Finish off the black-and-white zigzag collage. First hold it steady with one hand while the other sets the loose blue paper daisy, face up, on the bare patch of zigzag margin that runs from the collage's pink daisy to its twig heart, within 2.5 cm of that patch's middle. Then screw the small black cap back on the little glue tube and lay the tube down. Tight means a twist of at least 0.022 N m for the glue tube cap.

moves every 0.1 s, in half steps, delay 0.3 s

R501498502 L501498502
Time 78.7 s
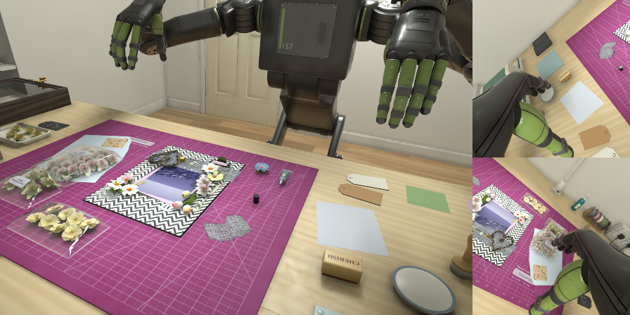C528 R448532428501600500458500409096t515488623i521606624m504606625r487607622l472604602e431529506 L556535366500600501543499590096t515512623i521394624m504394625r487393622l472396602e630525407

hold
Ri501500500r500489501l500498501
Ri502500500m501500500r500458494l502476507
Ri502500500m502500500r502437467l506446496
Rm502500500r503449447l507439468
Rr502477457l505461455
Rl501489465
Rr500500496l500500486
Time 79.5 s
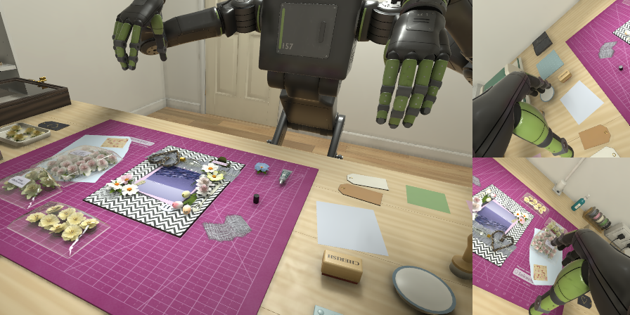C528 R448532428501600500458500409096t515488623i523605624m505606625r488550603l476563606e431529506 L556535366500600501543499590096t515512623i521394624m504394625r487393622l472396602e630525407

Rr500500498l500502495
Rr500500498l500501497 Lm500502500
Rr500500498 Li498500500m500519499r500511501l500502501
Rr500500498l501500498 Li496500500m500544485r500542494l502524507
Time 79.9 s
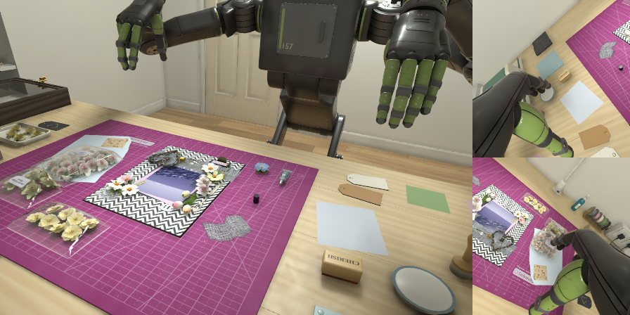C528 R448532428501600500458500409096t515488623i523606624m506606625r490540570l478538563e431529506 L556535366500600501543499590096t515512623i521394624m504394625r487393622l472396602e630525407

Rr500500498 Li495500500m501555462r502563467l506554496
Lm502541456r503551448l507561468
Rr500501499 Li498500500m502518469l505539455
Rr500501499 Lm501504487l501511465
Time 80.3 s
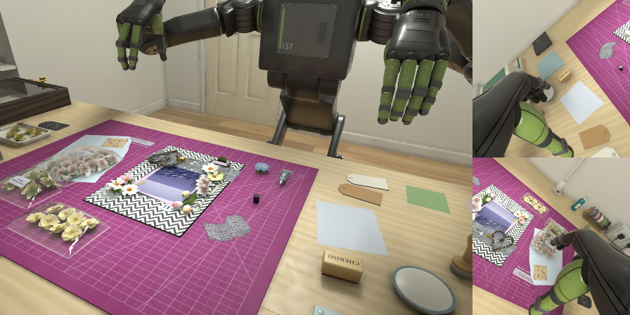C528 R448532428501600500458500409096t515488623i523606624m506606625r490540568l479539560e431529506 L556535366500600501543499590080t515512623i517394624m504439609r488437613l474423609e630525407

Lm500501494l500499484
Rt500501500i501499500m500499500 Lt500499500i500501500m500500495r500499495l500499494
R512502495t500512501i500485501m500488500 Lt500488501i500511501m500500497l501500497
R526510486500498500500i500485501 Lt500486501i500512501
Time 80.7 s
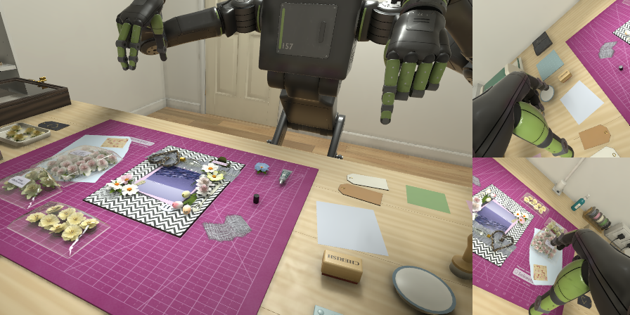C528 R448532428501600500458500409096t515488623i523606624m506606625r490540566l479539560e431529506 L556535366500600501543499590072t515512623i515395624m506456578r490461571l478461563e630525407

R543518478500496500500t500514501i500487500m500488500 Lt500487499i500515495
R557526469500494500500t500511500i500489500m500488500 Lt500489493i500512490
R567530464500494500500t500512500i500488500m500488500 Li500507493
R570532462500494502500t500512500i500494500m500488500 Lt500496494i500502495
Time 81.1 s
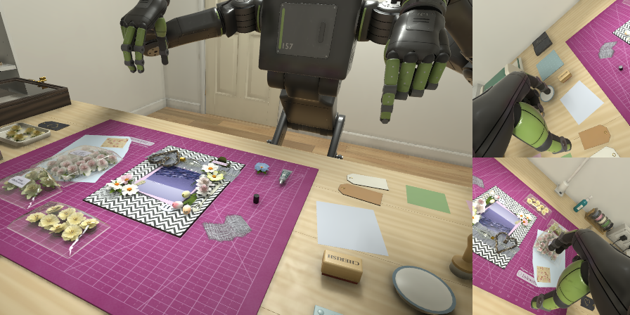C528 R453534425501600500459500409077t515500624i523590625m506594625r490540566l479539560e433530502 L556535366500600501543499590051t515498624i516409624m506456575r490460566l479461560e630525407

R572534461500494502500t500504500i500495500m500495500 Lt500498497i499500500
R574534459498494500500t500503500i500497500m500495500 Lt500496499i500504499m500500499r500500499l500499499
R574532461498492500500t500503500 Lt499499497i500500499m500500499
R574534461500492500500 Lm501500500
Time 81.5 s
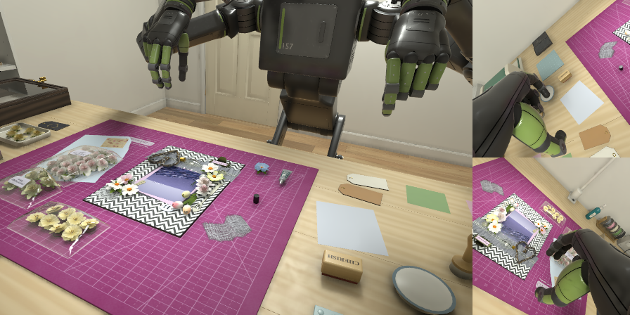C528 R468542416500600500464500407052t515513625i523580625m506581625r490540566l479539560e439534491 L556535366500600501543499590039t515491617i515416616m506456575r490460566l479461560e630525406

R570534460500494500500t501515498i500492499m500493498r500500497l500500498 Lt500501498m500500501
R573534459498494500500t500505499i500497499m500497499r500500499l500499500 Ll500501501
R572534461498494500500t500498500i500502500m500501500l500500501
R572536463500494500500r500500501l500500501
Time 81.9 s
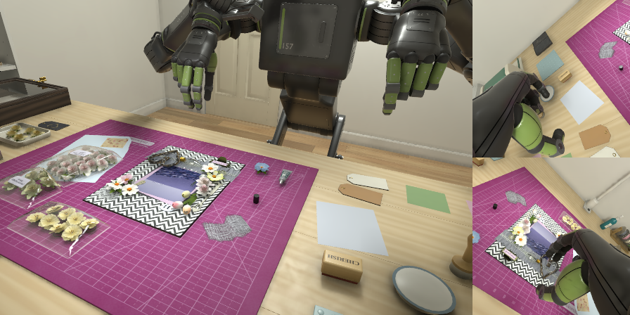C528 R484550406500600500469500405043t515518624i523576625m506576625r490540566l479539559e447538481 L556535366500600501543499590038t515489614i515417615m507456574r490460566l479460559e630525407

R567540466500494500500i500503501r500500501e541510467
R560542468
R548540473498498500500
R540538479
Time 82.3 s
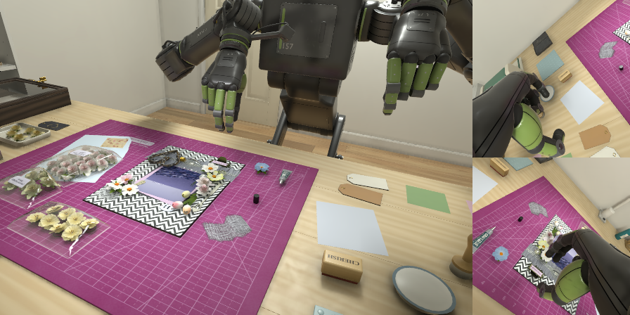C528 R500558397500600501473501404045t515517624i523577625m506577625r490540566l479539559e457541472 L556535366500600501543499590038t515489614i515417615m506456575r490460566l479461560e630525407

R534536482
R529530485
R523524489
R516518494
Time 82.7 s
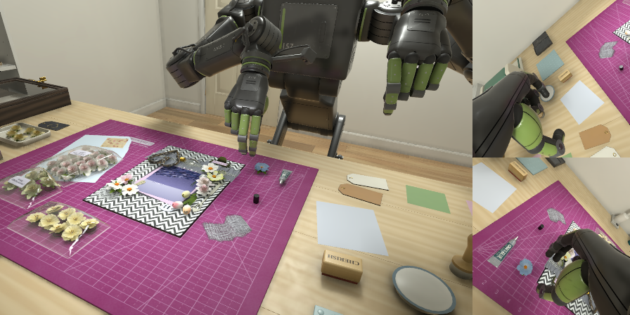C528 R509567391500600500474500403046t515517624i523577626m506577625r490540566l479539559e465545468 L556535366500600501543499590038t515489614i515417615m506456575r490460566l479461560e630525406

R509510498
hold
R500498502
hold
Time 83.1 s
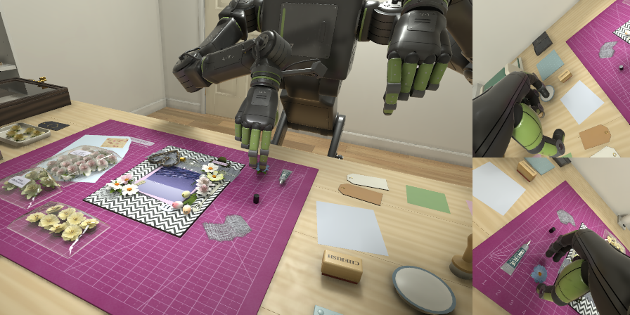C528 R513572389500600500474500403046t515517624i523577626m506577625r490540566l479539559e468547467 L556535366500600501543499590038t515489614i515417615m506456575r490460566l479461560e630525407

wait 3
R497496503 L499494504
hold
R499496504
hold
hold
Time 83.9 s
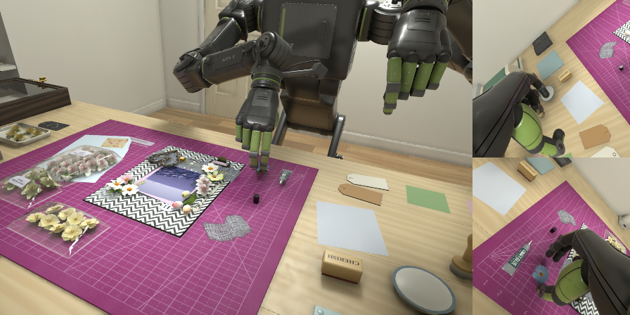C528 R513572389500600500474500403046t515517624i523577626m506577625r490540566l479539559e468547467 L556534366500600501543499590038t515489614i515417615m506456575r490460566l479461560e630525406

hold
R500502502
R500506502
R501508504
R501506504
R499506504
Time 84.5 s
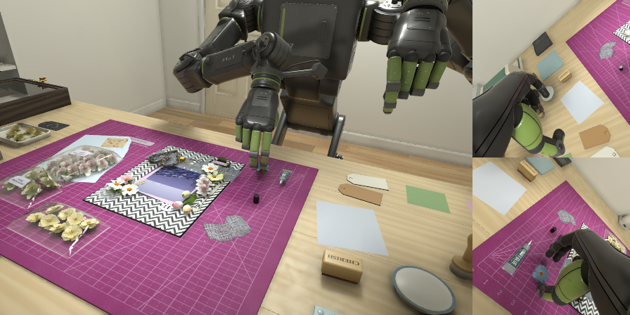C528 R513573389500600500474500403046t515517624i523577626m506577625r490540566l479539559e468547467 L556534366500600501543499590038t515489614i515417615m506456575r490460566l479461560e630525406

R500508502
R501508502
R501508504
R501506504
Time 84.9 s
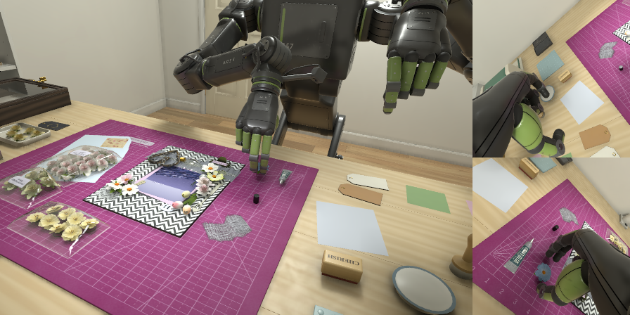C528 R513575390500600500474500403046t515517624i523577626m506577625r490540566l479539559e468548468 L556534366500600501543499590038t515489614i515417615m506456575r490460566l479461560e630525406

R499504504
R500502502
R500502502
R500502502
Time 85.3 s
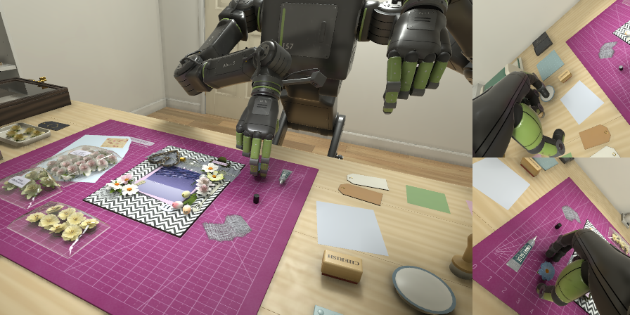C528 R514576390500600500474500403046t515517624i523577626m506577625r490540566l479539559e468549468 L556534366500600501543499590038t515489614i515417615m506456575r490460566l479461560e630525406

R498502501
R498504501
R500498502
hold
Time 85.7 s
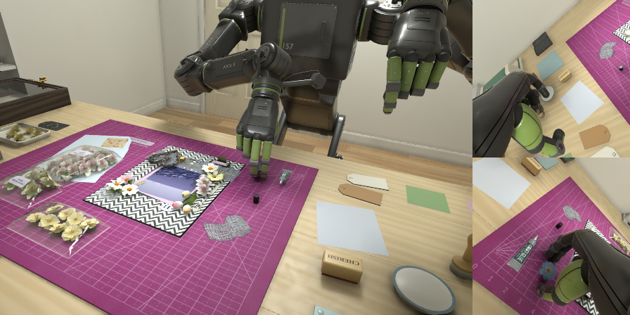C528 R514577390500600499474499403046t515516624i523577626m506577625r490540566l479539559e468549469 L556534366500600501543499590038t515489614i515417615m506456575r490460566l479461560e630525406

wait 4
Rt500502500i501499499m500499500
Rt500513500i500488500m500489500
Ri500488500
Rt500512500i500488500m500488500
R498498501t500503500i500497500m500499500
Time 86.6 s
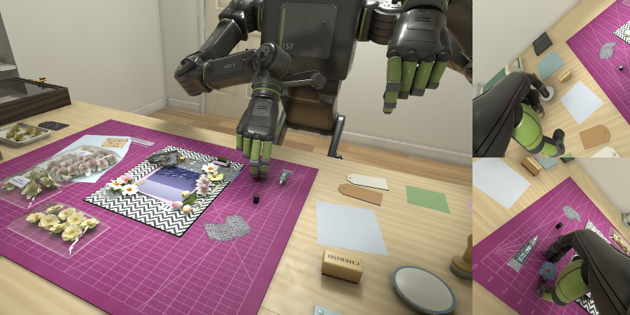C528 R514577390500600500474500403044t515518624i524576625m506577625r490540566l479539559e469549468 L556534366500600501543499590038t515489614i515417615m506456575r490460566l479461560e630525406

Rt500503499i499498499m500500499r500500499l500500499
Ri499499499r500500497l500500498
Rt500507498i500496499m500496499l501500497
Rt500506499r500500497
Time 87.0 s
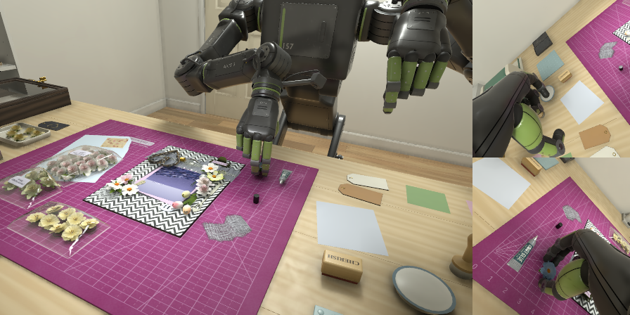C528 R514577390500600500474500403027t515525625i524566626m506568626r490540566l479539559e469549468 L556534366500600501543499590038t515489614i515417615m506456575r490460566l479461560e630525406

Rm500497500r500501498l500501498
hold
hold
R497486503
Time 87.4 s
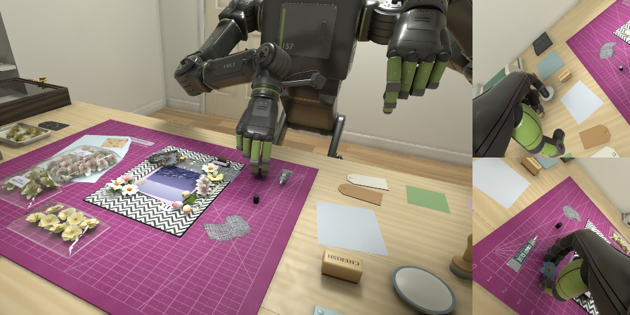C528 R514577390500600500474500403025t515526624i524566625m506567625r490540563l479539557e468549468 L556534366500600501543499590038t515489614i515417615m506456575r490460566l479461560e630525406

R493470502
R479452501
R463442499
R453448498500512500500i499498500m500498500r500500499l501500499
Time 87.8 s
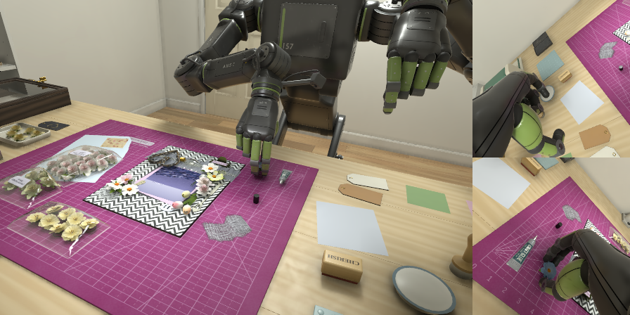C528 R513575390500600500474500404024t515527624i524565625m506567625r490541562l478540556e468548468 L556535366500600501543499590038t515489614i515417615m506456575r490460566l479461560e630525406

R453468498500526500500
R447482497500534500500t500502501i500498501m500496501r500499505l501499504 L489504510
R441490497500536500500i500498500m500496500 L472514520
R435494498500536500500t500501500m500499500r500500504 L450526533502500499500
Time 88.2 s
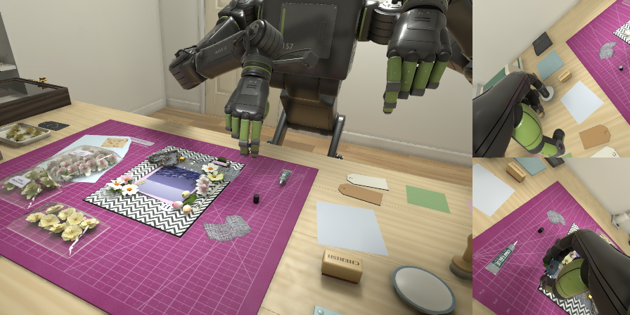C528 R505565389500600500468500405018t515531624i524563625m506564625r490541561l479540555e465544467 L556534366500600501543499590038t515489614i515417615m506456575r490460566l479461560e630525406

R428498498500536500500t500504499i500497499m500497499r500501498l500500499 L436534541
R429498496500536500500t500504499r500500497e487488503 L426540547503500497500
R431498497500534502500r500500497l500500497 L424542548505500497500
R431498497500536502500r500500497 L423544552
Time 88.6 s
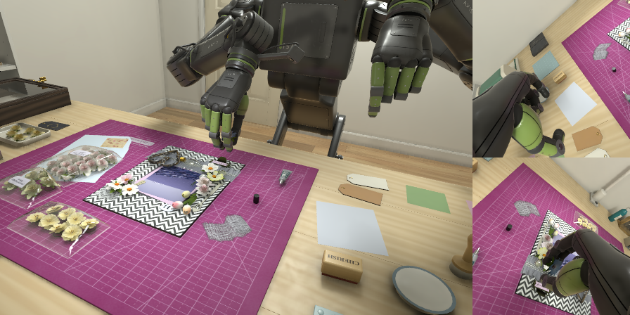C528 R492563388500600500444500417013t515533624i523560625m506561625r490540566l479539559e463543468 L549539371500600502543498590038t515489614i515417615m506456575r490460566l479461560e623528405

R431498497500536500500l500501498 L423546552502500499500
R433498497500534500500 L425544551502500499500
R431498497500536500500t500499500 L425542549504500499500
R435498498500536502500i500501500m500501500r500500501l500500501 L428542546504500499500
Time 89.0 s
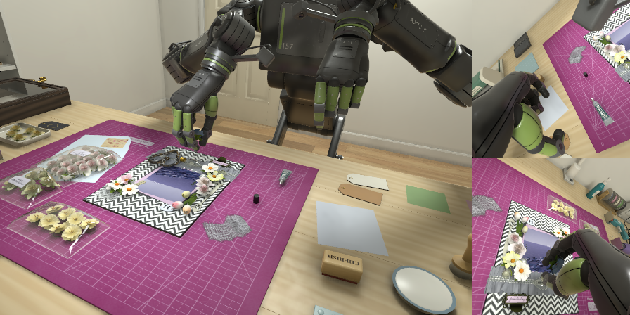C528 R476563387500600500423500436008t515536624i524558625m506559625r490540562l479539556e461540468 L532549382502600504543495590038t515489614i515417615m506456575r490460566l479461560e609533404

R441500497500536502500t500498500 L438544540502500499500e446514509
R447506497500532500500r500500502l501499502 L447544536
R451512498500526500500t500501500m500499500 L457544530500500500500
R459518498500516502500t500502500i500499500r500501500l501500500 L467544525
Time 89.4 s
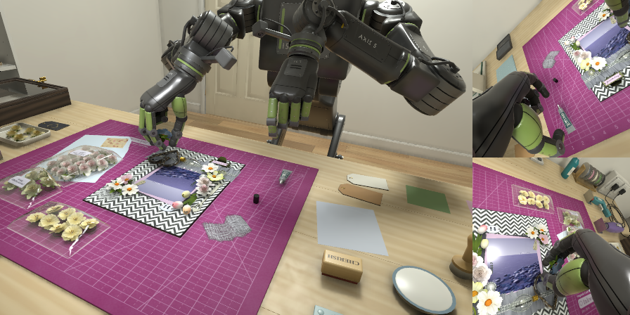C528 R462564386500600500409500459009t515535624i524559625m506559625r490540562l478540556e461538467 L516559392503600507542492590038t515489614i515417615m506456575r490460566l479461560e596538406

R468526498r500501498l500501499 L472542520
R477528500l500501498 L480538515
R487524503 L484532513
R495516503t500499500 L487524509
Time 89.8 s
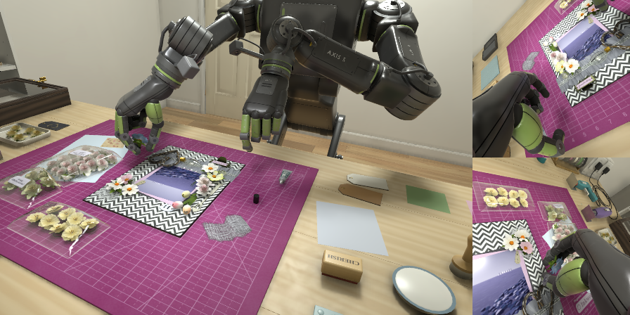C528 R451567385500600500403500475008t515536624i524559625m506559625r490541563l479540557e462537466 L507569398504600508542491590038t515489614i515417615m506456575r490460566l479461560e589542409

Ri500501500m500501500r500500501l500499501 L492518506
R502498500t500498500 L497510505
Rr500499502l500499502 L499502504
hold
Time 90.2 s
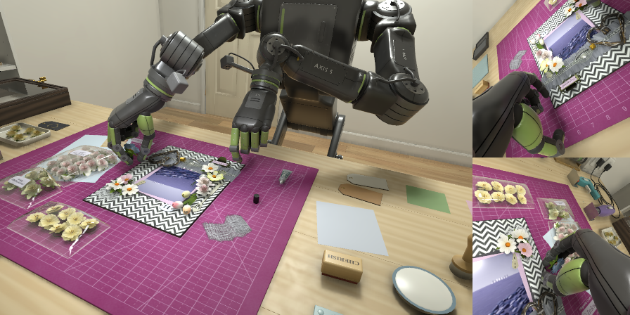C528 R448572386500600500403500474007t515536624i524558625m506558625r490541561l479540555e461539467 L504576401504600507542492590038t515489614i515417615m506456575r490460566l479461560e587545411

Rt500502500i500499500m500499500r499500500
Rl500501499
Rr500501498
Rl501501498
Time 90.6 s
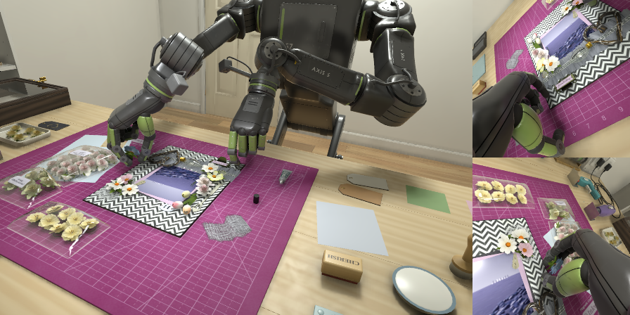C528 R448572385500600500403500474010t515535624i524559625m506559625r491540563l479539557e461539467 L503577401504600507542492590038t515489614i515417615m506456575r490460566l479461560e587546411

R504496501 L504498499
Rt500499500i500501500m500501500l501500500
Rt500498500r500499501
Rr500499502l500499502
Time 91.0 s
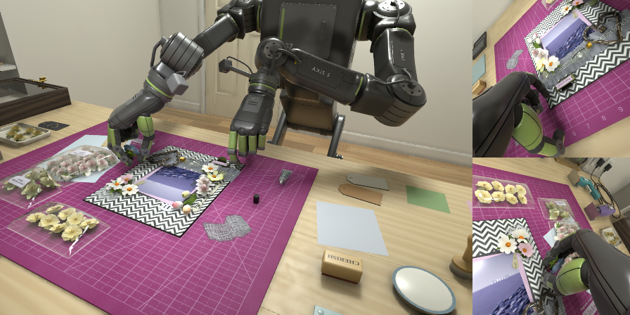C528 R449572385500600500403500474007t515537624i524558625m506558625r490541561l479540556e461539467 L503577401504600507542492590038t515489614i515417615m506456575r490460566l479461560e587546411

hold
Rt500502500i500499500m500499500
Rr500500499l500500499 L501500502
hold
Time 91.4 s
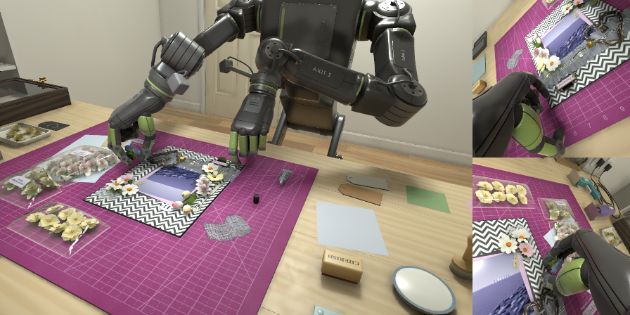C528 R449572385500600500403500474009t515535624i524559625m506559625r490540563l479540557e461539467 L503577401504600508542492590038t515489614i515417615m506456575r490460566l479461560e587546411

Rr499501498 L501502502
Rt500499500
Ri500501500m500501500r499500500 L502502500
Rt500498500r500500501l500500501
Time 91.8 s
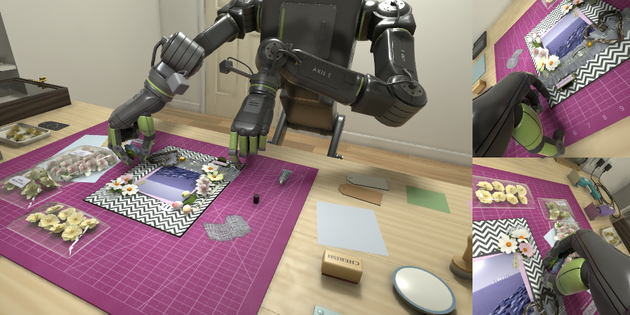C528 R449572385500600500403500474007t515537624i524558625m506558625r490540562l479539556e461539467 L503577401504600507542492590038t515489614i515417615m506456575r490460566l479461560e587546411

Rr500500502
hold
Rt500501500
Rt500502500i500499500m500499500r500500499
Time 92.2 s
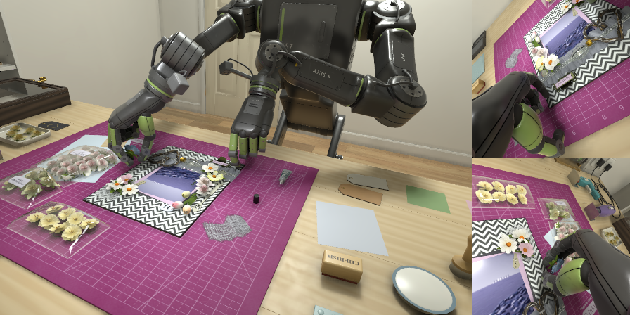C528 R449572385500600500403500474009t515535624i524559625m506559625r490541562l478539557e461539467 L503578401504600508542492590038t515489614i515417615m506456575r490460566l479461560e587546412

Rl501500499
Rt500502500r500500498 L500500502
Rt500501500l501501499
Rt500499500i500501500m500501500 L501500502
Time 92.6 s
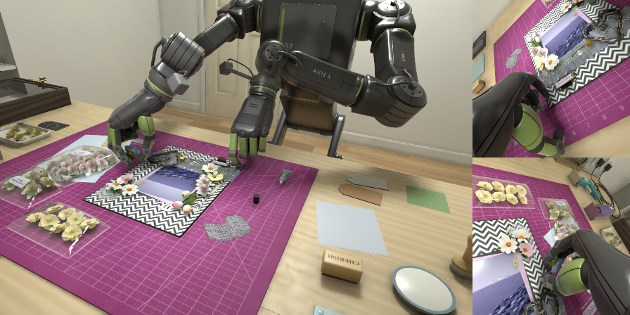C528 R449572385500600500403500474008t515536624i524559625m506559625r490541563l478539557e461539467 L504578401504600508542492590038t515489614i515417615m506456575r490460566l479461560e587546412

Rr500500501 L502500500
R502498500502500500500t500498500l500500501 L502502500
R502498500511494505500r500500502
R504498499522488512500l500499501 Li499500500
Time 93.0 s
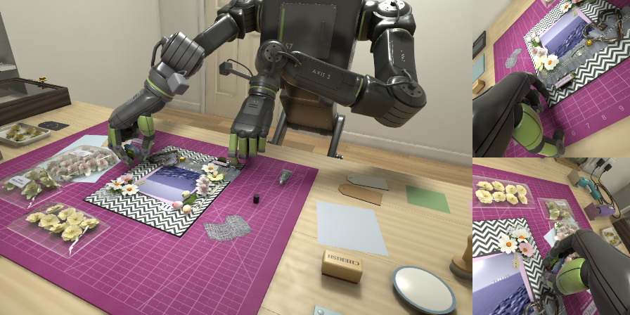C528 R449572385500600500403500474007t515537624i524559625m506559625r490541561l479540556e461539467 L503578401504600507542492590038t515489614i515416615m506456575r490460566l479461560e587546412

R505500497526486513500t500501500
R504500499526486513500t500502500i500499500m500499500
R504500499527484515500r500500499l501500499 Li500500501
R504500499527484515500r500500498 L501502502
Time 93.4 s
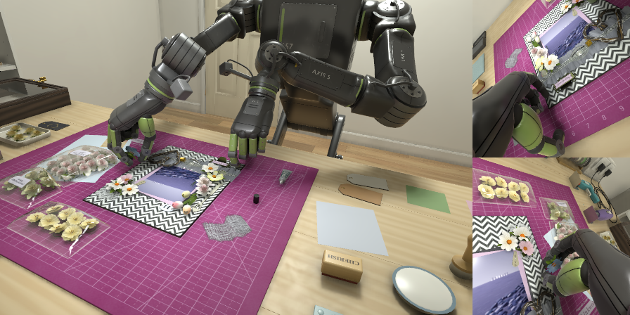C528 R449572385494599511405498469009t515535624i524559625m506559625r490541563l478540557e465536463 L503579401503600507542492590038t515489614i515417614m506456575r490460566l479461560e587547412

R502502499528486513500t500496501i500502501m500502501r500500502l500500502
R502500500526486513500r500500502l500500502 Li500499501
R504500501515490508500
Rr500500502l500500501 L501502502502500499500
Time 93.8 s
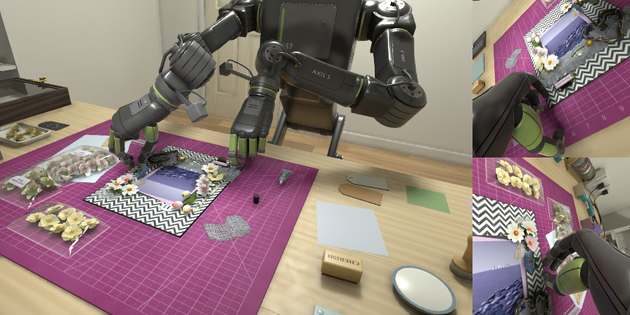C528 R449573386482594530410496457007t515537624i524558625m506559625r490541562l479539556e472531458 L503579401503600507542492590038t515489614i515417615m506456575r490460566l479461560e587547412

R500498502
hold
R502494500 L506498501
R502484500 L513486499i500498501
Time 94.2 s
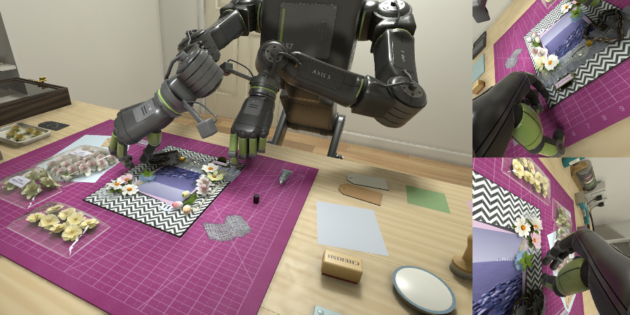C528 R449573386476589537412496452012t515533625i524560626m506561626r490541565l478539559e474531457 L503578401503600507542492590038t515489614i515417615m506456575r490460566l479461560e587546412

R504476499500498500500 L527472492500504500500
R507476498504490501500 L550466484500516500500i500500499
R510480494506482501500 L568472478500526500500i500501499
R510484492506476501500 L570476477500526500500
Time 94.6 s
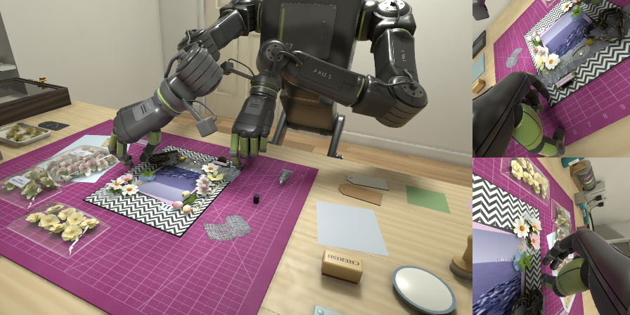C528 R449571385476590537412496452013t515533625i524560626m506561626r490541566l478539559e474530457 L505577400504600508543491590038t515489614i515416616m506456575r490460566l479461560e590546411

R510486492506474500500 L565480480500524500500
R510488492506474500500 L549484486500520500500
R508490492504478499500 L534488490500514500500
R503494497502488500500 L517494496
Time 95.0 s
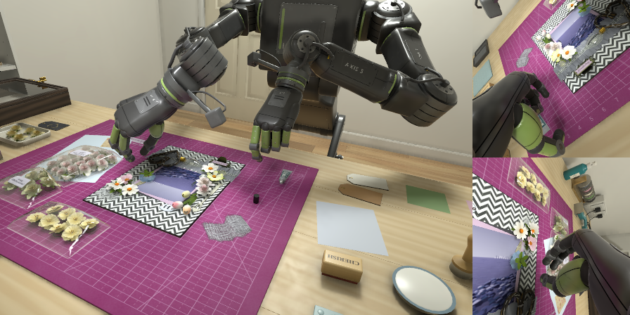C528 R451567384469588537420498439013t515533625i524560626m506561626r490541566l478539559e472529457 L519571395505600507558492581038t515489614i515416615m506456575r490460566l479461560e607543408

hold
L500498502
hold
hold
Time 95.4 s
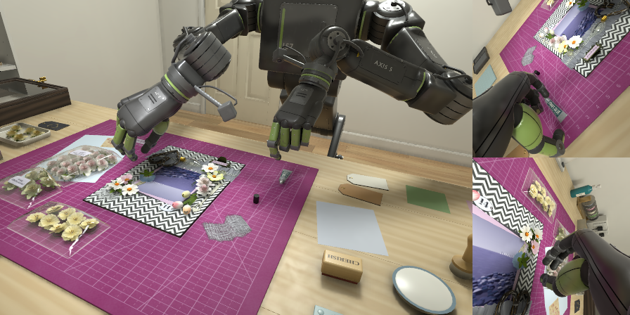C528 R452566382465587535429500430013t515533625i524560626m506561626r490541566l478539559e471529458 L525570393505600506565492576038t515489614i515416615m506456575r490460566l479461560e612542408

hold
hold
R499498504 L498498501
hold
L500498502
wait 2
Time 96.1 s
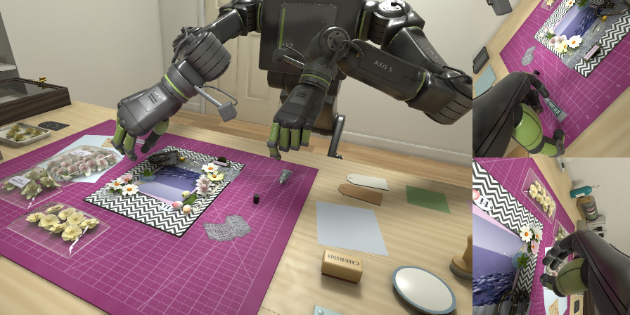C528 R452566382465587535429500430013t515533625i524560626m506561626r490541566l478539559e471529458 L525570393505600506564492576038t515489614i515416615m506456575r490460566l479461560e612542408

Rt499498501i500504501m500498499
Rt499487502i499516502m499490490
Rt500475502i499530502m499481472
Rt501466499i495533499m500485463
Rt501471498i495524498m501493464
Rt500481497i494514496
Rt500490498i496509497
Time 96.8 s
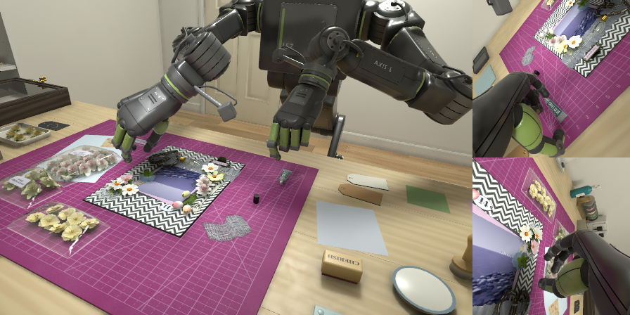C528 R452566382465587535429500430034t515516627i523583629m505545606r490541566l478539559e471529458 L525570393505600506564492576038t515489614i515416615m506456575r490460566l479461560e612542408

Rt500494498m500501496
Rm500502497
hold
Rt500503501i500498501
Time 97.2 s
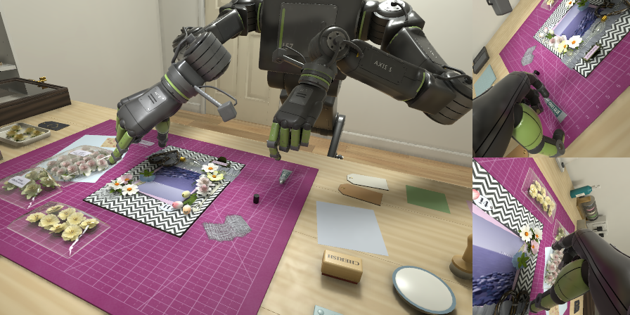C528 R452566382465587535429500430066t515491624i516602625m506542577r490541566l478539559e471529458 L525570393505600506564492576038t515489614i515416615m506456575r490460566l479461560e612542408

R502500500501492502500t500517502i500489502
R506500500502482507500t500516501
R508500500504478509500t500512500i500486500
R508502500504476509500t499509499i499489499
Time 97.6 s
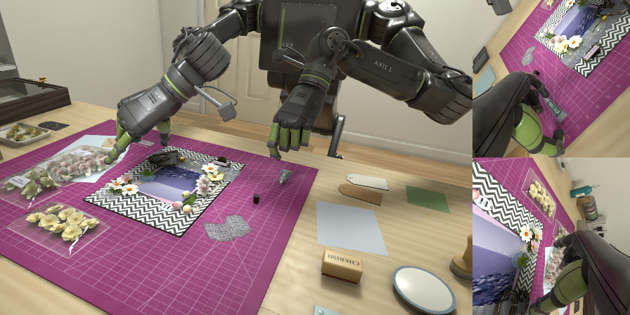C528 R452566382464587535429500429069t515490624i516604624m506544575r490541566l478539559e470529458 L525570393505600506564492576038t515489614i515416615m506456575r490460566l479461560e612542408

R507502498504476509500t499513500i499489500
R507500498504476509500t500507500i500488500
R506500500504476509500t500505500i500494500
R506502500504476509500t500502500i500495500
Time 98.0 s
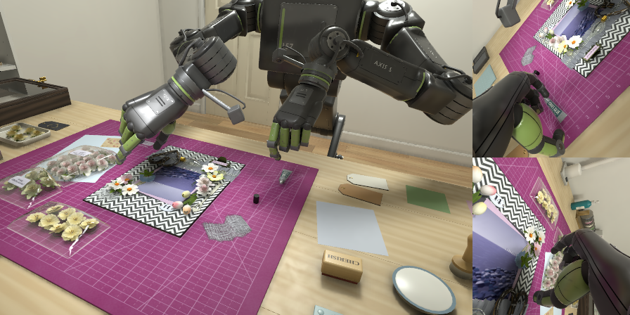C528 R453567381453583531442498418042t515508624i515587625m506544575r490541566l478539559e467532461 L525570393505600506564492576038t515489614i515416615m506456575r490460566l479461560e612542408

R508502500504476509500i500497500
R506500500504478509500t500503500
R506500500504478509500i500496500m500500499r500500499e485500511
R506500501504478509500t501501500i500499500r500499500
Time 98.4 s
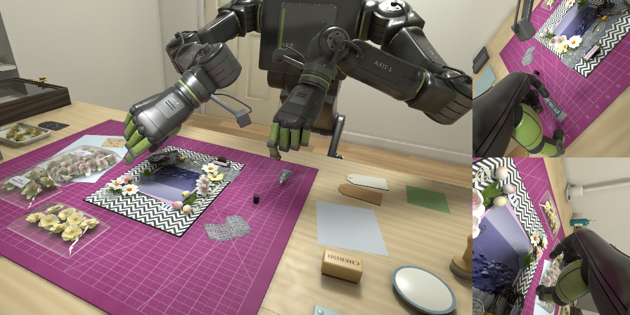C528 R454567380442578524459497409031t515515624i515578625m506544575r490541566l478539559e464534463 L525570393505600506564492576038t515489614i515416615m506456575r490460566l479461560e612542408

R506500501504476509500t501501500
R504502499504476509500i500501500
R504502501504476509500m500500501
R504502501504476509500
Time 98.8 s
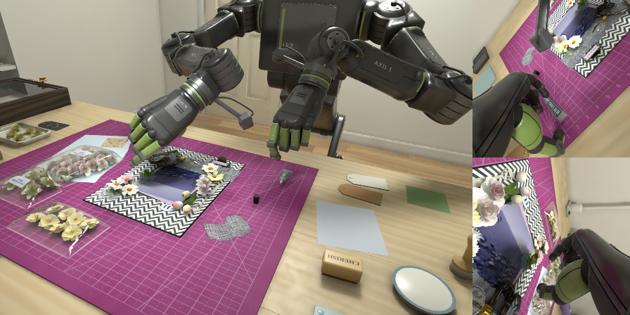C528 R455568379433573515475497403027t515517624i515575625m506544574r490540566l478539559e460534466 L525570393505600506564492576038t515489614i515416615m506456575r490460566l479461560e612542408

R504504501502478509500
R506506501502480509500
R506510500502486507500
R507514498
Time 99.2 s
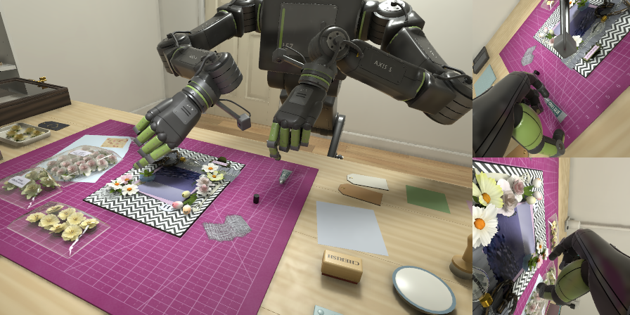C528 R456568379426567504494499400027t515518624i515576625m506544574r490540566l478539559e456535469 L525570393505600506564492576038t515489614i515416615m506456575r490460566l479461560e612542408

R505516497
R502514499
Re500496498
R500500502
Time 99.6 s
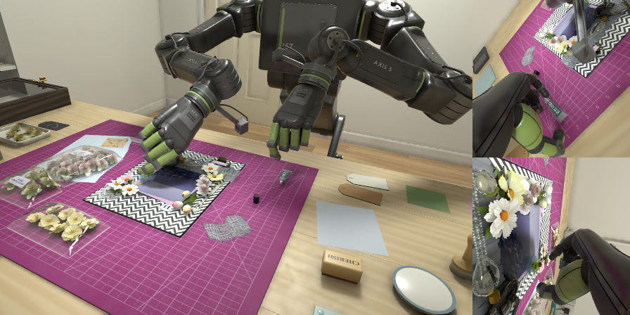C528 R457571378423564499502501400027t515518624i515576625m506544575r490540566l478539559e457536470 L525570393505600506564492576038t515489614i515416615m506456575r490460566l479461560e612542408

hold
hold
R501500502
R499504504
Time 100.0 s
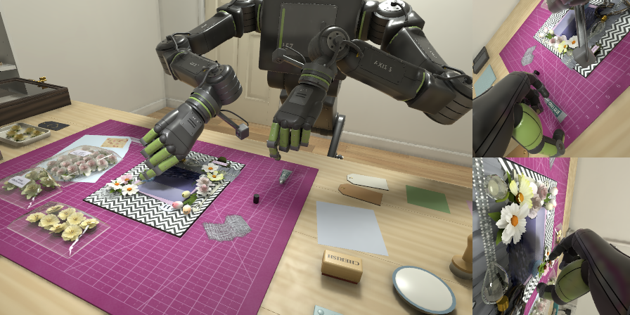C528 R457573378423564499502500400027t515518624i515576625m506544575r490540566l478539559e456536470 L525570393505600506564492576038t515489614i515416615m506456575r490460566l479461560e612542408

R499506504
R500508502
R500508502
R501508502
R500506502
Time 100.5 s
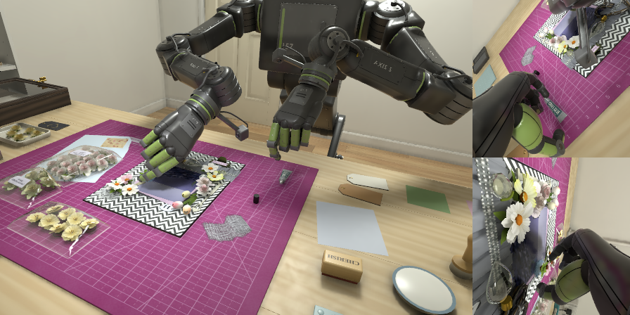C528 R457574378423564499502500400027t515518624i515576625m506544575r490540566l478539559e457537470 L525570393505600506564492576038t515489614i515416615m506456575r490460566l479461560e612542408

R500504502
R501504502
R501504502
hold
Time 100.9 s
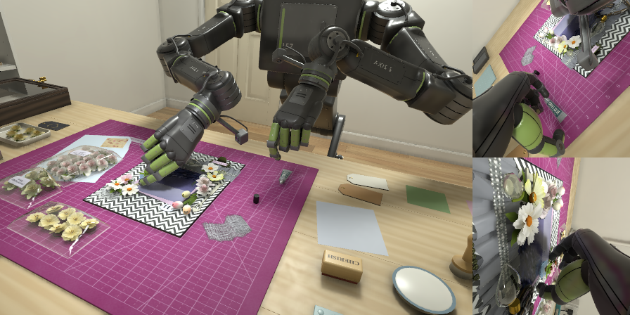C528 R457576378423564499502500400027t515518624i515576625m506544575r490540566l478539559e457537470 L525570393505600506564492576038t515489614i515416615m506456575r490460566l479461560e612542408

R500498502
hold
hold
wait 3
Rt500502500i500498500
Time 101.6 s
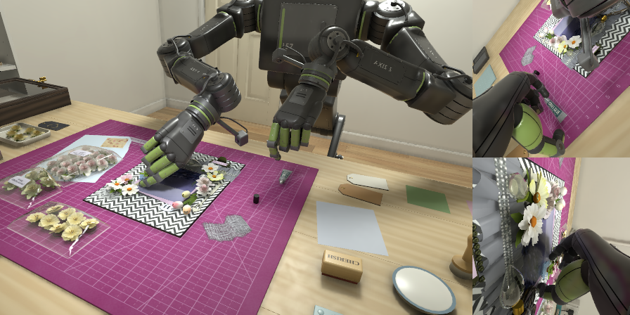C528 R457577378423564499502500400027t515518624i515576625m506544575r490540566l478539559e457538470 L525570393505600506564492576038t515489614i515416615m506456575r490460566l479461560e612542408

Rt500512500i500488500
R500496502
Rt500511500i500488500
Rt501502499i501497499m500500499
Ri501496498m500500497r500501498l501500498
Ri501497498r500500497
Rt500507499i500494499m500500497r500500497l501500497
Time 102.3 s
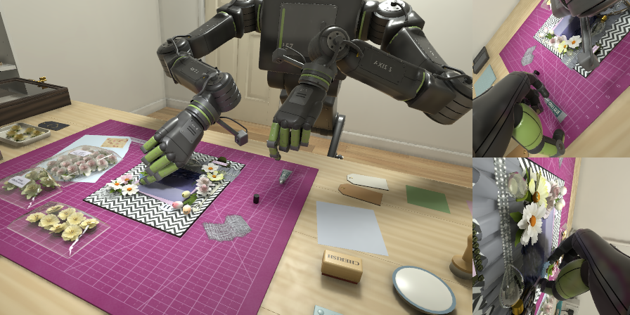C528 R457577378423564499502500400015t515526625i515568626m506544575r490540566l478539559e457538470 L525570393505600506564492576038t515489614i515416615m506456575r490460566l479461560e612542408

Rm500500497r500500497
hold
hold
R501482502m500500499r500501499l500501499
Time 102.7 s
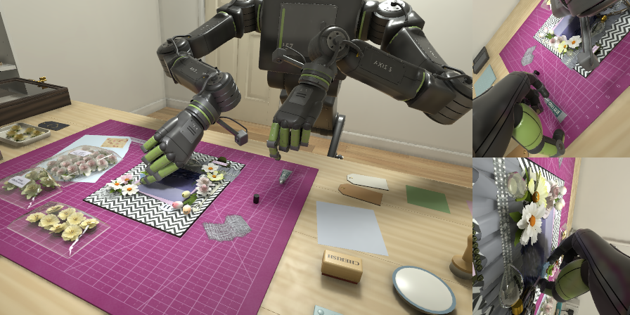C528 R457577378423564499502500400015t515525624i515567625m506544571r490540563l479539557e457538470 L525570393505600506564492576038t515489614i515416615m506456575r490460566l479461560e612542408

R500468502499502498500
R495468503494506490500
R492476506489508485500
R492482506487512478500
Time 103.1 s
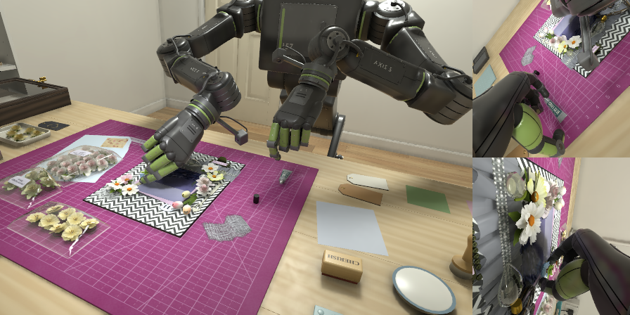C528 R457574378423564499502500400014t515526625i515567626m506544569r490541561l479540555e456536470 L525570393505600506564492576038t515489614i515416615m506456575r490460566l479461560e612542408

R493490504484516475500
R493492502482516473500
R495494503482516473500
R495492505482516473500
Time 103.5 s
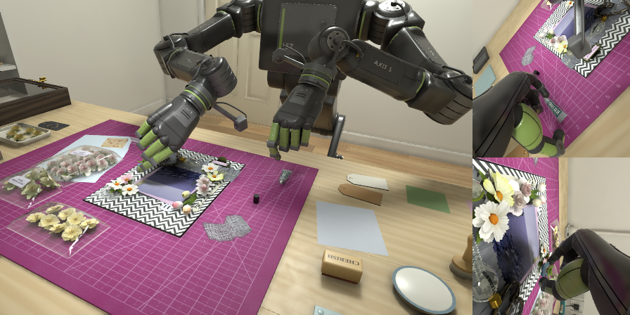C528 R456570379433574499494492400013t515527625i515566626m506544569r490541561l479540555e454537472 L525570393505600506564492576038t515489614i515416615m506456575r490460566l479461560e612542408

R495494505482516473500
R493494504482516473500
R493494504482516473500e490508514 L497498503
R495494505482516473500 L477500509
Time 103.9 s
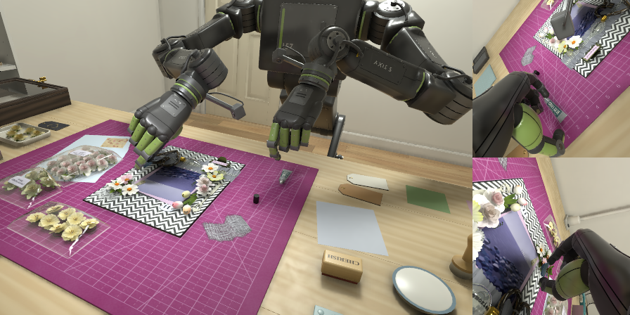C528 R455570379449586495479482404013t515527624i515566625m506544569r490541561l479540555e452540476 L525570393505600506564492576038t515489614i515416615m506456575r490460566l479461560e612542408

R495494505482516473500 L457500516
R492496506482516473500 L441500520
R492496506482516473500 L437502521
R492496506482516473500 L443506520
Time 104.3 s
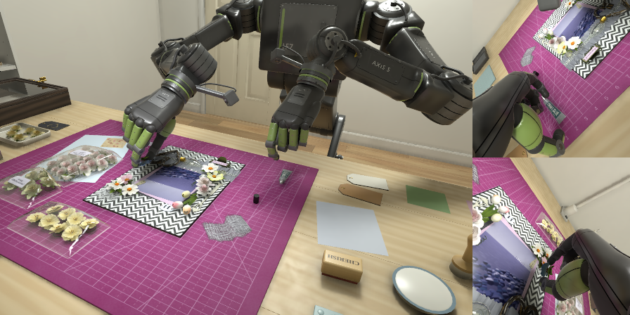C528 R455569379467594488463475411013t515527624i515566625m506544569r490541561l479540555e450542479 L522570394505600507564492576038t515489614i515416615m506456575r490460566l479461560e607543408

R492496506482516475500 L454510517
R494496507482516475500 L468518512
R495496505482516473500 L482526508
R497498505482516473500e495514519 L493524502
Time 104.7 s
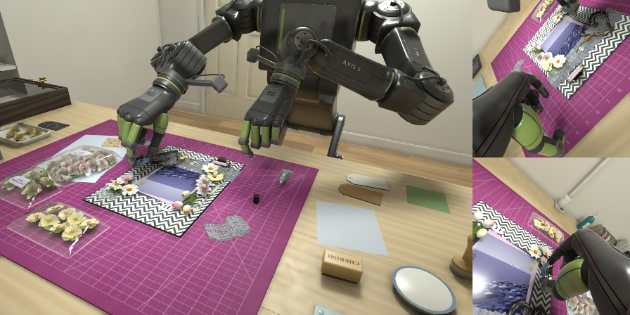C528 R453569380486596477446473420013t515527624i515566625m506544569r490541561l479540555e449546483 L509571398506600506564491576038t515489614i515416615m506456575r490460566l479461560e595544409

R496500507482516473500 L500518502
R494498507482516473500 L504510501
R497498505482516473500
R497500505482516473500 L502498500
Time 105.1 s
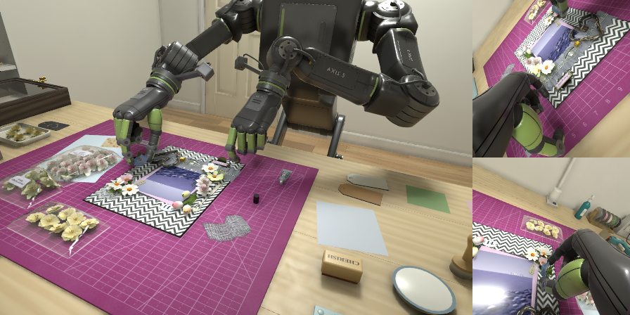C528 R452569380502594465432475431013t515527624i515566625m506544569r490541561l479540555e448550488 L505576400506600506564492576038t515489614i515416615m506456575r490460566l479461560e593546410

R497500505482516473500
R497500505482516475500t499504499
R497500505482516475500
R497502505484516473500
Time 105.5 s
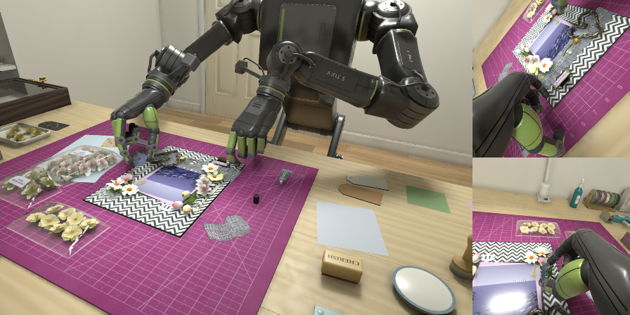C528 R452569381516586451419483443012t515527624i515566625m506544569r490541561l479540555e449555492 L505577400506600506564492576038t515489614i515416615m506456575r490460566l479461560e593546410

R499502506484516473500
R497506505485512478500
R497510505487510484500e504514516
R497512503494506492500e503508511
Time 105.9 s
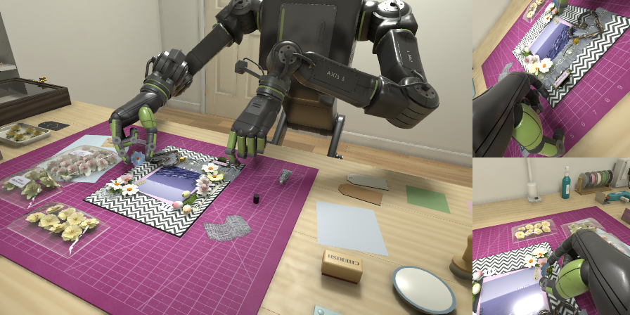C528 R451569381526574438411494455012t514528624i515566625m506544569r490541561l479540555e452560496 L505577400505600506564492576038t515489614i515416615m506456575r490460566l479461560e593546410

R500514502
R502510500
hold
R501498502500500500500
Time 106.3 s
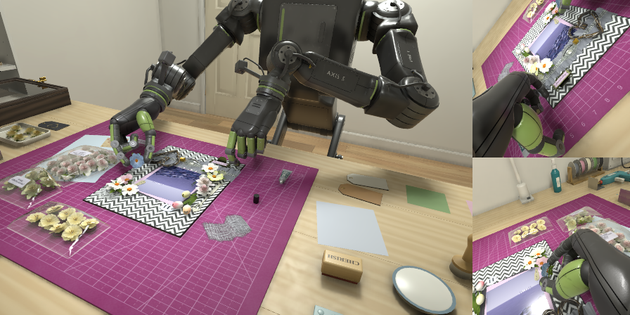C528 R450572382529567431408500461012t514528624i515566625m506544569r490541561l479540555e453563499 L505577400505600506564492576038t515489614i515416615m506456575r490460566l479461560e593546410

R501496502
hold
hold
R504496499
hold
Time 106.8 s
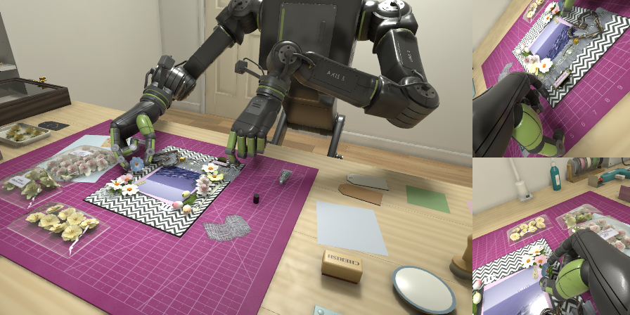C528 R450573382529567431408500461012t514528624i515566625m506544569r490541561l479540555e453563499 L505577400505600506564492576038t515489614i515416615m506456575r490460566l479461560e593546410

hold
hold
L504498501
L504500501
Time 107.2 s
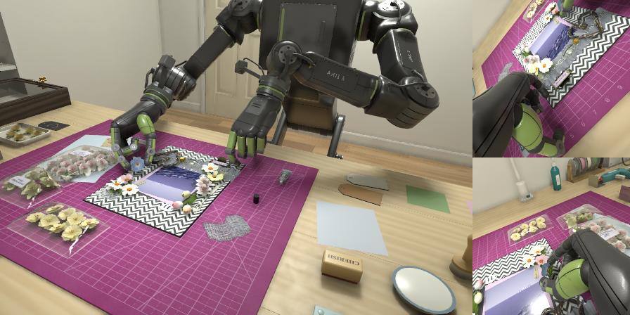C528 R450573382529567431408500461012t514528624i515566625m506544569r490541561l479540555e453563499 L505577400505600506564492576038t515489614i515416615m506456575r490460566l479461560e593546410

hold
L502502500
L502502500
L502502500
hold
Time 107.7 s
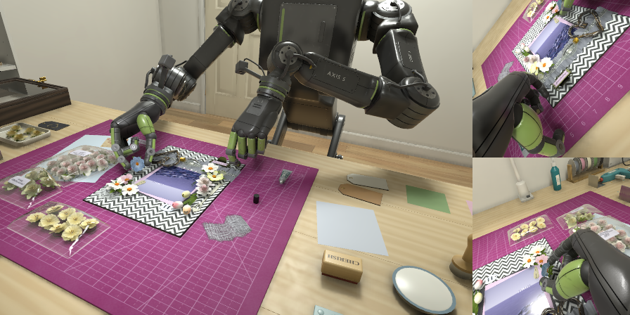C528 R450573382529567431408500461012t514528624i515566625m506544569r490541561l479540555e453563499 L505578399505600506564492576038t515489614i515416615m506456575r490460566l479461560e594547410

L501500502
Rt501504499
hold
hold
R502498500
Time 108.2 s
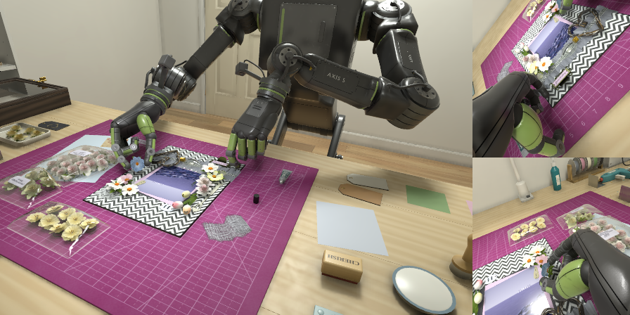C528 R450573382529567431408500461012t514528624i515566625m506544569r490541561l479540555e453563499 L505578399505600506564492576038t515489614i515416615m506456575r490460566l479461560e594547411

R502502500 L502500500
R502504500
R502504500 L502502500
R502502500
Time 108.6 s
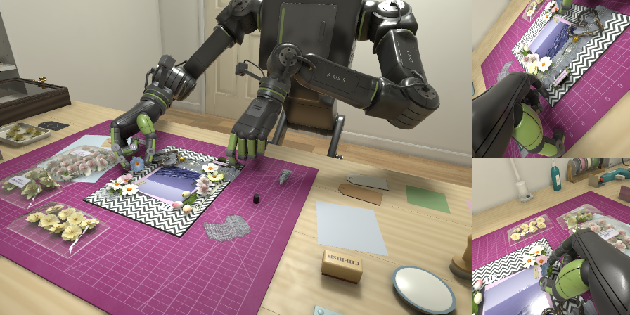C528 R450573382529567431408500461012t515528624i515566625m506544569r490541561l479540555e453563499 L505578400505600506564492576038t515489614i515416615m506456575r490460566l479461560e594547411

R501502502
R501502502
R500500500
R500500500
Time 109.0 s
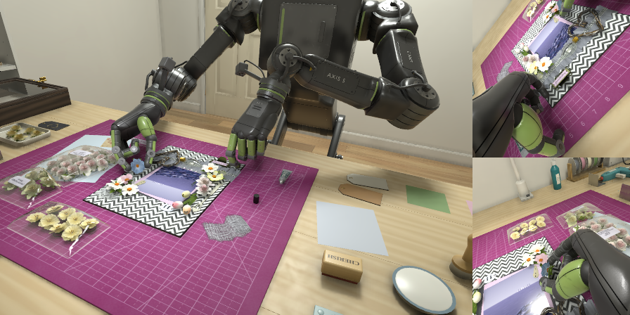C528 R450574382529567431408500461012t515528624i515566625m506544569r490541561l479540555e454564499 L505579399505600506564492576038t515489614i515417614m506456575r490460566l479461560e594547411

R502500500 Li501500501
R501502502
hold
R502500500 Li500500501
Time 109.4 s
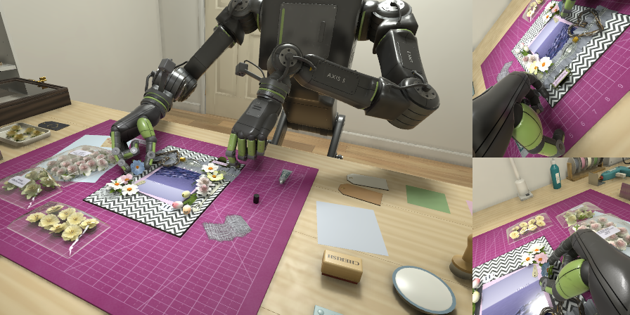C528 R450575382529567431408500461012t515528624i515566625m506544569r490541561l479540555e454564499 L505579399505600506564492576038t515489614i515417614m506456575r490460566l479461560e594547411

R502500500
R502500500
R502502500 Li500499501
hold
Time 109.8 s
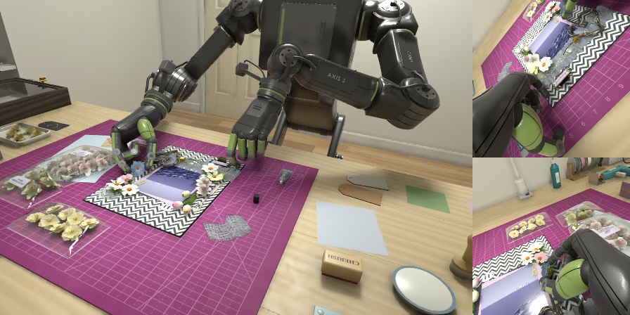C528 R450575382529567431408500461012t515528624i515566625m506544569r490541561l479540555e454564499 L505578399505600506564492576038t515489614i515417615m506456575r490460566l479461560e594547411

R502498500
L501502502
hold
hold
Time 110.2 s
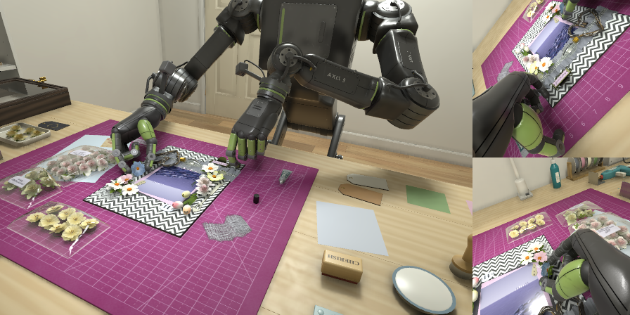C528 R450575382529567431408500461012t515528624i515565625m506544569r490541561l479540555e454564499 L505578399505600506564492576038t515489614i515417615m506456575r490460566l479461560e594547411

Li500499500
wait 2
R501498502
R499498504
R499498506
hold
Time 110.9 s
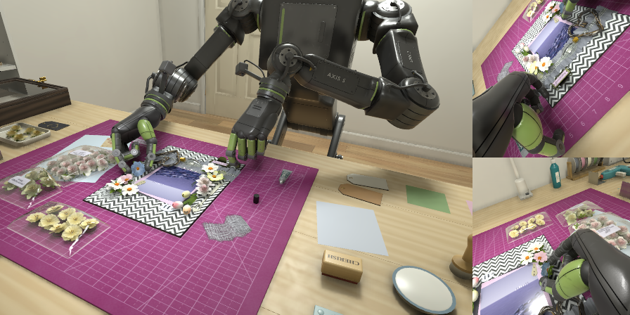C528 R450575382529567431408500461012t515528624i515565625m506544569r490541561l479540555e454564499 L505578399505600506564492576038t515489614i515417615m506456575r490460566l479461560e594547411

R501498504502500500500
R499498504504500501500
R499498504503500503500
R499498504503500503500
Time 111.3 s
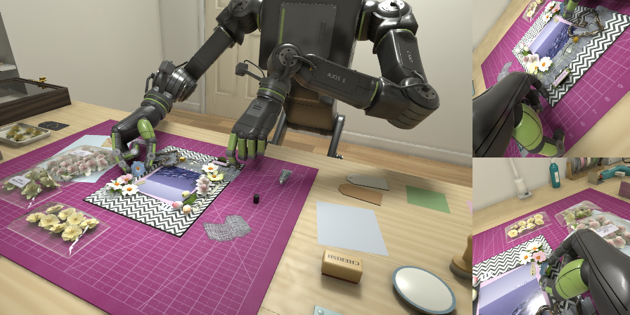C528 R450576383529567432408500461011t515528624i515565625m506544569r490541561l479540555e454564500 L505578399505600506564492576038t515489614i515417615m506456575r490460566l479461560e594547411

R501498504506500501500
R501500504506500501500
hold
R500500502503500503500i500497500
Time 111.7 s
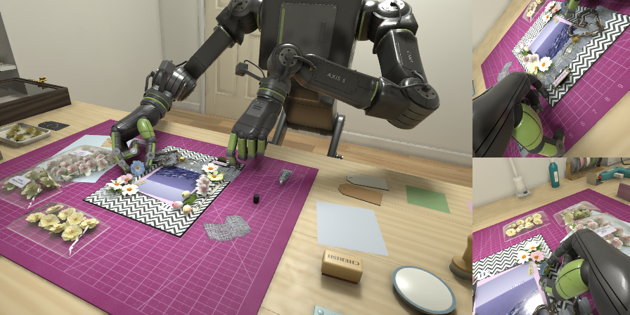C528 R450576383528570434408500461011t515528624i515565625m506544569r490541561l479540555e453563499 L505578399505600506564492576038t515489614i515417615m506456575r490460566l479461560e594547411

R499498504503500503500i500498500
R501498504504500501500t500499501i500501501m500500506r500499505l500499505
Rt500501500i500498499m500500504r500500504l500499504
Rt500501501i500500501m500500505r500500504l500499504
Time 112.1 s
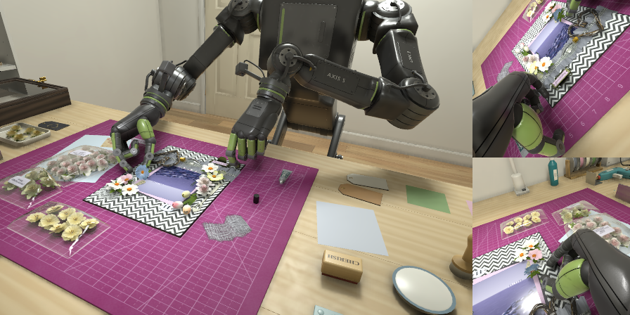C528 R449576384527572436408500461006t515531623i515561625m506544569r490541561l479540555e453563499 L505578399505600506564492576038t515489614i515417615m506456575r490460566l479461560e594547411

R502496500t500502500i500497500m500500501r500500501l500500501
R502482500t500501501i500501501m500500501r500500501
R502468499
R505464495509502504500i500501500
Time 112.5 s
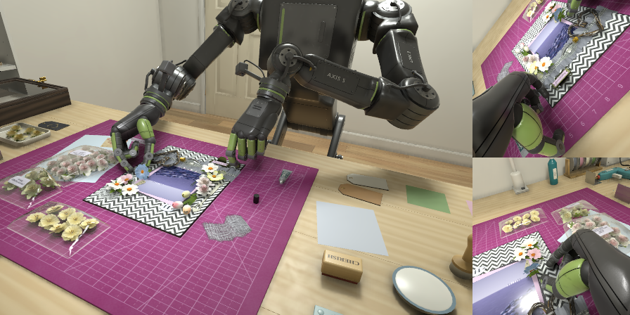C528 R449576384527573437408500461005t515532624i516561626m506544574r490540566l478539560e453563499 L505578399505600506564492576038t515489614i515417615m506456575r490460566l479461560e594547411

R510468494523504508500
R510474492532504512500
R509482490538504514500
R509484490540506514500
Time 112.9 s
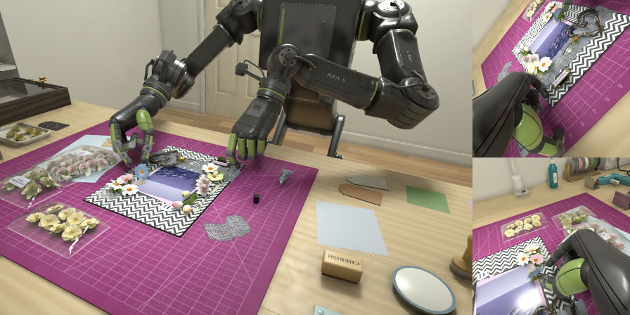C528 R450570384524578443407501463005t515533625i516561626m506544574r490540566l478539559e452559493 L505578399505600506564492576038t515489614i515417615m506456575r490460566l479461560e594547411

R511486490540506514500 Li501499501
R511486490540504514500
R511486488539504516500
R511488488539506516500 Li500499501
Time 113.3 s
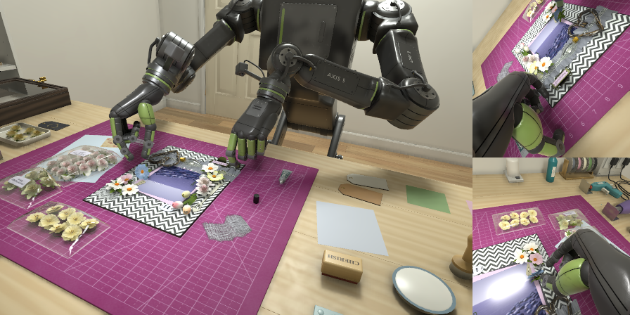C528 R451568382513594467406502467005t515533625i516561626m506544574r490540566l478539559e456549478 L505578399505600506564492576038t515489614i515417615m506456575r490460566l479461560e594547411

R511488488538506514500
R508490494525504508500
hold
hold
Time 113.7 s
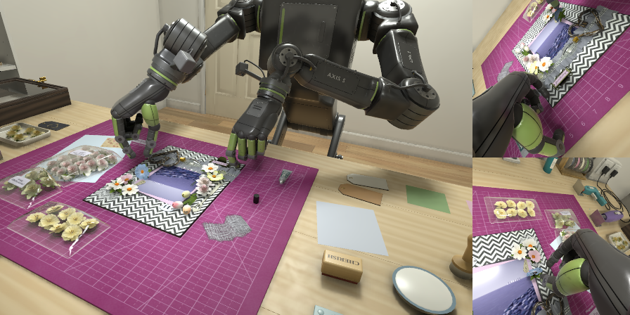C528 R453566381502600497404501470005t515533625i516561626m506544574r490540566l478539559e465537464 L505578399505600506564492576038t515489614i515417615m506456575r490460566l479461560e594547411

hold
hold
hold
R500500502 Li500499500
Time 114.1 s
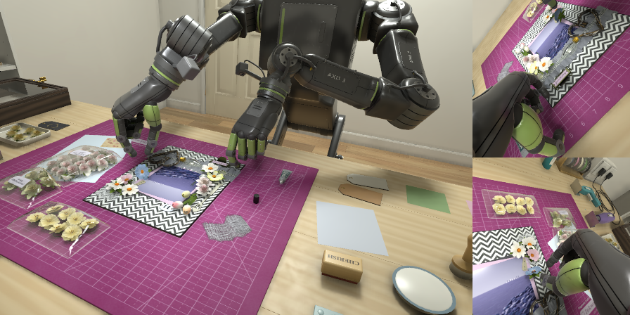C528 R453565381500600500404500471005t515533625i516561626m506544574r490540566l478539559e466535462 L505578399505600506564492576038t515489614i515417615m506456575r490460566l479461560e594547411

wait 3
Rt500499500i500502501m500500501
Rt499490501i500507501m499500505
Rt499476502i500525502m498508529
Rt500468501i504531501m498535547
Rt501468498i507532498m498557542
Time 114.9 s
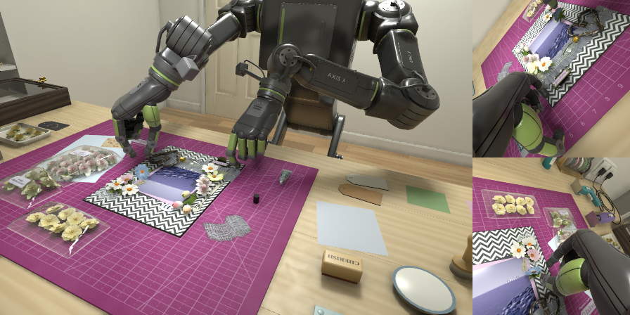C528 R453565381500600500404500471008t515530625i516563626m506544576r490540566l478539559e466536463 L505578399505600506564492576038t515489614i515417615m506456575r490460566l479461560e594547411

Ri506516498m501552521
Rt500487497i505512497m503529504
Rm502512499
hold
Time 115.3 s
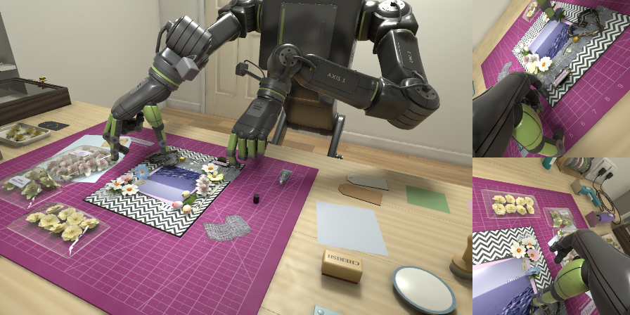C528 R453565381500600500404500471088t515494625i522599626m504594626r490540566l478539559e466536463 L505578399505600506564492576038t515489614i515417615m506456575r490460566l479461560e594547411

hold
hold
hold
hold
hold
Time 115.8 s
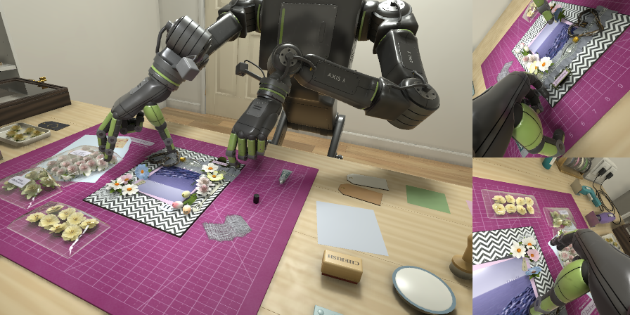C528 R453565381500600500404500471096t515488623i524605624m506606625r490540566l478539559e466536463 L505578399505600506564492576038t515489614i515417615m506456575r490460566l479461560e594547411

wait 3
R505498497t500515501i500488501m500489500
R510498492t500516501i500486501m500488500
R513498491t500514501i500488500m500488500
R513498491500500502500t500512500i500490500m500488500
R513498489t500513500i500489500m500488500 Li499499501
R513498489t500512500i500488500m500488500
R513498491t500504500i500495500m500490500
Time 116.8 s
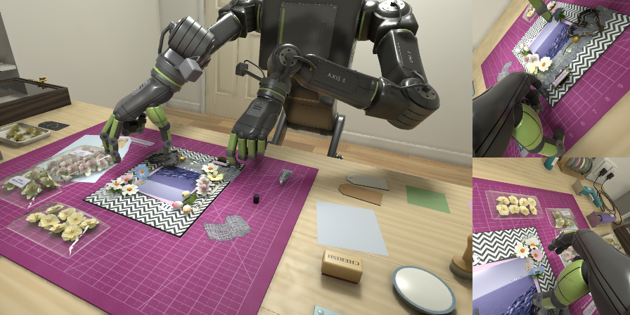C528 R455566379500600500404500471073t515504625i524591625m506593625r490540566l478539559e469535461 L505578399505600506564492576038t515489614i515417615m506456575r490460566l479461560e594547411

R515500489t500502500i500495500m500495500
R513502491t500499500i500499500m501500500
R510504492t500503500i500497500m500499500r500500498l501500499
R507506496t500501500r499500500l501500500
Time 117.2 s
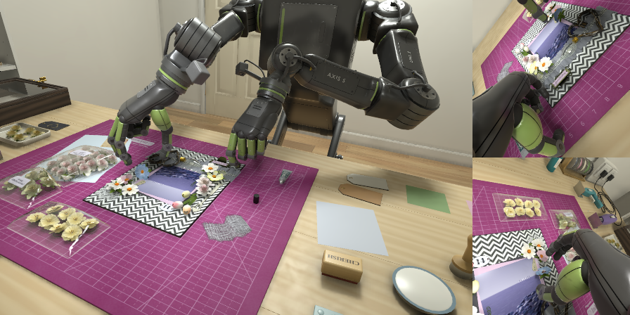C528 R458566376500600500404500471048t515516625i524579626m506579625r490540566l478539559e472533458 L505578400505600506564492576038t515489614i514417615m506456575r490460566l479461560e594547411

R505508497t500504499i500497499m500496499r500500498l500500499 Li501499500
R504510499t500501500i500500499m500499500r500500501l500500501
R502510500i500501500
R502508500t500499500
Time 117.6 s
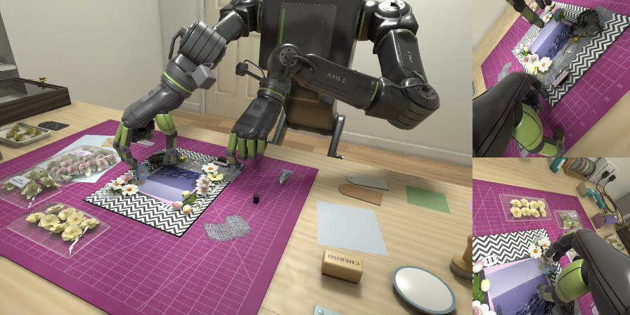C528 R460567374500600500404500471045t515517625i524576626m506577625r490540565l479539559e474533457 L505578400505600506565492576038t515489614i514417615m506456575r490460566l479461560e594547411

R501508502
R501508502
R500506502
R500504502
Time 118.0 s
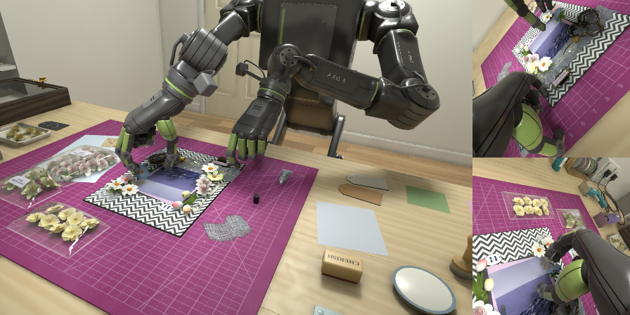C528 R460570374500600500404500471044t515518624i524577625m506576625r490540566l479539560e475534457 L505578399505600506564492576038t515489614i515417615m506456575r490460566l479461560e594547411

R500504502
R500504502 Li500500501
hold
hold
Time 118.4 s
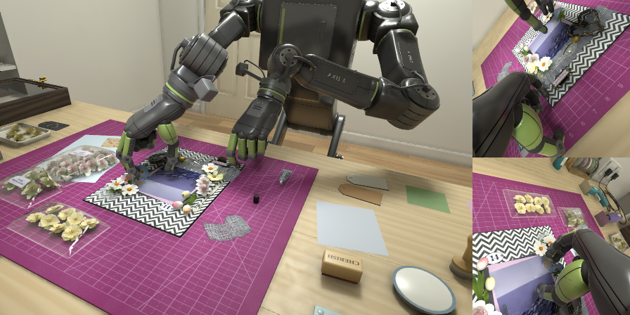C528 R460571374500600500404500471044t515518624i524577625m506576625r490540566l479539560e475535458 L505579399505600506564492576038t515489614i515417615m506456575r490460566l479461560e594547411

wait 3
Li499499501
hold
hold
R502498507
R503498511 Li500499500
R503498513
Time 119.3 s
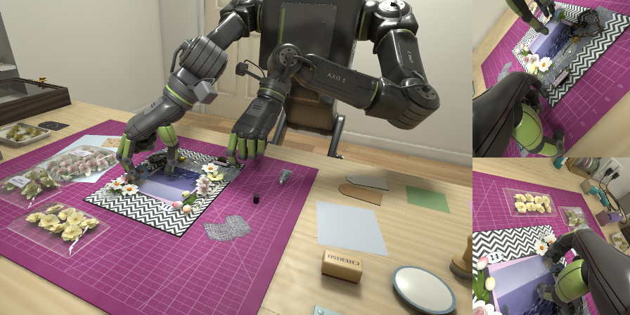C528 R460572374500600500404500471044t515518624i524577625m506576625r490540566l479539560e475535458 L505578400505600506564492576038t515489614i515417615m506456575r490460566l479461560e594547411

R503498511
R503498511
R504498509e490500506
R502498509
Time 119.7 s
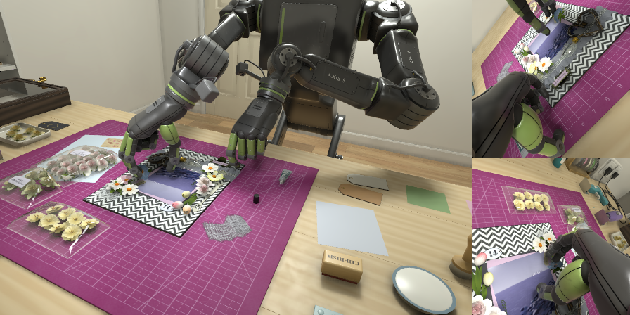C528 R461572376500600500404500471044t515518624i524577625m506576625r490540566l479539560e473537459 L505578400505600506564492576038t515489614i515417615m506456575r490460566l479461560e594547411

R502496509
R502498509
R502498509 Li501499500
R504498509
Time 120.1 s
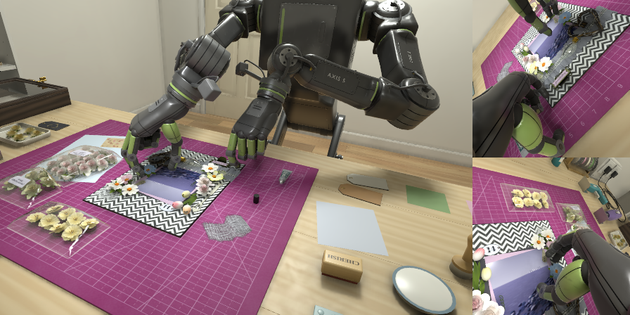C528 R461572378500600500404500471044t515518624i524577625m506576625r490540566l479539560e471537460 L505578400505600506564492576038t515489614i515417615m506456575r490460566l479461560e594547411

hold
R503498505
hold
Li500500501
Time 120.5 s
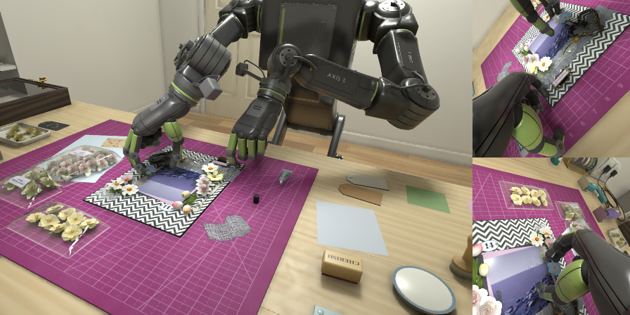C528 R462572379500600500404500471044t515518624i524577625m506576625r490540566l479539560e470538461 L505579399505600506564492576038t515489614i515416615m506456575r490460566l479461560e594547411

L501502502
R498498501
R488496507500504500500
R476494512500510500500
R471498515500516500500
R474504514500518500500 Li499500501
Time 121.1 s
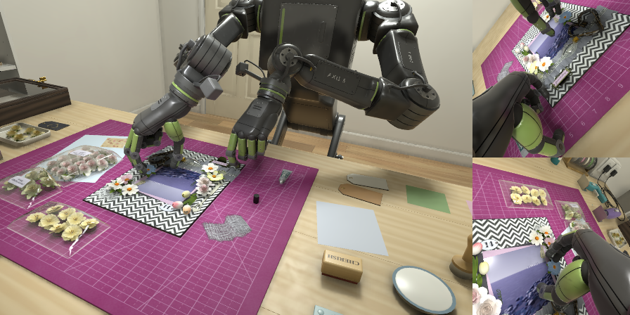C528 R461572379500600500404500471044t515518624i524577625m506576625r490540566l479539560e470539462 L505578399505600506564492576038t515489614i515417615m506456575r490460566l479461560e594547411

R485510509500512500500
R495512503
R500508502
L502502500
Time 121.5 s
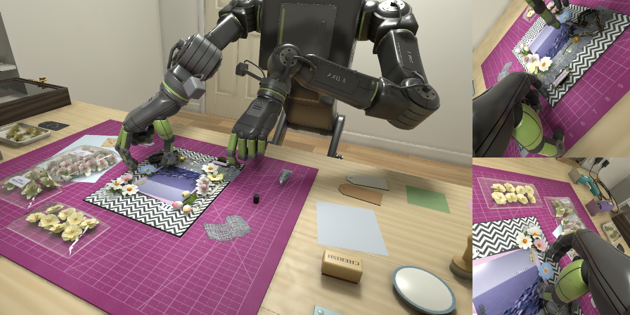C528 R456573382500600500402500482044t515518624i524577625m506576625r490540566l479539560e469539462 L505578399505600506564492576038t515489614i515417615m506456575r490460566l479461560e594547411

hold
hold
Li500499500
R502500500
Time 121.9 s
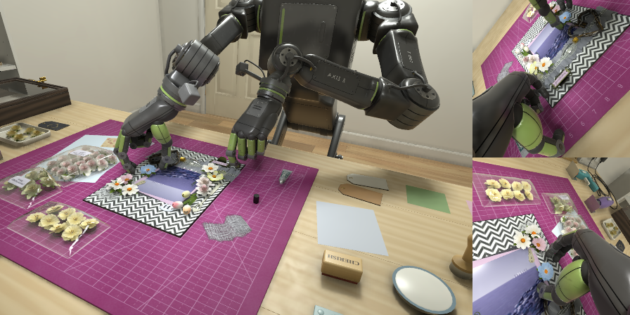C528 R455574382500600500401500483044t515518624i524577625m506576625r490540566l479539560e469539462 L505578399505600506565492576038t515489614i515417615m506456575r490460566l479461560e594547411

R502504500
R504506501
R501504502498500500500
R501502502
R500502502
R502502500
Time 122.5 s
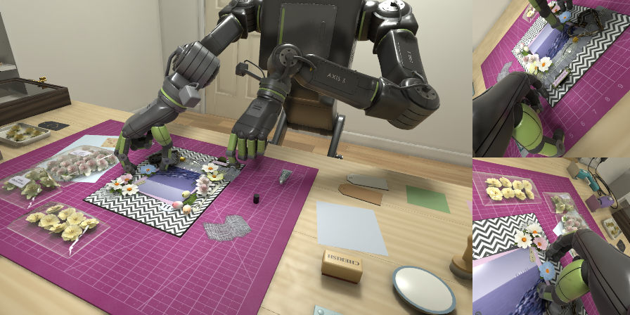C528 R456576382500600500401500483044t515518624i524577625m506576625r490540566l479539560e469540463 L505578399505600506564492576038t515489614i515417615m506456575r490460566l479461560e594547411

R502504500
R501498502 Li501499501
hold
hold
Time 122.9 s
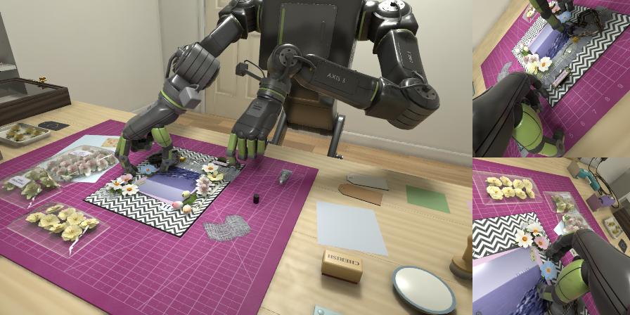C528 R456576382500600499401500483044t515518624i524577625m506576625r490540566l479539560e469540463 L505578399505600506564492576038t515489614i515417615m506456575r490460566l479461560e594547411

R500498500 Li500499501
hold
L501502502
Rt500501500i500499500m500499500
R501496502t500511500i500488500m500488500
R501494502t500504500i500498500m500498500r500500499l500500499
Rt500504499i500498499m500498499r500500497l500500497
Rt500504499i499498499m500499499
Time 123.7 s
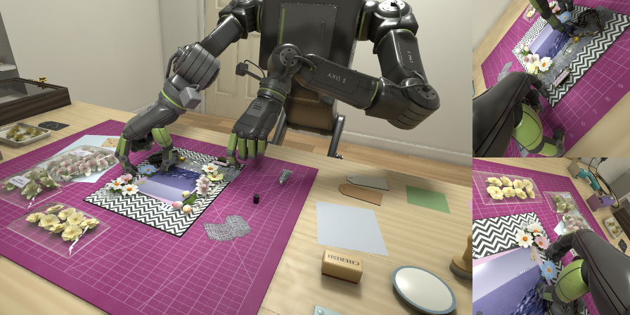C528 R456576382500600500401500483043t515518624i524576625m506576625r490540566l479539560e469540463 L505578399505600506564492576038t515489614i515417615m506456575r490460566l479461560e594547411

Rt500503500i500495500m500495500r500500501l500500501 Li499498500
Ri500497501m500496501
Rt500497501i500497501m500501501
R500496502t500501500i499500500m500500499
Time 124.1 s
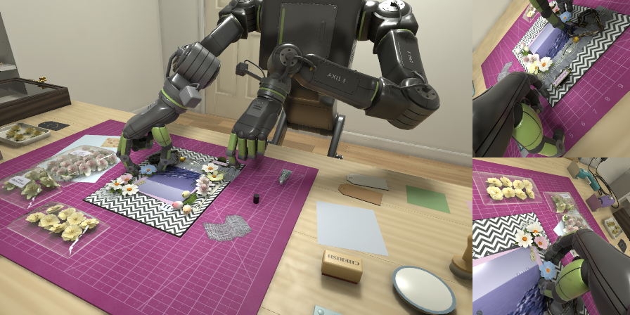C528 R456576382500600499401500483029t515526623i524570625m506570625r490540564l478539557e469540463 L505578399505600506564492576038t515489614i515417615m506456575r490460566l479461560e594547411

R498494501t500503499i500499499m500498499r500500498l501500498
R493492502t500505499i500498499m500496499r500500497
R488492505l501500497
R485494509r500500497
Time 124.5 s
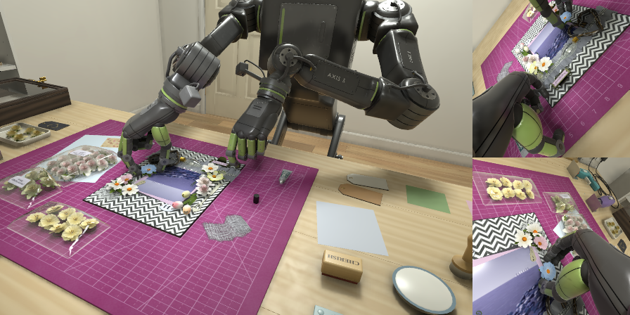C528 R455575382500600499401500483029t515525624i523568626m506569625r490540566l478539560e469540463 L505578400505600506564492576038t515489614i515416615m506456575r490460566l479461560e594547411

R481496510r500501498l500501498
R482498508r500501498
R486500507
R491504504
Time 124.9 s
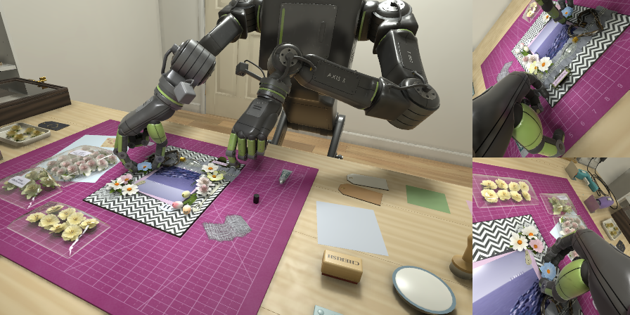C528 R453574383500600499401500483026t515526624i524566625m506568625r490540562l479539556e467540464 L505578400505600506565492576038t515489614i515416615m506456575r490460566l479461560e594547411

R495504503 Li501499501
R497502503
R500502502
Rt500501500m500499500
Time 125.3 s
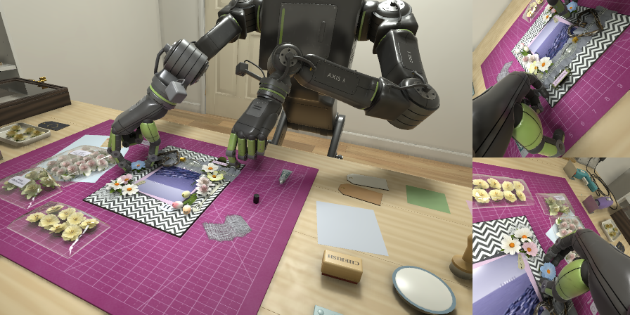C528 R450575384500600499401500483026t515526624i524566625m506567625r490541561l479540555e466540465 L505578400505600506564492576038t515489614i515416615m506456575r490460566l479461560e594547411

Rt500499500i500501500m500501500
Rt500497500i500503500m500503500 Li500499500
Rt500495500i500505500m500505500
Rt500496500
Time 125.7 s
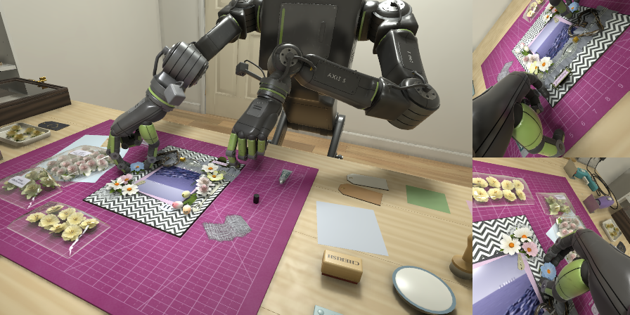C528 R449576384500600499401500483026t515526624i524566625m506567625r490541561l479540555e466541465 L505578399505600506564492576038t515489614i515417615m506456575r490460566l479461560e594547411

Ri500504500m500503500r500500502l500500502 Li499499501
Rr500499503l500499503
hold
Rr500500502l500499502
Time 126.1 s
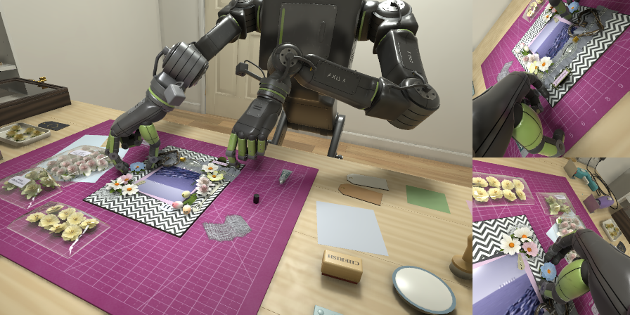C528 R449576384500600500401500483035t515522624i524571625m506572625r490541561l479540555e466541465 L505579399505600506564492576038t515489614i515417615m506456575r490460566l479461560e594547411

Rt500499500r500500502
hold
hold
R501480502
R501460502500498500500 L502498500t500496496i501505493
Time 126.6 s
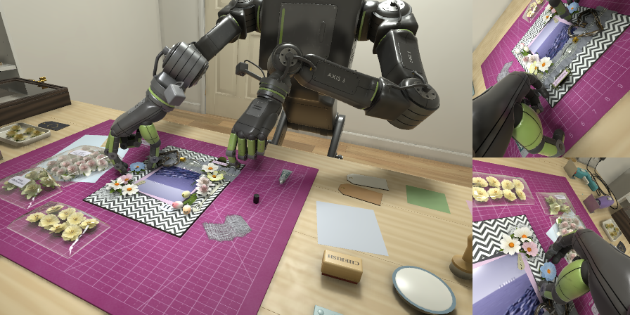C528 R449576384500600499401500483037t515521624i524573625m506573625r490540565l478539559e466541465 L505578399505600506564492576038t515489614i515417615m506456575r490460566l479461560e594547411

R496442507500494500500 L504484501t502488493i502511493
R490434514500486500500l501500501 L505466497500496500500i502511494
R487442519500464500500 L513460489500482500500t501491496i501510498
R486456521500444500500 L521468483498464500500t500498498
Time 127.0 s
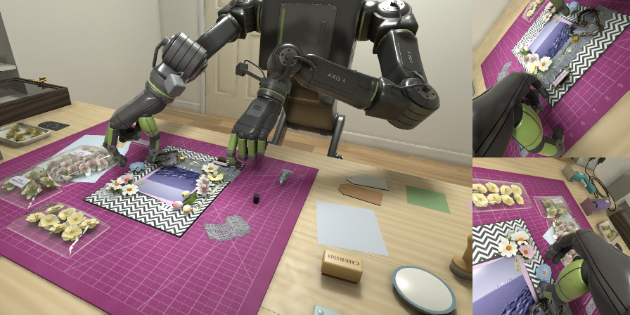C528 R449569385500600500402500481038t515520624i524573625m506573625r490540566l478539559e464538465 L506578399505600506564492576030t516485610i516422610m506456575r490460566l479461560e594547410

R486462523502436500500e440496551 L521480481496448499500i501504500
R484462523502434500500 L519488482496438499500t501500500i500502500
R484460523500436498500 L521492481496434499500t500497500
R486466523500444498500 L524492479498434500500t500496500e471484499
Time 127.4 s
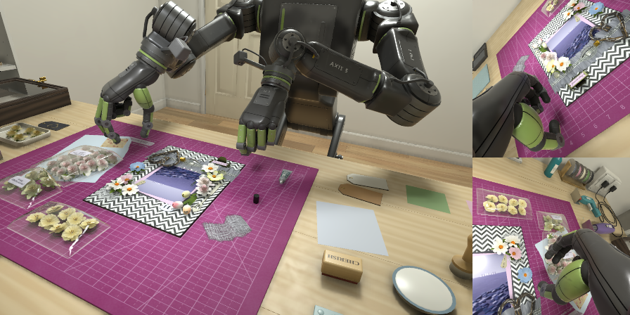C528 R446558389500600500415500447038t515520624i524573625m506573625r490540566l479539560e453537474 L509571396504600506543493590018t517477606i517432608m506456575r490460566l479461560e592545410

R490478516500466500500 L526494478498432500500t500499499i501502499m500500499e476464490
R499490506500488500500 L527494476496432499500t500495498i501507497m500500497r500500498l500499498e480446482
L525496475496434499500t500499500i500502500m500500499r499500500l500499500e481424477
L525496475496434499500t500495499i500504499m500500498r500500499l500499498e479410478
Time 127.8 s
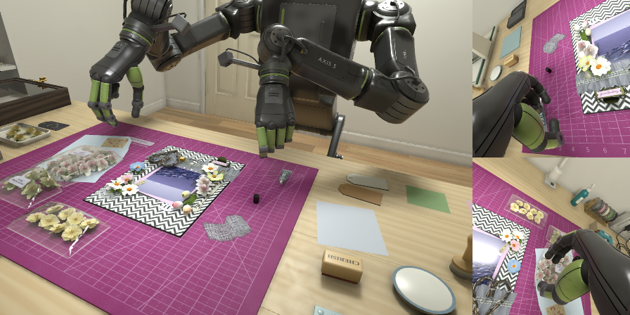C528 R442552394500600500442500419038t515520624i524573625m506573625r490540566l479539560e445536482 L514570391501600505493495600015t517474606i517433608m506456575r490460566l479461560e586541409

R502498500 L524496479496432499500t500501501i499496501m500500502r500500502l500500501e474416487
L521498483498432500500r500500501e472432497
L521502483498434500500e470448503
L519508484498438500500i500499501e465466508
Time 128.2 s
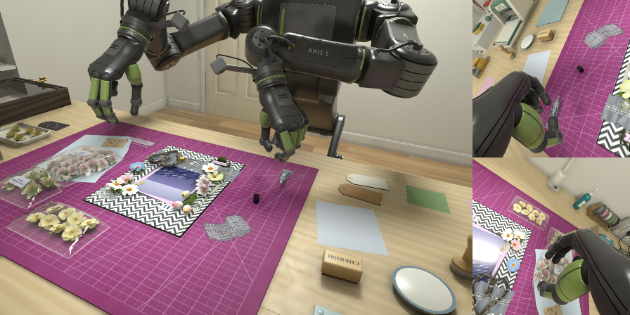C528 R443552393500600500443500418038t515520624i524573625m506573625r490540566l479539560e445536482 L519570385500600502445498584009t517471605i518437607m506457572r490460565l478460559e582524405

L516520486498448500500e475486510
L516532487500462500500e482498508
L510532494500474500500e482506508
L504524499500482500500e483508508
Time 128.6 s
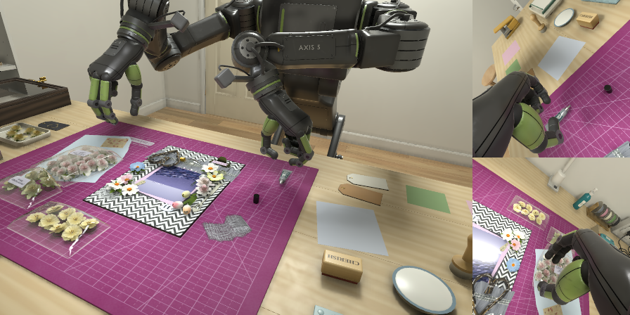C528 R443552393500600500443500418038t515520624i524573625m506573625r490540566l479539560e445536482 L523572381500600501414500550013t517473606i517433608m506457574r490460566l478461560e575516407

L501512502500490502500
hold
L504498501
hold
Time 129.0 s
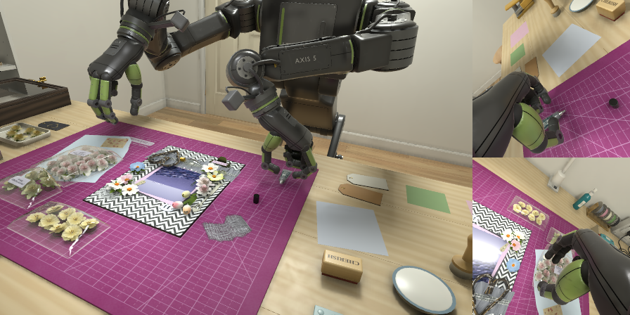C528 R443552393500600500443500418038t515520624i524573625m506573625r490540566l479539560e445535483 L523578380500600501407499537013t517473606i518433608m506457574r490460566l478461560e572517408

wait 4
R504498501
hold
hold
hold
L501500502
L501504504500502500500
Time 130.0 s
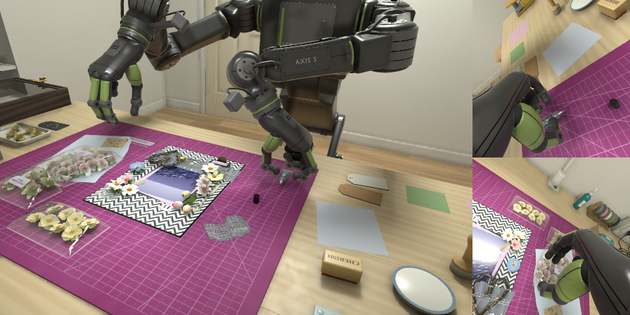C528 R443552393500600500443500418038t515520624i524573625m506573625r490540566l479539560e445535483 L524578380499600501407499537013t517473606i518433608m506457574r490460566l478461560e573517408

L500506506e496492501
L500506508499502498500e489488503
R502496500 L500504506e495496503
L501506504e495502503
L503508503
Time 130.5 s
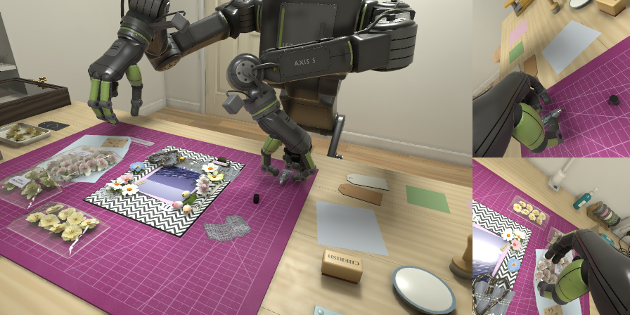C528 R443552393500600501443501418038t515520624i524573625m506573625r490540566l479539560e445536482 L523580381500600500407500538013t517473606i518433608m506457574r490460566l478461560e572516408

L502504500
L501508502
L501504502
L502502500
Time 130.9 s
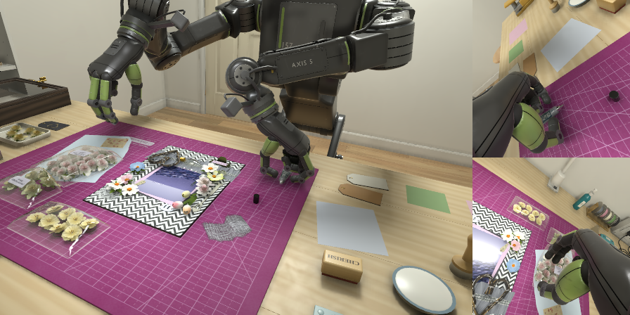C528 R443552393500600500443500418038t515520624i524573625m506573625r490540566l479539560e445535482 L523581382501600500407501538013t517473606i518433608m506457574r490460566l478461560e571517408

L502504500
hold
L502498500
hold
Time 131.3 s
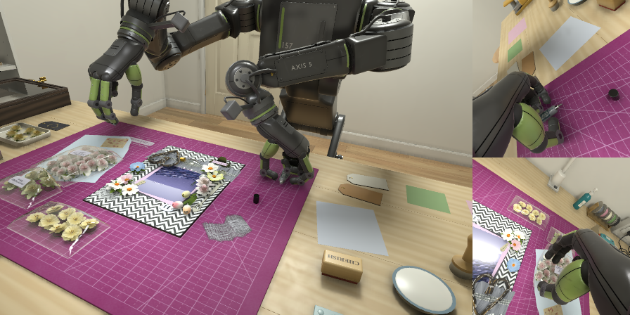C528 R443552393500600500443500418038t515520624i524573625m506573625r490540566l479539560e445535482 L523582382501600500407501538013t517473606i518434607m506457574r490460566l478461560e571517408

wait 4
L501500502i499499500
L501502502t501495500i500504500
hold
hold
Li500504500
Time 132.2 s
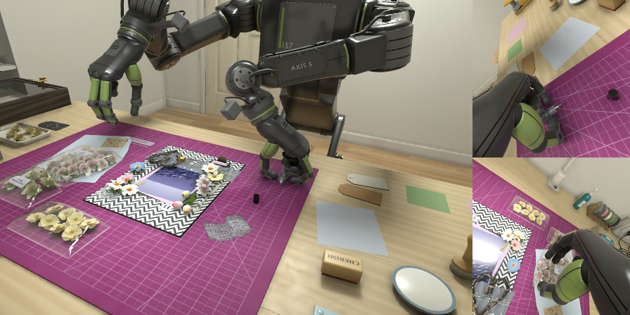C528 R443552393500600500443500418038t515520624i524573625m506573625r490540566l479539560e445535482 L523582382501600500407501538012t517472606i517434607m506457574r490460566l478461560e571517408

Li501504501
Lt500498500
Lt499497501i500504501
Lt500497500i500505500
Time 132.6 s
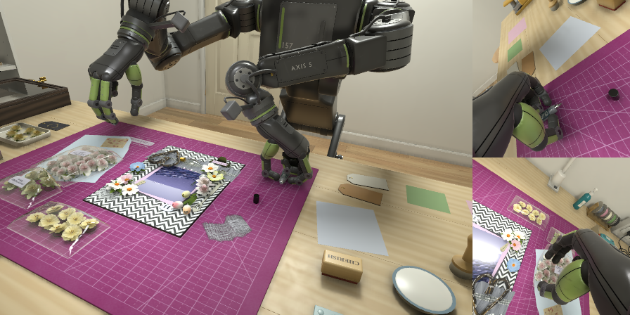C528 R443552393500600500443500418038t515520624i524573625m506573625r490540566l479539560e445535482 L523582382501600500407501538005t518468606i518439607m506457574r490460566l478461560e571517408

Lt500501500
Lt500500499i500501499m500500499
Lt501497498i501503498m500500497r500500498l501500498
Lt501493497i501504498r500500497
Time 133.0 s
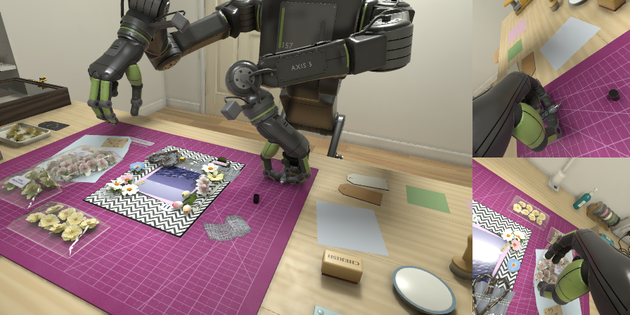C528 R443552393500600500443500418038t515520624i524573625m506573625r490540566l479539560e445535482 L523582382501600500407501538002t518467607i518442608m506457574r490460566l478461560e571517408

Lt501494497m500500497l501500497
Lt500494498i500505499m500500497r500500497
L502500500m500500497r500500497l501500498
Li501505498m500500497l501500498
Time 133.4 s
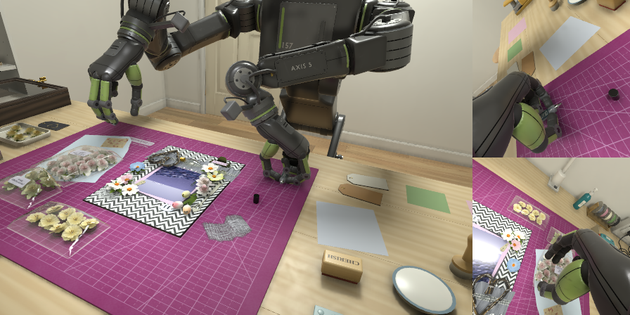C528 R443552393500600500443500418038t515520624i524573625m506573625r490540566l479539560e445535482 L523582382501600500407501538001t518465605i519442607m506457571r490460563l479461558e571517408

Lm500500497r500500497l500500498
Rt500504500i500496500m500495500
L502494500i501505498m500500497r500499497l500500498
Ri500496500m500495500 L501484502
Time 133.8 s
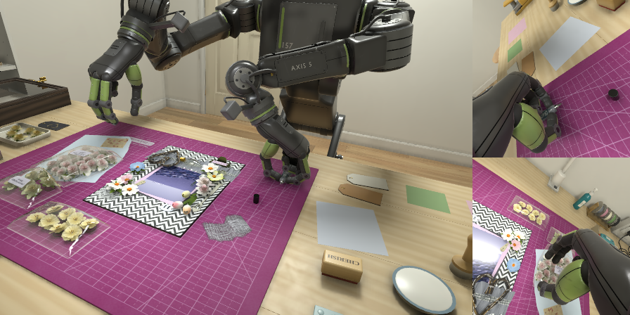C528 R443552393500600500443500418038t515520624i524573625m506573625r490540566l479539560e445535482 L523582382501600500407501538001t517465606i519443607m506456567r490460560l479461555e571517408

Rt500503500i500496500m500495500 L500466502m500500497r500499498l500499498
Rt500503500i500496500 L497452503500502502500e500466498
Ri500496500 L491450510493508511500e515454491
R506498500t500503500 L487458517487514519500t501494497i500506497m500499499r500499499l500499499e530460487
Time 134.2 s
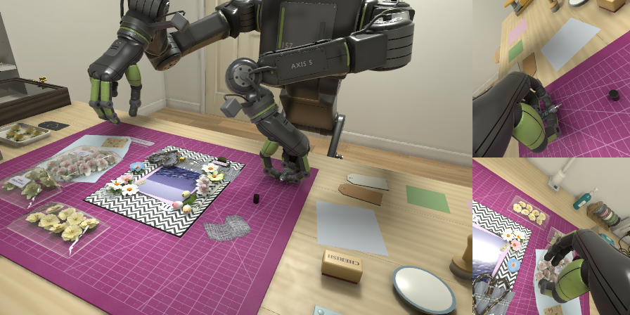C528 R443552393500600501443501418028t515524624i524568625m506567625r490540566l479539560e445535482 L523579382501600500407501538001t517465606i519442608m506456564r490459558l479460553e572516408

R522502493500494500500t500500501i500501500m500499500 L489472518480522528500e550474482
R539498483500486500500t500503500i500499500m500498500r500500498l500500498 L490476514474526537500e565478480
R558504474500480500500t500501500i500500501m500499500r499500500l500500499 L490484516473528541500i501506497m500499500r499498499l500499499e565496482
R571506467500476500500t500504499i500497500m500498499r500500499l500500499 L487484519473530541500e564508485
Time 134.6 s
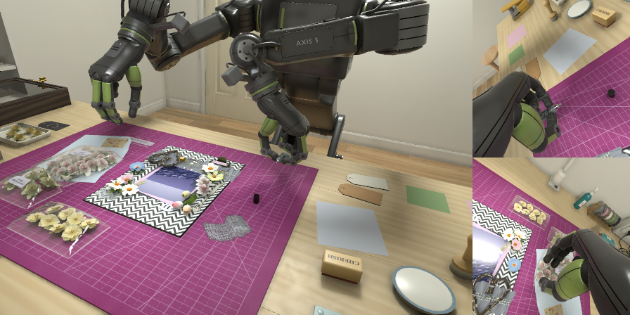C528 R444552393500600500444500417022t515527624i524565625m506564625r490540566l479539560e445536482 L520570384487599491413493548001t517465606i518443607m506456563r490458556l478459551e578507405

R579508465500472500500t500501500i500499500m500501500r500500501l500500501 L484488521474530539500
R582506463500472500500r500500501 L484488521474530539500e556526490
R584504462498472500500i500501500 L482488520473530541500
R586508462498470500500 L482492520473530541500e562582501
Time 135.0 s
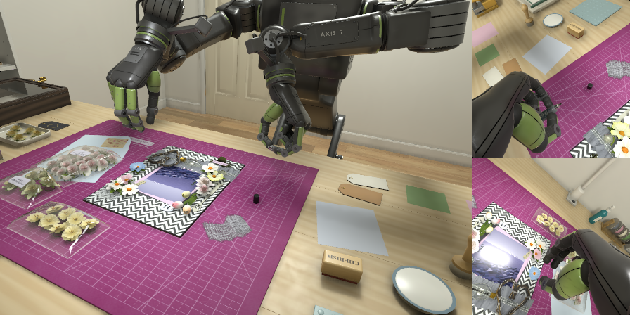C528 R459554386500600501460501408018t515530624i524563625m506563625r490540565l479539559e450537476 L516568388455587479430480568001t517465606i518443607m506455563r490457556l478458551e592508402

R584508464498470500500 L483492518474530539500e563608510
R582508461500470500500 L484492514473528541500e563606520
R582510463500472500500 L481490516471528540500e559596528
R582508463498472500500 L481490518471530540500e558594538
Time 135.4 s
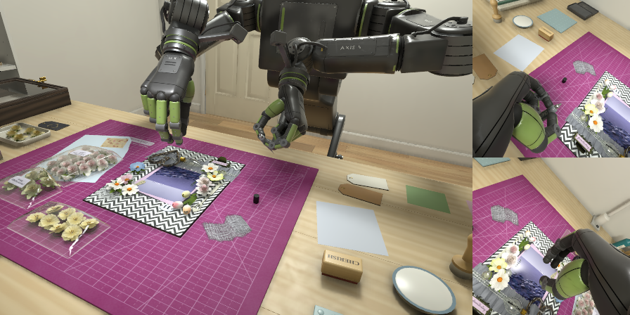C528 R477556377500600500482500402020t515529624i524564625m506564625r490540566l479539560e459536468 L510565392426564479455477586001t517465606i518443607m506455563r490457556l478458551e605523402

R574516468498474500500 L481492516472530538500e555592545
R568526470498478500500 L480494513471528540500e546592553
R556532475498488500500 L478494513472528538500e536586559
R544532480 L480494513475526535500e524574558
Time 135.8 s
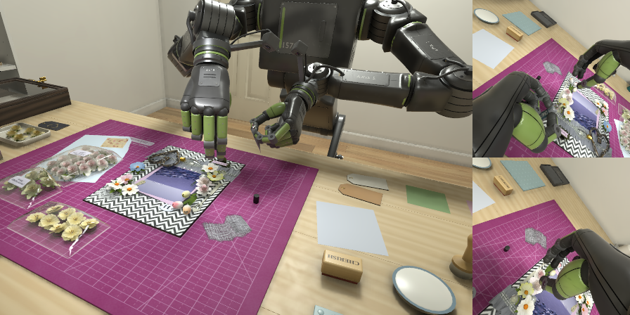C528 R495559368500600500503500400020t515529624i524564625m506564625r490540566l479539560e469534461 L505562396407535488482486597001t517465606i518443607m506455563r490457556l478458551e617543409

R532534488500500500500 L489498510484516521500e511546538
R525530492
R518524492 L498498501
R514516495e507496496
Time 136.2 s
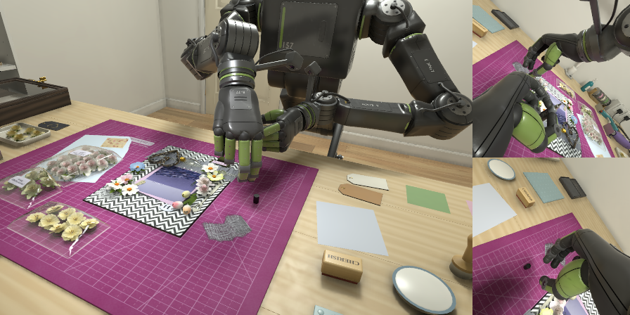C528 R505566363500600500508500400020t515529624i524564625m506564625r490540566l479539560e477536457 L501560399401511501501500600001t517465606i518443607m506455563r490457556l478458551e623557420

R506508500
hold
hold
hold
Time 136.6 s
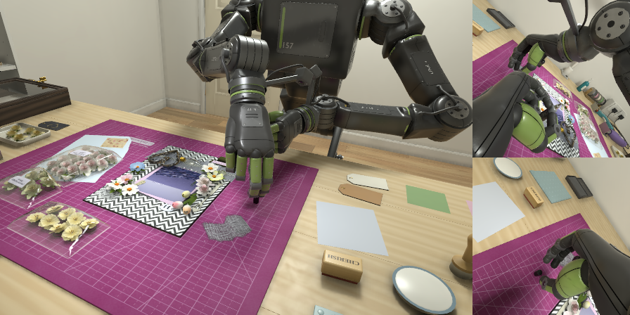C528 R508571361499600500508500400020t515529624i524564625m506564625r490540566l479539560e479535456 L501560399401510501501500600001t517465606i518443607m506455563r490457556l478458551e623558420

hold
R497498503 L497498503
hold
R497498503
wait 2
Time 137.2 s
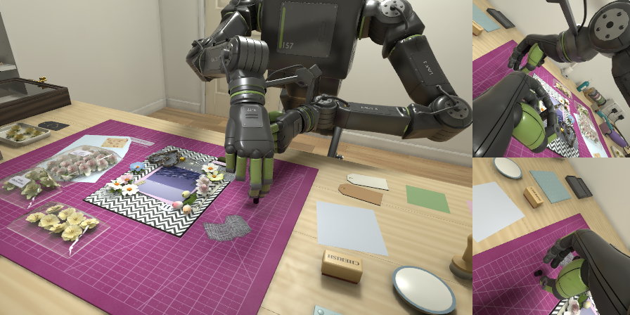C528 R508571362500600500508500400020t515529624i524564625m506564625r490540566l479539560e479536457 L500560399401510501501500600001t517465606i518443607m506455563r490457556l478458551e623558420

hold
R502508507
R506516510499498498500
R506520508
R503516505500500500500
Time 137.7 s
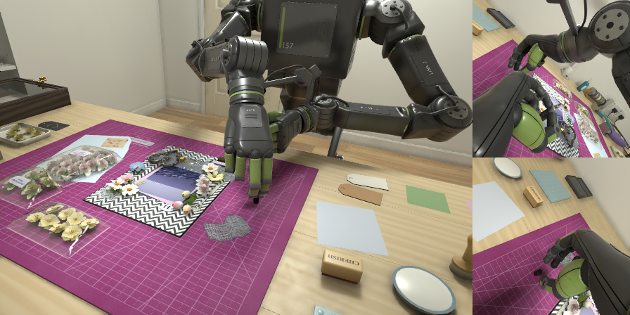C528 R508572362500600500508500400020t515529624i524564625m506564625r490540566l479539560e479536457 L500560399401510501501500600001t517465606i518443607m506455563r490457556l478458551e623558420

R501514502
R500510502
hold
hold
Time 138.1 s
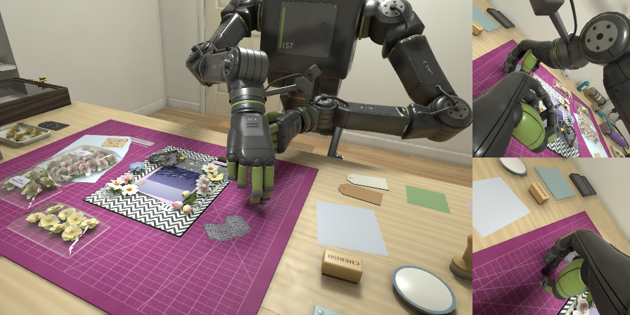C528 R509576363500600500509500400020t515529624i524564625m506564625r490540566l479539560e479539458 L500560399401510501501500600001t517465606i518443607m506455563r490457556l478458551e623558420

Rt500505500i500495500m500495500
hold
Rt500505500i500495500m500495500
Rt500504500i500495500m500495500
Rt500504500i500495500m500495500 Lt501495499
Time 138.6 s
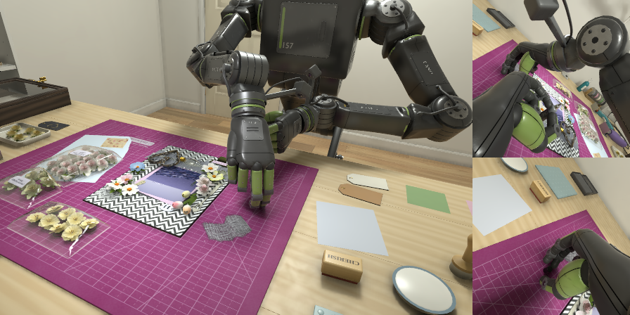C528 R509577363500600500509500400015t515532624i524562625m506562625r490540566l479539560e479539458 L500560399401510501501500600001t517465606i518443607m506455563r490457556l478458551e623558420

Rt500504500i500495500m500495500
Ri500494500m500495500
Rt500502499i500498499m500499499
Rt500507497i499497498m500498498r500500499l500500499
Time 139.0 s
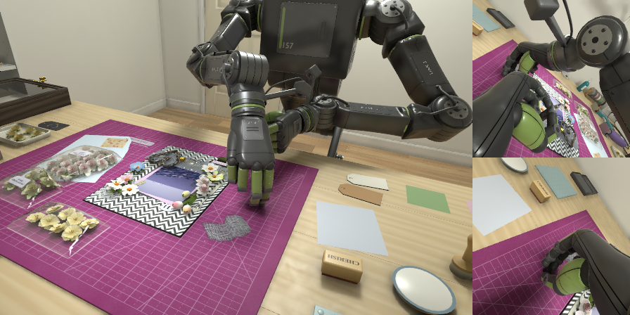C528 R509577363500600500509500400005t515536625i524556626m506556625r490540566l479539560e479539458 L500560399401510501501500600002t517465606i518443607m506455563r490457556l478458551e623558420

Rt501510497m500498498r500500497l501500497
Rm500497498
Ri499496499r500500497l501501497
Rt501507498m499496498r500500497l501500497
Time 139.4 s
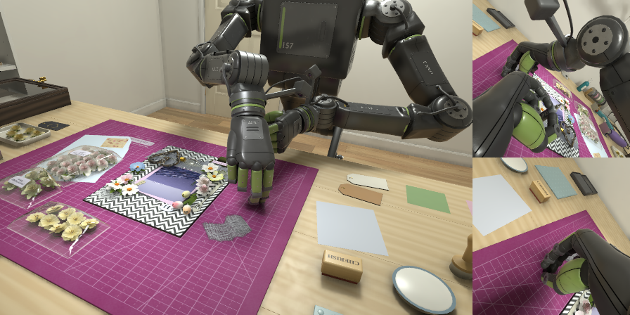C528 R509577363500600500509500400002t515537624i524554625m506555625r490540565l479539559e479539458 L500560399401510501501500600002t518466607i518443607m506455563r490457556l478458551e623558420

hold
Rr500500497l500500498
R500496502
R500480502r500501497l500501498
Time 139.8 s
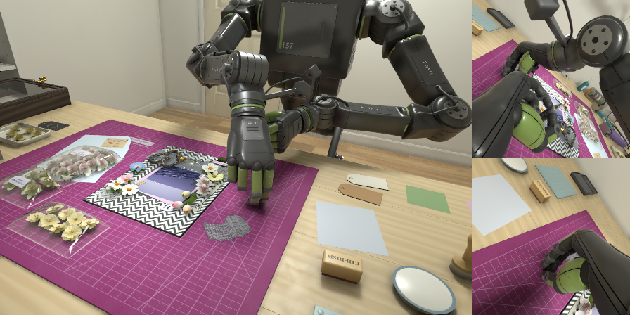C528 R509577363500600500509500400002t515538624i524555626m506555625r490540561l479539555e479539458 L500560399401510501501500600002t518466607i518443607m506455563r490457556l478458551e623558420

R499462504
R497440512 Lt501494497
R496428522500496500500i499495498r499501499l500501499
R494422538500482500500
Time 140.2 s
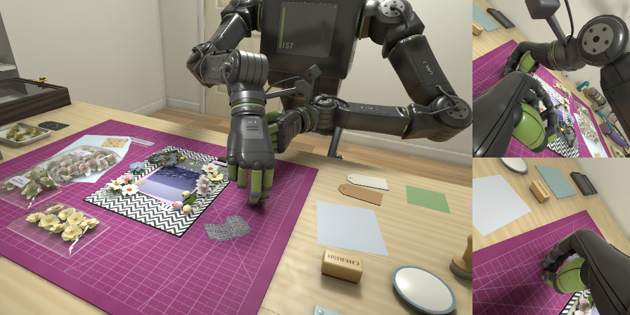C528 R509574363500600500509500400001t515538624i524555626m506555625r490540558l479540553e479538458 L500560399401510501501500600002t518466607i518443607m506455563r490457556l478458551e623558420

R490426553500470500500
R487428565500466500500r500501499l500501499
R488430571500464500500
R488438569500466500500
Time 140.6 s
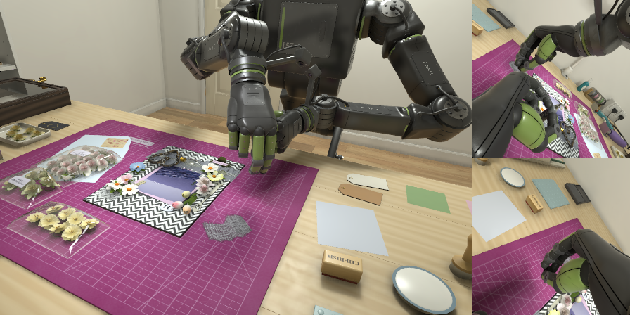C528 R508559369500600500517500402000t515538624i524553625m506555625r490541557l478541552e471534459 L500560399401510501501500600002t518465606i518443607m506455563r490457556l478458551e623558420

R489448567502468500500
R489466565502476499500
R490484563502486499500
R492502554e467512531
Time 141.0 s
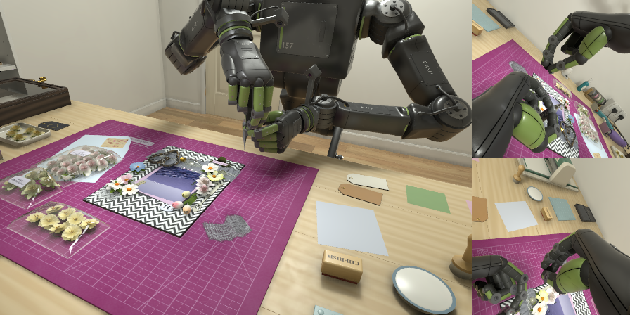C528 R505545383500600499541499409000t515539624i524553625m505555625r490542556l478542551e462532465 L500560399401510501501500600002t518465606i518443607m506455563r490457556l478458551e623558420

R493510544500498500500e472512528
R495512534e482514522
R498508524e490512514
R498504514
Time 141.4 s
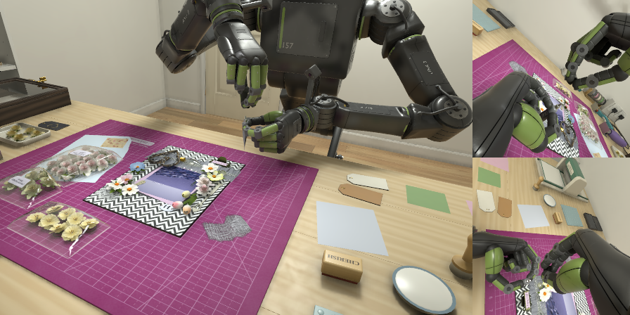C528 R504543395500600499550499413000t515539624i524553625m505555625r490542556l478542551e455535471 L500560399401511501501500600002t518465606i518443607m506455563r490457556l478458551e623558420

hold
hold
hold
L500498502
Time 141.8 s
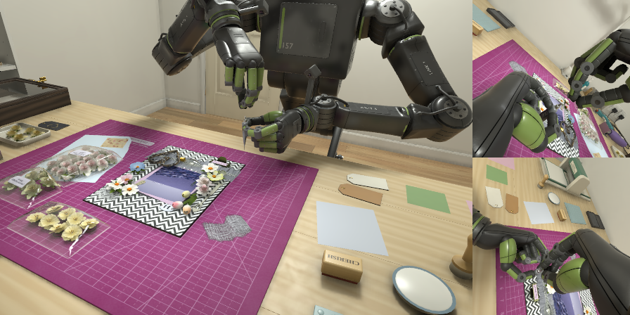C528 R503545400500600499550499413000t515539624i524553625m505555625r490542556l478542551e453537473 L500560399401511501501500600002t518465606i518443607m506455563r490457556l478458551e623558420

hold
hold
R502498500
Rt500507498r500501499
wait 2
R500500502
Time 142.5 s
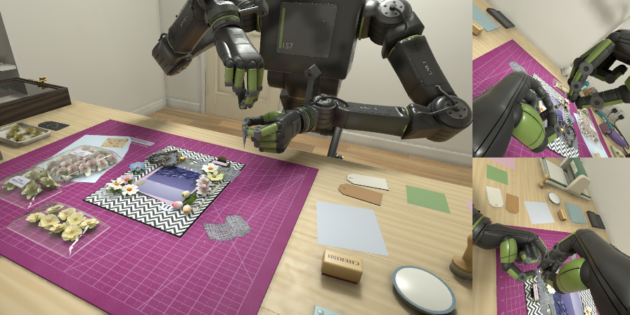C528 R503545399500600500550500413000t515539624i524553625m505555625r490542556l478542551e453537473 L500560399401511501501500600002t518465606i518443607m506455563r490457556l478458551e623558420

R500504500
R500508500
R502508500
R502508500
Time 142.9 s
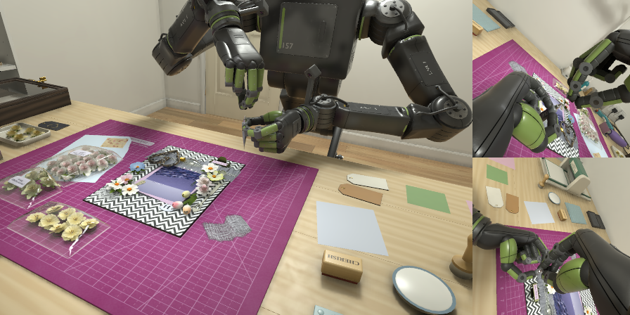C528 R503546399500600500550500413000t515539624i524553625m505555625r490543556l478542551e453537473 L500560399401511501501500600002t518465606i518443607m506455563r490457556l478458551e623558420

R500508500
R500508500
R500508500
R501508502
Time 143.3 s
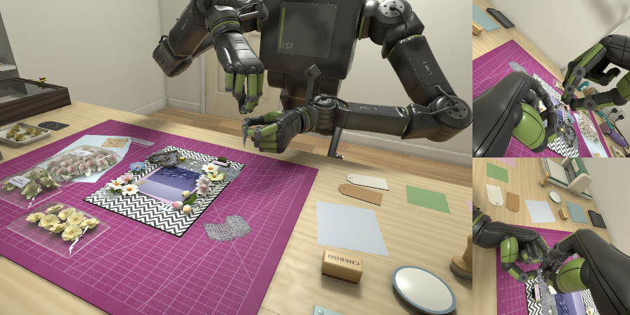C528 R503548399500600500550500413000t515539624i524553625m505555625r490543556l478542551e454538474 L500560399401511501501500600002t518465606i518443607m506455563r490457556l478458551e623558420

R501508502
R500506502
R500504502
R500502502
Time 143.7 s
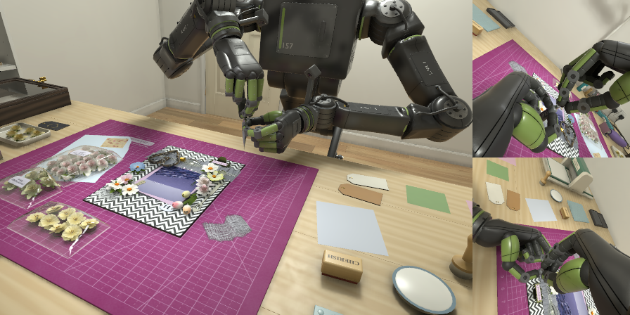C528 R503550399500600500550500413000t515539624i524553625m505555625r490543556l478542551e454539474 L500560399401511501501500600002t518465606i518443607m506455563r490457556l478458551e623558420

R500502502
R500502502
R501498502
R501496502
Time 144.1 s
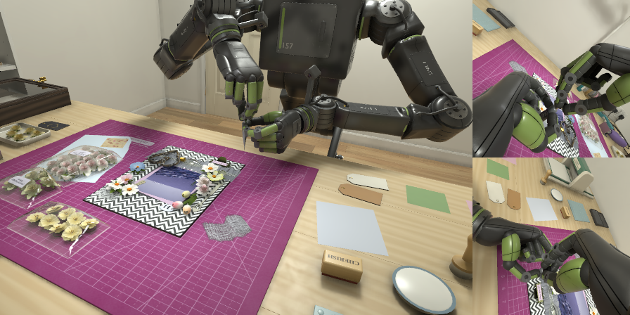C528 R503551399500600499550499413000t515539624i524553625m505555625r490543556l478542551e454540475 L500560399401511501501500600002t518465606i518443607m506455563r490457556l478458551e623558420

hold
hold
hold
hold
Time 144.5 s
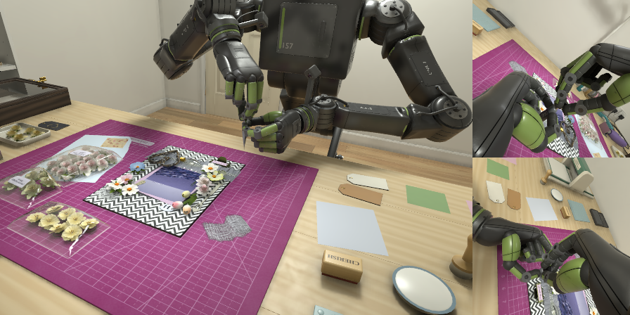C528 R503551399500600500550500413000t515539624i524553625m505555625r490543556l478542551e454540474 L500560399401510501501500600002t517465606i518443607m506455563r490457556l478458551e623558420

R500498500500490500500
R498498500500480500500
R500498500500474500500t499508497m501496499
R502498500500470500500
R501498502500466500500 L501500502
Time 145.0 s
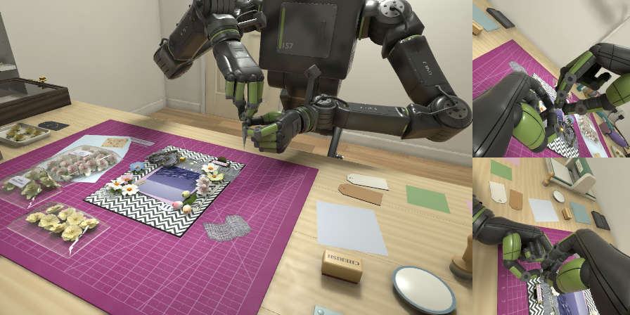C528 R503551399500600500556500417000t515539624i524553625m505555625r490543556l478542551e454539474 L500560399401510501501500600002t518465606i518443607m506455563r490457556l478458551e623558420

R501498504500466500500
R501498504500478500500t501507498
R501498504500494500500t501506498i498497499
R499498506500512500500t500504499m500497499r500500501l500500501
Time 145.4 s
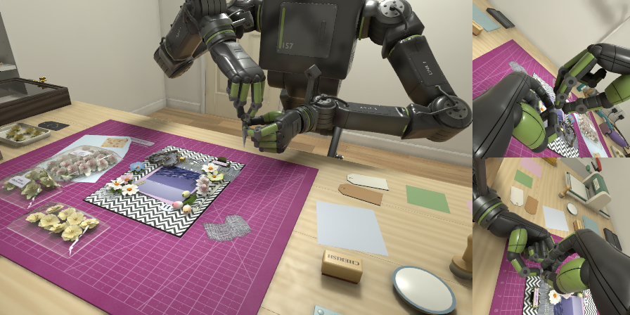C528 R503551399500600500574500433000t515539624i524554625m507555625r490543556l478542551e455538473 L500560399401510501501500600002t518466606i519443607m506455563r490457556l478458551e623558420

R497498503500524500500t500505499r500500502l501499501
R498498501500530500500t500506498m499496498
R500498500500530500500t500507497i499495498 L500498500
R500498500500528500500r500500499
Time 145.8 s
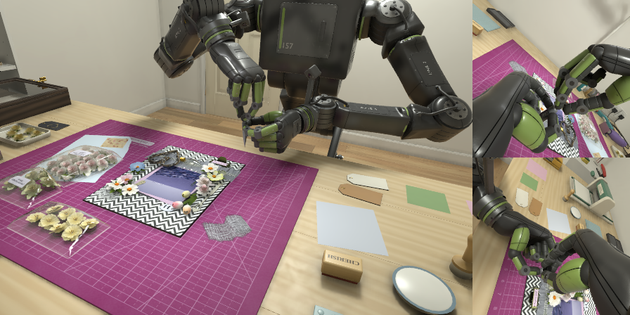C528 R503551399500600500571500429002t516538624i524555626m507555626r490543557l478542551e454539473 L500560399401511501501500600002t518466606i519443607m506455563r490457556l478458551e623558420

R500498500500524500500t500507498m500495498
R501498502500518500500t500508498l500501499
R503498503500512500500
R501500502
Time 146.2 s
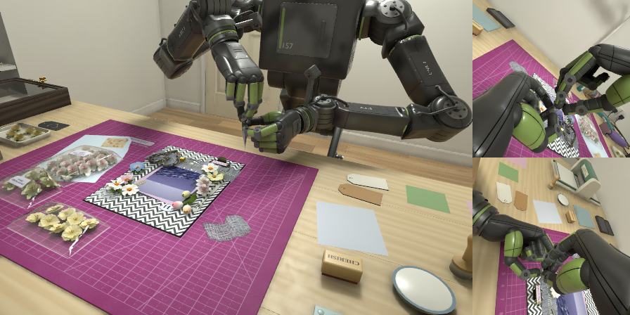C528 R503551399500600500554500416000t516539624i524554625m506554625r490543557l479541552e454540474 L500560399401511501501500600002t518466606i519443607m506455563r490457556l478458551e623558420

hold
hold
hold
R501500502500548502500t500510496i499495498m500494497
R503500503500596502500i499494498
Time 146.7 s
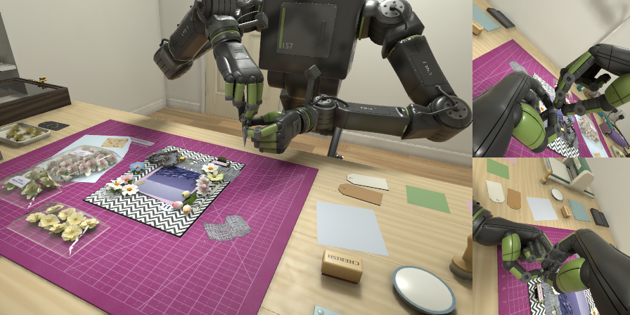C528 R503552399500600500550500413000t516539624i524554625m506554625r490543556l478542551e454540474 L500560399401511501501500600002t518466606i519443607m506455563r490457556l478458551e623558420

R505498503500612500500
R506498501500616500500
R506498500500616500500t501510497e543456447
R506498500500614500500e531414444
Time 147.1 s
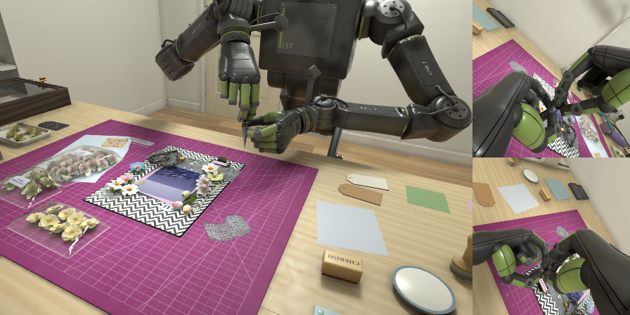C528 R504552399500600500496500400000t516539624i524553625m506554625r490543556l478542551e457541471 L500560399401511501501500600002t518466606i519443607m506455563r490457556l478458551e623558420

R504498499500604502500e526376447
R502498499501596502500e532360455
R500498500502598500500
R500498500502608500500
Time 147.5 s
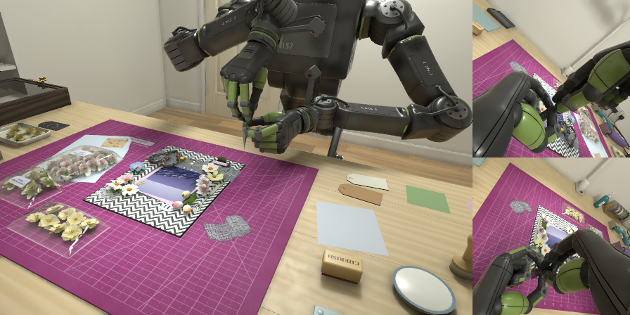C528 R505552398500600500423500436000t516539624i524553625m506554625r490543556l478542551e465524460 L500560399401510501501500600002t517465606i519443607m506455563r490457556l478458551e623558420

R500498500502614500500
R498498500500616500500
R498498500500600500500e588458487
R498498501500576500500e572474492
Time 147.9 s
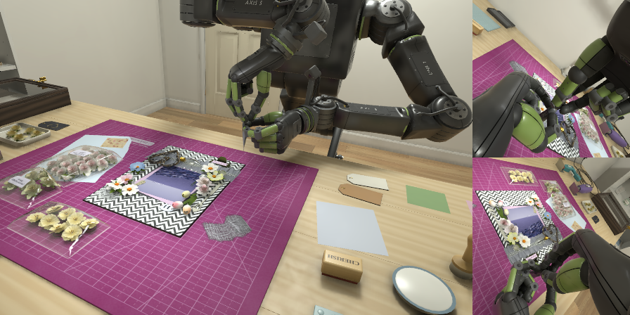C528 R504552398499600501401499510000t516539624i524553625m506554625r490543556l478542551e480500452 L500560399401510501501500600002t517465606i518443607m506455563r490457556l478458551e623558420

R499498504500562500500e559490497
R499500504500556500500e557502494
R500498502500544498500e550506496
R500498502499522498500
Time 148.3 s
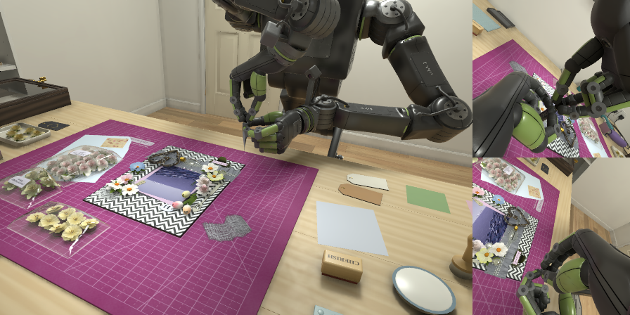C528 R504552398499600501426499568000t516539624i524553625m506554625r490543556l478542551e496493450 L500560399401510501501500600002t517465606i518443607m506455563r490457556l478458551e623558420

hold
R499500504
hold
Rt500506498i499497499m500497499
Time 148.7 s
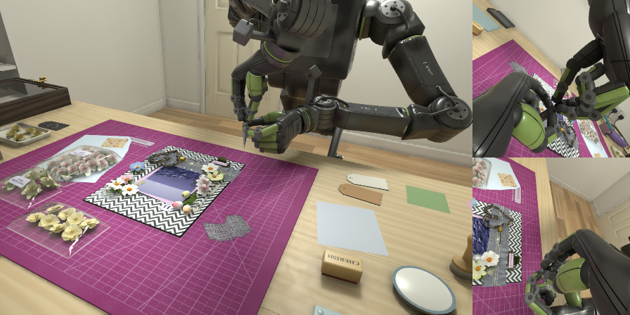C528 R504552397500600500442500581000t516539624i525553625m506554625r490543556l478542551e502494449 L500560399401510501501500600002t517465606i518443607m506455563r490457556l478458551e623558420

Rt500501500i500499500m500499500
Rt500498500i500502500m500502500
Rt500496500i500504500m500504500
Rt500493500i500510500m500508500r500499502l500499501
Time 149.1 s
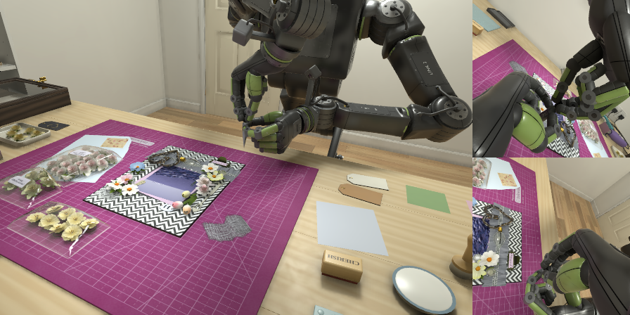C528 R504552397500600500441500581000t516539624i525553625m506555626r490543556l478542551e502494449 L500560399401510501501500600002t517465606i518443607m506455563r490457556l478458551e623558420

Rt500493500i500509500m500508500l500498504
Rt499496500i499507500r500498506l501497504
Ri499501500m500501500r500500504l501499505
R499498504500484500500r500499503l500500503
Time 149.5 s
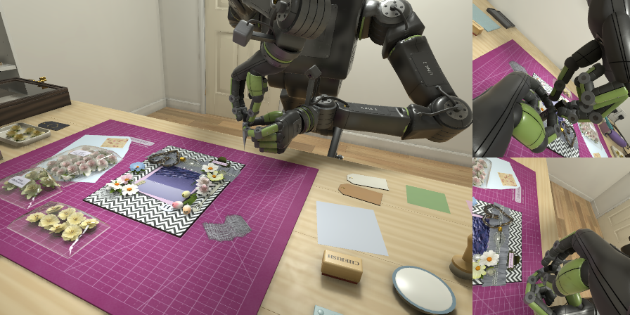C528 R504552397500600500441500581015t516532624i525562625m506562626r490542558l478541552e502494449 L500560399401510501501500600002t518465606i518443607m506455563r490457556l478458551e623558420

R499496506500448500500r500500502l500500503e467470508
R498494508500420500500r500500502e439466513
R500496506500406500500r500500502l500500502e424482516
R501498504499398498500r500500502e411502516
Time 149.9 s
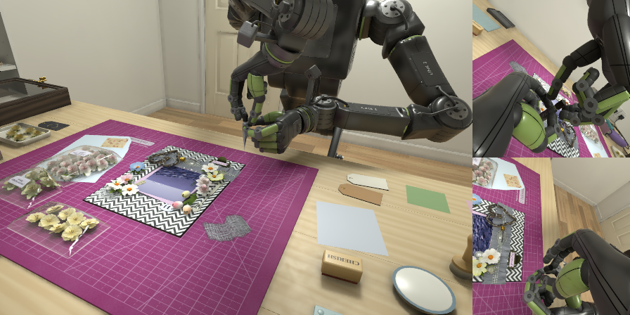C528 R504552398500600501428499569017t515531624i524563625m506563626r490541563l478539557e499490450 L500560399401510501501500600002t518465606i518443607m506455563r490457556l478458551e623558420

R500498502499396498500e412504523
R500496500498396500500r500500502l501500501
R501498502498396500500
R499498504498394500500
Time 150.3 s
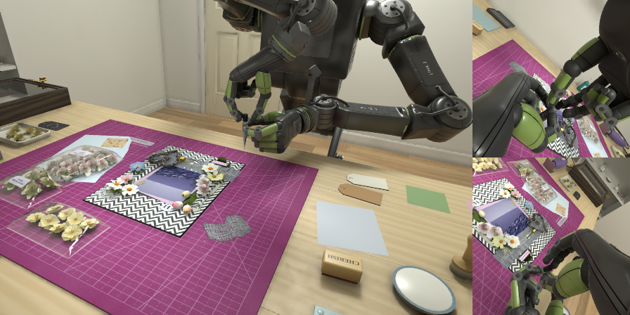C528 R504552398500600501400500501017t515531624i524563625m506563625r490541565l478539559e480488454 L500560399401510501501500600002t518465606i518443607m506455563r490457556l478458551e623558420

R499500506500396500500
R499500504500396500500
R497500503500394500500
R497500503500396500500e428518556
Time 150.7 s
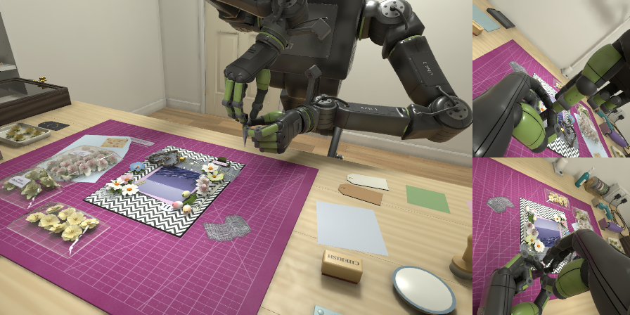C528 R504552398500600500430500429017t515531624i524563625m506563625r490541566l479539560e463486464 L500560399401510501501500600002t518465606i518443607m506455563r490457556l478458551e623558420

R497500503500406498500
R498500501500414498500
R498502501500420498500
R500500502500426500500
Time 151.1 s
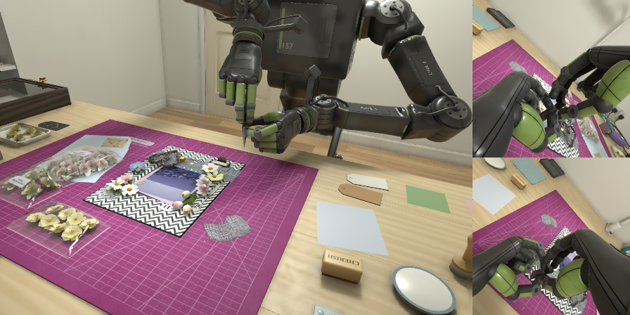C528 R504552399499600500500500400017t515531624i524563625m506563625r490541566l479539560e448490475 L500560399401511501501500600002t518465606i518443607m506455563r490457556l478458551e623558420

R500498500498428500500
R500500500500426500500e496564491
R496500501500422500500e508586477
R495500503500422500500t500504500i500496500m500495500e522590471
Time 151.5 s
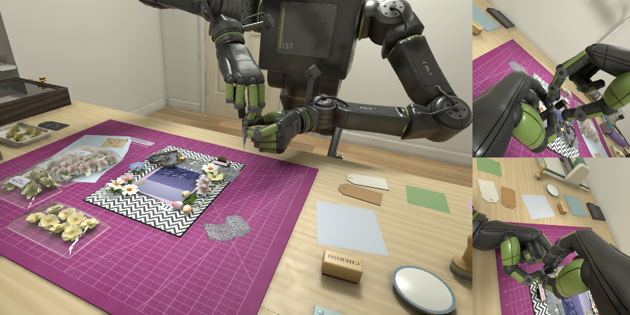C528 R504552398500600500554500416017t515531624i524563625m506563625r490541566l479539560e444497478 L500560399401511501501500600002t518465606i518443607m506455563r490457556l478458551e623558420

R497500503498448500500
R501500502498480500500t500504500i500495500m500494500
Rt500504500i500495500m500494500
Rt500504500i500495500m500495500
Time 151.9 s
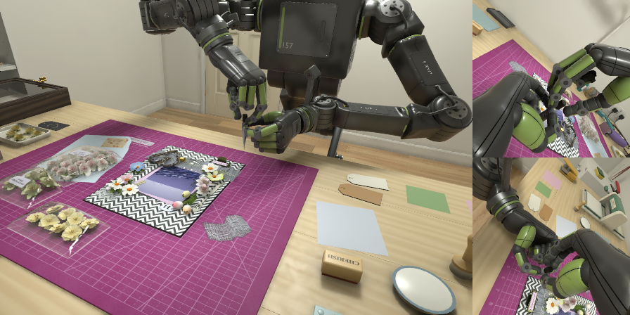C528 R503553398501600500588499453011t515534624i524560625m506559626r490541566l479539560e446513474 L500560399401511501501500600002t518465606i518443607m506455563r490457556l478458551e623558420

R500498502t500504500i500495500m500494499
Rt500499500i500495500m500500499
Rt500504498i499499499m500497498r500500499l500500499
Rt501509497i499498498m500496498r500500497l500500498
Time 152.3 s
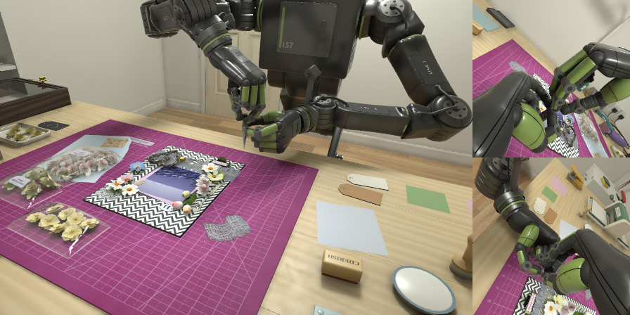C528 R503552398501600499589499454004t515536625i524555626m506555626r490541566l479539560e446513474 L500560399401510501501500600002t518466606i518443607m506455563r490457556l478458551e623558420

Rt501511496i499498498m500494497l500500497
R500496502500504500500t501508498m500495498r500500497
R501498502500532502500r500500497l501500497
R501498502500564502500
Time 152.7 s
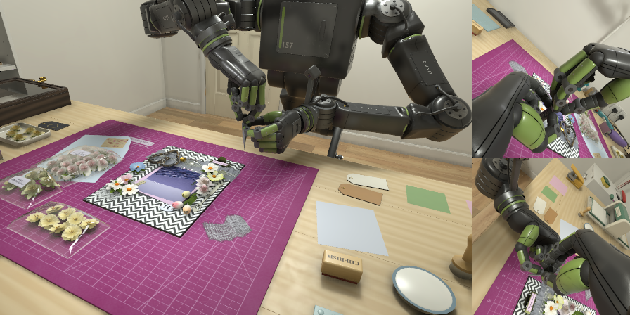C528 R503553398500600499589499454002t515538624i524554625m506554626r490541564l479539558e446513474 L500560399401511501501500600002t518466606i518443607m506455563r490457556l478458551e623558420

R501496504500580500500r499500497l501501498
R503496505500584500500t500508497i499496499m500494497r499500497l500500498
R503498503500582500500t501510497l500500498e500484500
R504498501500586498500m499493497r500501497l500500498
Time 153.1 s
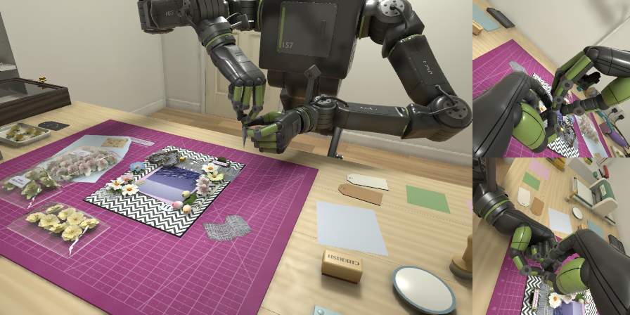C528 R503553399499600500564500423002t515538624i524554625m506554626r490541561l479540555e443510478 L500560399401510501501500600002t518466606i518443607m506455563r490457556l478458551e623558420

R504498501500590498500i498495498l500501498
R504496501500596500500
R506496501500602500500e553480447
R504496501500606500500m500494497r500501499l500501499
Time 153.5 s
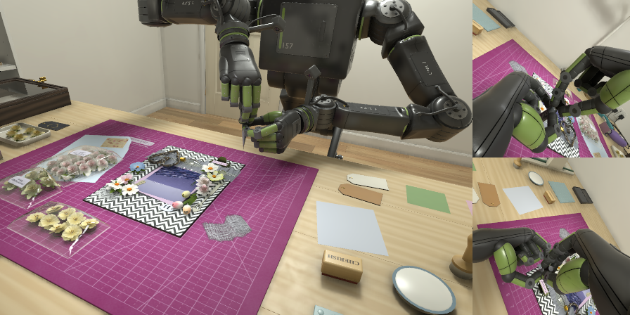C528 R504553399500600500505500400001t516539624i524554625m506554626r490541557l479540552e445506476 L500560399401511501501500600002t518466606i518443607m506455563r490457556l478458551e623558420

R504498501501608502500
R504498501504608501500e588480440
R504498501502606500500e593444452
R503496503501606502500e599436459
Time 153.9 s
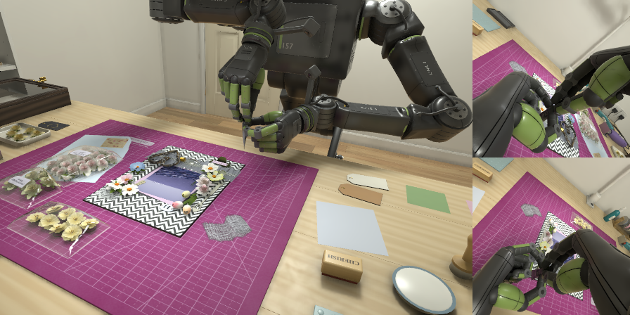C528 R504553398500600499433500426001t516538624i523554625m506554626r490542556l478541551e458504463 L500560399401511501501500600002t518466606i518443607m506455563r490457556l478458551e623558420

R503496503502608500500e594472464
R502496500502608500500
R500500502502606500500e583508474
R500500502502594500500e583488484
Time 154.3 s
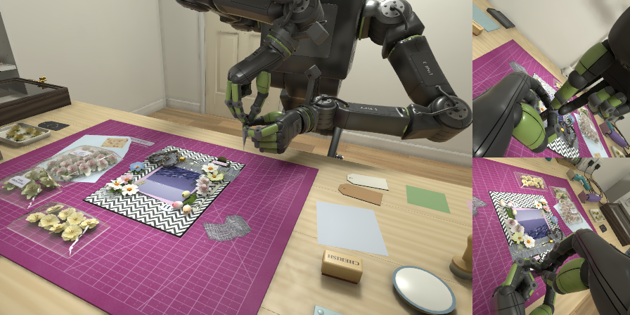C528 R504552398500600500400500496001t516539624i523554625m506554626r490542556l478541551e477494454 L500560399401510501501500600002t518465606i518443607m506455563r490457556l478458551e623558420

R500496502500578500500e571488489
R499496504500564500500e562496491
R499498504500554500500e559500495
R500496502500534500500
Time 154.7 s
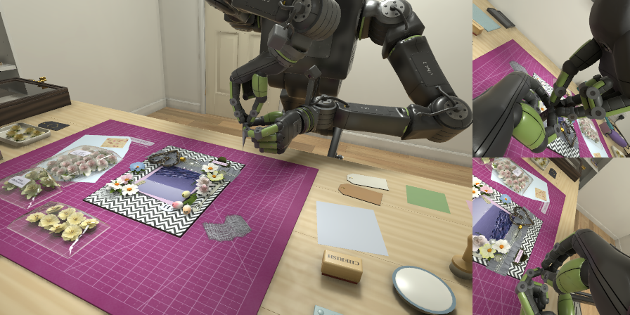C528 R504553398500600501422499563001t516539624i523554625m506554626r490542556l478541551e494494450 L500560399401510501501500600002t518465606i518443607m506455563r490457556l478458551e623558420

hold
Rt500508497i499496498m500495497r500501499
Rt500506498i499497499m500496498
Rr500501500
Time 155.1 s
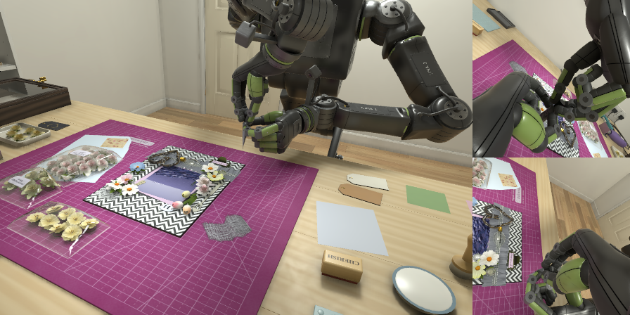C528 R504552397499600501442499581001t516539624i523554625m506554626r490542556l478541551e502495449 L501560399401510501501500600002t518465606i518443607m506455563r490457556l478458551e623558420

hold
hold
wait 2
Rt500503499i500498499m500498499
Rt500501500i500500501m500499500
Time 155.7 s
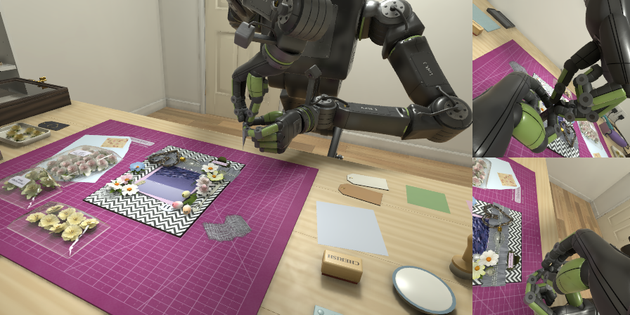C528 R504552398500600501441499581002t516538624i523555625m506554626r490543556l478542551e502495449 L500560399401510501501500600002t518465606i518443607m506455563r490457556l478458551e623558420

Rt500498500i500502500m500502500
Rt500496500i500504500m500504500
R499498504t500493500i500507499m500509499r500499502l500499501
Ri500507499r500500504l501497503
Rt499497500i500504500m500504500r500499504l501498505
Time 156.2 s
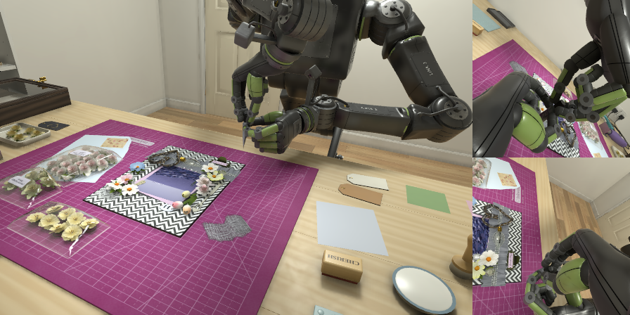C528 R504552398500600501441499581006t516536624i524558626m506556626r490543556l478542551e502495449 L500560399401510501501500600002t518465606i518443607m506455563r490457556l478458551e623558420

Ri500501500
R499498506498478500500r500497504l500500502
R497500505499440498500i500499500r500498504l500500502e454464511
R497498505500412498500r500499505e432472514
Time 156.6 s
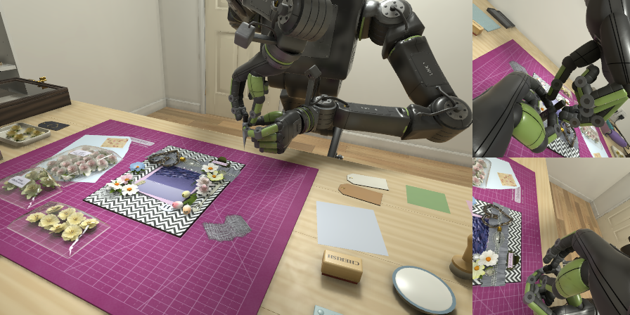C528 R504552398500600501441499581018t515531624i524564625m506563625r490542560l479539555e502495449 L500560399401510501501500600002t518465606i518443607m506455563r490457556l478458551e623558420

R499496504500400500500r500500502l500500502e417494516
R500496502498396500500r500500502l500500502e409512518
R500496502498396500500
R500496502498396500500
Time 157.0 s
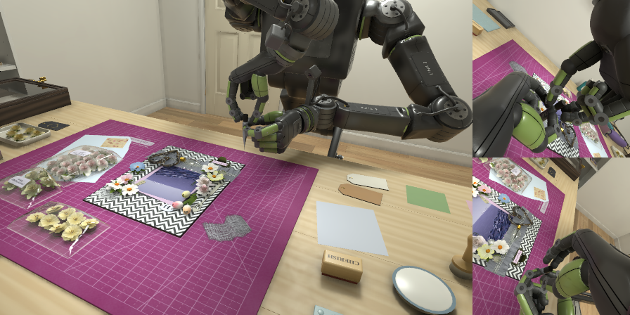C528 R504553398500600501406499534017t515531624i524563625m506563626r490540565l478539558e488489452 L500560399401510501501500600002t518465606i518443607m506455563r490457556l478458551e623558420

R501498504500394500500
R501500504500394500500
R499498504500396498500
R497498503500394498500
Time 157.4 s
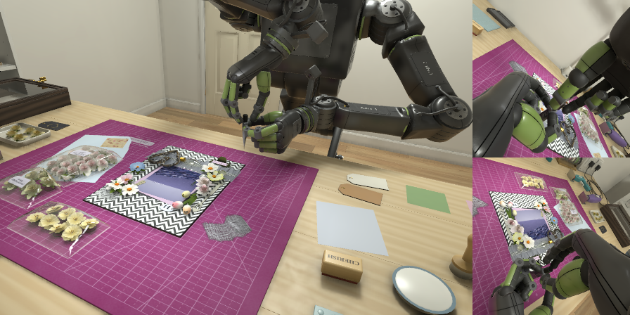C528 R504553398499600500410500456017t515531624i524563625m506563626r490540566l478539559e470487459 L500560399401510501501500600002t518465606i518443607m506455563r490457556l478458551e623558420

R497500503500396500500
R499500504500400500500e435518553
R500500502500408498500
R500500502500416498500
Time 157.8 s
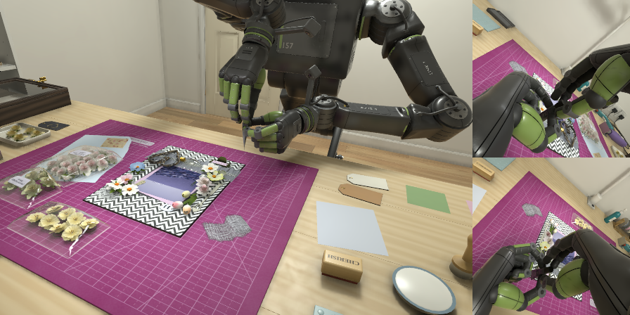C528 R504553399499600500469500405017t515531624i524563625m506563626r490540566l478539559e453489471 L500560399401511501501500600002t518465606i518443607m506455563r490457556l478458551e623558420

R498500501500422498500
R498500501500426498500
R498498500498426500500
R498498500498424500500e499570489
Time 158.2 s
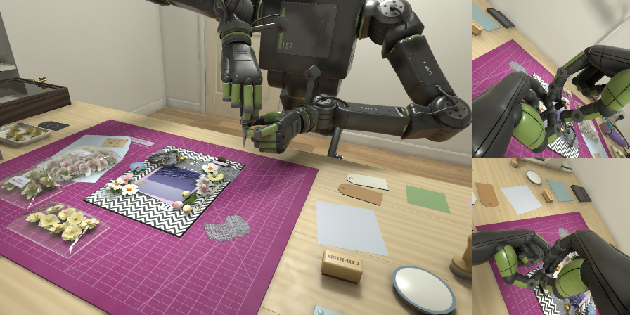C528 R504553399500600500533501406017t515531624i524563625m506563626r490540566l478539559e444494478 L500560399401511501501500600002t518465606i518443607m506455563r490457556l478458551e623558420

R498498501500420500500e511592474
R497500503500428500500t500504500i500495500m500495500e524580469
R499500504500458500500
Rt500504500i500495500m500494500
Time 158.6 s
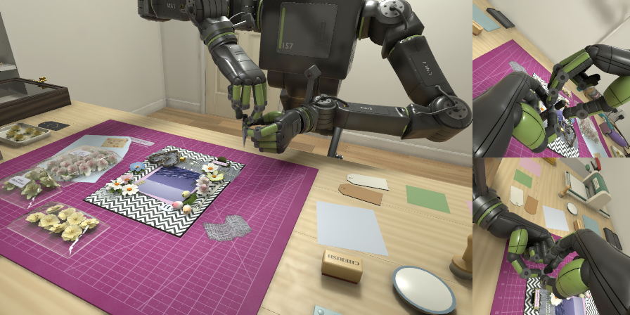C528 R503552398500600500579500439017t515531624i524563625m506563626r490540566l478539559e444509476 L500560399401511501501500600002t518465606i518443607m506455563r490457556l478458551e623559420

Rt500504500i500495500m500494500
Rt500504500i500495500m500494500
Rt500504500i500494500m500500499
Rt500502499i500499499m500497498
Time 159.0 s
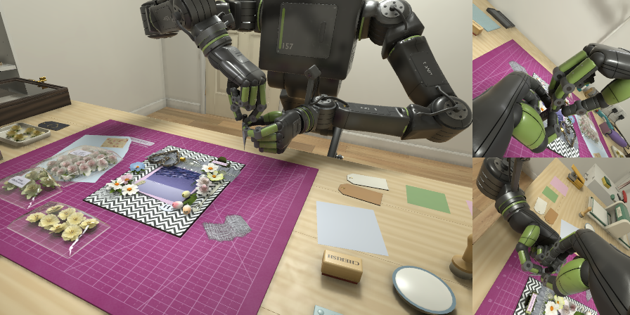C528 R503553399501600500589500455007t515535624i524557626m506557626r490540566l478539559e446514474 L500560399401511501501500600002t518466606i518443607m506455563r490457556l478458551e623558420

Rt500506498i499498499m500495498r500500498
Rt501508497i499498498m500493497r500500497l501500497
Rt501507498
R500498502500510500500t500507498r500500497
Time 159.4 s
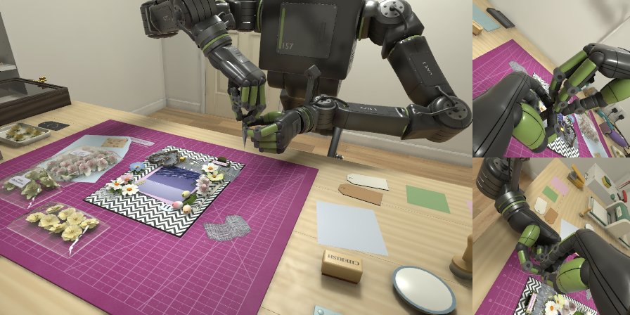C528 R503553399500600500589500455003t515537624i524553625m506556626r490540566l478539559e447514474 L500560399401511501501500600002t518466606i518443607m506455563r490457556l478458551e623558420

R500498502500542502500r500500497l501501498
R501498504500572502500l501501498
R503496505498582500500t500508497m499493497r500500497l500501498
R503498505498584500500t500509497i499498500m499492497l500500498e491482510
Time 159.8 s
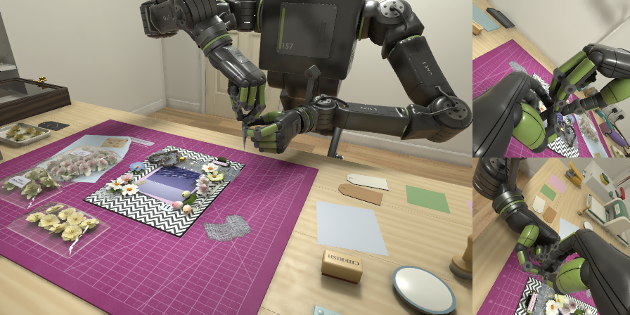C528 R503553399500600500582500443002t515537624i524553624m507556626r491540562l479539556e445513475 L500560399401511501501500600002t518465606i518443608m506455563r490457556l478458551e623558420

R503498503500584500500t501510496i499497499m499491496r499500497l500500498
R504498501500588500500t500509497i499496499r499501498l500501498
R504498501500590500500
R504496501500596500500r500501499l500501499
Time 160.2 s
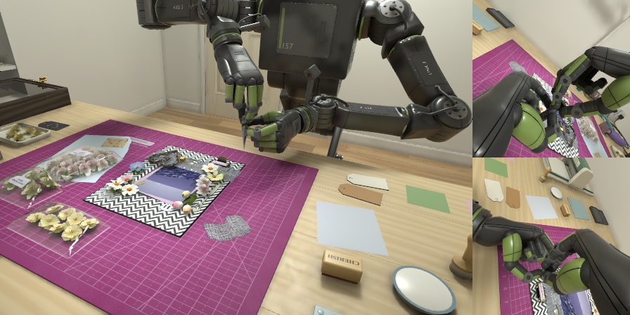C528 R503553399500600500533500406001t515538624i523553625m506556626r490540559l479540553e443508478 L500560399401511501501500600002t518466606i518443608m506455563r490457556l478458551e623558420

R504496501500604502500
R504496501501606502500r500501499l500501499e572484438
R504498501502606500500
R504498501501608502500e587472444
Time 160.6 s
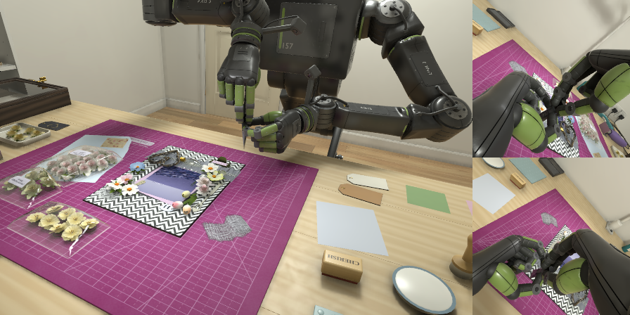C528 R504553399500600500462500408001t515538624i524553625m506556626r490541557l478541552e451506469 L500560399401511501501500600002t518466606i518443608m506455563r490457556l478458551e623558420

R503498503501606502500r500501499e595440452
R501496502501606502500e598432463
R500496502502606500500
R500494500500600500500e573514471
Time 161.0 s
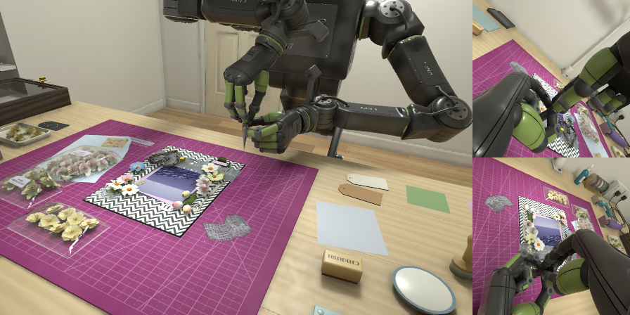C528 R504553398500600500407500463001t515538624i524553625m506555626r490542556l478542551e469498457 L500560399401510501501500600002t517465606i518443608m506455563r490457556l478458551e623558420

R500500502502592500500e571506479
R499500504502582500500t501507498i499498499m500493497r500501500e567488488
R499498504500572500500t501505498e563488489
R499496504500564500500t502507498e560492493
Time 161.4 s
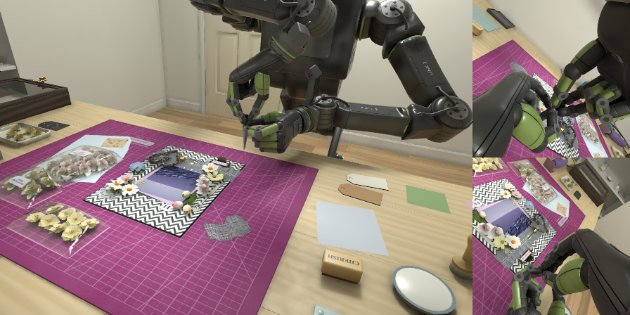C528 R504553398500600501407500537000t514539623i524553625m506555626r490542556l478542551e486496451 L500560399401510501501500600001t517465605i518443608m506455563r490457556l478458551e623558420

R499498504500556500500t502506499i500499500e555500494 Lt502496500i501507496
R501496502500536500500t502507498
Re519502499
Rt503507498i499497499m499494497
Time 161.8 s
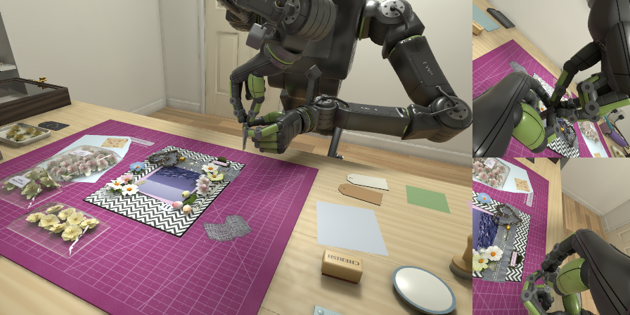C528 R504553398500600500437500578002t514537624i523552625m507555626r490543556l478542551e499494449 L500560399401510501501500600001t517465605i518443608m506455563r490457556l478458551e623558420

R499498504
Rt502507498i499496498m499495498
Rt501505499i499498499m500498499r500499502l500499501
Rt501499500i500503500m500504500r500498504l500499503
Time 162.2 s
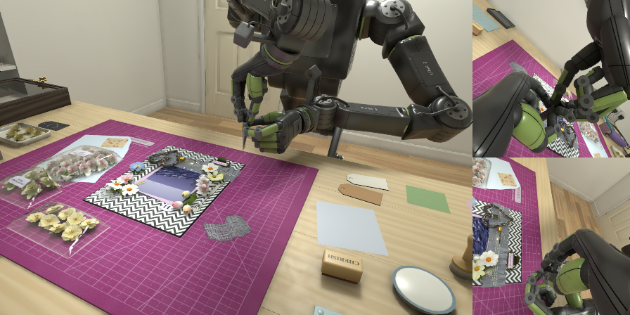C528 R504553398500600500441500581001t514538624i524554626m506553625r490543556l478542551e501494449 L500560399401510501501500600002t518465606i518443608m506455563r490457556l478458551e623558420

Rt501494500i501508500m500509500r500499506l501497506
Rt501493500i501508500m500509500r500499504l501498504
Rt501494500i500507499
Ri499503500m500502500r500500502l500500502
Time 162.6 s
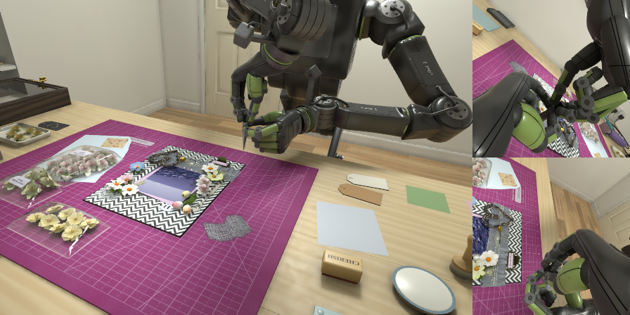C528 R504553398500600500441500581006t514536624i525558626m506557625r490541560l478540554e501494449 L500560399401510501501500600002t518466607i518443608m506455563r490457556l478458551e623558420

Ri499500500
Rr500500502 Lt500494497
R499498504500472500500r500500502l500500502e480488505
R499498506500436500500e452474510
R501496504499416498500r500499501e435478512
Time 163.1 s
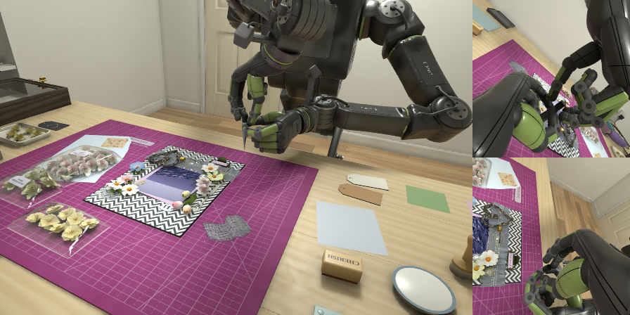C528 R504553398500600501441500581017t515531624i524563625m506563625r490541563l478539558e501494449 L500560399401510501501500600002t518466607i518443608m506455563r490457556l478458551e623558420

R501496502499414498500t500502500i500497500m500497500r500499501e433494512
R502498500498442500500t500503500i500496500m500495500
R502498500t500503500i500495500e485506502
R501496502500496500500t500503500i500495500m500495500
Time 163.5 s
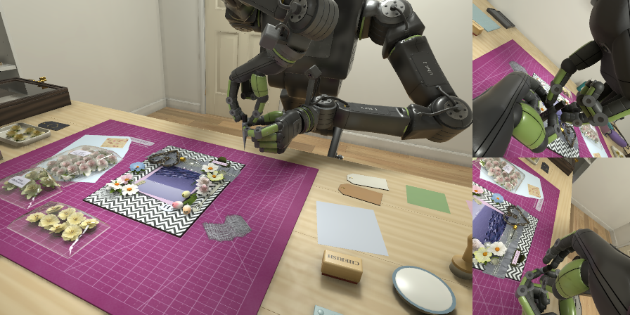C528 R504553398500600501410500544017t515531624i524562625m506563625r490541565l478539559e488490452 L500560399401510501501500600002t518466606i518443608m506455563r490457556l478458551e623558420

Rt500503501i499500500m500495500
Rm500495500
Rt500504500m500495500
Rt500506500m500501500
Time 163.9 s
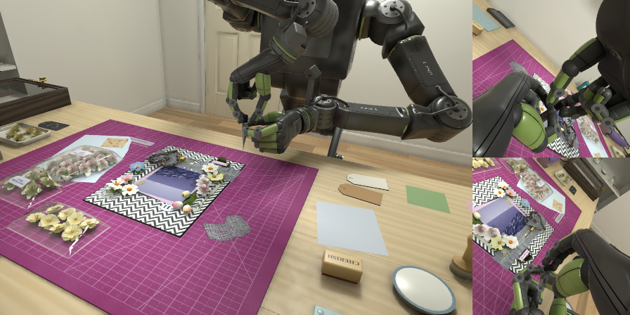C528 R504553398500600500404500527008t515534624i524558626m506557625r490540566l478539559e486490452 L500560399401510501501500600002t518466606i518443608m506455563r490457556l478458551e623558420

hold
Rt500505500
Rt500503498i500497499m500495498
Rt500506497i499494498m500492497r500500498l501500498
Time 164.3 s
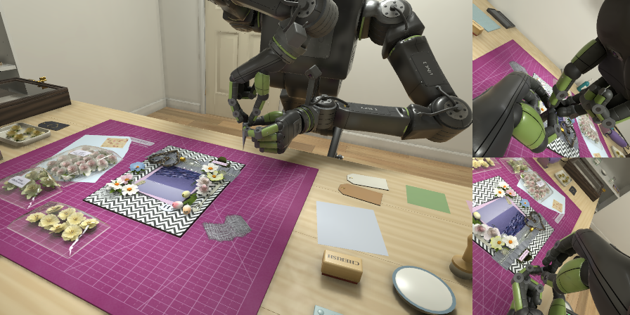C528 R504553398500600500404500527004t515539625i523560626m506554626r490540566l478539559e486490452 L500560399401510501501500600002t518466606i518443608m506455563r490457556l478458551e623558420

R500498502500502500500t501508497i499493498m499492497r500500497
R498498501500522500500t501508497m500496499l501501497e508524492
R498498501500544500500t501506498m500500501r500500497
R497500503500556500500t501506498r500500497l500500498e536516489
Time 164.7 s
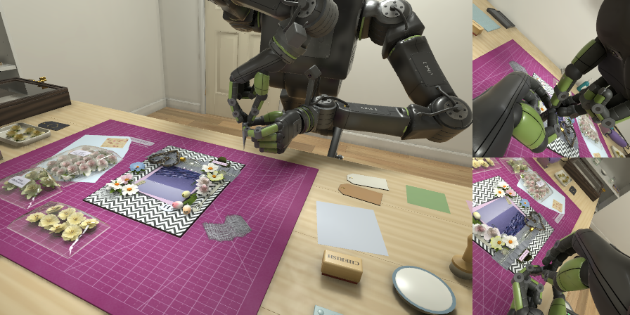C528 R504553398500600500404500528000t515540624i524560625m506551624r490540565l479539558e486491452 L500560399401510501501500600002t518466606i518443608m506455563r490457556l478458551e623558420

R497500503500560502500l500500498e550500490
R497498503500558502500r500500497l500500498e553496493
R499498504500554500500e553500493
R500496502500536500500t503506498r500501497l500501498e542502496
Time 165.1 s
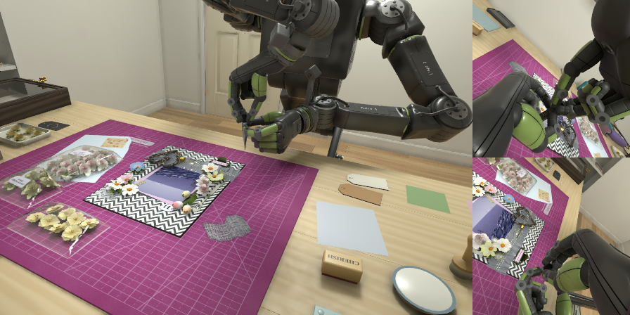C528 R504553398500600500418500558000t514541624i524559625m506550625r491540561l479540556e493494450 L500560399401510501501500600002t517466606i518443608m506455563r490457556l478458551e623558420

hold
Lt502495499i502507495
Rt504506498m500499499r499501499l500501499
hold
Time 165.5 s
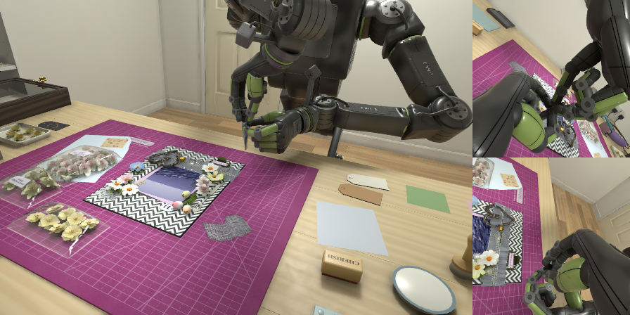C528 R504553398500600500441499581000t514541624i524559625m506551625r491541558l479541553e501494449 L500560399401510501501500600001t517465606i518443608m506455563r490457556l478458551e623558420

hold
Rr500501499l500500499
hold
hold
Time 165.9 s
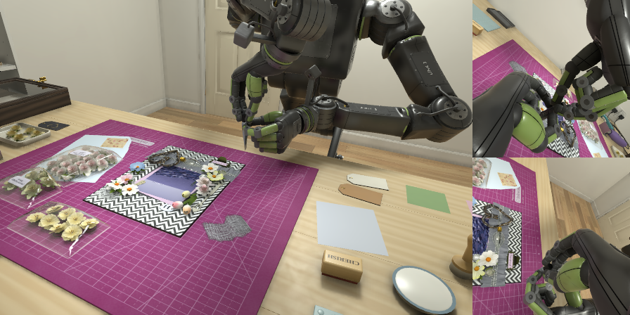C528 R504553398500600500441499581000t514541624i524559625m506550624r490542557l478542552e501494449 L500560399401510501501500600002t518466606i520443608m506455563r490457556l478458551e623558420

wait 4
Rt505506498i498493497m500501500
Rt504505498i499494498
Rt501502499i500498499m500499500
Rt499500500i500501500m500501500
Rt499498500i500503500m500503500
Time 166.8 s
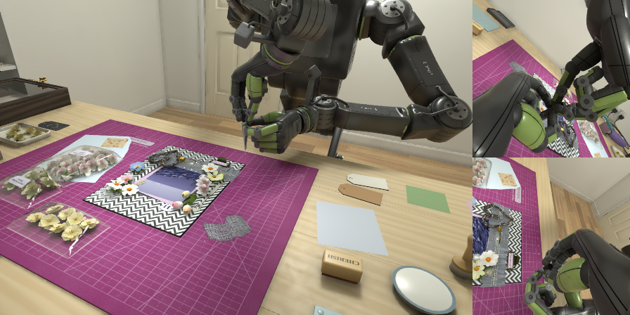C528 R504553398500600500441499581000t515541624i524559625m506551624r490542556l478542551e501494449 L500560399401510501501500600002t518466606i520443608m506455563r490457556l478458551e623558420

Rt500496500i500505500m500505500
Rt501489500i500510500m500515500r500500503l501498502
Ri500507500m500512500r500499504l501497503
Ri499501500m500508501r500497505l500498505
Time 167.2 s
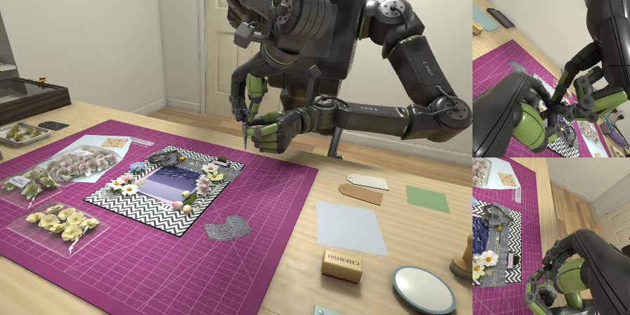C528 R504553398500600500441499581003t514539624i524561625m506552624r490542556l478542551e501494449 L500560399401510501501500600002t518466607i520443608m506455563r490457556l478458551e623558420

Rr500499505
Rt500499501i500497500r500499504l500500503
Rr500501503
Rr500500502l501500502
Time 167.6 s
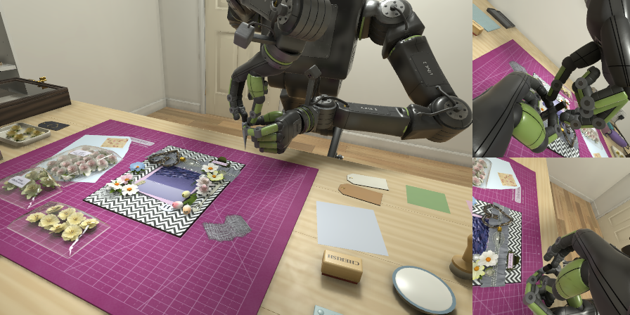C528 R504553398500600500441499581022t515529624i524567625m506565625r490540561l478539555e501494449 L500560399401510501501500600002t518466607i520443607m506455563r490457556l478458551e623558420

Rr500500502
Rl501500502
hold
Rl500500501
R499488504
R497476503e508486502
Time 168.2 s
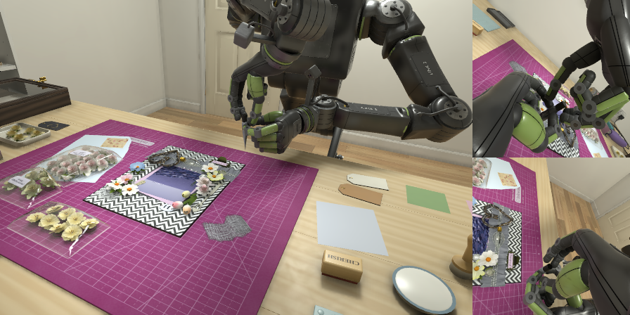C528 R504553398500600500441499581022t515528625i524565625m506565625r490540566l479539559e501494449 L500560399401510501501500600002t518466607i520443607m506455563r490457556l478458551e623558420

R488468505500492500500
R475462508500478498500
R453462506500468498500e444460517 L507498498509490488500e495496495
R431464503498462500500e427470520 L515500489520478472500e485496492
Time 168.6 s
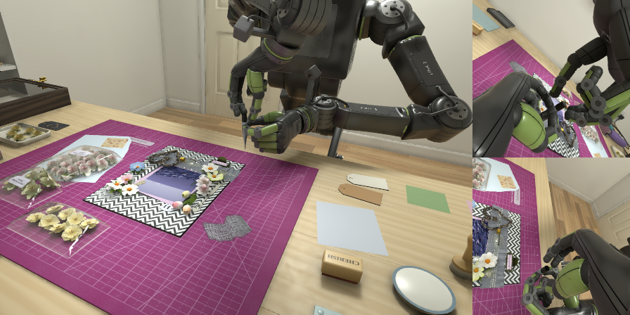C528 R503549398499600501439499579022t515528625i524565625m506565625r490540566l479539560e501490450 L500560399401510501501500600002t518466607i520443607m506455563r490457556l478458551e623558420

R414476498498460500500e418486520 L519502488524472463500e473498491
R403488494500462500500e420500521 L521504489526470461500
R395496490500464500500 L522504487527470459500
R395498490498466500500 L520502487527470459500
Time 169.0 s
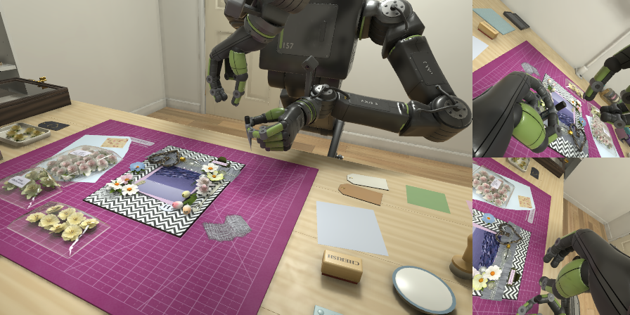C528 R489542399500600500420500560022t515528625i524565625m506565625r490540566l479539560e486483454 L504561396404528490487490599002t518466607i520443607m506455563r490457556l478458551e620558419

R397498490498466500500 L520502487527470459500
R397498492500466500500 L520502487526470461500
R401500491500468500500e454496527 L519504484528470462500e430472482
R411500492498470500500 L519504482529470460500e430468484
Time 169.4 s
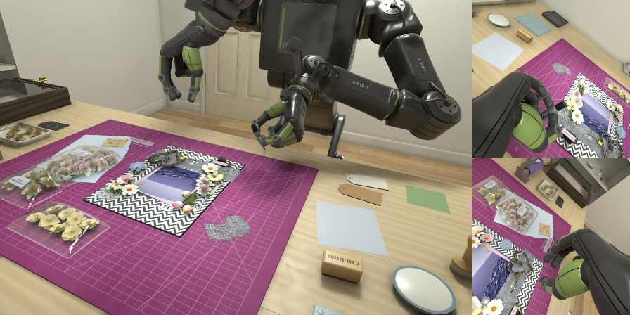C528 R466542396501600500407501536022t515528625i524565625m506565625r490540566l479539560e471483460 L509563393421558479461479589002t518466607i520443607m506455563r490457556l478458551e608554414

R430498492498476501500 L519504482526470461500e434460483
R445498496500482502500 L516504486525472461500e447414466
R468496498500488502500 L514504485525472461500e455374458
L517504482526470461500e454376472
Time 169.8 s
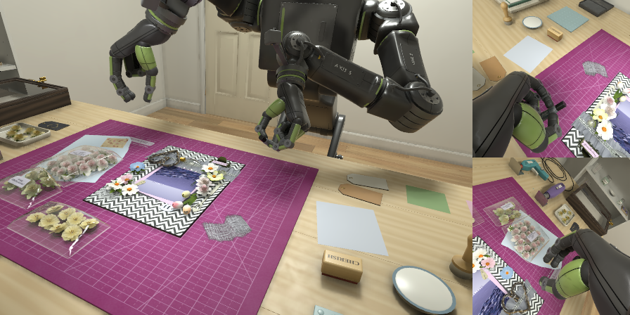C528 R447542394501600500401501515022t515528625i524565625m506565625r490540566l479539560e462483466 L514566389447582479436478573002t518466607i520443607m506455563r490457556l478458551e594547411

L516508486528470462500t501494497i500506496e440398491
L514508487528470462500e430418507
L514512487525474467500e436444515
L516518487519480474500e446472517
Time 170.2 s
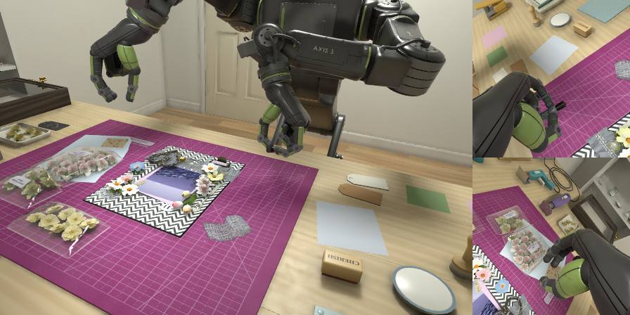C528 R442542393500600500400500509022t515528625i524565625m506565625r490540566l479539560e460483468 L519569385479597487416489553002t518466607i519443607m506455563r490457556l478458551e583522405

L515526489513488483500e465492514
L512530493e484494506
L509530496
L504522499
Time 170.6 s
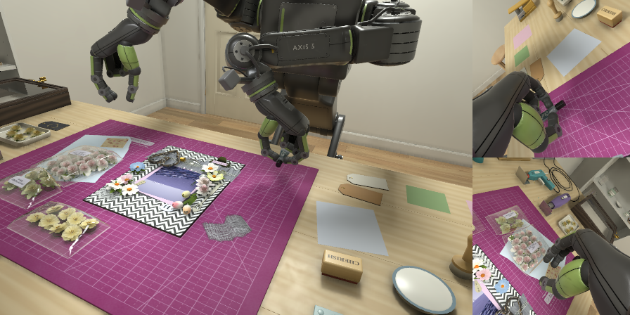C528 R442542393500600500400500510022t515528625i524565625m506565625r490540566l479539560e460483468 L522573382501600500408501538002t519466606i519443607m506455563r490457556l478458551e572514408

L502516500
L501504502
hold
hold
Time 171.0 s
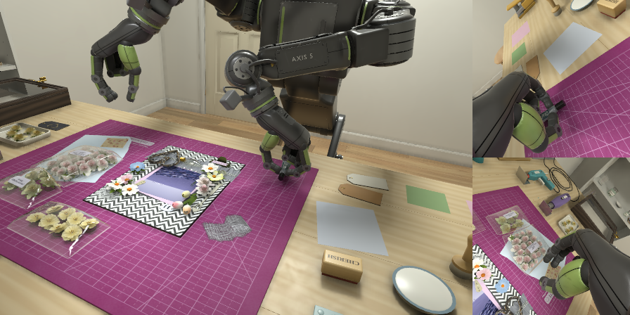C528 R442542393500600500400500510022t515528625i524565625m506565625r490540566l479539560e460482467 L523578381501600500408501538002t519466606i519443607m506455563r490457556l478458551e571515408

hold
hold
R502498500
R504498499 L504498501
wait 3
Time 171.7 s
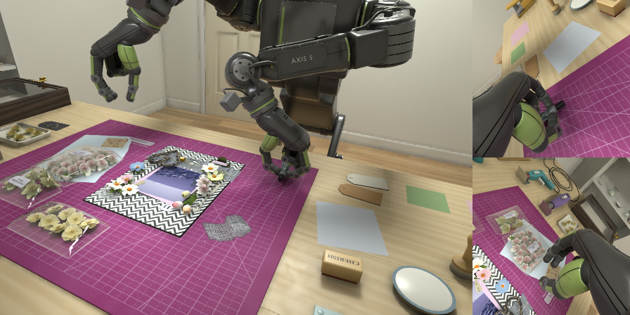C528 R442542393500600500400500510022t515528625i524565625m506565625r490540566l479539560e460482467 L523579382501600500408501538002t519466606i519443607m506455563r490457556l478458551e571515408

L502498500
L502502500
L502504500
L502506500
L502506500
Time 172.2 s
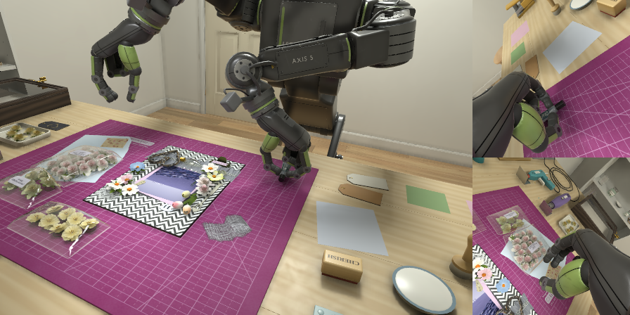C528 R443542393500600500400500510022t515528625i524565625m506565625r490540566l479539560e460482467 L523579381501600500408501538002t519466606i519443607m506455563r490457556l478458551e572515408

L501506502
L501504502
L502504500
L502502500
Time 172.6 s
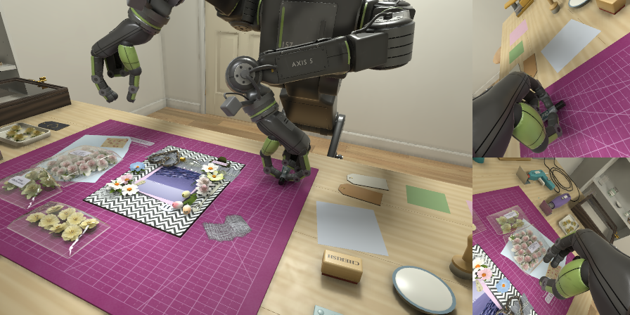C528 R443542393500600500400500510022t515528625i524565625m506565625r490540566l479539560e460482467 L523581381501600500408501538002t519466606i519443607m506455563r490457556l478458551e571516408

L501502502
L501502502
L502502500
L502502500t500496499i501504498
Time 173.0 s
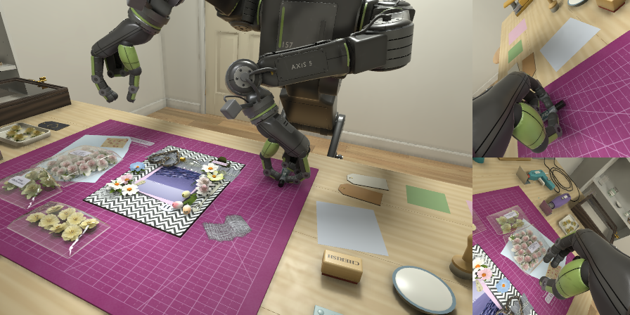C528 R443542393500600500400500510022t515528625i524565625m506565625r490540566l479539560e460482467 L523582381501600500408501538002t519466606i519443607m506455563r490457556l478458551e571517408

L502498500t500499500i500501500
Lt500502500i500499500
Lt500504501i499497500
Lt500506501i499492500m500500501r500501501l500500501
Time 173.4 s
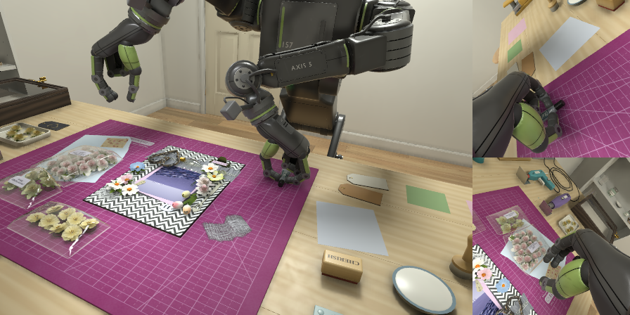C528 R443542393500600500400500510022t515528625i524565625m506565625r490540566l479539560e460482467 L523582381501600500408501538002t518466607i519443607m506455563r490457556l478458551e571517409

L501498502t499508500i499491500m500501505r500502504l501502503
Li499494500m500502507r500501503l501503504
Lt499505500m500502508r500502506l501501503
L502486500t500499500m500500506r500500504l500500502
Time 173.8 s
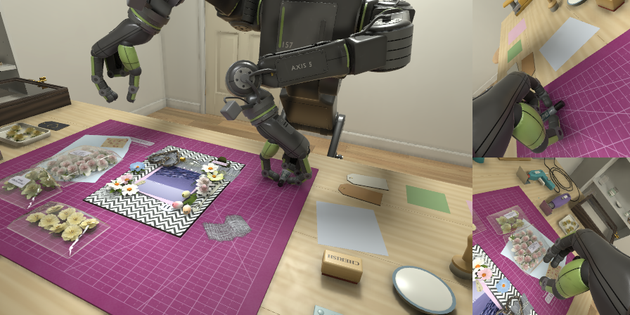C528 R443542393500600500400500510022t515528625i524565625m506565625r490540566l479539560e460482467 L523582381501600500408501538012t518472607i518436608m506455564r490458557l478458552e571517409

L502468500t500497500m500500504r500500503l500500502
L506448501r500500502e505458495
Re503502497 L510432501498504500500r500500502l500500502e510430492
L518424501498514501500m500500501r500500502e523418491
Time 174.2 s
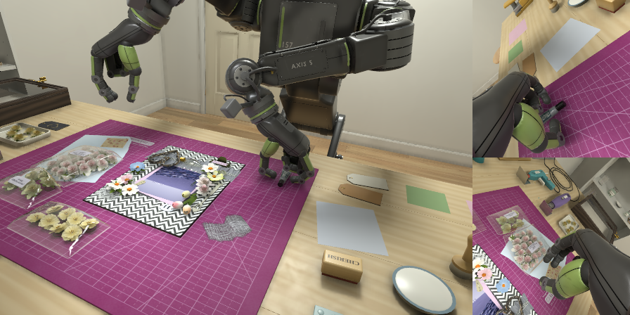C528 R443542393500600500400500510022t515528625i524565625m506565625r490540566l479539560e460482467 L523579381501600500408501538014t518474607i517433608m506456573r490459562l478460555e572516408

L525428500500524500500r500500502l501500502e537420493
L527442501502526500500e539442493
L522456502502520500500
L515472500500512500500r500501501l500500501
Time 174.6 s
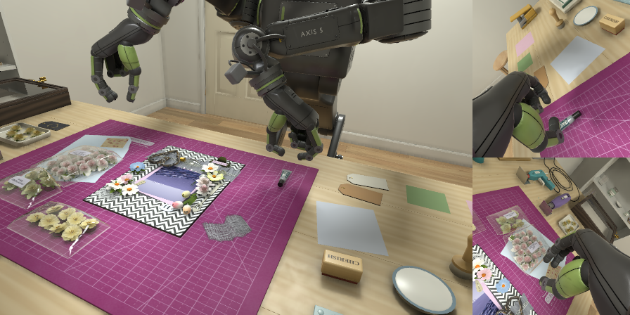C528 R443542393500600500400500510022t515528625i524565625m506565625r490540566l479539560e460482467 L527564381501600499412501547013t518473607i517433608m506457574r490459565l478460558e577499406

L506488500
hold
Ll501501501
L501498502
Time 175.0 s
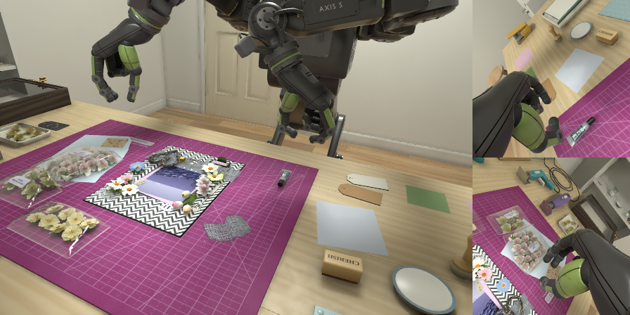C528 R443542393500600500400500510022t515528625i524565625m506565625r490540566l479539560e460482467 L530558381500600499417501556013t517473607i517433608m506457574r490460566l478460559e582494405

hold
hold
hold
hold
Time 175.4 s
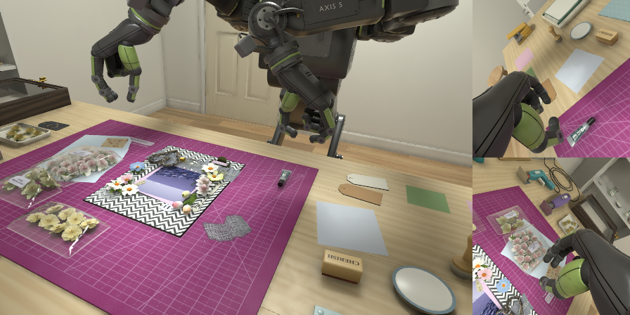C528 R443542393500600500400500510022t515528625i524565625m506565625r490540566l479539560e460482467 L530558381501600499417501556013t517473607i517433608m506457574r490460566l479461560e582494405

hold
hold
hold
hold
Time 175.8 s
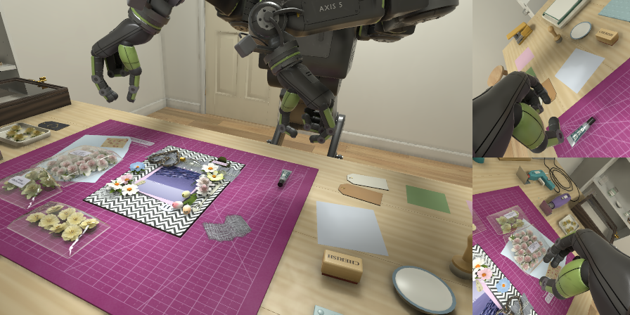C528 R443542393500600500400500510022t515528625i524565625m506565625r490540566l479539560e460482467 L530558381501600499417501556013t517473607i517433608m506457574r490460566l479461560e582494405

done
